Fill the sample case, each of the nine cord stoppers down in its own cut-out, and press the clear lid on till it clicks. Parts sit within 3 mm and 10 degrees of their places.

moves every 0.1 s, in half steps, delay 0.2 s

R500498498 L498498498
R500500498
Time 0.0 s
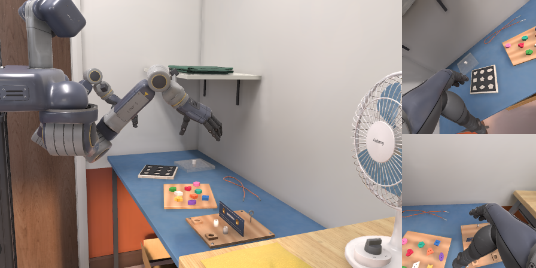C512 R500564550505589545600499491096t515488623i521606624m504606625r487607622l472604602e417572537 L417578650500600500409500460096t515512623i521394624m504394625r487393622l472396602e349585619

Re498500498 L500500498e500500496
Re494498494 Le500498492
R498500496e492496492 Le500496486
Re490496490 Le498496484
Re490494490 Le498494482
Re490494486 Le498492478
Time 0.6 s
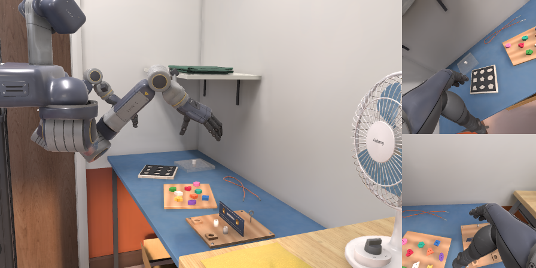C512 R501564550505589545600499491096t515488623i521606624m504606625r487607622l472604602e416571535 L417578650500600499409500460096t515512623i521394624m504394625r487393622l472396602e349584617

Re488492484 Le500490476
Re488490484 Le500490474
Re488490484 Le500490474
Re488490482 Le500488476
Re490490482 L498498498e502488476
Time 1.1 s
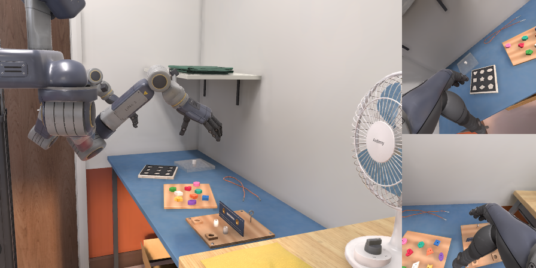C512 R501564550505589545600499491096t515488623i521606624m504606625r487607622l472604602e413569531 L417578650500600499408500460096t515512623i521394624m504394625r487393622l472396602e349581610

Re490490484 Le502488478
R498498498e492492486 Le502490482
Re494492490 Le502492486
R500498498e496494492 L498496498e500492490
Re498496496
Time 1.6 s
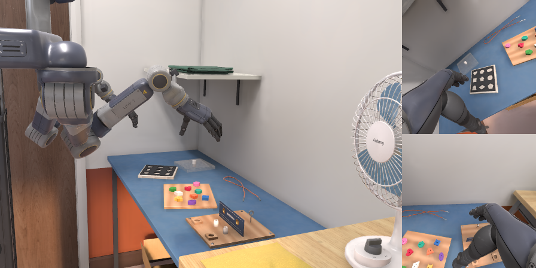C512 R500564550505589545600499491096t515488623i521606624m504606625r487607622l472604602e410566527 L417578650500600499408500460096t515512623i521394624m504394625r487393622l472396602e350578605

hold
hold
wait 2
Li499500500m500504500
Li498500500m500524497r500516501l500505502
Li496500500m501551480r500543492l502529507
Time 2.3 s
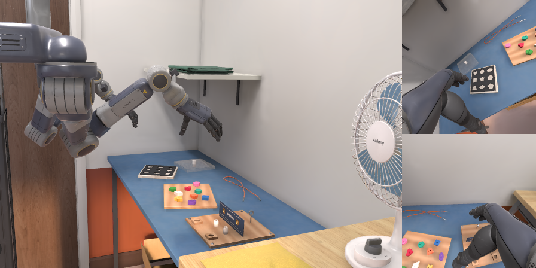C512 R501564550505589545600499491096t515488623i521606624m504606625r487607622l472604602e410566527 L417578650500600499409500460096t515512623i521394624m504394625r487393622l472396602e350577604

Li495500500m502555456r502563465l506558491
Lm502535456r503549448l507559464
Lm501513472r502523457l505534455
Lr501504479l501507467
Lm500501495l500499486
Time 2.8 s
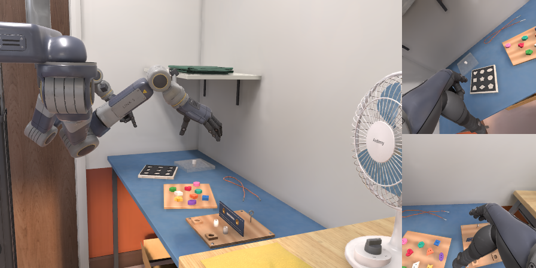C512 R501564550505589545600499491096t515488623i521606624m504606625r487607622l472604602e410566527 L417578650500600499409500460072t515512623i516396624m506455582r490460581l479460584e349577604

Lt500498501i500502501r500499496l500500494
R502498494 L502498494t500490501i500511501r500499496
R508498488 L508498492500498500500t500488501i500512501
R524498474 L522498482498492498500t500487501i500512500
R542500458500498500500 L536498470494486496500i500510500
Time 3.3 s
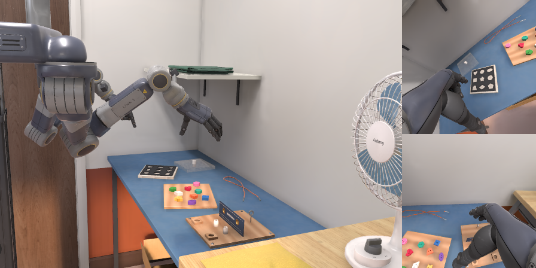C512 R501564550505589544600499491096t515488623i521606624m504606625r487607622l472604602e411566527 L418578650500600499409500459063t515508624i515404626m506456574r490460567l478461560e350577604

R557500443 L548498461492482496500i500511500
R567500435502498500500 L557498455492480496500t500497498i500511500
R571498433502498500500 L559498453492478494500t500492499i500511500
R571498431500498500500e584476507 L559498451490478494500t500490500i500511500e530508506
R569498431500498500500e584474501 L559498453492478494500t500489500i500505500e532506510
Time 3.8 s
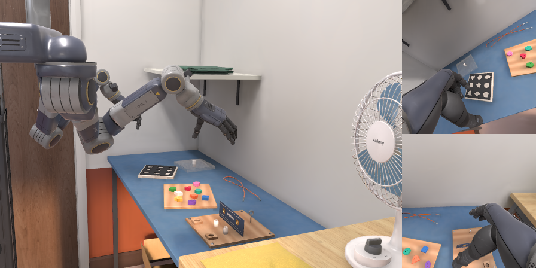C512 R515564537504589545600499492096t515488623i521606624m504606625r487607622l472604602e428563530 L430578641504600494416500446042t515495625i515421626m506456574r490460566l478461559e357580605

R569498431500498500500e586478493 L559500453492478492500t500489500i500504500e536506508
R571500431500498500500e588480485 L559498451492478492500t500490500
R571500431500498500500e586478479 L559498451492478492500t500498500i500507499
R569498431500498498500e582478473 L559498453492478492500t499500500i500501500
R569498433500498498500e580476467 L559498453494480492500t500497499i500504499
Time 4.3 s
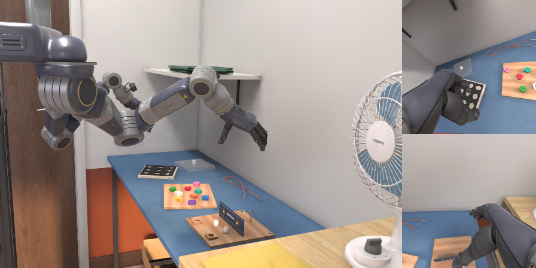C512 R535564518502589545600500495096t515488623i521606624m504606625r487607622l472604602e453556528 L447578628512598487429500430022t515479625i516429626m506456574r490460566l478461559e367582608

R569498433500498500500 L559500451494478490500t501487497i501510497m500500497r500500498l501500498
R569500431500498500500 L559502451494478490500t500499500i499499500m500501500r500501500l501500500
R569500431500498498500 L559508451494478492500t500500501m500500501r500500501
R571500433500498498500 L559518451494478490500r500500501
R571502433 L557532451494478490500l500500501e540512480
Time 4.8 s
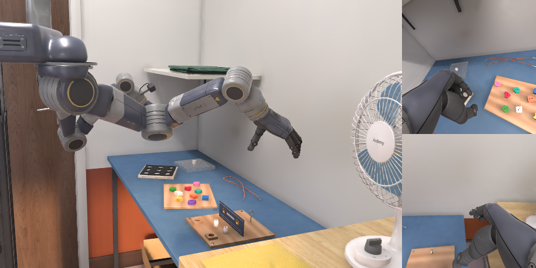C512 R554564500501589545600500498096t515488623i521606624m504606625r487607622l472604602e474550516 L464578615523596485445500417013t515474623i516435624m506457573r490460565l479461559e382583609

R569506433500498500500 L557544451494478490500e534514476
R567510433 L559554453496478490500i500499500
R565512437500498498500 L559562453496478490500
R551512449 L557568451496480488500
R534512464e522486458 L557570451498480488500
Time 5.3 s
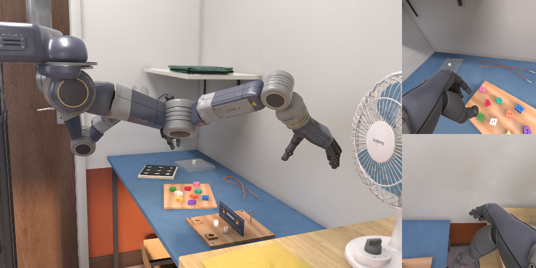C512 R572565483499589545600501500096t515488623i521606624m504606625r487607622l472604602e487544501 L479588603534593486462500408018t515476625i515431625m506456575r490460566l479461560e390586604

R518508482 L557572453498478490500
R506504496 L557572455498478488500e544502478
R500502500500500500500 L557570455498478488500e548496481
L555564455498478488500e554492479
L542554462498484490500
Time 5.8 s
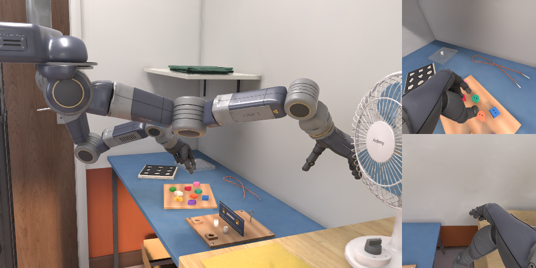C512 R581569475500589545600500501096t515488623i521606624m504606625r487607622l472604602e493542490 L498610589546589493483501401018t515476625i515430625m506456575r490460566l479461560e402590593

L528544474498488494500
L514532488
L504520496500498498500
L498510500
L498504500
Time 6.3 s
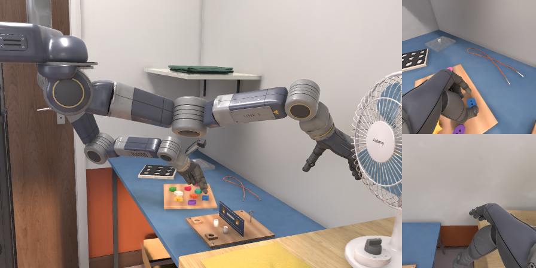C512 R581569475499589545600500501096t515488623i521606624m504606625r487607622l472604602e493542490 L507623582551586498495500400018t515476625i515430625m506456575r490460566l479461560e409589589

hold
L498498500
hold
hold
hold
R494496500 L496498500
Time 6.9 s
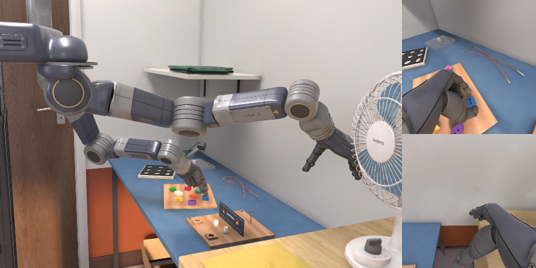C512 R581569475499589545600500501096t515488623i521606624m504606625r487607622l472604602e493542490 L507624582552586498495501400018t515476625i515430625m506456575r490460566l479461560e409589589

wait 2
L498498502
hold
L498502502
L498512506
L496520510
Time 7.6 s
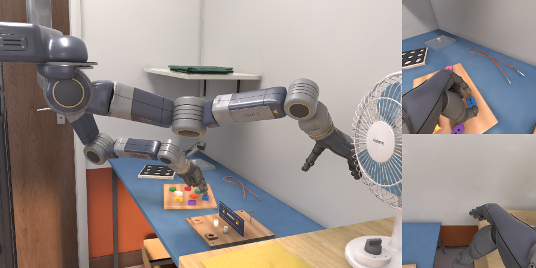C512 R581569475499589545600500501096t515488623i521606624m504606625r487607622l472604602e493542491 L507624582552586498495501400018t515476625i515430625m506456575r490460566l479461560e408589589

L496522508
L498520504
L498516502
L498512500
L498508500
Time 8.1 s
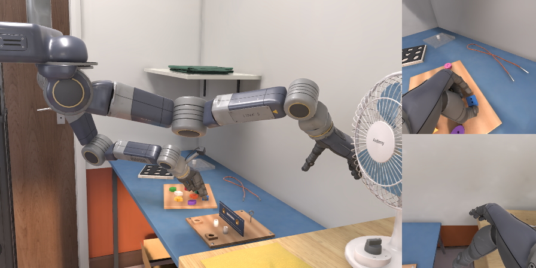C512 R581569475499589545600500501096t515488623i521606624m504606625r487607622l472604602e493542491 L507629583552586498495501400018t515476625i515430625m506456575r490460566l479461560e407590588

R498498502 L498508500
L498508502500498500500
Lt498501500
Lt498501500
Lt497501500
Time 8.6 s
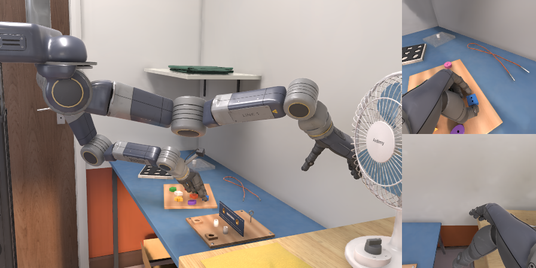C512 R581568475499589545600500501096t515488623i521606624m504606625r487607622l472604602e493542491 L507630583553585498495500400018t516476624i515431625m506456575r490460566l479461560e406590588

L500504500
L500498500t497501500
L498492500e508496508
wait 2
Lt501500500
hold
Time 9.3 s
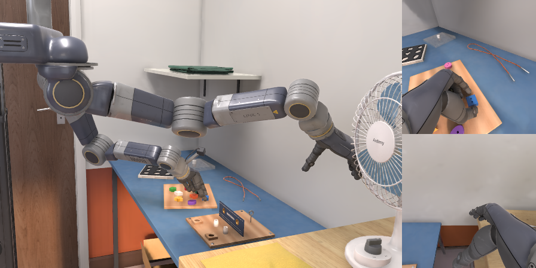C512 R581569475499589545600500501096t515488623i521606624m504606625r487607622l472604602e493542491 L507629583552585498496500400018t514477624i515430625m506456575r490460566l479461560e407590589

hold
L498500500
hold
L496500500
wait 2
Lt501497500i500502500
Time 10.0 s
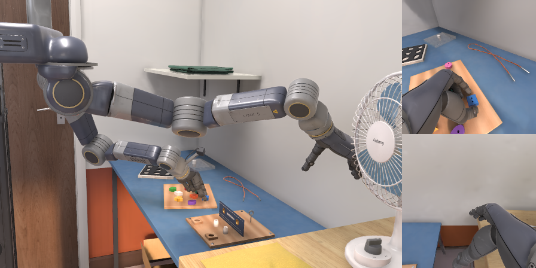C512 R581569475499589545600500501096t515488623i521606624m504606625r487607622l472604602e493542491 L506629583552585498496501400018t515477624i515430625m506456575r490460566l479461560e407590589

Lt501495500i500505500
hold
Lt500496500i500505500
Lt500496500i500505500
Lt500498500i500503500
Lt500496499i500504499m500500499r500500499l500500499
Lt500493498i501507498m500500497r500500497l500500497
Ll501500497
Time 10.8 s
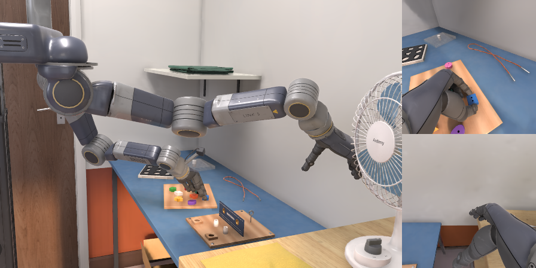C512 R581569475499589545600500501096t515488623i521606624m504606625r487607622l472604602e493542491 L506629583552585498496501400010t515472625i515436626m506456574r490460566l479461559e407590589

L498494500t500491498i501508498m500500497r500500497
L498486500m500500497r500500497l501499497
L498478502t501492498m500500497
L496470506m500500497r500500497
L488464522m500500497r500500497l500500498
L478464540
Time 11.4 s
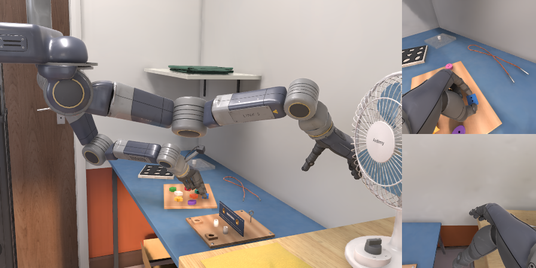C512 R581569475499589545600500501096t515488623i521606624m504606625r487607622l472604602e493542491 L506626583552585498495501400010t515471624i515436626m506456569r490460561l479460555e407590589

L465472560m500500497r500499498l500499498e456506514
L457480578e442510511
L453488585e436512503
L451496585m500500499r499499499e438514495
L453500585e442512491
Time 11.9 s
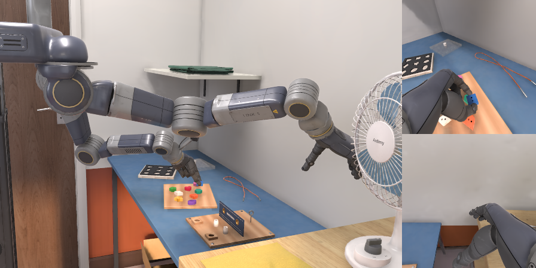C512 R581568475499589545600500501096t515488623i521606624m504606625r487607622l472604602e493542491 L498618599552585498495500400010t515471624i515436626m506456565r490459558l479459552e394592592

L453500585e450508489
L451498585e456504490
L451498585e462502494
L453500585e468500500
L453500585e472498506
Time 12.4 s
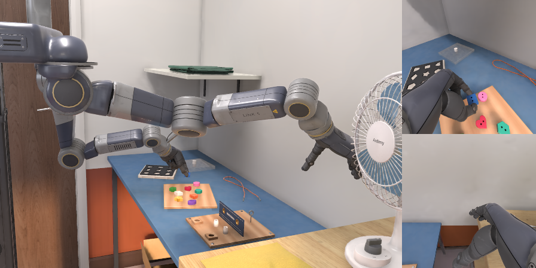C512 R581568475499589545600500501096t515488623i521606624m504606625r487607622l472604602e493542491 L486618622552585498495500400010t515471624i515436626m506456565r490459558l479459552e380594589

L451498587e474494512
L451498587e476490518
L453498585e478486524
L453500583e478484528
L451504585
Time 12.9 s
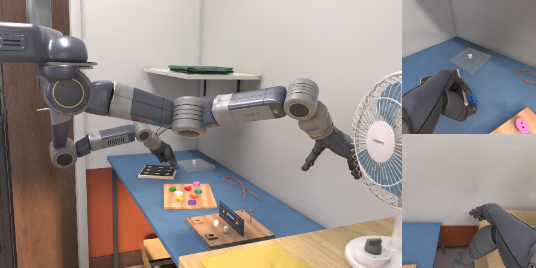C512 R581568475499589545600500501096t515488623i521606624m504606625r487607622l472604602e493542491 L473618646552585498495500400010t515471624i515436626m506456565r490459558l479459552e373593592

L451508585500500500500
L453512583
L455514580e484474538
L463514564
L473514546
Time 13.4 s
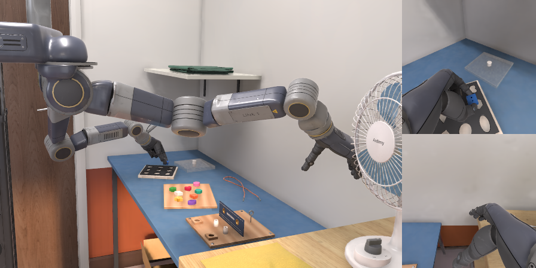C512 R581568475499589545600500501096t515488623i521606624m504606625r487607622l472604602e493542491 L460621669552585498495500400010t515471624i515436626m506456565r490459558l479459552e367587600

L486512524
L496508506
hold
hold
L498498500
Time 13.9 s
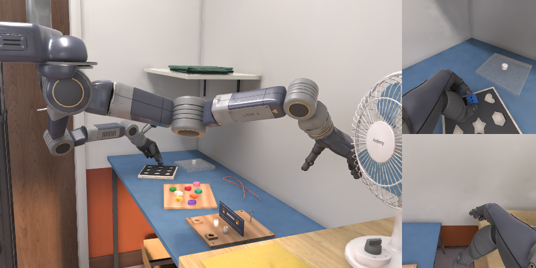C512 R581568475499589545600500501096t515488623i521606624m504606625r487607622l472604602e493542491 L456624678552585498495500400010t515471624i515436626m506456565r490459558l479459552e366585603

hold
hold
L498502498
L496508496
L496512496
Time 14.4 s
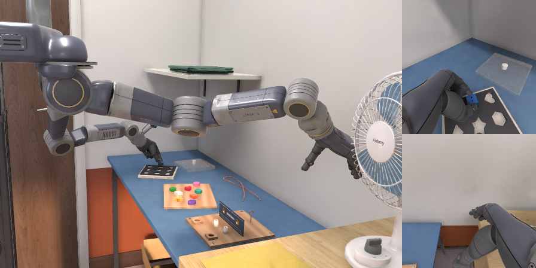C512 R581568475499589545600500501096t515488623i521606624m504606625r487607622l472604602e493542491 L456624678552585498495500400010t515471624i515436626m506456565r490459558l479459552e366586602

L498512498
L498510498
L500506498
hold
L498500498
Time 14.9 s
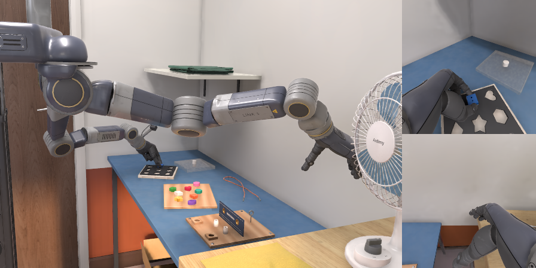C512 R581568475499589545600500501096t515488623i521606624m504606625r487607622l472604602e493542491 L455627678552585498495500400010t515471624i515436626m506456565r490459558l479459552e367586601

Lt501495499i501506498r500499500
Lt500496499m500500501r500499501l500500501
Li501505499r500500501
Lt500498500i500502500
L500498498t499500500i500499500m500500499r500501499l500500499
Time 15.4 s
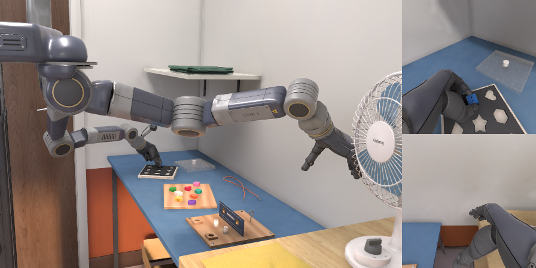C512 R581568475499589545600500501096t515488623i521606624m504606625r487607622l472604602e493542491 L455627678552585498495500400010t516471624i515436625m506456565r490458558l478459553e367586601

Lt500502500i500498500r500500499
Lt500503500i500497500
Lt500505500i500496500
Lt500506500i500496500m500501503r500500502l500500502
Lt499505500m500500506r500501504l500500503
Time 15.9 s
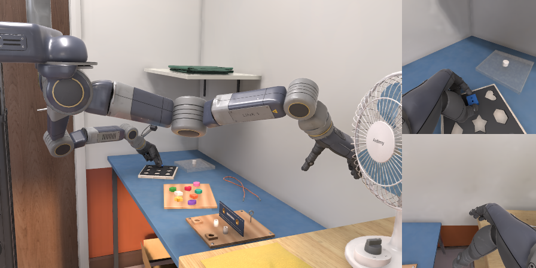C512 R581568475499589545600500501096t515488623i521606624m504606625r487607622l472604602e493542491 L455627678552585498495500400014t516474624i515433626m507456564r490459558l478459552e367586601

Lt499504500m500501507l500501503
Lm500500506l501503504
L498498500t499502500m500501503r500500502l501502503
L498494500m500500502r500500502l501501503
L498488500t499500500m500499502r500500502
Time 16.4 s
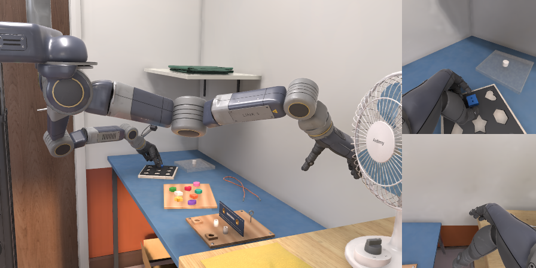C512 R581568475499589545600500501096t515488623i521606624m504606625r487607622l472604602e493542491 L455627678552585498495500400020t516479624i515430626m507457573r490460562l478462557e367586601

L500480496t500498500r500500502
L502472492t500497500r500500502l500500501
L506470476500502500500r500500502e496500500
L515470454e498508490
L523476430500502500500e504518472
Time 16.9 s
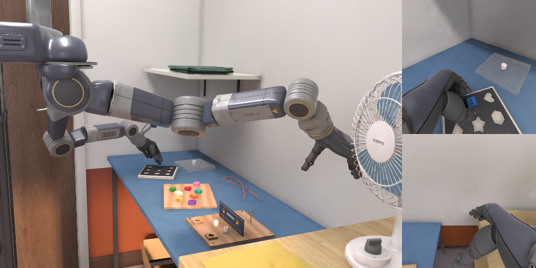C512 R581568475499589545600500501096t515488623i521606624m504606625r487607622l472604602e493542491 L456622676552585498495500400019t515477624i515430626m507456574r490460565l478461559e366586601

L531482410e510524460
L533490402500504502500
L535496400
L535500400500504500500
L535500400500504500500e517520452
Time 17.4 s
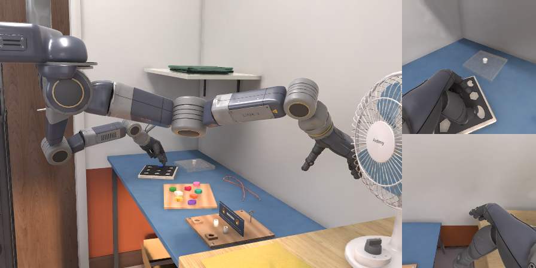C512 R581568475499589545600500501096t515488623i521606624m504606625r487607622l472604602e493542491 L463618655551586497493501400019t515477624i515430626m507456574r490460566l478461559e367591593

L533500402500504500500e516516458
L533500402e518514458
L533500400498504500500
L533500402
L533500402500504502500
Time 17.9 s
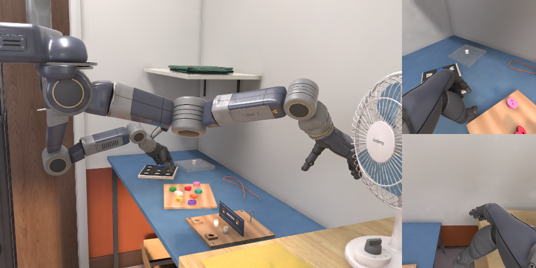C512 R581568475499589545600500501096t515488623i521606624m504606625r487607622l472604602e493542491 L473618628551586496490501400019t515477624i515430626m507456574r490460566l478461559e372597578

L533500400e516500502
R498498500 L533500402500504500500e518498522
L533502402e526496536
L533506404500504500500e538492542
L533508404e550490545
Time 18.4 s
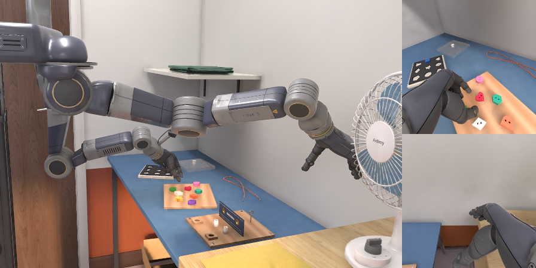C512 R581569475499589545600500501096t515488623i521606624m504606625r487607622l472604602e493542491 L484618598550586494487501401019t515477624i515430626m507456574r490460566l478461559e379598576

L533512404498504500500e560488539
L531514406e566486529
L525516424500504500500
L517516446
L508512470
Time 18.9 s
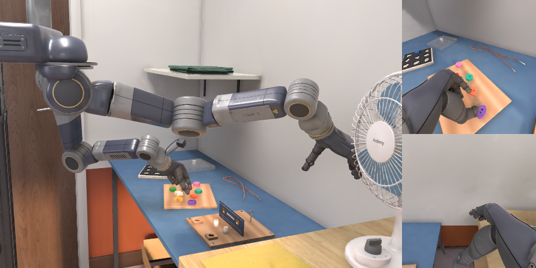C512 R581568475499589545600500501096t515488623i521606624m504606625r487607622l472604602e493542491 L492621575550586493484501401019t515477624i515430626m507456574r490460566l478461559e391596584

L502506488
L498504498
L498502500
hold
hold
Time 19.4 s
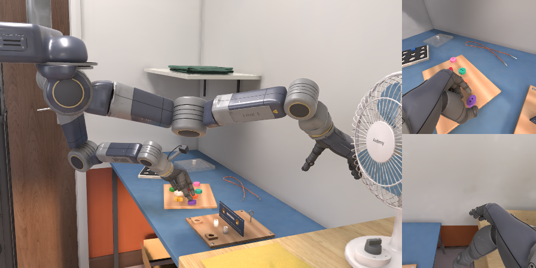C512 R581568475499589545600500501096t515488623i521606624m504606625r487607622l472604602e493542491 L494624569550586492483501401019t515477624i515430626m507456574r490460566l478461559e396595584

L498506506
L500514510
L500518510500502500500
L500518506
L498514502
L498508500
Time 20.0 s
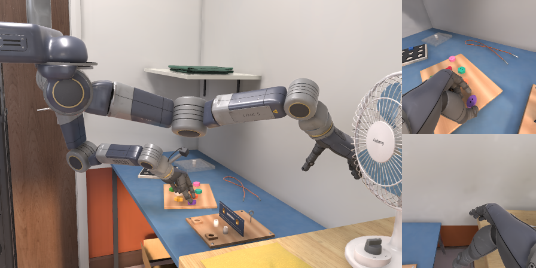C512 R581569475499589545600500501096t515488623i521606624m504606625r487607622l472604602e493542491 L495627571549586492482501402019t515477624i515430626m507456574r490460566l478461559e395595583

hold
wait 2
L498500502t500496500i500506500
hold
Lt500496500i500506500
Lt500496500i500507500
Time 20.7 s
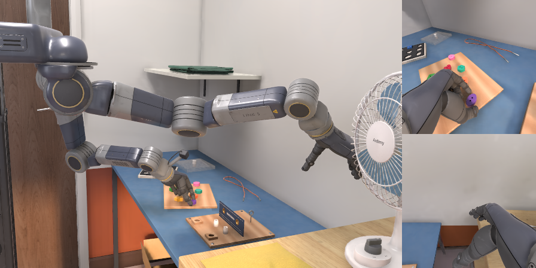C512 R581568475499589545600500501096t515488623i521606624m504606625r487607622l472604602e493542491 L495629571550586492482501402016t515475624i515432626m507456574r490460566l478461559e394596583

Lt500496500i500507500
Lt500498500i500504499
Lt500494498i501507497m500500498r500500498l501499499
Lt500492498m500500497r500500497l501499497
L498496500t501490498i502509498
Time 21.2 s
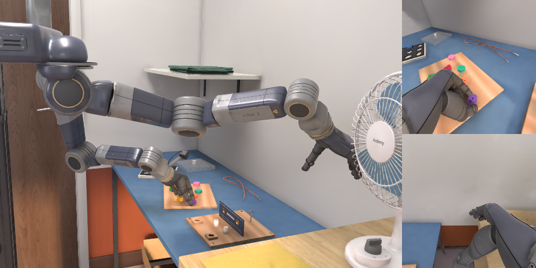C512 R581568475499589545600500501096t515488623i521606624m504606625r487607622l472604602e493542491 L495629571550586492482501402011t515473625i515438626m507456574r490460566l478461559e394596583

L498490500i501508498m500500497r500500497
L496480502m500500497r500500497l500500498
L496470504500498500500m500500497l500500498
L492466516500492500500i501509498m500500497r500500497l500500498e510494512
L486466534500486500500e504496512
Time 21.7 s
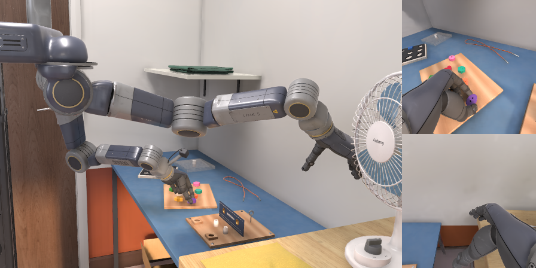C512 R581569475499589545600500501096t515488623i521606624m504606625r487607622l472604602e493542491 L494626572549587492483501402010t515472625i515438626m507456570r490460561l479460555e395595583

L477470558500478500500m500500497r500499498l500499498e494500508
L471476576500472500500e488502504
L467484586500468500500e486502502
L467494590500464500500m500500498r500499499l500499499e486500502
L467498590500464500500e490500504
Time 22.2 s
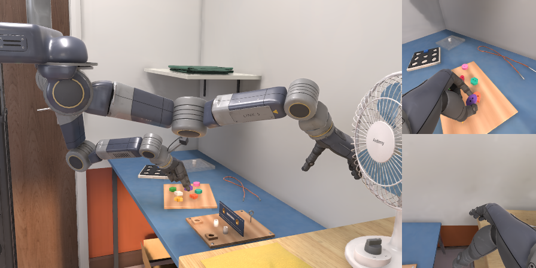C512 R581569475499589545600500501096t515488623i521606624m504606625r487607622l472604602e493542491 L489618586550586501501500400010t515472625i515438626m507456566r490459558l478460553e392595585

L465500590500464500500e494498506
L467500590500466500500e498496512
L467498590500466500500e504494516
L467498592500464500500e508494518
L467500592500464500500e510490522
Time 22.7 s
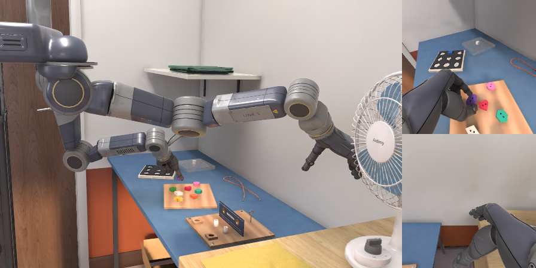C512 R581568475499589545600500501096t515488623i521606624m504606625r487607622l472604602e493542491 L480618611547587517534500406010t515472625i515438626m507456564r490458558l478459552e391595587

L467502590502466500500e512488524
L469508590502466500500e514488526
L469512588500466500500e518486528
L469514586500466500500
L473516574500470500500
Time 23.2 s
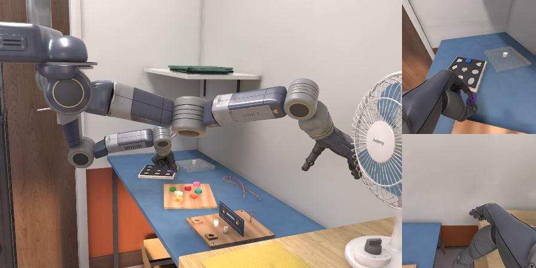C512 R581569475499589545600500501096t515488623i521606624m504606625r487607622l472604602e493542491 L472620637539586532563500422010t515472625i515438626m507456564r490458558l478459552e393592593

L481516554500478500500
L488512532500488500500
L494508512
L496504502502498500500
L498502500
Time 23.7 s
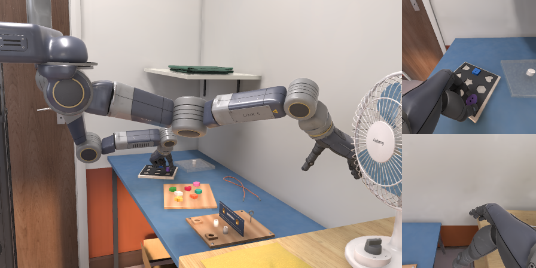C512 R581568475499589545600500501096t515488623i521606624m504606625r487607622l472604602e493542491 L466624653532587539577500437010t515472625i515438626m507456564r490458558l478459552e396590596

L498500500500500500500
hold
hold
L498504498500492500500
L498510496500484500500
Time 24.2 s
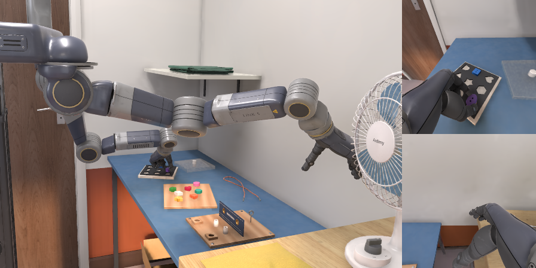C512 R581568475499589545600500501096t515488623i521606624m504606625r487607622l472604602e493542491 L466624653531586539578500437010t515472625i515438626m507456564r490458558l478459552e396590596

L500510498500488500500
L500508498
L498506500
L498506500
hold
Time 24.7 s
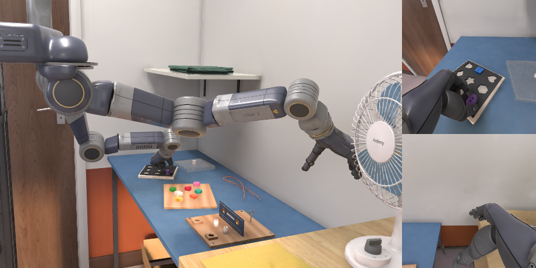C512 R581569475499589545600500501096t515488623i521606624m504606625r487607622l472604602e493542491 L466627652528586542583500443010t515472625i515438626m507456564r490458558l478459552e399589596

L498502498
hold
hold
Lt500496499i501505499
L498500500t499500500i500500501
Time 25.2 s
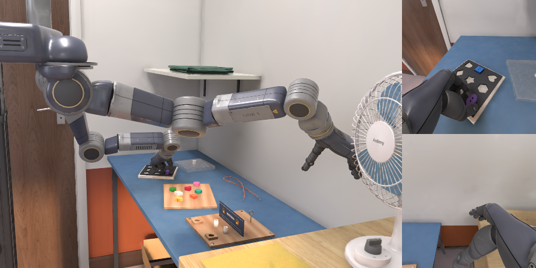C512 R581568475499589545600500501096t515488623i521606624m504606625r487607622l472604602e493542491 L466627652528586542582500443010t515472625i515438626m507456564r490458558l478459552e399589596

Lt500502500i500498500
Lt500503500i499497500
Lt500504500i499496499
Lt500507500i499490499m500500502r500500502l500500502
Lt500507500i500490499r500501504l501502503
Li500492499m499501507l501502503
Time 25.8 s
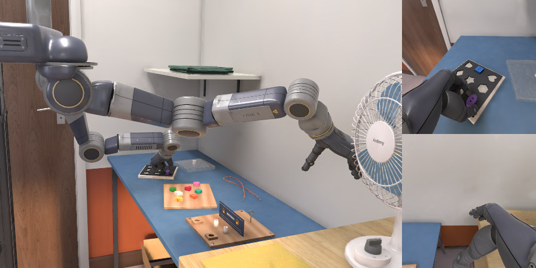C512 R581568475499589545600500501096t515488623i521606624m504606625r487607622l472604602e493542491 L466627653528586542582500443015t515475625i515435626m507456564r490458558l478459552e399589596

Lt499504500i500498500m499501507l500501502
Lt499501499i500502500m500500506r500500502l500500502
Lt499497500i500503501m500500502l500500502
Lt500495500i500504500m500500502r500500502
Lr500500502l500500502
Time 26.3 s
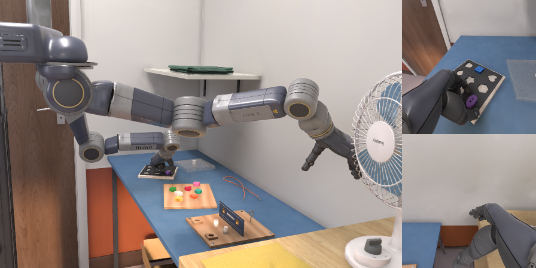C512 R581568475499589545600500501096t515488623i521606624m504606625r487607622l472604602e493542491 L466627653528587542582500443024t515481624i515427625m506457572r490459562l478460556e399589596

Li500505499r500501503l500500502
Lt500497499i501504499m500500498r499500500l501500500
L498498500t500497499m500500497r500500498l501500498
L498496500t500498500i500498501m500500501r500500501l500500501
L498490500i499497501l500500502
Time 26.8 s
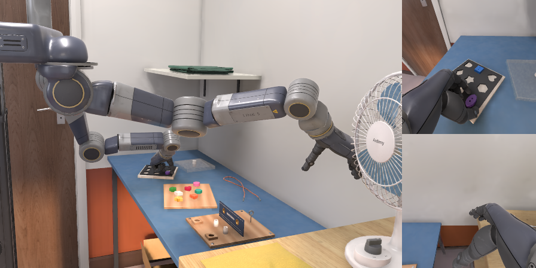C512 R581568475499589545600500501096t515488623i521606624m504606625r487607622l472604602e493542491 L466627652528587541582500443018t515478624i515432625m506457572r490460565l479461558e399589596

L498482498l500500502
L500474496m500499501
L506472484500502500500
L514470464500504500500e508496504
L523474442500508500500e512496498
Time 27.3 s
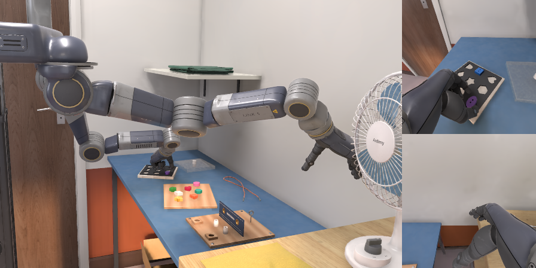C512 R581568475499589545600500501096t515488623i521606624m504606625r487607622l472604602e493542491 L466623652528586541582500443018t515476625i515429626m506457574r490460566l479461559e400589597

L533480426500510500500e518500490
L537490414500512500500e522502484
L537496412500512498500e524500484
L537498412500512498500
L539498412500512500500
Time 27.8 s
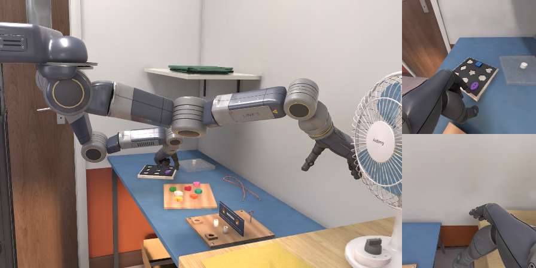C512 R581569475499589545600500501096t515488623i521606624m504606625r487607622l472604602e493542491 L474618636531586539578500437018t515476625i515429626m506456574r490460566l479461559e403589595

L539500412500514500500
L539502412500514500500
L537504412500512500500
L537506414500512500500e542488478
L537512414500512498500e542486476
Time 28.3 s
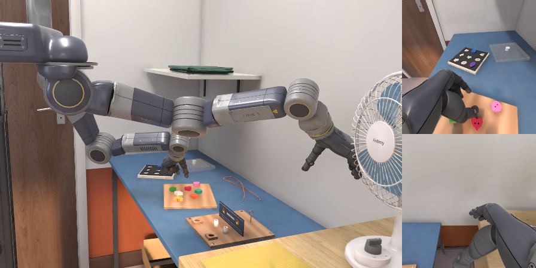C512 R581568475499589545600500501096t515488623i521606624m504606625r487607622l472604602e493542491 L486619609537586535569501427018t515476625i515429626m506456574r490460566l479461559e413588587

L537514416500512498500e542486470
L531516428498510500500
L523514448498508500500
L512512470
L504508488
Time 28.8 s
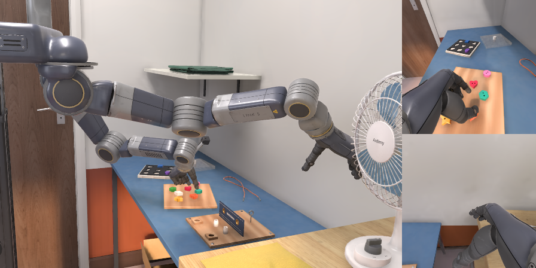C512 R581569475499589545600500501096t515488623i521606624m504606625r487607622l472604602e493542491 L496622587540586532561501421018t515476625i515429626m506456574r490460566l479461559e423585580

L500504498500502500500
hold
hold
hold
L494508506
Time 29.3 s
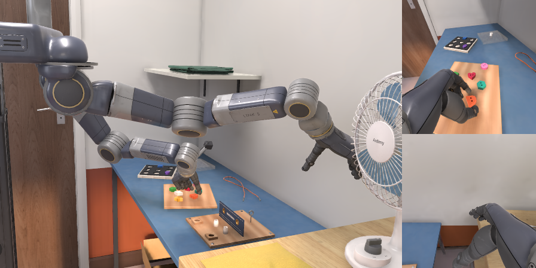C512 R581569475499589545600500501096t515488623i521606624m504606625r487607622l472604602e493542491 L497624584541586531560501420018t515476625i515429626m506456574r490460566l479461559e424584579

L490516510
L490518510
L494516506
L496514502
L498508500
L498504500
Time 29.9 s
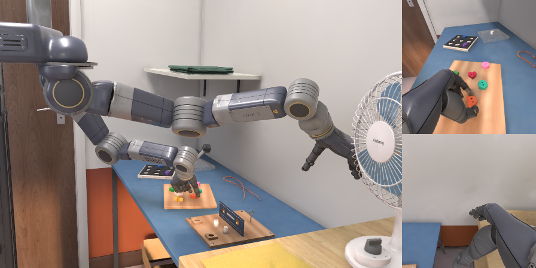C512 R581568475499589545600500501096t515488623i521606624m504606625r487607622l472604602e493542491 L496628586541586531560501420018t515476625i515429626m506456574r490460566l479461559e422586579

hold
hold
hold
L498498502t499494500i500506500
hold
Li500507500
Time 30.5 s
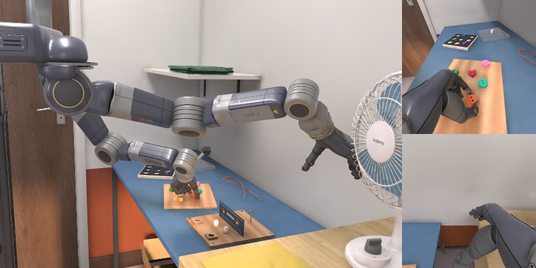C512 R581569475499589545600500501096t515488623i521606624m504606625r487607622l472604602e493542491 L496629586541586531560501420018t515476625i515429626m506456574r490460566l479461559e422586579

Lt500495500i500507500
Lt501497499i501504499
Lt501494498i501506498m500500498r500500498l500500498
L498496500m500500497r500500497
L498488500t501491498i501508498l501500497
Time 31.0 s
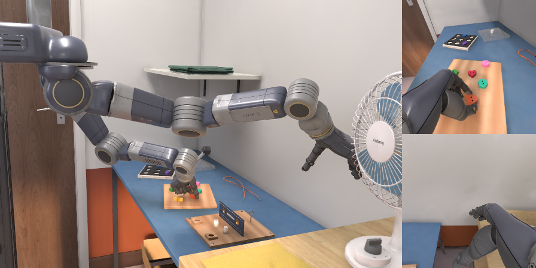C512 R581569475499589545600500501096t515488623i521606624m504606625r487607622l472604602e493542491 L496629586541586531560501420010t515471625i515436626m506456574r490460566l479461559e422586579

L498480502m500500497r500500497
L496472504m500500497r500500497l501499498
L490466516500504500500i501509498m500500497l500499498
L478464534500508500500m500500497r500499498
L467470556500512500500m500500497l500500498e452514539
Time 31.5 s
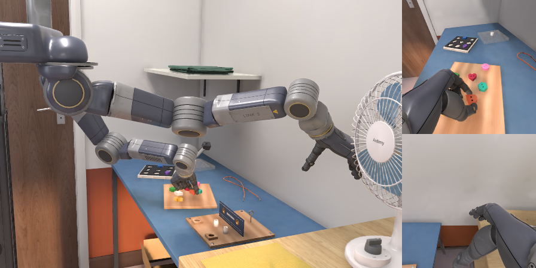C512 R581569475499589545600500501096t515488623i521606624m504606625r487607622l472604602e493542491 L495623587541586530559501419009t515471624i515436626m507456569r490460561l479460555e421586581

L457478574500516500500r500499498e432520541
L451486583500518498500l500500499e416524531
L449494583500518498500i501509498m500500499r499499499e410526515
L449498583500518500500t500491498r499499499e410524501
L449500585502518500500m500500499l500499499e414522487
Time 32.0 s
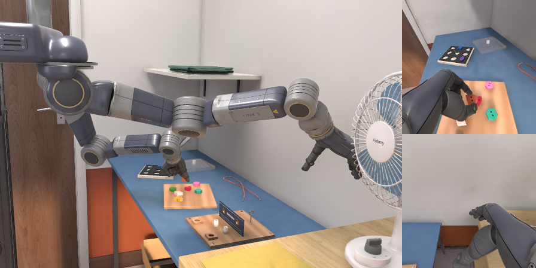C512 R581568475499589545600500501096t515488623i521606624m504606625r487607622l472604602e493542491 L485618606545586523546500411009t515471624i515436626m507456566r490459559l479460553e401592589

L449500587502518500500i501510497
L449500587500518500500
L449498587500518500500
L449498585502518500500
L449500585502518500500e468504476
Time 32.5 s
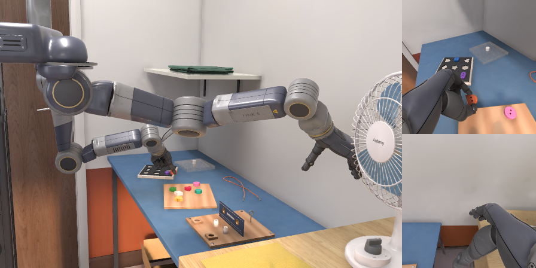C512 R581568475499589545600500501096t515488623i521606624m504606625r487607622l472604602e493542491 L472618630549586514529499404010t514471625i515437626m507456565r490458558l478459552e380597580

L449500585500518500500e474498494
L447500587500518500500e478496510
L447500587502518500500e478492524
L449502585502518500500e474488536
L451506583500518500500e471482546
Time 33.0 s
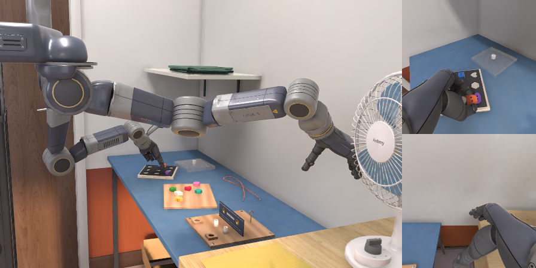C512 R581569475499589545600500501096t515488623i521606624m504606625r487607622l472604602e493542491 L458618653551586506512500401010t514471625i515437626m507456565r490458558l478459552e373597579

L451512583500518500500e469478552
L451516581500518500500e467472556
L459516570500514500500e471472550
L469514550500510500500
L482512528500506500500
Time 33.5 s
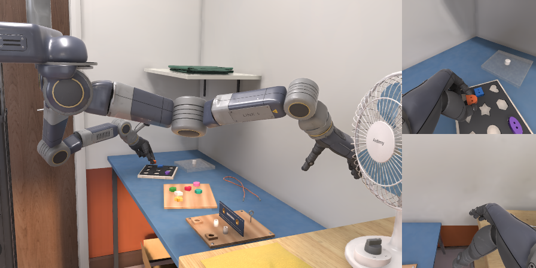C512 R581568475499589545600500501096t515488623i521606624m504606625r487607622l472604602e493542491 L446622675551586498496500400010t514471625i515437626m507456565r490458558l478459552e365591593

L492508512
L498504502
hold
hold
hold
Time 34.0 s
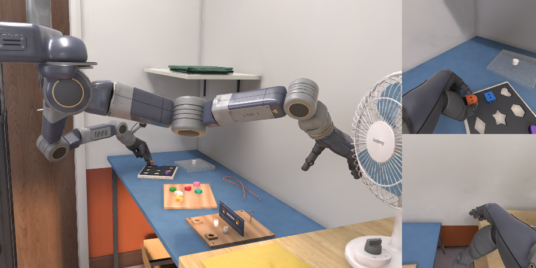C512 R581568475499589545600500501096t515488623i521606624m504606625r487607622l472604602e493542491 L443624679551586496493500400010t514471625i515437626m507456565r490458558l478459552e363589595

Lt502490498i501509498m500500499r500500499
hold
L500498496
hold
hold
hold
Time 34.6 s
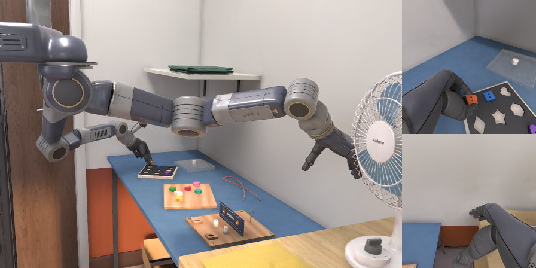C512 R581568475499589545600500501096t515488623i521606624m504606625r487607622l472604602e493542491 L443624679551586496493500400009t515471625i515436626m507456564r490458557l478459552e364589595

L498504498500506500500
L498510498500510500500
L498510500
L500508500502502498500
L500508498
L498506498500500500500
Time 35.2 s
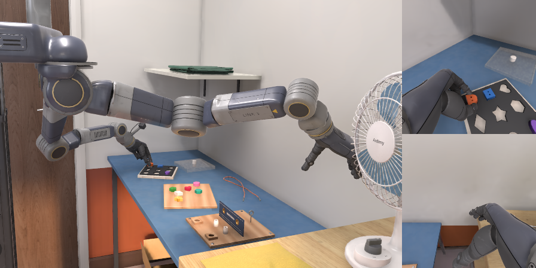C512 R581568475499589545600500501096t515488623i521606624m504606625r487607622l472604602e493542491 L444627679551586494488500401009t515471625i515436626m507456564r490458557l478459552e363589595

hold
hold
Lt499493498i501507498
Lt500498499i501502499
Lt500501500i500499500
Lt500502500i500498500
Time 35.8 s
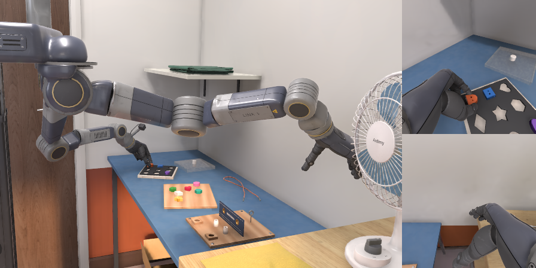C512 R581568475499589545600500501096t515488623i521606624m504606625r487607622l472604602e493542491 L443627679551586494488500401010t516471625i515436626m507456564r490458557l478459552e363589595

Lt500504500i499497500
Lt500504500i499495500
Lt499508500i499491500m500501504r500501504l500501502
Lt499507500i500491500m500500504l501503503
Lt499506499i500493499m500500506l501502504
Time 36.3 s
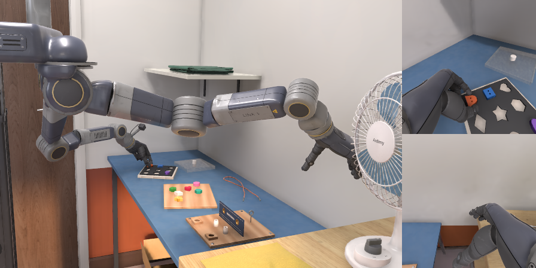C512 R581568475499589545600500501096t515488623i521606624m504606625r487607622l472604602e493542491 L443627678551586494488500401017t516476625i515432626m507456565r490458558l478459552e363589595

L500498500i500499499m500500506r500500502l501502503
Lt498503500i500502500r500500502l500500502
L498492498i500503500m499500503r500500502l500500502
L498486498t499498500r500500502
L500478496t500496500r500500502l501500502
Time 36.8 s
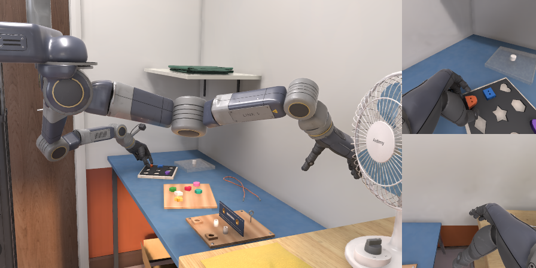C512 R581568475499589545600500501096t515488623i521606624m504606625r487607622l472604602e493542491 L444627679551586494488500401025t515482624i515427625m507457573r490459563l479461557e363589595

L502472490500502500500i500501500m500500501r500500502
L510470472500506500500l500500501
L519472450500508500500r500501501e496506486
L529476426500512500500
L535482408500516500500
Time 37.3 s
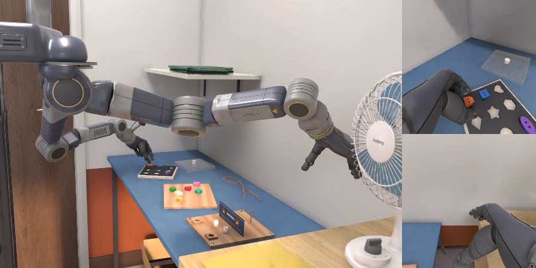C512 R581568475499589545600500501096t515488623i521606624m504606625r487607622l472604602e493542491 L446620673550586493485500401020t515478624i515428625m506457574r490459566l479461559e362590593

L539492402500516502500
L541496402500516502500e533528436
L541498400500518500500e549532421
L539500400500518500500e555526413
L537502402500516502500
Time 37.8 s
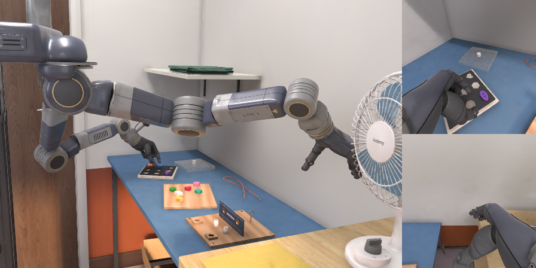C512 R581568475499589545600500501096t515488623i521606624m504606625r487607622l472604602e493542491 L457618646548587485470501405020t515478624i515428625m506457574r490460566l478461559e370597576

L539502402500516502500
L539504402500516500500
L539510400500516500500
L539514404500516500500
L535514410500516502500
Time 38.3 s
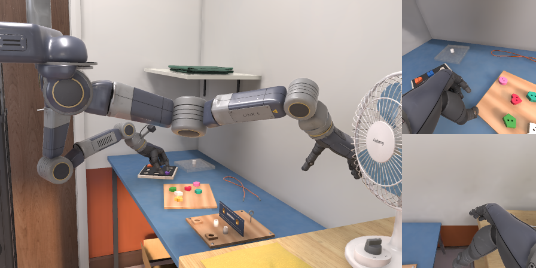C512 R581568475499589545600500501096t515488623i521606624m504606625r487607622l472604602e493542491 L468619619544587479456500410020t515478624i515428625m506457574r490460566l478461559e381599553

L527514430500512502500e513490452
L517514452500508500500e508492464
L508512476e502496482
L502508492
hold
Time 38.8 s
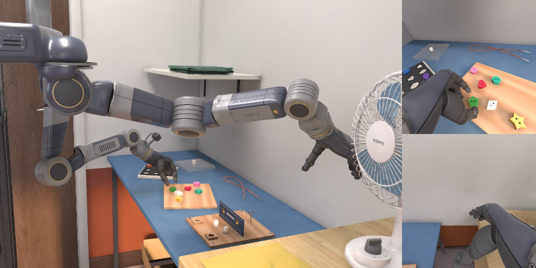C512 R581569475499589545600500501096t515488623i521606624m504606625r487607622l472604602e493542491 L474623602541588475448500415020t515478624i515428625m506457574r490460566l478461559e384597540

hold
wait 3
L496500502
hold
hold
hold
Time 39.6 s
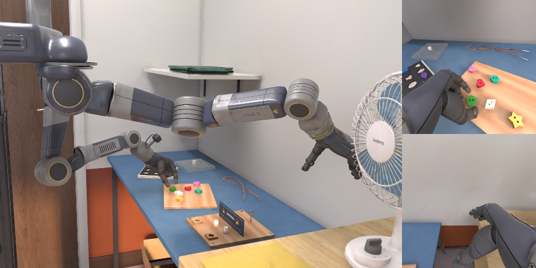C512 R581568475499589545600500501096t515488623i521606624m504606625r487607622l472604602e493542491 L474624603541588475448500415020t515478624i515428625m506457574r490460566l478461559e384597540

L500508504
L502516508
L502520508
L500520504
L498514502
L498508500
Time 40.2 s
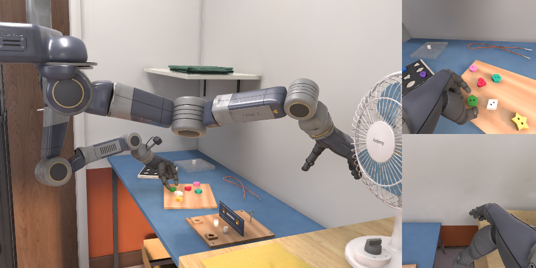C512 R581568475499589545600500501096t515488623i521606624m504606625r487607622l472604602e493542491 L475627604541588475448500415020t515478624i515428625m506457574r490460566l478461559e383597542

L498504500
hold
hold
hold
Lt500496500i500504500
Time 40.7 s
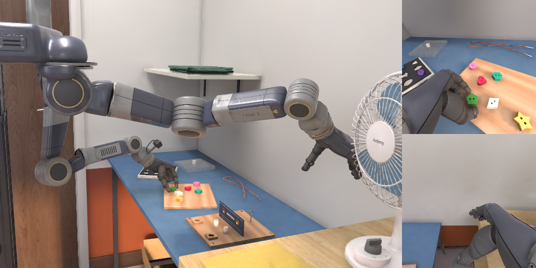C512 R581568475499589545600500501096t515488623i521606624m504606625r487607622l472604602e493542491 L475629604541588475448500415020t515478624i515428625m506457574r490460566l478461559e383597542

hold
Lt500496500i500505500
Lt500496500i500505500
Li500505500
Lt500497500i500505500
Lt500499500i500502500
Lt500497499i500504499m500500498r500500498l501499499
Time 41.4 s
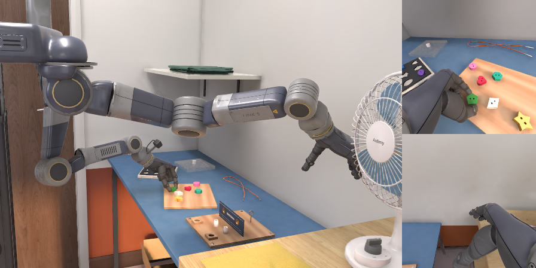C512 R581568475499589545600500501096t515488623i521606624m504606625r487607622l472604602e493542491 L475629604541588475448500415012t515473624i515435626m506457574r490460566l478461559e383597542

L498496500m500500497r500500497l501499498
L498490500t501494499i501505499m500500497
L498480502m500500497r500500497l500500498
L496470504m500500497r500499498l500500498
L488466512500496500500t500495499r500499498l500499498
L478464528500492500500
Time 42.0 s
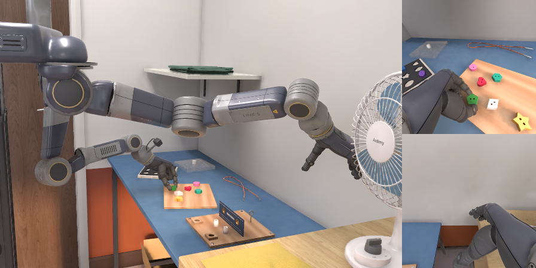C512 R581569475499589545600500501096t515488623i521606624m504606625r487607622l472604602e493542491 L475626604541588475448500415011t515472624i516435626m506457570r490460562l479461557e383597543

L465470548500488500500e502504520
L455478564500482498500
L449486571500480498500
L445494575500480500500
L445498575500480500500i500506498m500500499
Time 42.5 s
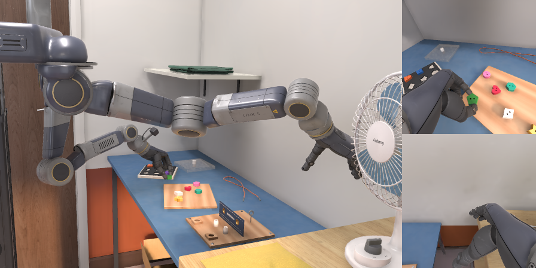C512 R581568475499589545600500501096t515488623i521606624m504606625r487607622l472604602e493542491 L467619616544587480458501409011t515472624i516435626m506457569r490459561l479460555e383598548

L447500575500478500500r500499499
L447504575500478500500t501495499l500500499
L447510575500478500500t501494499
L447512573500480500500m500499499r500500499
L449514571500480500500
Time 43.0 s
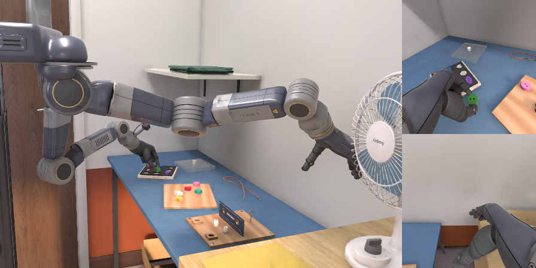C512 R581568475499589545600500501096t515488623i521606624m504606625r487607622l472604602e493542491 L453619637547587489477500403011t515472624i515436625m506457568r490458560l478459555e380599557

L457516562500482500500i501506499
L468518544500488500500m500500499
L480514526502492500500t500493499
L490510510r500500499l500500499
hold
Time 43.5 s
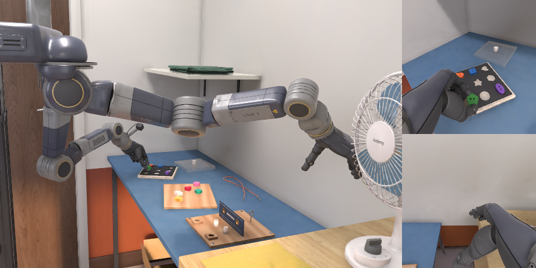C512 R581568475499589545600500501096t515488623i521606624m504606625r487607622l472604602e493542491 L443623653549587495491500400011t515472624i515436626m506456567r490459560l478460554e377599564

L498502500i501507498
Lt501493498m500500499r500499499
hold
hold
Li501507498
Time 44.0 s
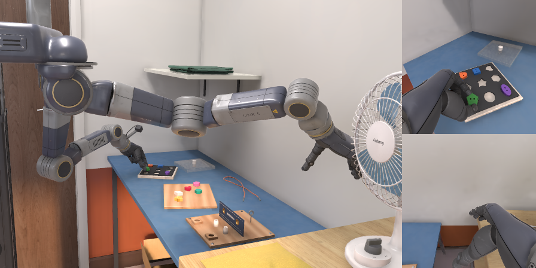C512 R581568475499589545600500501096t515488623i521606624m504606625r487607622l472604602e493542491 L442625655549587497493501400011t515472625i515436625m506456566r490458558l478460553e377599564

L500498498
Lm500500499l501499499
Lr500500499
hold
L498500498
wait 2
L496504500
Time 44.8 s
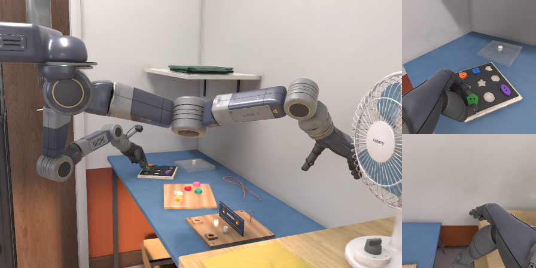C512 R581568475499589545600500501096t515488623i521606624m504606625r487607622l472604602e493542491 L442625654548587497493501400011t515472624i515436625m507456565r490458557l479459552e377599563

L494508500498498500500
L496510500
L498510500
L498508500
L498504500
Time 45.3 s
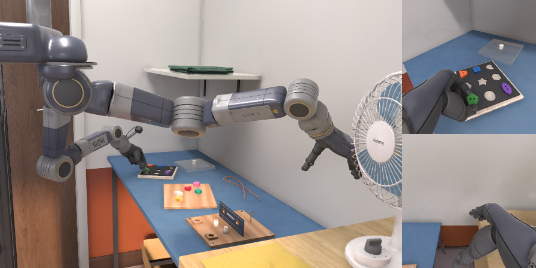C512 R581568475499589545600500501096t515488623i521606624m504606625r487607622l472604602e493542491 L441626654548587497494500400011t515472624i515436625m507456565r490458557l479459552e377599563

hold
hold
Lt500496499i501504499
Lt499500500i500501500
Lt500502500i500499500
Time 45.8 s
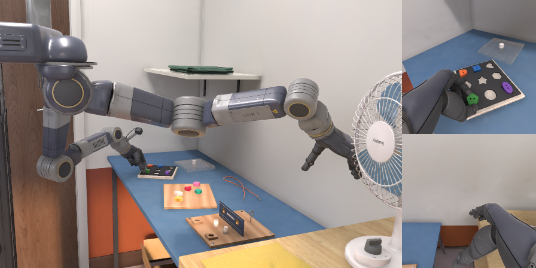C512 R581568475499589545600500501096t515488623i521606624m504606625r487607622l472604602e493542491 L441627655548587497494500400011t515472624i515436625m507456565r490458557l479459552e377599563

Lt500503500i500497500
Lt500504500i500496500
Lt500506500i500494500m500500502r500500502l500501502
Lt499507500m500501506r500500503
Lt499504500i499495500m500500506r500501504l500502505
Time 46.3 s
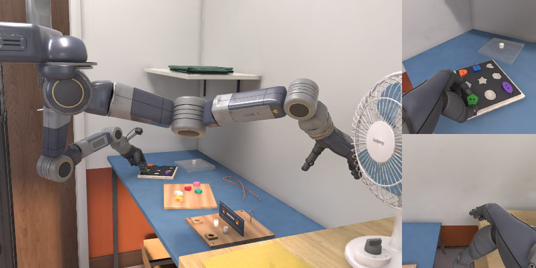C512 R581568475499589545600500501096t515488623i521606624m504606625r487607622l472604602e493542491 L441627655548587497494500400017t516476624i515432625m507456565r490458558l479459552e377599563

Lt500501500m500500506r499500504
Lt500499500i499497500m500500504l500501504
L498496500m500500502r500500502
L498490500m500500502r500500502
L500482498l501500501
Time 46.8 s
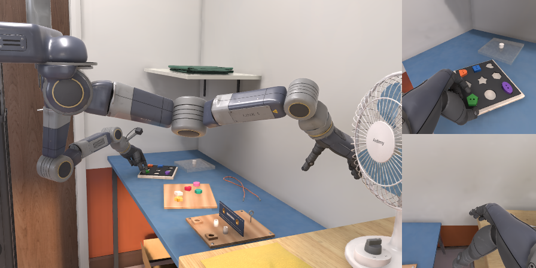C512 R581568475499589545600500501096t515488623i521606624m504606625r487607622l472604602e493542491 L441627654548587497494500400022t515479624i515427625m507457573r490458563l478461558e377599563

L502476496i500501500r500501501
L514472490502502500500i500502500r500501501
L532470480500506500500
L552474467500510498500r500501501
L570480457500512498500
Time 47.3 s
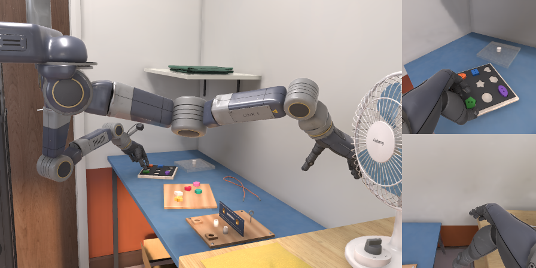C512 R581568475499589545600500501096t515488623i521606624m504606625r487607622l472604602e493542491 L445621652548588496492500400022t515479624i515427625m507457574r490459565l479461559e376599565

L581488449500514498500
L583496447500516498500
L583500449500516498500
L583500449500514498500
L585502449500514498500
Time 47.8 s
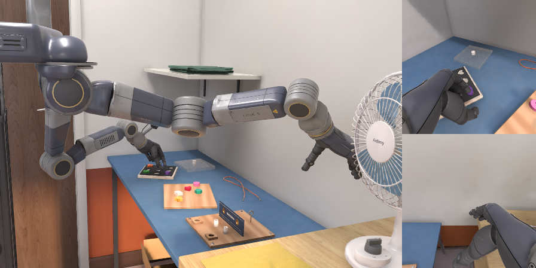C512 R581568475499589545600500501096t515488623i521606624m504606625r487607622l472604602e493542491 L467618639548587490479500402022t515479624i515428625m507457574r490460566l479461559e376599573

L585506449500516498500
L583510449498514498500
L579514451498514498500
L566514457500512498500
L548514469500508498500
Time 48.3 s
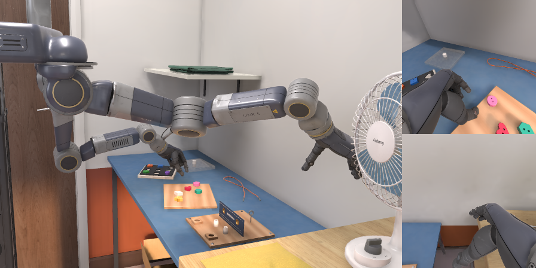C512 R581568475499589545600500501096t515488623i521606624m504606625r487607622l472604602e493542491 L490621625547586482465500406022t515479624i515428625m507457574r490460566l479461559e382595587

L528512480500506500500
L512508492
L502504498
hold
hold
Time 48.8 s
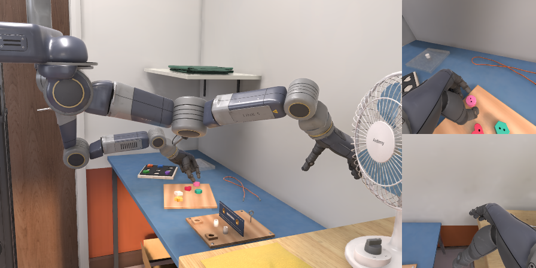C512 R581568475499589545600500501096t515488623i521606624m504606625r487607622l472604602e493542491 L498624620547586480461500408022t515479624i515428625m507457574r490460566l479461559e387594590

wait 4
L500506506
L502514510
L502518508
L500518504
L498514502e498498506
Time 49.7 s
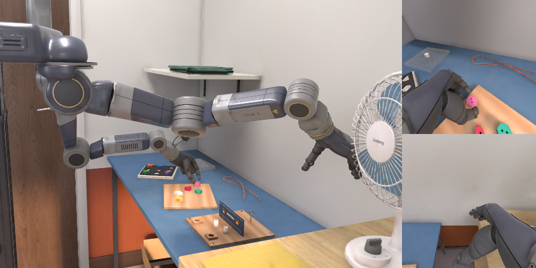C512 R581568475499589545600500501096t515488623i521606624m504606625r487607622l472604602e493542491 L498627621547586480461500408022t515479624i515428625m507457574r490460566l479461559e387594590

L498508502
L498502500
hold
hold
hold
Lt500495500i500505500
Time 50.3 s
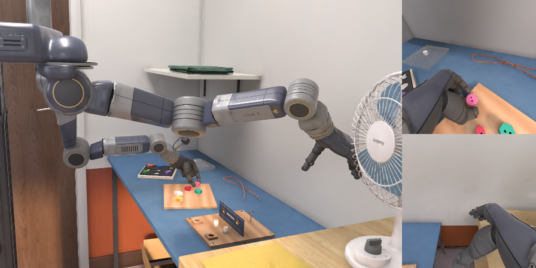C512 R581568475499589545600500501096t515488623i521606624m504606625r487607622l472604602e493542491 L498629622547586480461500408022t515479624i515428625m507457574r490460566l479461559e387594591

L500500500
Li500505500
Lt500496500i500506500
Lt500496500
Lt500500499i500502500
Lt500496499i501505499m500500499r500500499
Lt500493498i501507497m500500497r500500497l500500497
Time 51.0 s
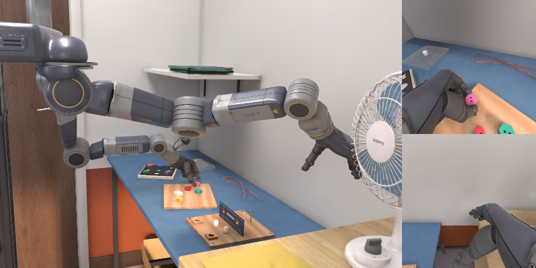C512 R581568475499589545600500501096t515488623i521606624m504606625r487607622l472604602e493542491 L499629622547586480461500408013t515474625i515434626m507456574r490460566l479461559e387594591

L498496500i501507498
L498488500t501492498i501507498m500500497r500500497
L496478500t501492499m500500497r500500497l501499498
L494470502m500500497l501499498
L484466510m500500497r500500497l501499498
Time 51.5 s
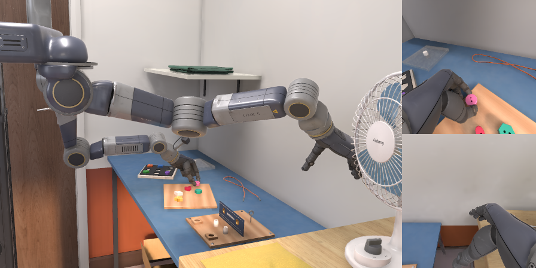C512 R581568475499589545600500501096t515488623i521606624m504606625r487607622l472604602e493542491 L498628622547586480461500408013t515473624i515435625m507456571r490460562l479461556e387593591

L468466522500498500500m500500497l500500498
L448470535
L429476549500498500500m500500497r500499498l500499498
L421486555500496500500e460508478
L419496557500496500500e462506476
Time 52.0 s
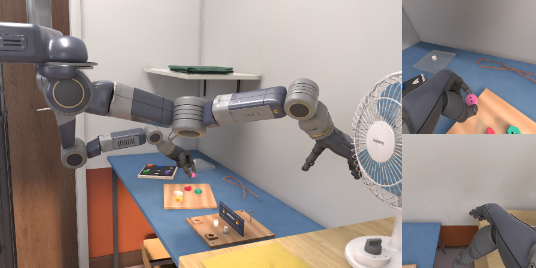C512 R581568475499589545600500501096t515488623i521606624m504606625r487607622l472604602e493542491 L490619628547586481462500407013t515473624i515435625m507456566r490460559l479460553e381595588

L417504557500496500500m500499500r500498499e468506474
L417508557
L419512557500496500500
L421516555500496500500
L431518547
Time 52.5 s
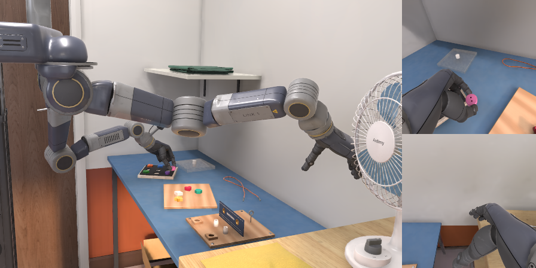C512 R581568475499589545600500501096t515488623i521606624m504606625r487607622l472604602e493542491 L468620644548586483465500406013t515473624i515435625m507455565r490458557l479459552e373597581

L450516535500498500500
L470512522
L486510508
hold
hold
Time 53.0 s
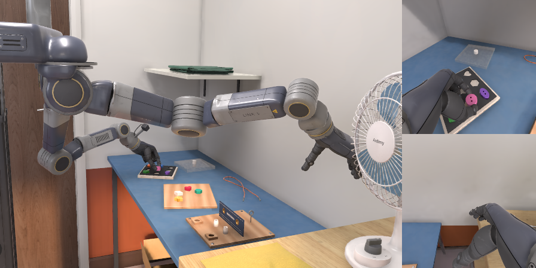C512 R581568475499589545600500501096t515488623i521606624m504606625r487607622l472604602e493542491 L454624654548586484467500405013t515473624i515435625m507455565r490457557l479459552e371597578

hold
hold
hold
L500500498
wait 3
L498504500
L498508500500498500500
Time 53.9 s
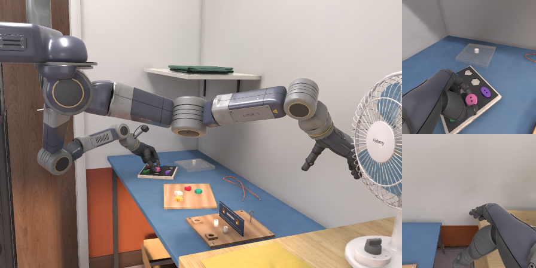C512 R581568475499589545600500501096t515488623i521606624m504606625r487607622l472604602e493542491 L454625654548586484468500405013t515473624i515435625m507455565r490457557l479459552e371597578

L498510500
L498510500
L498508500
L498504500t502492498
hold
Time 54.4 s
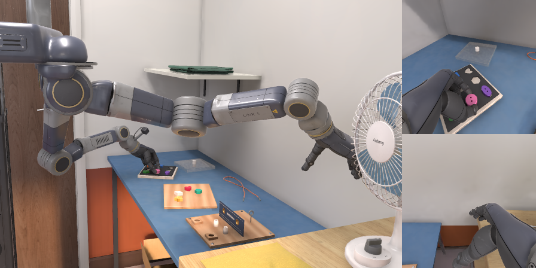C512 R581568475499589545600500501096t515488623i521606624m504606625r487607622l472604602e493542491 L454627654548586484468500405013t515473624i515435625m507455565r490457557l479459552e371597577

hold
hold
L500500498t500495499i500505499
Lt500498500i500502500
Lt500501500i500499500
L498500500t500502500i500498500
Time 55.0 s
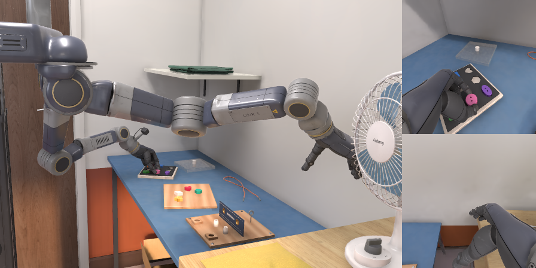C512 R581568475499589545600500501096t515488623i521606624m504606625r487607622l472604602e493542491 L454627654548586484468500405013t516473624i515434625m507455565r490457557l479459552e372597577

Lt500503500i500497500
Lt500503500i500497500
Li500497500
hold
L498498498i500498500
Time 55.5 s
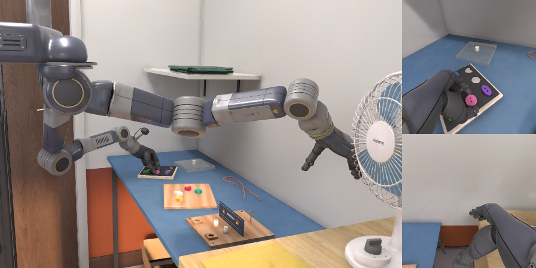C512 R581568475499589545600500501096t515488623i521606624m504606625r487607622l472604602e493542491 L454627654548586484468500405018t516477624i515431625m507455565r490457557l479459552e372597577

L498492498i500498500
L500486500
L500478498500502500500m500501504r500501502l500501502
L502472492t499500500m500501507r500503504l500502505e492496512
L510470474500508500500m499501507r500502506
L519472452500514500500m499500505
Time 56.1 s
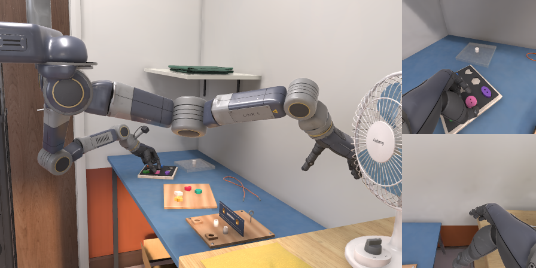C512 R581568475499589545600500501096t515488623i521606624m504606625r487607622l472604602e493542491 L454624653548586484468500405019t516477624i515429625m507456567r490458558l479460553e371597578

L529478430500522500500r500500504l500500503
L537484414500526500500m500500502
L539490408500528500500r500500502
L539496408500528500500
L539500408500528502500e506504478
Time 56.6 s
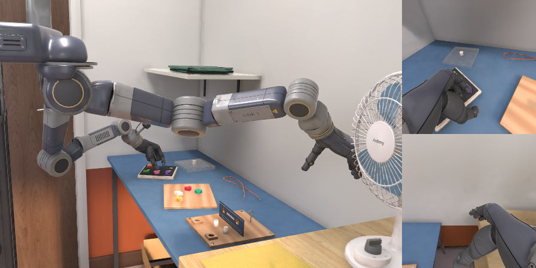C512 R581568475499589545600500501096t515488623i521606624m504606625r487607622l472604602e493542491 L462618636544586476452500412019t515477624i515429625m506457573r490460565l478461559e373598572

L539502408500528500500e506502482
L539506408500528500500e506502482
L539510408500528500500e506502486
L539514410500528500500
L535516416500526500500
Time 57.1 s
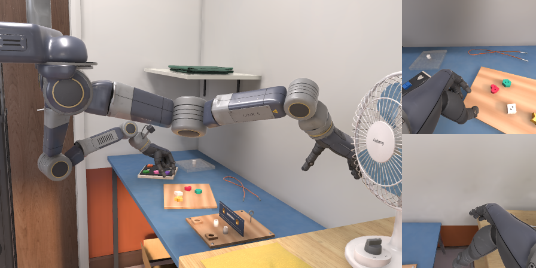C512 R581568475499589545600500501096t515488623i521606624m504606625r487607622l472604602e493542491 L473619611536587465430500428019t515477624i515429625m506457574r490460565l478461559e376599565

L527514434500520500500
L519512454500514500500
L508510476
L500508492
hold
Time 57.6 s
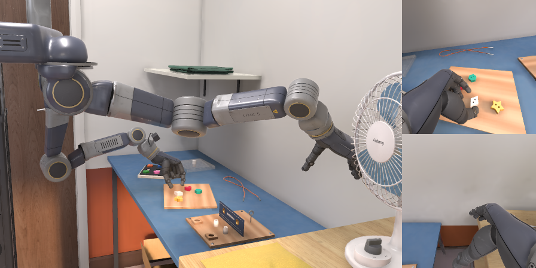C512 R581568475499589545600500501096t515488623i521606624m504606625r487607622l472604602e493542491 L480623593528587460418500443019t515477624i515429625m506457574r490460565l478461559e376599565

hold
hold
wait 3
L496500502
hold
hold
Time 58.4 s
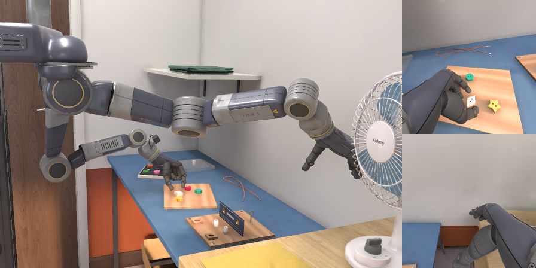C512 R581568475499589545600500501096t515488623i521606624m504606625r487607622l472604602e493542491 L480624592528587460418500443019t515477624i515429625m506457574r490460565l478461559e377599564

hold
L502508502t500498500i500502500
L506514504500502500500t500493499i500506499m500500498r500500499l501500499
L506518504t500498500i500501500m500499500r500500501l501500501
L502518502t500494499i500505499m500500499r500500499l500500499
L500514500t499500500i500500501m500500501r500500501l500500501
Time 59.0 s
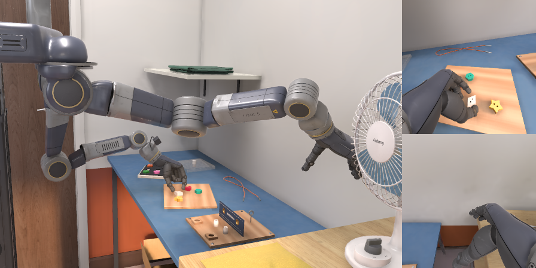C512 R581568475499589545600500501096t515488623i521606624m504606625r487607622l472604602e493542491 L482627593528587459417500444014t515473624i515432625m506457573r490460565l479461559e376599567

L498508500t500496499i500505499m500500499r500500499l500500499
L496504500t500503501i500499501m500500501r500500501l500500501
hold
L498500500
hold
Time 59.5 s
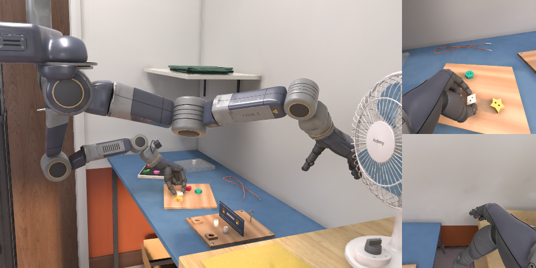C512 R581568475499589545600500501096t515488623i521606624m504606625r487607622l472604602e493542491 L482629593528587459418500443013t515473624i515433626m506457573r490460566l479461559e376599566

Lt500495500i500505500
Lt500494500i500506500
Lt500494500i500507500
Lt500494500i500507500
Lt500497499i500505499
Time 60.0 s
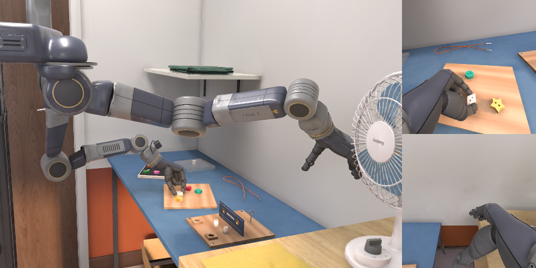C512 R581568475499589545600500501096t515488623i521606624m504606625r487607622l472604602e493542491 L482629593528587459418500443008t515470625i515437626m506457574r490460566l478461560e376599566

L500500500t500493497i501508497m500500498r500500498l501500498
L500498500t500492497i501508497m500500497r500500497
L498492498t501489497i502509497l501500497
L496484500m500500497r500500497
L496476502t501490498m500500497r500500497l500500497
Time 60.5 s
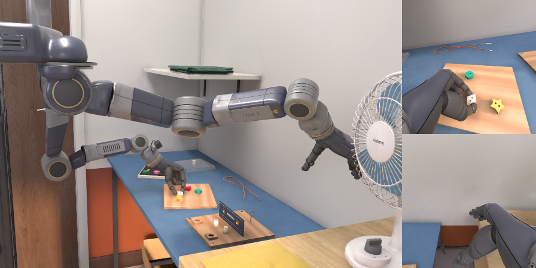C512 R581568475499589545600500501096t515488623i521606624m504606625r487607622l472604602e493542491 L482629593528587459418500443007t515469624i515439626m506456572r491460564l479461558e376599567

L494468504500496500500e496498520
L490466514500488500500m500500497r500500497l500500498
L482466526500482500500m500500497l500499498
L476472536500474498500
L472482544500466500500m500499498r499499498
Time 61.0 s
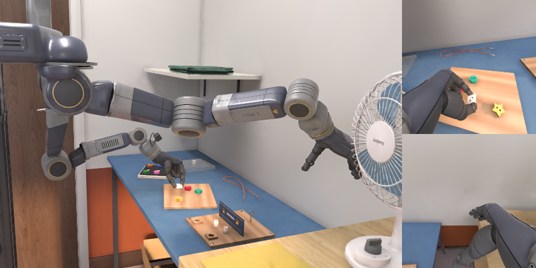C512 R581568475499589545600500501096t515488623i521606624m504606625r487607622l472604602e493542491 L481622596530587461421500439006t515469625i516438626m506456568r491460560l479461554e376599569

L469490546500464500500
L469496548500464500500m500499498l500499499
L469500548500462500500
L469500548500462500500t502490498r500498499
L469500548500464500500e514496474
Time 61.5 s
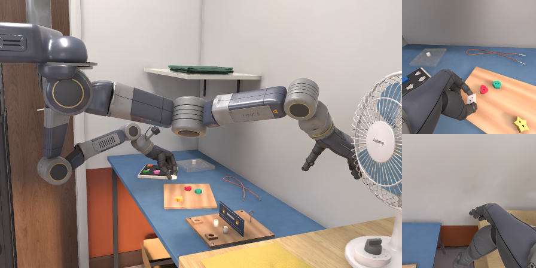C512 R581568475499589545600500501096t515488623i521606624m504606625r487607622l472604602e493542491 L474618608541587472445500417007t515469625i516438626m507455565r490459558l478459553e379599556

L469500548502464500500e512496482
L469500548502462500500e502500498
L469500548500464500500e492502516
L469498548500464500500e490504526
L471500548500462500500e488504532
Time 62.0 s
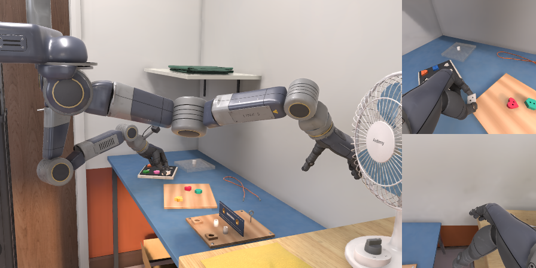C512 R581569475499589545600500501096t515488623i521606624m504606625r487607622l472604602e493542491 L465618624549587491480500402007t516469625i516438626m507455564r490458557l478459552e381599550

L471500548500462500500
L471498548500464500500
L471500546500464500500
L471500546500462500500
L471500548500462500500
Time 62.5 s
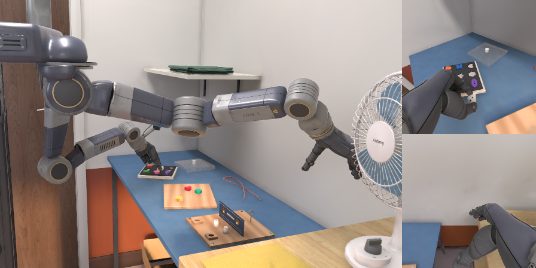C512 R581568475499589545600500501096t515488623i521606624m504606625r487607622l472604602e493542491 L458618638549587508515500401007t516469625i516438626m507455564r490458557l478459552e377599562

L471500548500462500500
L473500548500462500500
L473500548500462500500
L473504548500464500500e505484562
L473508548500464498500e509484556
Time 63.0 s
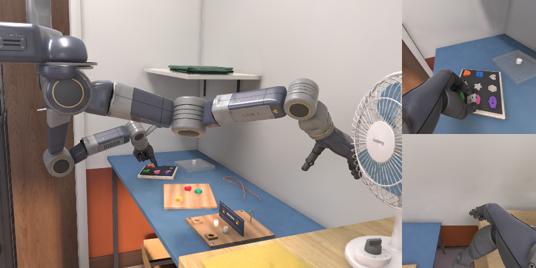C512 R581568475499589545600500501096t515488623i521606624m504606625r487607622l472604602e493542491 L451618652543587525549501413007t516469625i516438626m507455564r490458557l478459552e375597579

L473514548500464498500
L478516544500466500500
L482516534500474500500
L486516522500482500500
L492512510500490500500
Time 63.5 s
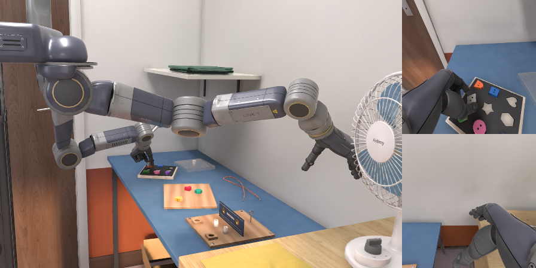C512 R581568475499589545600500501096t515488623i521606624m504606625r487607622l472604602e493542491 L444622664534587537574500432007t516469625i516438626m507455564r490458557l478459552e379594591

L496506502
L498502500
hold
hold
hold
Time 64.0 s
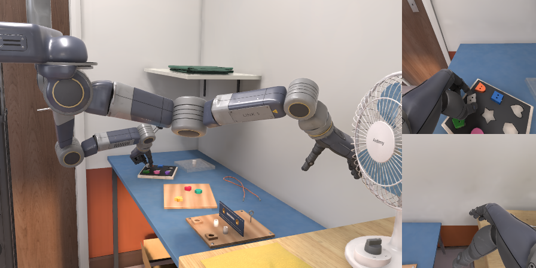C512 R581568475499589545600500501096t515488623i521606624m504606625r487607622l472604602e493542491 L443624666532587538577500436007t516469625i516438626m507455564r490458557l478459552e380593592

L496506498
L496510498
L496512498
L498510500
L498508500
L498504500
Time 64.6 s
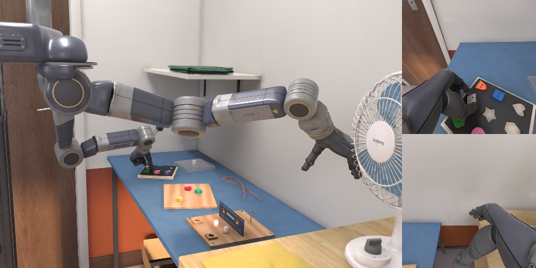C512 R581568475499589545600500501096t515488623i521606624m504606625r487607622l472604602e493542491 L443627666532587538577500436007t516469625i516438626m507455564r490458557l478459552e379594591

hold
hold
Lt500495499i500505499
Lt499500500i500501500
Lt500502500i500499500
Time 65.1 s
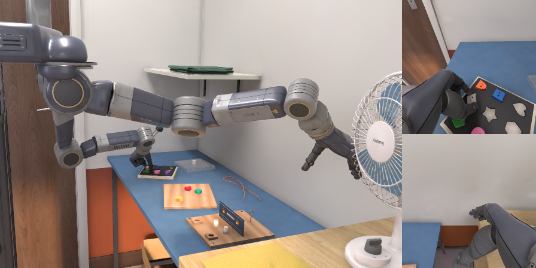C512 R581568475499589545600500501096t515488623i521606624m504606625r487607622l472604602e493542491 L443627666532587538577500436007t516469625i516438626m507455564r490458557l478459552e379594590

L500500500t500503500i500498500
Lt500504500i500496500
Lt500508500i500492500m500500502r500500502l500500502
Lt499510499i500491499m500502504l500500503
Lt498509499i499492499m500500506r500503504l500501503
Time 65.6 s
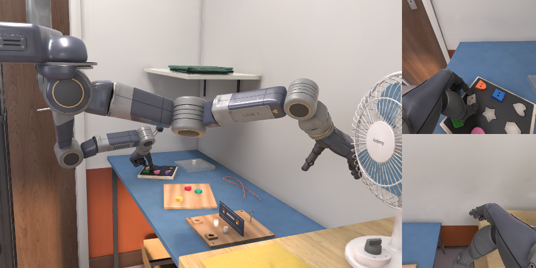C512 R581568475499589545600500501096t515488623i521606624m504606625r487607622l472604602e493542491 L443627666532587538577500436013t517473625i516433626m507455564r490458558l478459553e379594591

Lt498506499i499496499m500500506r500503504l500500503
Li499501500m500500506r500502504l501502503
L498496498t498501500l501502503
L498490498r500500502l501501503
L498482498500498500500t500496500i500502500r500499502
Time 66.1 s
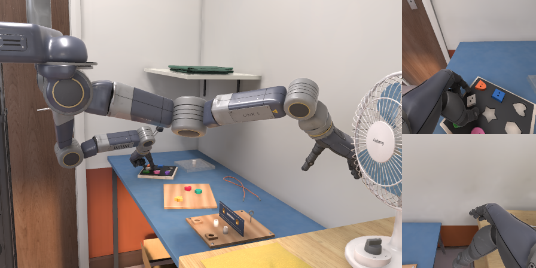C512 R581568475499589545600500501096t515488623i521606624m504606625r487607622l472604602e493542491 L443627666532587538577500436024t515481624i515428625m507456573r490460563l479461558e379594591

L502474496t501491499i501506499m500500498r500499499l500499499
L510470486500498500500t501499500i500501500m500500501r500499502l500500501
L522470468500496500500t501497500i501505499m499500500r500499500l500500499e516492518
L541474448500494500500t500502501i499497501m500500502r500500502l500500501e526490520
L553480433500492500500m500500501e542490518
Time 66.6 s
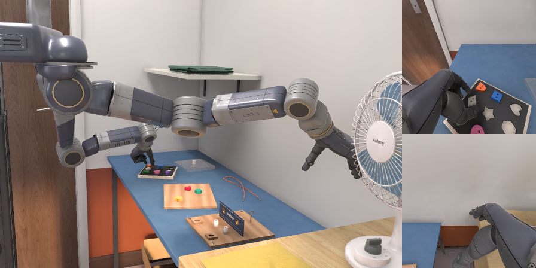C512 R581568475499589545600500501096t515488623i521606624m504606625r487607622l472604602e493542491 L445621662531587539578500438018t515477624i515431625m506457573r490459565l479461559e381593593

L559488425500490498500e552490515
L561496423502488498500e560488511
L563500421502488500500e566486507
L563500421500490500500e572484503
L561500421500490498500e574482497
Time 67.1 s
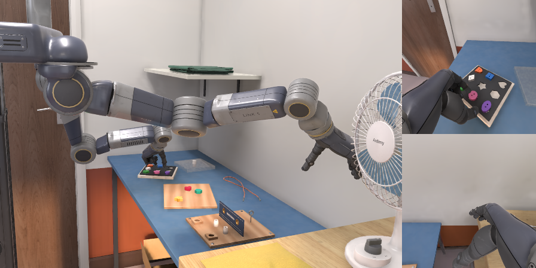C512 R581568475499589545600500501096t515488623i521606624m504606625r487607622l472604602e493542491 L462618642527586543584501445020t515478624i515428626m507457574r490460566l478460559e395590596

L561500421500488498500e578480487
L563500423500488498500e581488455
L563506423500490500500e579494427
L561514421500492500500e573490423
L559514421502492498500e571480429
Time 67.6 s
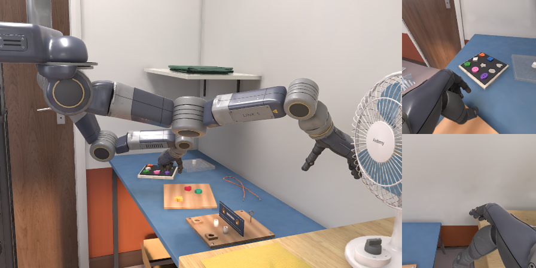C512 R581568475499589545600500501096t515488623i521606624m504606625r487607622l472604602e493542491 L479619621523586546589500455020t515478624i515428626m507457574r490460566l478460559e416587587

L551514433500492498500e561474439
L537516450500494498500e547476455
L520514470e530484474
L508508488
L502504498498500500500
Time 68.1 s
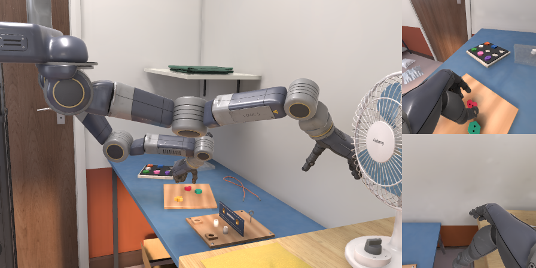C512 R581569475499589545600500501096t515488623i521606624m504606625r487607622l472604602e493542491 L491623605520585549592500461020t515478624i515428626m507457574r490460566l478460559e430581573

hold
hold
hold
L492506504
L486514508
L488518506
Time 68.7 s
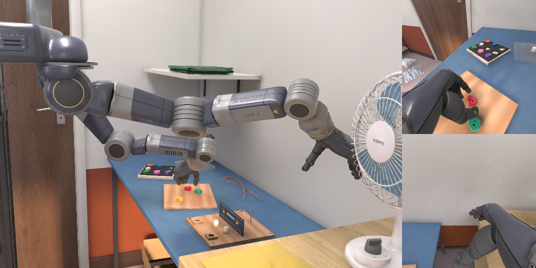C512 R581569475499589545600500501096t515488623i521606624m504606625r487607622l472604602e493542491 L492624605520585548592500461020t515478624i515428626m507457574r490460566l478460559e430581572

L494518504
L496514502
L496510500
hold
hold
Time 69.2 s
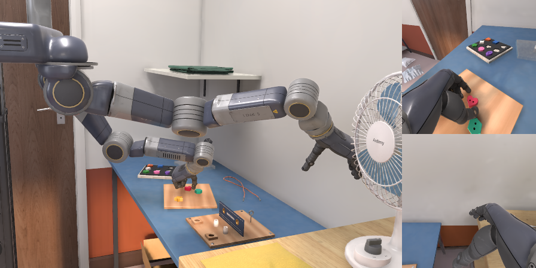C512 R581569475499589545600500501096t515488623i521606624m504606625r487607622l472604602e493542491 L490629606520585548592500461020t515478624i515428626m507457574r490460566l478460559e429582572

hold
Lt500495500i500507500
hold
Lt500495500i500508499
Lt500495500i501508499
Lt500500499i500503500
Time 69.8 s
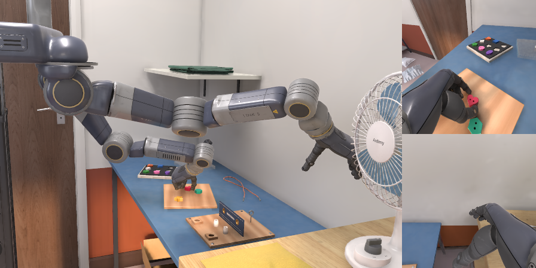C512 R581569475499589545600500501096t515488623i521606624m504606625r487607622l472604602e493542491 L490629606520585548592500461013t515474624i515434626m507457574r490460566l478460559e429582572

Lt501496499i501505499m500500499r500500499
L498500500t500492498i501508498m500500497r500500497l501500497
hold
L498494500t501491498m500500497r500500497
L498488500m500500497r500500497l500500498
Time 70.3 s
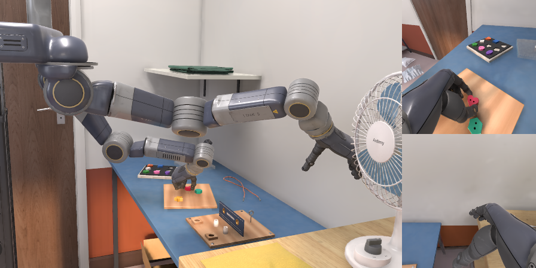C512 R581569475499589545600500501096t515488623i521606624m504606625r487607622l472604602e493542491 L490629606520585548592500461011t515473624i515437626m507457572r490460564l479460558e429582572

L498480500m500500497l500500498
L496472502500502500500t500493499i501508498m500500497r500500497l500500498
L494466510500508500500m500500497r500500497l500499498e490508500
L492464520500516500500e478518498
L488468530500524500500t501492498m500500497r500499498l500499498e464526500
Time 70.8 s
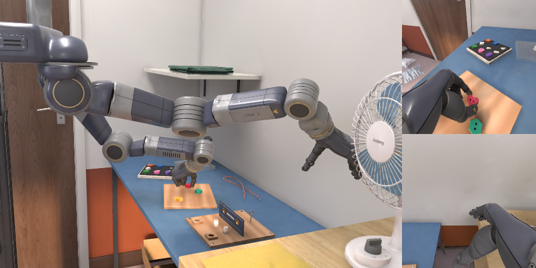C512 R581569475499589545600500501096t515488623i521606624m504606625r487607622l472604602e493542491 L490624606521585548592500460011t515473624i515437626m507456568r490460560l479460555e427583573

L482478540502530500500e452530507
L479486548502534500500
L481494550500538500500m500499499r499498499
L481498548500538500500
L481498548502538498500
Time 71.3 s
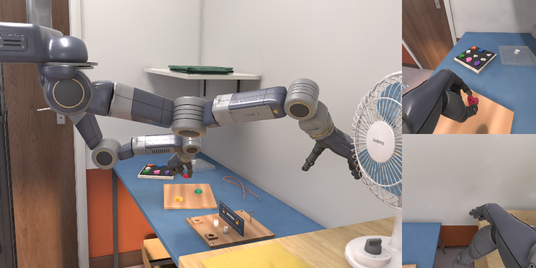C512 R581568475499589545600500501096t515488623i521606624m504606625r487607622l472604602e493542491 L487618616533586540578500437011t515473624i515437626m507456565r490459558l478459552e414591575

L481498548502538498500
L481500548500538500500
L481500548500538500500
L481500548500538500500
L483500550500538500500
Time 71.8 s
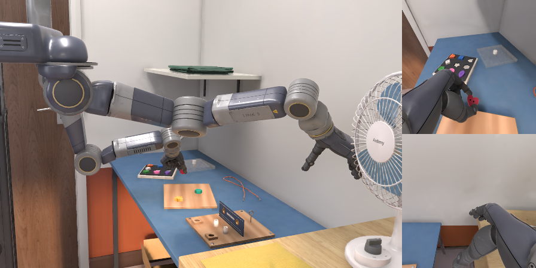C512 R581568475499589545600500501096t515488623i521606624m504606625r487607622l472604602e493542491 L483618629545586526550500413011t515473624i515437626m507455564r490457557l478459552e398597575

L483500550502538500500
L483498548502538500500
L483498548500538500500
L483498550500538500500
L483500550500538500500
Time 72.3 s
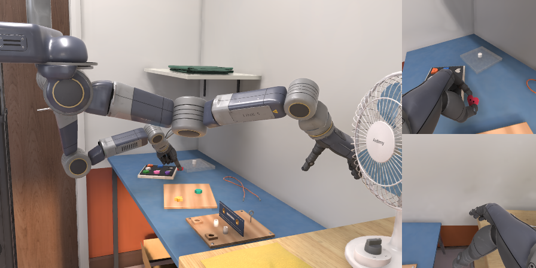C512 R581568475499589545600500501096t515488623i521606624m504606625r487607622l472604602e493542491 L479618642551586508516500401011t515473624i515437626m507455564r490457557l478459552e391598573

L483500550500538498500
L483498548500538498500
L483498548502538500500
L485498548502538500500
L485500548500538500500
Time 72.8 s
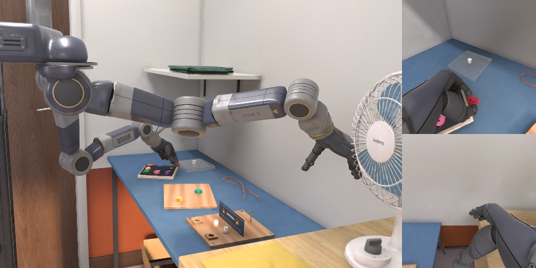C512 R581568475499589545600500501096t515488623i521606624m504606625r487607622l472604602e493542491 L475618655551585489480500402011t515473624i515437626m507455564r490457557l478459552e391597580

L485500548500538500500
L485502548500538500500
L487506548502538500500
L487512548502538500500
L487516546500538500500
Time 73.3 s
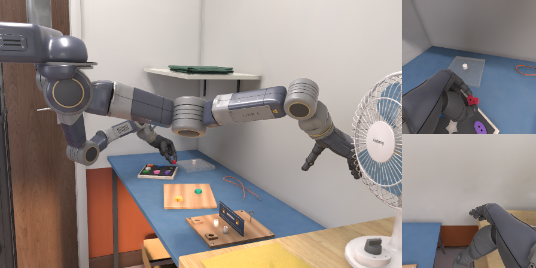C512 R581568475499589545600500501096t515488623i521606624m504606625r487607622l472604602e493542491 L471619668544585472447500415011t515473624i515437626m507455564r490457557l478459552e393590597

L488516538500532500500
L492514526502522500500
L494512514502514500500
L496508506
L498506500
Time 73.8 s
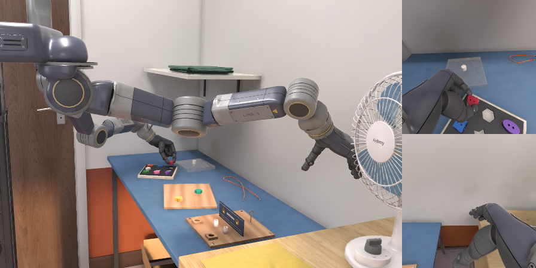C512 R581568475499589545600500501096t515488623i521606624m504606625r487607622l472604602e493542491 L468623678535585461425500434011t515473624i515437626m507455564r490457557l478459552e397578612

hold
hold
hold
hold
hold
hold
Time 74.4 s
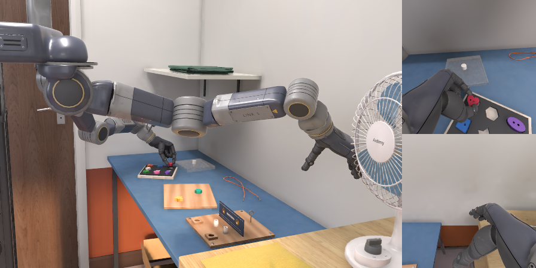C512 R581568475499589545600500501096t515488623i521606624m504606625r487607622l472604602e493542491 L468625678534585461424500435011t515473624i515437626m507455564r490457557l478459552e397578613

L500496496
hold
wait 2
L502504498500502500500
L502508498500504500500
L502508498
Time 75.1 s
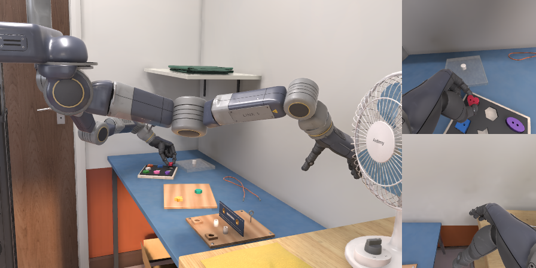C512 R581568475499589545600500501096t515488623i521606624m504606625r487607622l472604602e493542491 L468625678534585461424500435011t515473624i515437626m507455564r490457557l478459552e397577613

L500508498
L498506498
L498504500
hold
hold
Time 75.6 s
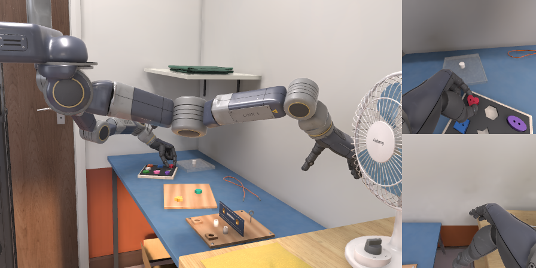C512 R581568475499589545600500501096t515488623i521606624m504606625r487607622l472604602e493542491 L468627678533585460423500436011t516473624i515437626m507455564r490457557l478459552e398577613

Lt500494499i501506499
Lt500498500i500502500
L500498498t500501500i500499500
Lt500502500i500498500
Lt500503500i500496500
Lt500504500i500495500
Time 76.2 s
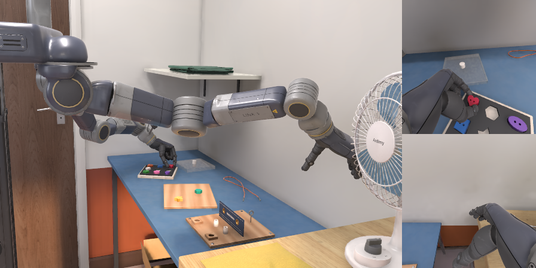C512 R581568475499589545600500501096t515488623i521606624m504606625r487607622l472604602e493542491 L469627678533585460423500436014t516475625i515436626m507455564r490457557l478459552e398577614

Lt500506500i500492500m500499503r500500503l500501502
Li500493499m500499504r500500504l501502503
Lt499504500i499494499m499500506r500502506l501501505
L498498498t499501500i499499500m499501505r500501503
Li500502500m500501505r500500502l500500503
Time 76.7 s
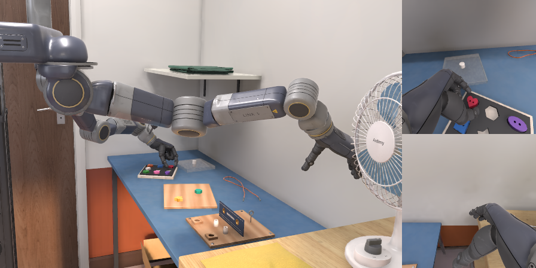C512 R581568475499589545600500501096t515488623i521606624m504606625r487607622l472604602e493542491 L469627678533585460423500436024t516480624i515427625m507455568r490458561l479461555e398577614

L498492498m500501504r500500502
L498486498t499497500r500501503l500500502
L500478496t500495499i500504499m500500501r500501502
L502472490t501492499i501507499m500500497r500500498l501500498e492504498
L508468472t500498500i500501500m500500501r500500501l501500500
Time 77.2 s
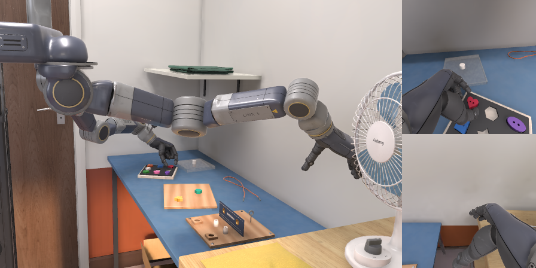C512 R581568475499589545600500501096t515488623i521606624m504606625r487607622l472604602e493542491 L469625678533585460423500436020t515478624i515429625m506456574r490459565l478461559e397577613

L517470452500502500500t500496500i500504500m500500499r500500499l500500499
L525476432500504500500t499503501i499496501m500500502r500500502l500500502
L531484418500506500500t500502500r500500501
L533492410500506500500
L535496410500506500500
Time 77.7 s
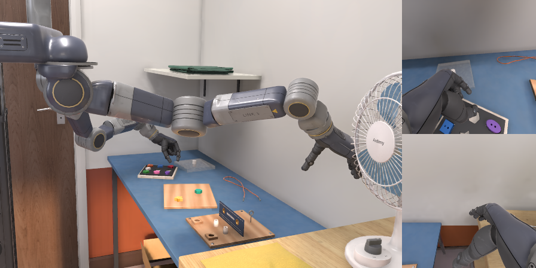C512 R581568475499589545600500501096t515488623i521606624m504606625r487607622l472604602e493542491 L474618663532586460422500438017t515476624i515430625m506457574r490459566l479461559e395585604

L535498410498506498500
L533498410498506498500
L533498410500506500500
L533500410
L533500410500504500500
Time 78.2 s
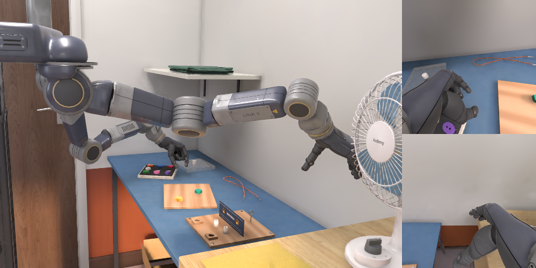C512 R581568475499589545600500501096t515488623i521606624m504606625r487607622l472604602e493542491 L483618641531586458419500442019t515477624i515429626m506456574r490459566l479461560e394591594

L533502410500506500500e494510474
L535504412500506500500
L533508412500506500500
L533514412
L531516418500504500500
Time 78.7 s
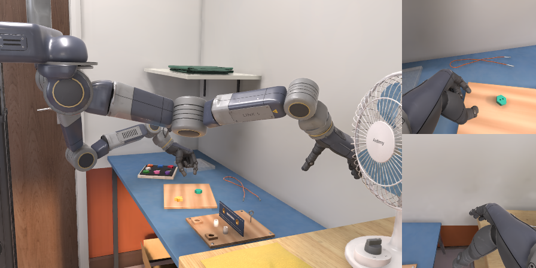C512 R581568475499589545600500501096t515488623i521606624m504606625r487607622l472604602e493542491 L493619614528586457416500446019t515477624i515429626m506456574r490459566l479461560e393596583

L523514436500504498500
L514514458
L508510478500502500500
L502506492
L498502500
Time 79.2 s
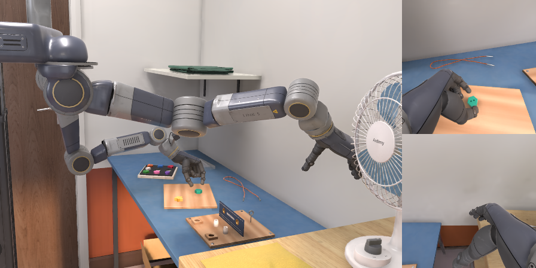C512 R581568475499589545600500501096t515488623i521606624m504606625r487607622l472604602e493542491 L499623599527586456414500448019t515477624i515429626m506456574r490459566l479461560e392597578

hold
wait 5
L498500502
hold
hold
hold
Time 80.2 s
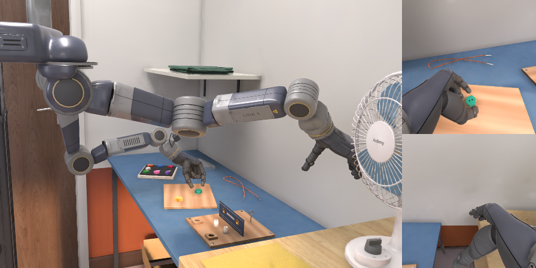C512 R581568475499589545600500501096t515488623i521606624m504606625r487607622l472604602e493542491 L499624599526586456414500448019t515477624i515429626m506456574r490459566l479461560e392597578

L504506502
L508514504
L506518504
L502518502
L500514500
L498508500
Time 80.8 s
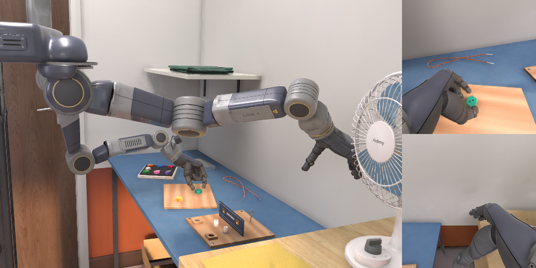C512 R581568475499589545600500501096t515488623i521606624m504606625r487607622l472604602e493542491 L501627600526586456414500448019t515477624i515429626m506456574r490459566l479461560e393597579

L498504500
hold
hold
hold
Lt500495500i500506500
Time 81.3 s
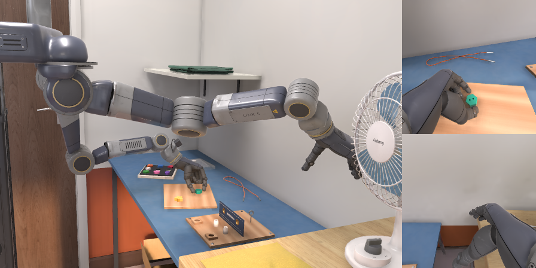C512 R581568475499589545600500501096t515488623i521606624m504606625r487607622l472604602e493542491 L501629600527586456414500448019t515477624i515429626m506456574r490459566l479461560e393597579

hold
Li500506500
Lt500496500i501506499
Lt500499500i500503499
Lt501495499i501507498m500500499r500500499l500500499
Lt501493498i501507498m500500497r500500497l501500497
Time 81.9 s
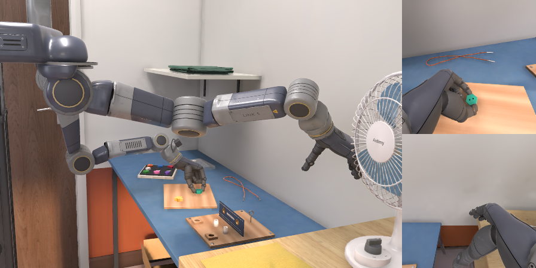C512 R581568475499589545600500501096t515488623i521606624m504606625r487607622l472604602e493542491 L501629600527586456414500448012t515473624i515435626m506456574r490459566l479461560e393597579

Li501507498
L498496500m500500497r500500497
L498490500m500500497r500500497l500500498
L498480502m500500497l500500498
L496470504
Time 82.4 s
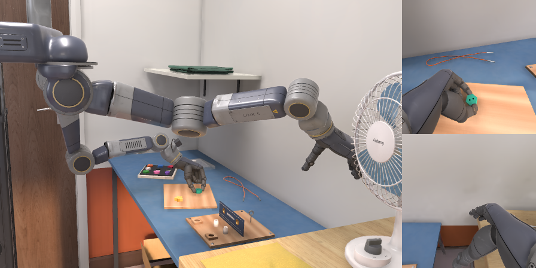C512 R581568475499589545600500501096t515488623i521606624m504606625r487607622l472604602e493542491 L501629600526586456414500448011t515473624i515436625m507456571r490459563l479461557e393597579

L490464514500496500500m500500497r500500497l501499498
L480464532498492500500
L469468552498490500500
L461476570500488500500m500499498r500499498l500499499
L457486580500486500500
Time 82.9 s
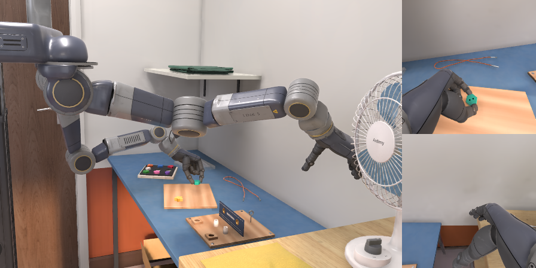C512 R581568475499589545600500501096t515488623i521606624m504606625r487607622l472604602e493542491 L498620605528586457417500445011t515473624i515436625m507456566r490460559l479460554e393596580

L453494583500484500500
L453498583500484500500
L455498582500484500500
L455500582500484500500e494496522
L453500583500484500500e494494524
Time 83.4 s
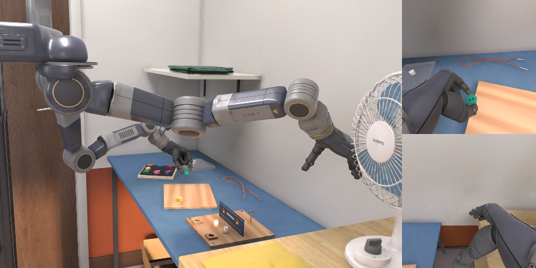C512 R581568475499589545600500501096t515488623i521606624m504606625r487607622l472604602e493542491 L485618630535586462426500433012t515473624i515436625m507455565r490459558l479459553e391596582

L453504583502484500500e496494522
L455508582502484500500
L455512580500484500500
L455514580500484500500
L461516568500486500500
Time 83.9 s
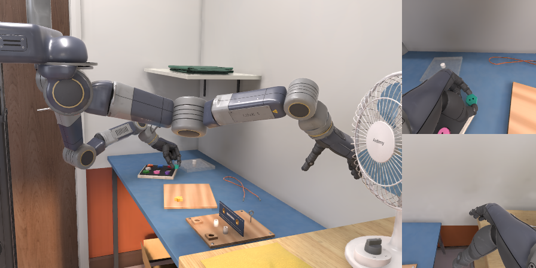C512 R581568475499589545600500501096t515488623i521606624m504606625r487607622l472604602e493542491 L473620653540586468437500422012t515473624i515436625m507455565r490459558l479459553e390594589

L471516548500490500500
L482514528502494500500
L492508512502496500500
L498504502
hold
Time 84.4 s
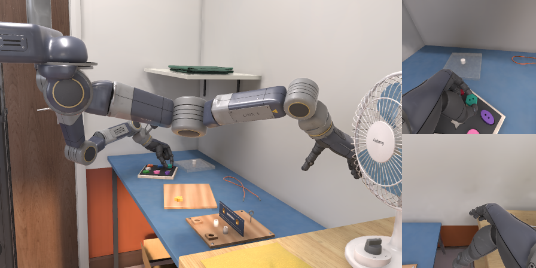C512 R581568475499589545600500501096t515488623i521606624m504606625r487607622l472604602e493542491 L467624665543586471444500417012t515472624i515436625m507455565r490459558l479459553e390593592

hold
hold
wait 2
L500504500500504500500
L500510500500506500500
L498510500500504500500
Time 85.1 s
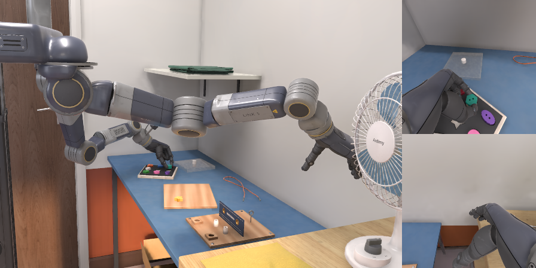C512 R581568475499589545600500501096t515488623i521606624m504606625r487607622l472604602e493542491 L467625665543586471443500418012t515472624i515436625m507455565r490459558l479459553e390593593

L498508500
L498506500
L500504500
hold
L498500498
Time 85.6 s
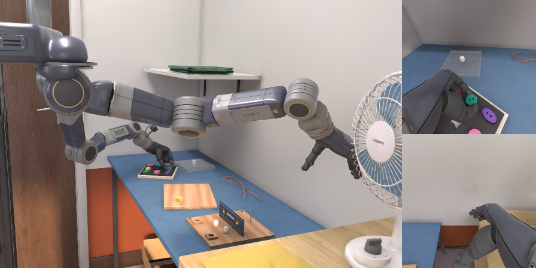C512 R581568475499589545600500501096t515488623i521606624m504606625r487607622l472604602e493542491 L467627665542586470442500419012t516473624i515436625m507455565r490459558l479459553e391592593

hold
hold
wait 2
L500500498
hold
hold
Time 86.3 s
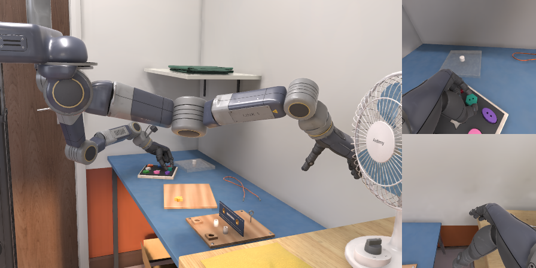C512 R581568475499589545600500501096t515488623i521606624m504606625r487607622l472604602e493542491 L467627665542586470442500419011t516472624i515436625m507455565r490459558l479459553e391592593

Lt500497499i501503499
Lt500501500i500501500
Lt500502500i500499500
Lt500503500i500497500
hold
Li500498500
L498496498
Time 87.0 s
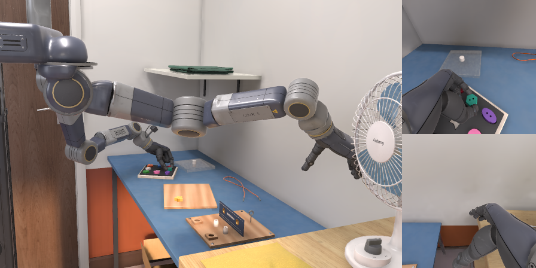C512 R581568475499589545600500501096t515488623i521606624m504606625r487607622l472604602e493542491 L467628665542586470442500419014t516474624i516434625m507455565r490459558l479459553e391592593

L498490498
L498482498i500499500m500501502r500500502l500500502
L500474496i499498500m500501505l500502503
L502470482m500500506r500501506l501502503
L504468458500498500500t499500500m500500506l500502503
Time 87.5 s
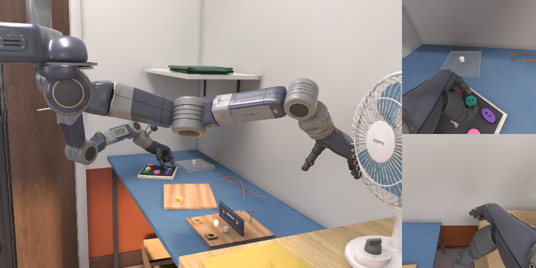C512 R581568475499589545600500501096t515488623i521606624m504606625r487607622l472604602e493542491 L467625665542586470442500419016t516475624i516432625m507456566r490459559l478459554e391592593

L509472434m500500502r500501504l501501503
L513480414500496500500m499500502l500500502
L513488404500496500500m499500502r500500502l500500502
L513494400500496500500
L513498400500496500500m500500502
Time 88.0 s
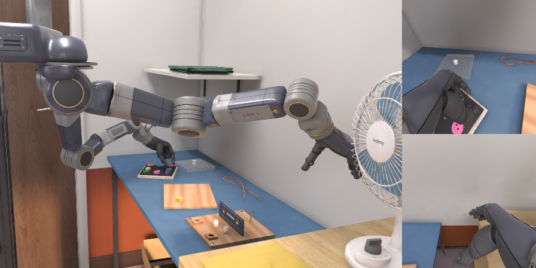C512 R581568475499589545600500501096t515488623i521606624m504606625r487607622l472604602e493542491 L469619649542586472444500417017t515475624i515431625m506456572r490460564l479461558e388597580

L515500400500496500500
L515500400500496500500
L513500400500496500500
L513500400500496500500
L513500400500496500500
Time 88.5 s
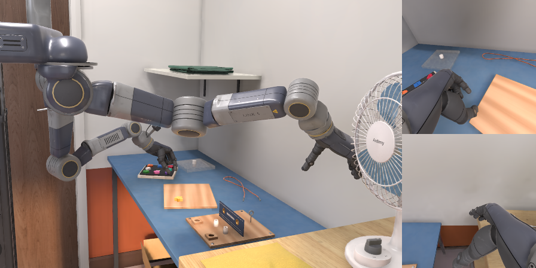C512 R581568475499589545600500501096t515488623i521606624m504606625r487607622l472604602e493542491 L474618622543586474448501415017t515475624i515430625m506457574r490460566l478461559e380600562

L515502402500496500500
L515508402498496500500
L513512402498494500500
L513516404
L511516418500496500500e486496492
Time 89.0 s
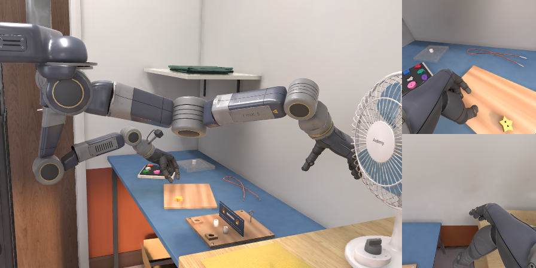C512 R581568475499589545600500501096t515488623i521606624m504606625r487607622l472604602e493542491 L477619597544586476451500413017t515475624i515430625m506457574r490460566l478461559e373599554

L507516440e494498494
L504512466500498500500
L500510486
L498506498
L498502500
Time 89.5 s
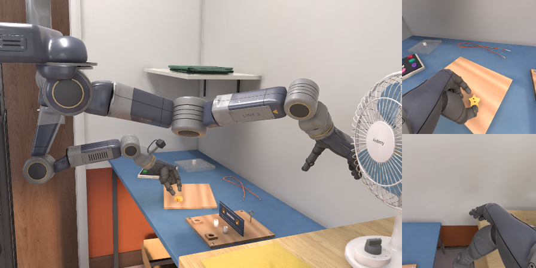C512 R581569475499589545600500501096t515488623i521606624m504606625r487607622l472604602e493542491 L480624577545587478454501411017t515475624i515430625m506457574r490460566l478461559e369598552

hold
hold
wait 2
L498498504
hold
hold
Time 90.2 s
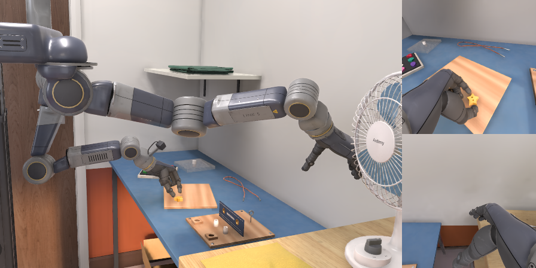C512 R581568475499589545600500501096t515488623i521606624m504606625r487607622l472604602e493542491 L480624577545587477454500411017t515475624i515430625m506457574r490460566l478461559e369598552

hold
L500506506i500502500
L502514510t500495500i501506499m500500498r500500499l501499499
L502518510t500500501i500501500m500500501r500500501l501500500
L500518506t500496499i500504499m500500499r500500499l500499499
L498514502t500501501i500498501m500500501r500500501l500500501
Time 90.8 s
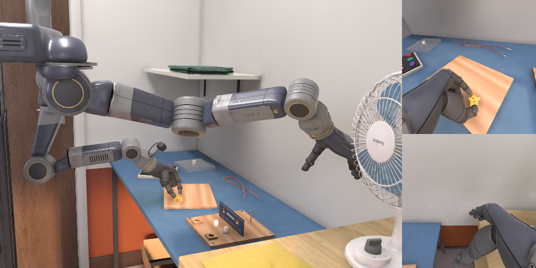C512 R581569475499589545600500501096t515488623i521606624m504606625r487607622l472604602e493542491 L481627579545587477454500411013t515473624i515434625m506457573r490460565l479461559e369598552

L498510500t500501500
hold
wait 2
Lt500496500i500505500
L498500500i500506499
Lt500496500i500506499
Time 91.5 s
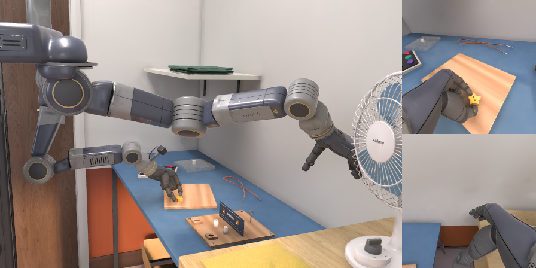C512 R581569475499589545600500501096t515488623i521606624m504606625r487607622l472604602e493542491 L481629580545587477454500411015t515474624i516432626m506457574r490460566l479461559e369598551

Lt500496500i500506500
Li500503500
Lt500501500i500499500
Lt500497499i500503499m500500499r500500499l500500499
Lt501493498i501506498m500500497r500500497l500500497
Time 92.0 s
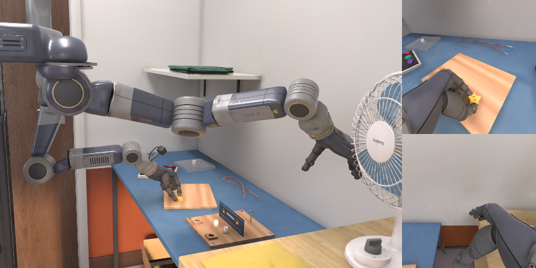C512 R581568475499589545600500501096t515488623i521606624m504606625r487607622l472604602e493542491 L481629580545587477454500411007t515470624i515438626m506457574r490460566l479461559e369598551

hold
L500492500i501507498m500500497r500500497
L498484500m500500497r500500497l501499498
L498476502m500500497l501499498
L496468508500498500500m500500497r500500497l501499498
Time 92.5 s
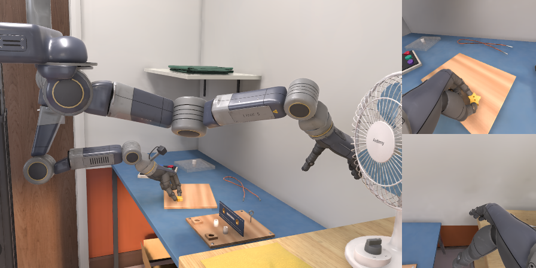C512 R581569475499589545600500501096t515488623i521606624m504606625r487607622l472604602e493542491 L481628580545587477454500411006t515469624i516439625m506456571r491460563l479461557e369598552

L490464528500496500500m500500497r499500497l500500498
L481466550500494500500
L473472574500490500500t500493498m500500497r500499498l500499498
L469480590500488500500
L467490596500488500500
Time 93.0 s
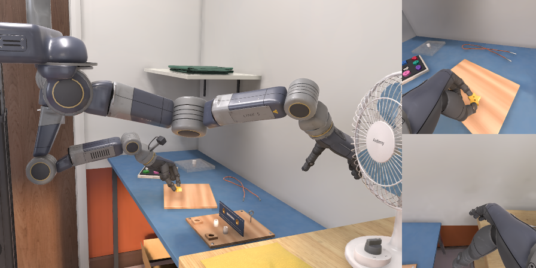C512 R581569475499589545600500501096t515488623i521606624m504606625r487607622l472604602e493542491 L479620587545587479458500409006t515469624i516439625m507456566r490460559l479460553e371598552

L465498598500486500500m500499499r499499499
L465500598500486500500
L467498598500486500500
L467500598500486500500
L467500598500488500500
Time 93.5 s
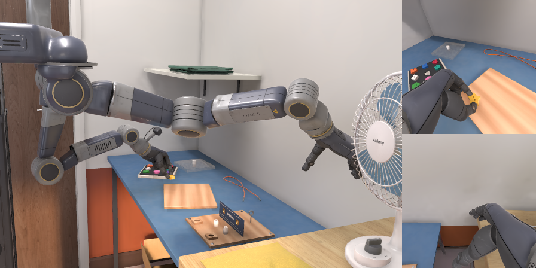C512 R581568475499589545600500501096t515488623i521606624m504606625r487607622l472604602e493542491 L470618614548587484469500405007t515469624i516439625m507455564r490458557l479459552e376599555

L465500596502488500500
L465500596502486500500
L467506598500486500500
L467510598500486500500
L467514594500486500500
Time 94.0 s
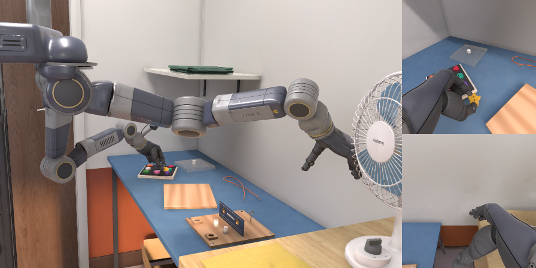C512 R581568475499589545600500501096t515488623i521606624m504606625r487607622l472604602e493542491 L461618641549587491481500402007t515469624i516439625m507455564r490458557l479459552e382600565

L469516586502488500500
L475516568502490500500
L481516546500492500500e502494528
L490512524
L496506508
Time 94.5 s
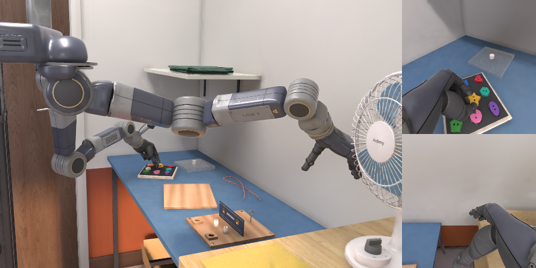C512 R581568475499589545600500501096t515488623i521606624m504606625r487607622l472604602e493542491 L454623664550587496492500400007t515469624i516439625m507455564r490458557l479459552e385598575

L500502500
hold
hold
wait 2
L498498496
hold
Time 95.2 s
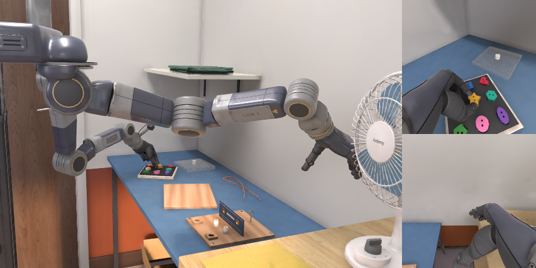C512 R581568475499589545600500501096t515488623i521606624m504606625r487607622l472604602e493542491 L453624666550587496493500400007t515469624i516439625m507455564r490458557l479459552e385598576

hold
hold
L500504500500498500500
L500510500500496500500
L498512500500496500500
L498510500
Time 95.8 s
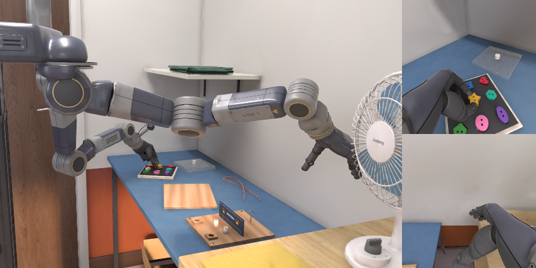C512 R581568475499589545600500501096t515488623i521606624m504606625r487607622l472604602e493542491 L453625666550587497493500400007t515469624i516439625m507455564r490458557l479459552e385598575

L498508500
hold
L498502500
hold
hold
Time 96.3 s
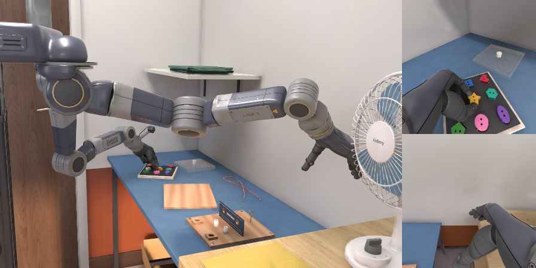C512 R581568475499589545600500501096t515488623i521606624m504606625r487607622l472604602e493542491 L453627666550587497495500400007t515469624i516439625m507455564r490458557l479459552e385598575

Lt500497499i500503499
L500500500t499500500i500501500
Lt500502500i500499500
Lt500503500i500497500
L498500498t500504500i500496500
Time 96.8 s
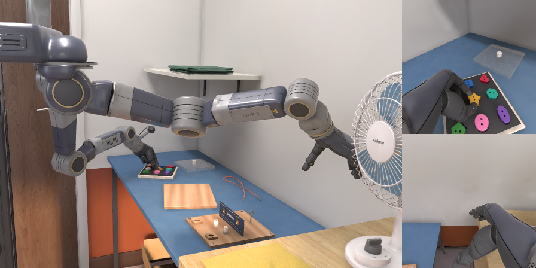C512 R581568475499589545600500501096t515488623i521606624m504606625r487607622l472604602e493542491 L453627666550587497495500400008t515470624i515438625m507455564r490458557l479459552e385598575

Lt500508500i500492500m500500502r500500502l500501502
Lt500509501i500491500m500502504r500502503l500500503
Lt499508501i499491500m500501503r500501506l500501503
Lt499506501i499495500m500500506l500500503
Lt499505500i499500500m500500506r500500504
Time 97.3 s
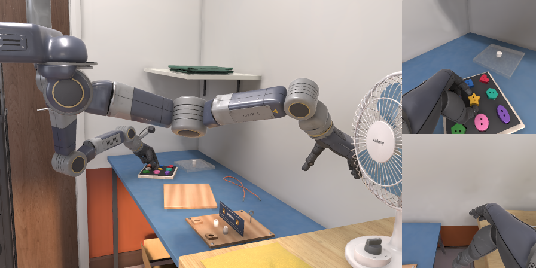C512 R581568475499589545600500501096t515488623i521606624m504606625r487607622l472604602e493542491 L453627666550587497495500400019t516477624i516430625m507456567r490460560l478459554e385598575

L500496500i500502500m500500506l500500502
L500490498t498503500m500500502r500500502
L500482500t500497500m500500501l501501503
L500476502t500491499i501505499m500500499r500500499l501501501
L512470510500498498500t500498500i500501500m500500501r500500501l501501502
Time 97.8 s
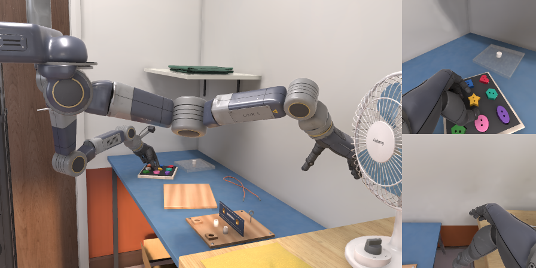C512 R581568475499589545600500501096t515488623i521606624m504606625r487607622l472604602e493542491 L453626666550587497495500400025t515482624i515428625m507457573r490460565l478460558e385598575

L530468520500494496500t500496499i500505499m499500500r500500499l501500500
L548472533500492496500t500502501i500498501m499500501r500500501l500500501
L562480541500490494500t500496500i500502500l500500499
L571488547502490494500t500501501i500498501m500500501l500500501
L575494551502488494500
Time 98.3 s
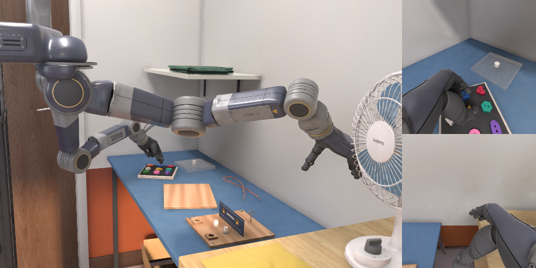C512 R581568475499589545600500501096t515488623i521606624m504606625r487607622l472604602e493542491 L460620670552586499498500400018t515477624i515431625m506457573r490460565l479461559e389597582

L575500551500488494500t500502500
L573502549500488492500
L571504549502488492500
L571506549502488494500
L562508541502490496500
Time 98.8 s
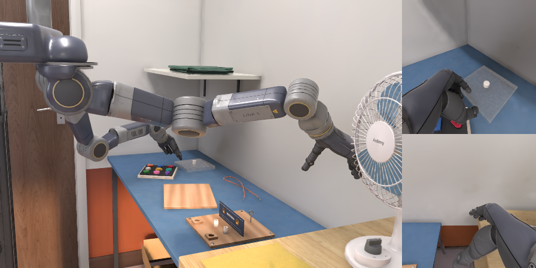C512 R581568475499589545600500501096t515488623i521606624m504606625r487607622l472604602e493542491 L482619686557582505510500401019t515478624i515429626m506457574r490460566l479461560e405586599

L544508528502492496500
L524506518
L510502508
hold
hold
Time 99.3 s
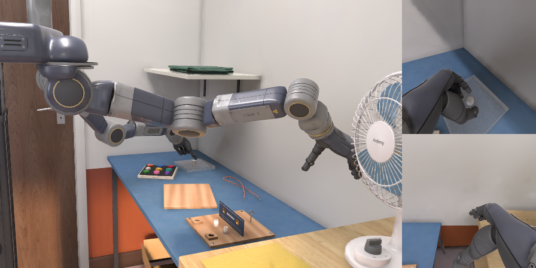C512 R581568475499589545600500501096t515488623i521606624m504606625r487607622l472604602e493542491 L496621695559580510517500401019t515478624i515429626m506457574r490460566l479461560e415575606

L498500498
hold
hold
L494506504t500499500
L490516508500498500500
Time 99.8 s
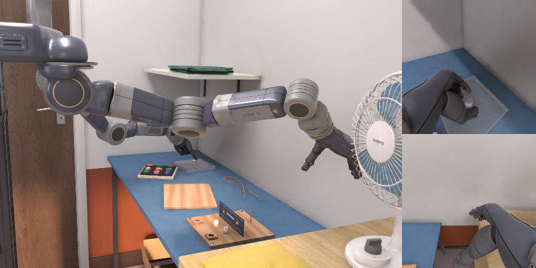C512 R581568475499589545600500501096t515488623i521606624m504606625r487607622l472604602e493542491 L496621695559580510517500401019t515478624i515429626m506457574r490460566l479461560e416575606

L492522508
L496520504
L498516500
L498510498
hold
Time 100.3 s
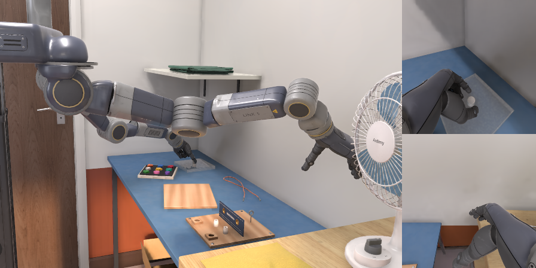C512 R581568475499589545600500501096t515488623i521606624m504606625r487607622l472604602e493542491 L495626696559580511518500402019t515477624i515429626m506457574r490460566l479461560e416574607

hold
L498498498
hold
Lt500496500i500506500
Lt500495500
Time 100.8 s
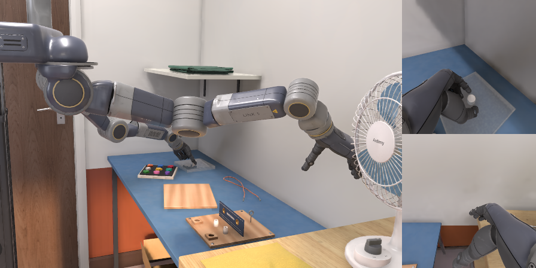C512 R581568475499589545600500501096t515488623i521606624m504606625r487607622l472604602e493542491 L495628696559580511518500402019t515477624i515429626m506457574r490460566l479461560e417573607

Li500507500
Lt500496500i500507500
Lt500496500i500507500
Lt500496500i501507499
Lt500499500i500504499
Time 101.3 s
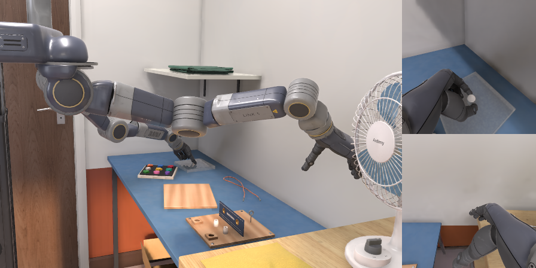C512 R581568475499589545600500501096t515488623i521606624m504606625r487607622l472604602e493542491 L495628696559580511518500402008t515471624i515438626m506457574r490460566l479461560e417573607

Lt501491497i502511496m500500498r500500499l500500498
Lt502482494i503518493m500500497r500500497
Lt502476491i504522490m500500497l501500497
Lt502477492m500500497r500500497
L496488500i504522491m500500497r500500497l501499497
L496480500m500500497
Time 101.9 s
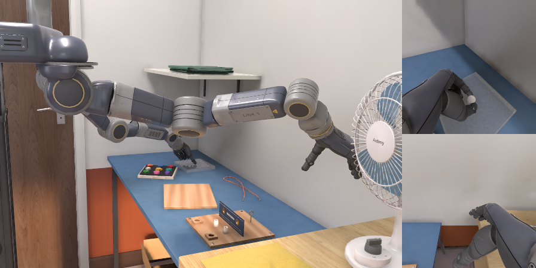C512 R581568475499589545600500501096t515488623i521606624m504606625r487607622l472604602e493542491 L495628696559580511518500402006t515470624i516441625m506456572r490460563l479461557e417573607

L498472498m500500497r500500497l500500498
L496464496m500500497r500499497l500500498
L488460492500504498500e480514498
L476462484500508500500m500500497r500499497l500499498
L456470468500518500500
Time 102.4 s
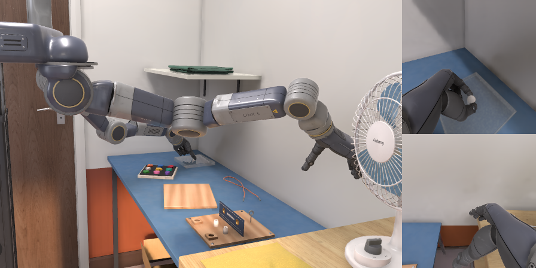C512 R581568475499589545600500501096t515488623i521606624m504606625r487607622l472604602e493542491 L494620696559580510517500401006t515470624i516441625m506456567r490459559l479460554e414576606

L436478455500526500500
L423490445500530500500m500499498r500499499l500499498
L421496441500532500500
L419504439500534500500
L419506441500536500500m500500499r499498499
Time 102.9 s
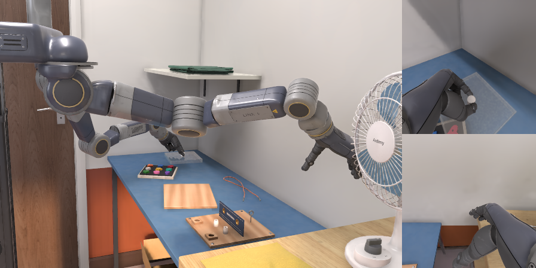C512 R581568475499589545600500501096t515488623i521606624m504606625r487607622l472604602e493542491 L479616685560580499497500400006t515469624i516441625m506456564r490459557l478459552e401587599

L421508441498534500500
L425508445498532498500
L440508457500524498500
L458508472500516500500
L478508486498510502500
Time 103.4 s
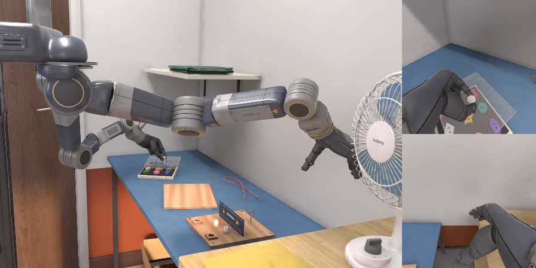C512 R581568475499589545600500501096t515488623i521606624m504606625r487607622l472604602e493542491 L457618668557580480466501406006t515469624i516441625m506455563r490457556l478458551e386596585

L490506496
hold
hold
hold
L500500498500498500500
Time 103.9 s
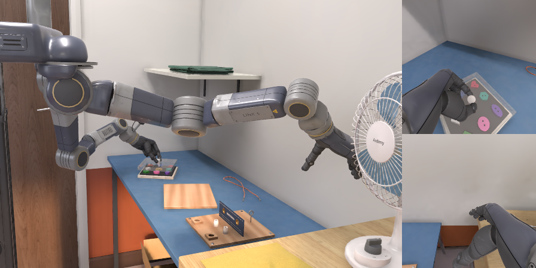C512 R581568475499589545600500501096t515488623i521606624m504606625r487607622l472604602e493542491 L454619666555580477462500407006t515469624i516441625m506455563r490457556l478458551e385596584

L502504498500496500500t504477492
L502506500500496500500
L502506500500496500500
L500506500
L500504500
hold
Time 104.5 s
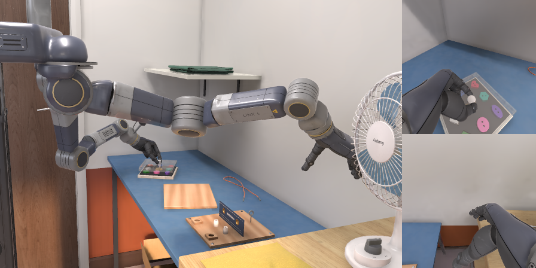C512 R581568475499589545600500501096t515488623i521606624m504606625r487607622l472604602e493542491 L455621666556580479465500406006t516469624i516441625m506455563r490457556l478458551e385596583

hold
hold
L498504498
L498508500500502500500
L498510500
L496510500
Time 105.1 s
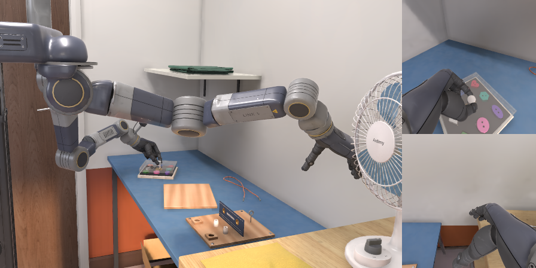C512 R581568475499589545600500501096t515488623i521606624m504606625r487607622l472604602e493542491 L455622666556580479465500406006t516469624i516441625m506455563r490457556l478458551e385596583

L498510500
L498508500
hold
hold
L498508498
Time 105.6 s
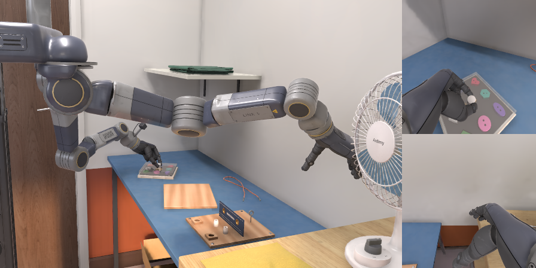C512 R581568475499589545600500501096t515488623i521606624m504606625r487607622l472604602e493542491 L455624666556580478464500407006t516470624i516441625m506455563r490457556l478458551e385596583

L498514498
L498524496
L498532496
L498542496t500478492i503522490
L500548494
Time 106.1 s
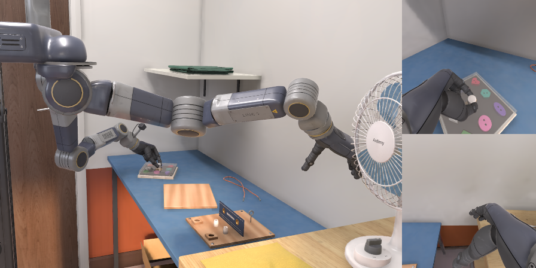C512 R580568474500589545600500501096t515488623i521606624m504606625r487607622l472604602e493542491 L455625666557580479464501407006t517470624i517442625m506455563r490457556l478458551e385596583

L502552494
L502552492
L502554490498502504500
L504554488
Lt492479493i493522490
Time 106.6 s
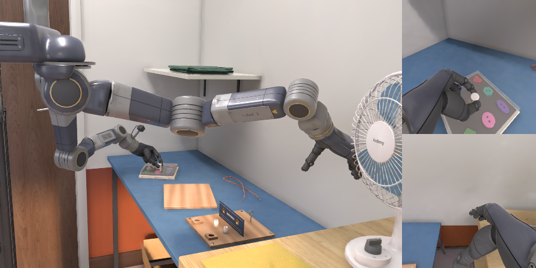C512 R580568474500589545600500501096t515488623i521606624m504606625r487607622l472604602e493542491 L454627667558579479464502407006t527469623i527441626m506455563r490457556l478458551e385596583

L504552488
hold
hold
L496550492
L496536492e492504496
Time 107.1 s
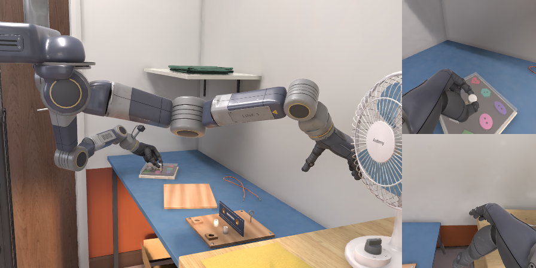C512 R580569474500589545600500501096t515488623i521606624m504606625r487607622l472604602e493542491 L455626667559578480464504407006t520469623i519441625m506455563r490457556l478458551e385596583

L496522494
L496510494
L496502496
L496496496
L496492498
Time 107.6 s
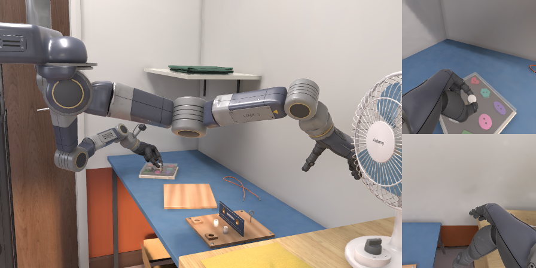C512 R581569475499589545600500501096t515488623i521606624m504606625r487607622l472604602e493542491 L456625667557579479464501407006t518469623i517441625m506455563r490457556l478458551e384597583

L496488498
L498486500
L498484500
hold
hold
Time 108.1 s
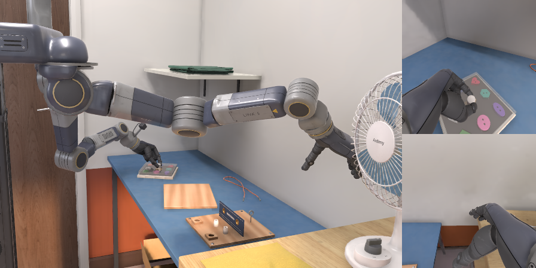C512 R581568475499589545600500501096t515488623i521606624m504606625r487607622l472604602e493542491 L455624666556580478464499407006t515469623i516441625m506455563r490457556l478458551e384597583

hold
hold
hold
hold
hold
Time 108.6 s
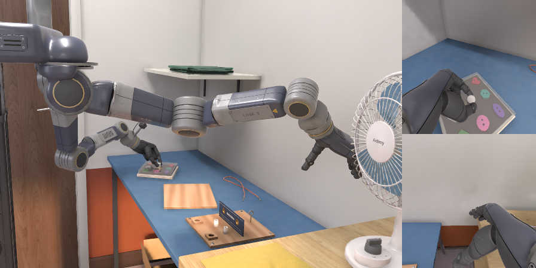C512 R581568475499589545600500501096t515488623i521606624m504606625r487607622l472604602e493542491 L455624666556580478464500407006t515469623i516441625m506455563r490457556l478458551e384597583

L498498498t505478493
L498502498
L498504498
L498502500
hold
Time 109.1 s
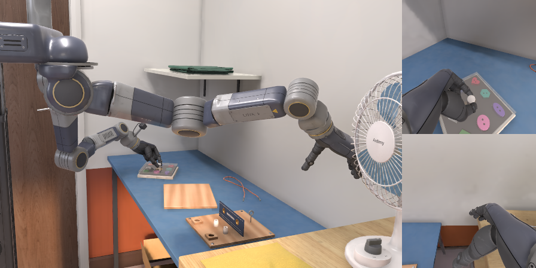C512 R581568475499589545600500501096t515488623i521606624m504606625r487607622l472604602e493542491 L455625666556580478464500407006t516469624i516441625m506455563r490457556l478458551e384597583

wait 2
Lt502489497i502512496
Lt499500500i499500500
L498498498t500501500i500498500
Lt500502500i500497500
Lt500503500i500497500
Lt500508500i499491500m500500502r500501502l500501501
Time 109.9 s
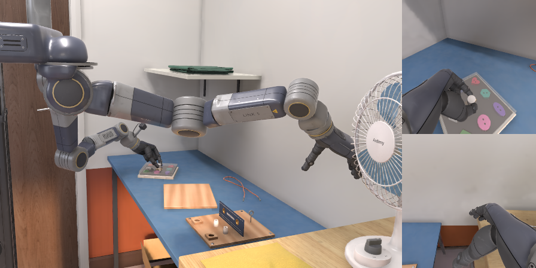C512 R581568475499589545600500501096t515488623i521606624m504606625r487607622l472604602e493542491 L455625666556580478464500407009t516471624i516438626m506455563r490457556l478458551e384597583

Lt500509500i500490500m500503504r501504504l501503503
Lt500506500i500492500m500501507r500501505l500501504
Li500496500m500500506r500501503l501501503
Lm500500506r500499505l501501506
L498490498m500500505
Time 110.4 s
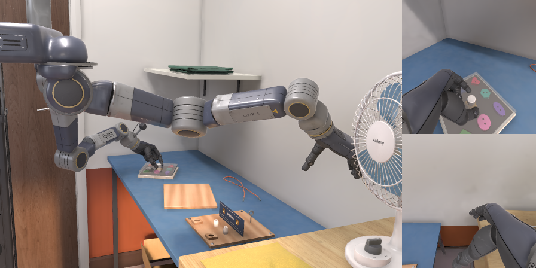C512 R581568475499589545600500501096t515488623i521606624m504606625r487607622l472604602e493542491 L455625666556580478464500407022t515480624i516427626m506457569r490459560l478460554e384597583

L498476498
L498458500r500500502
L498438500
L494430494r500501501
L488432482r500501501
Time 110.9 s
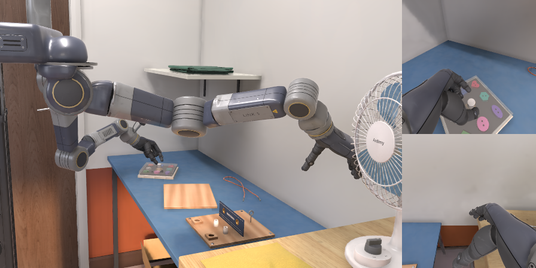C512 R581568475499589545600500501096t515488623i521606624m504606625r487607622l472604602e493542491 L455618666556580478464500407023t515480624i515427626m506457574r490459565l479461559e384596584

L474446464
L459468444
L451484433
L451494431
L463500446500500500500
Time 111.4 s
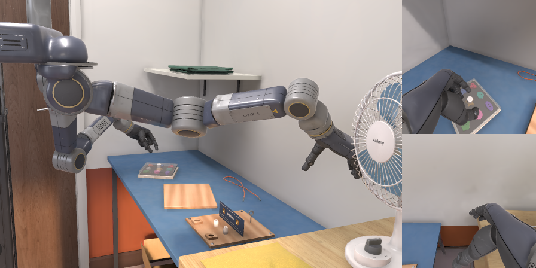C512 R581568475499589545600500501096t515488623i521606624m504606625r487607622l472604602e493542491 L447604655556580479464500407023t515480624i515427626m506457574r490460566l479461559e383598577

L478500468
L488500486
hold
hold
hold
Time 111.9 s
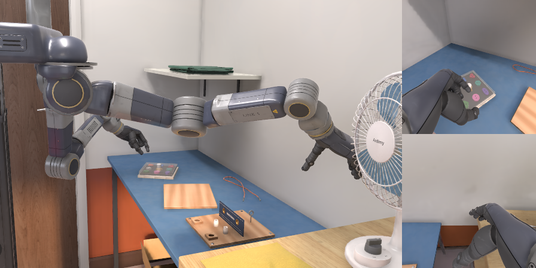C512 R581568475499589545600500501096t515488623i521606624m504606625r487607622l472604602e493542491 L441604647556580479465500407023t515480624i515427626m506457574r490460566l479461559e382599568

hold
hold
hold
hold
hold
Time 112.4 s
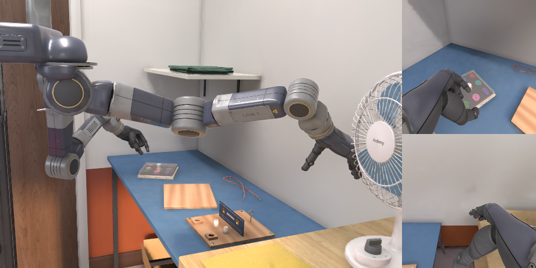C512 R581568475499589545600500501096t515488623i521606624m504606625r487607622l472604602e493542491 L441604647556580479464500407023t515480624i515427626m506457574r490460566l479461559e382599568

hold
hold
hold
hold
hold
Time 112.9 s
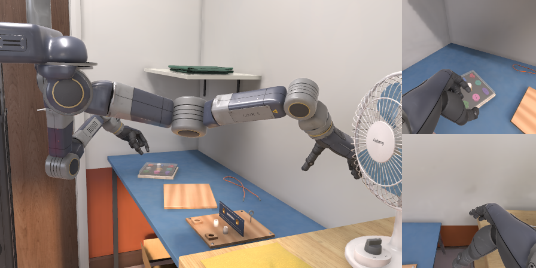C512 R581568475499589545600500501096t515488623i521606624m504606625r487607622l472604602e493542491 L441604647556580479464500407023t515480624i515427626m506457574r490460566l479461559e382599568

done
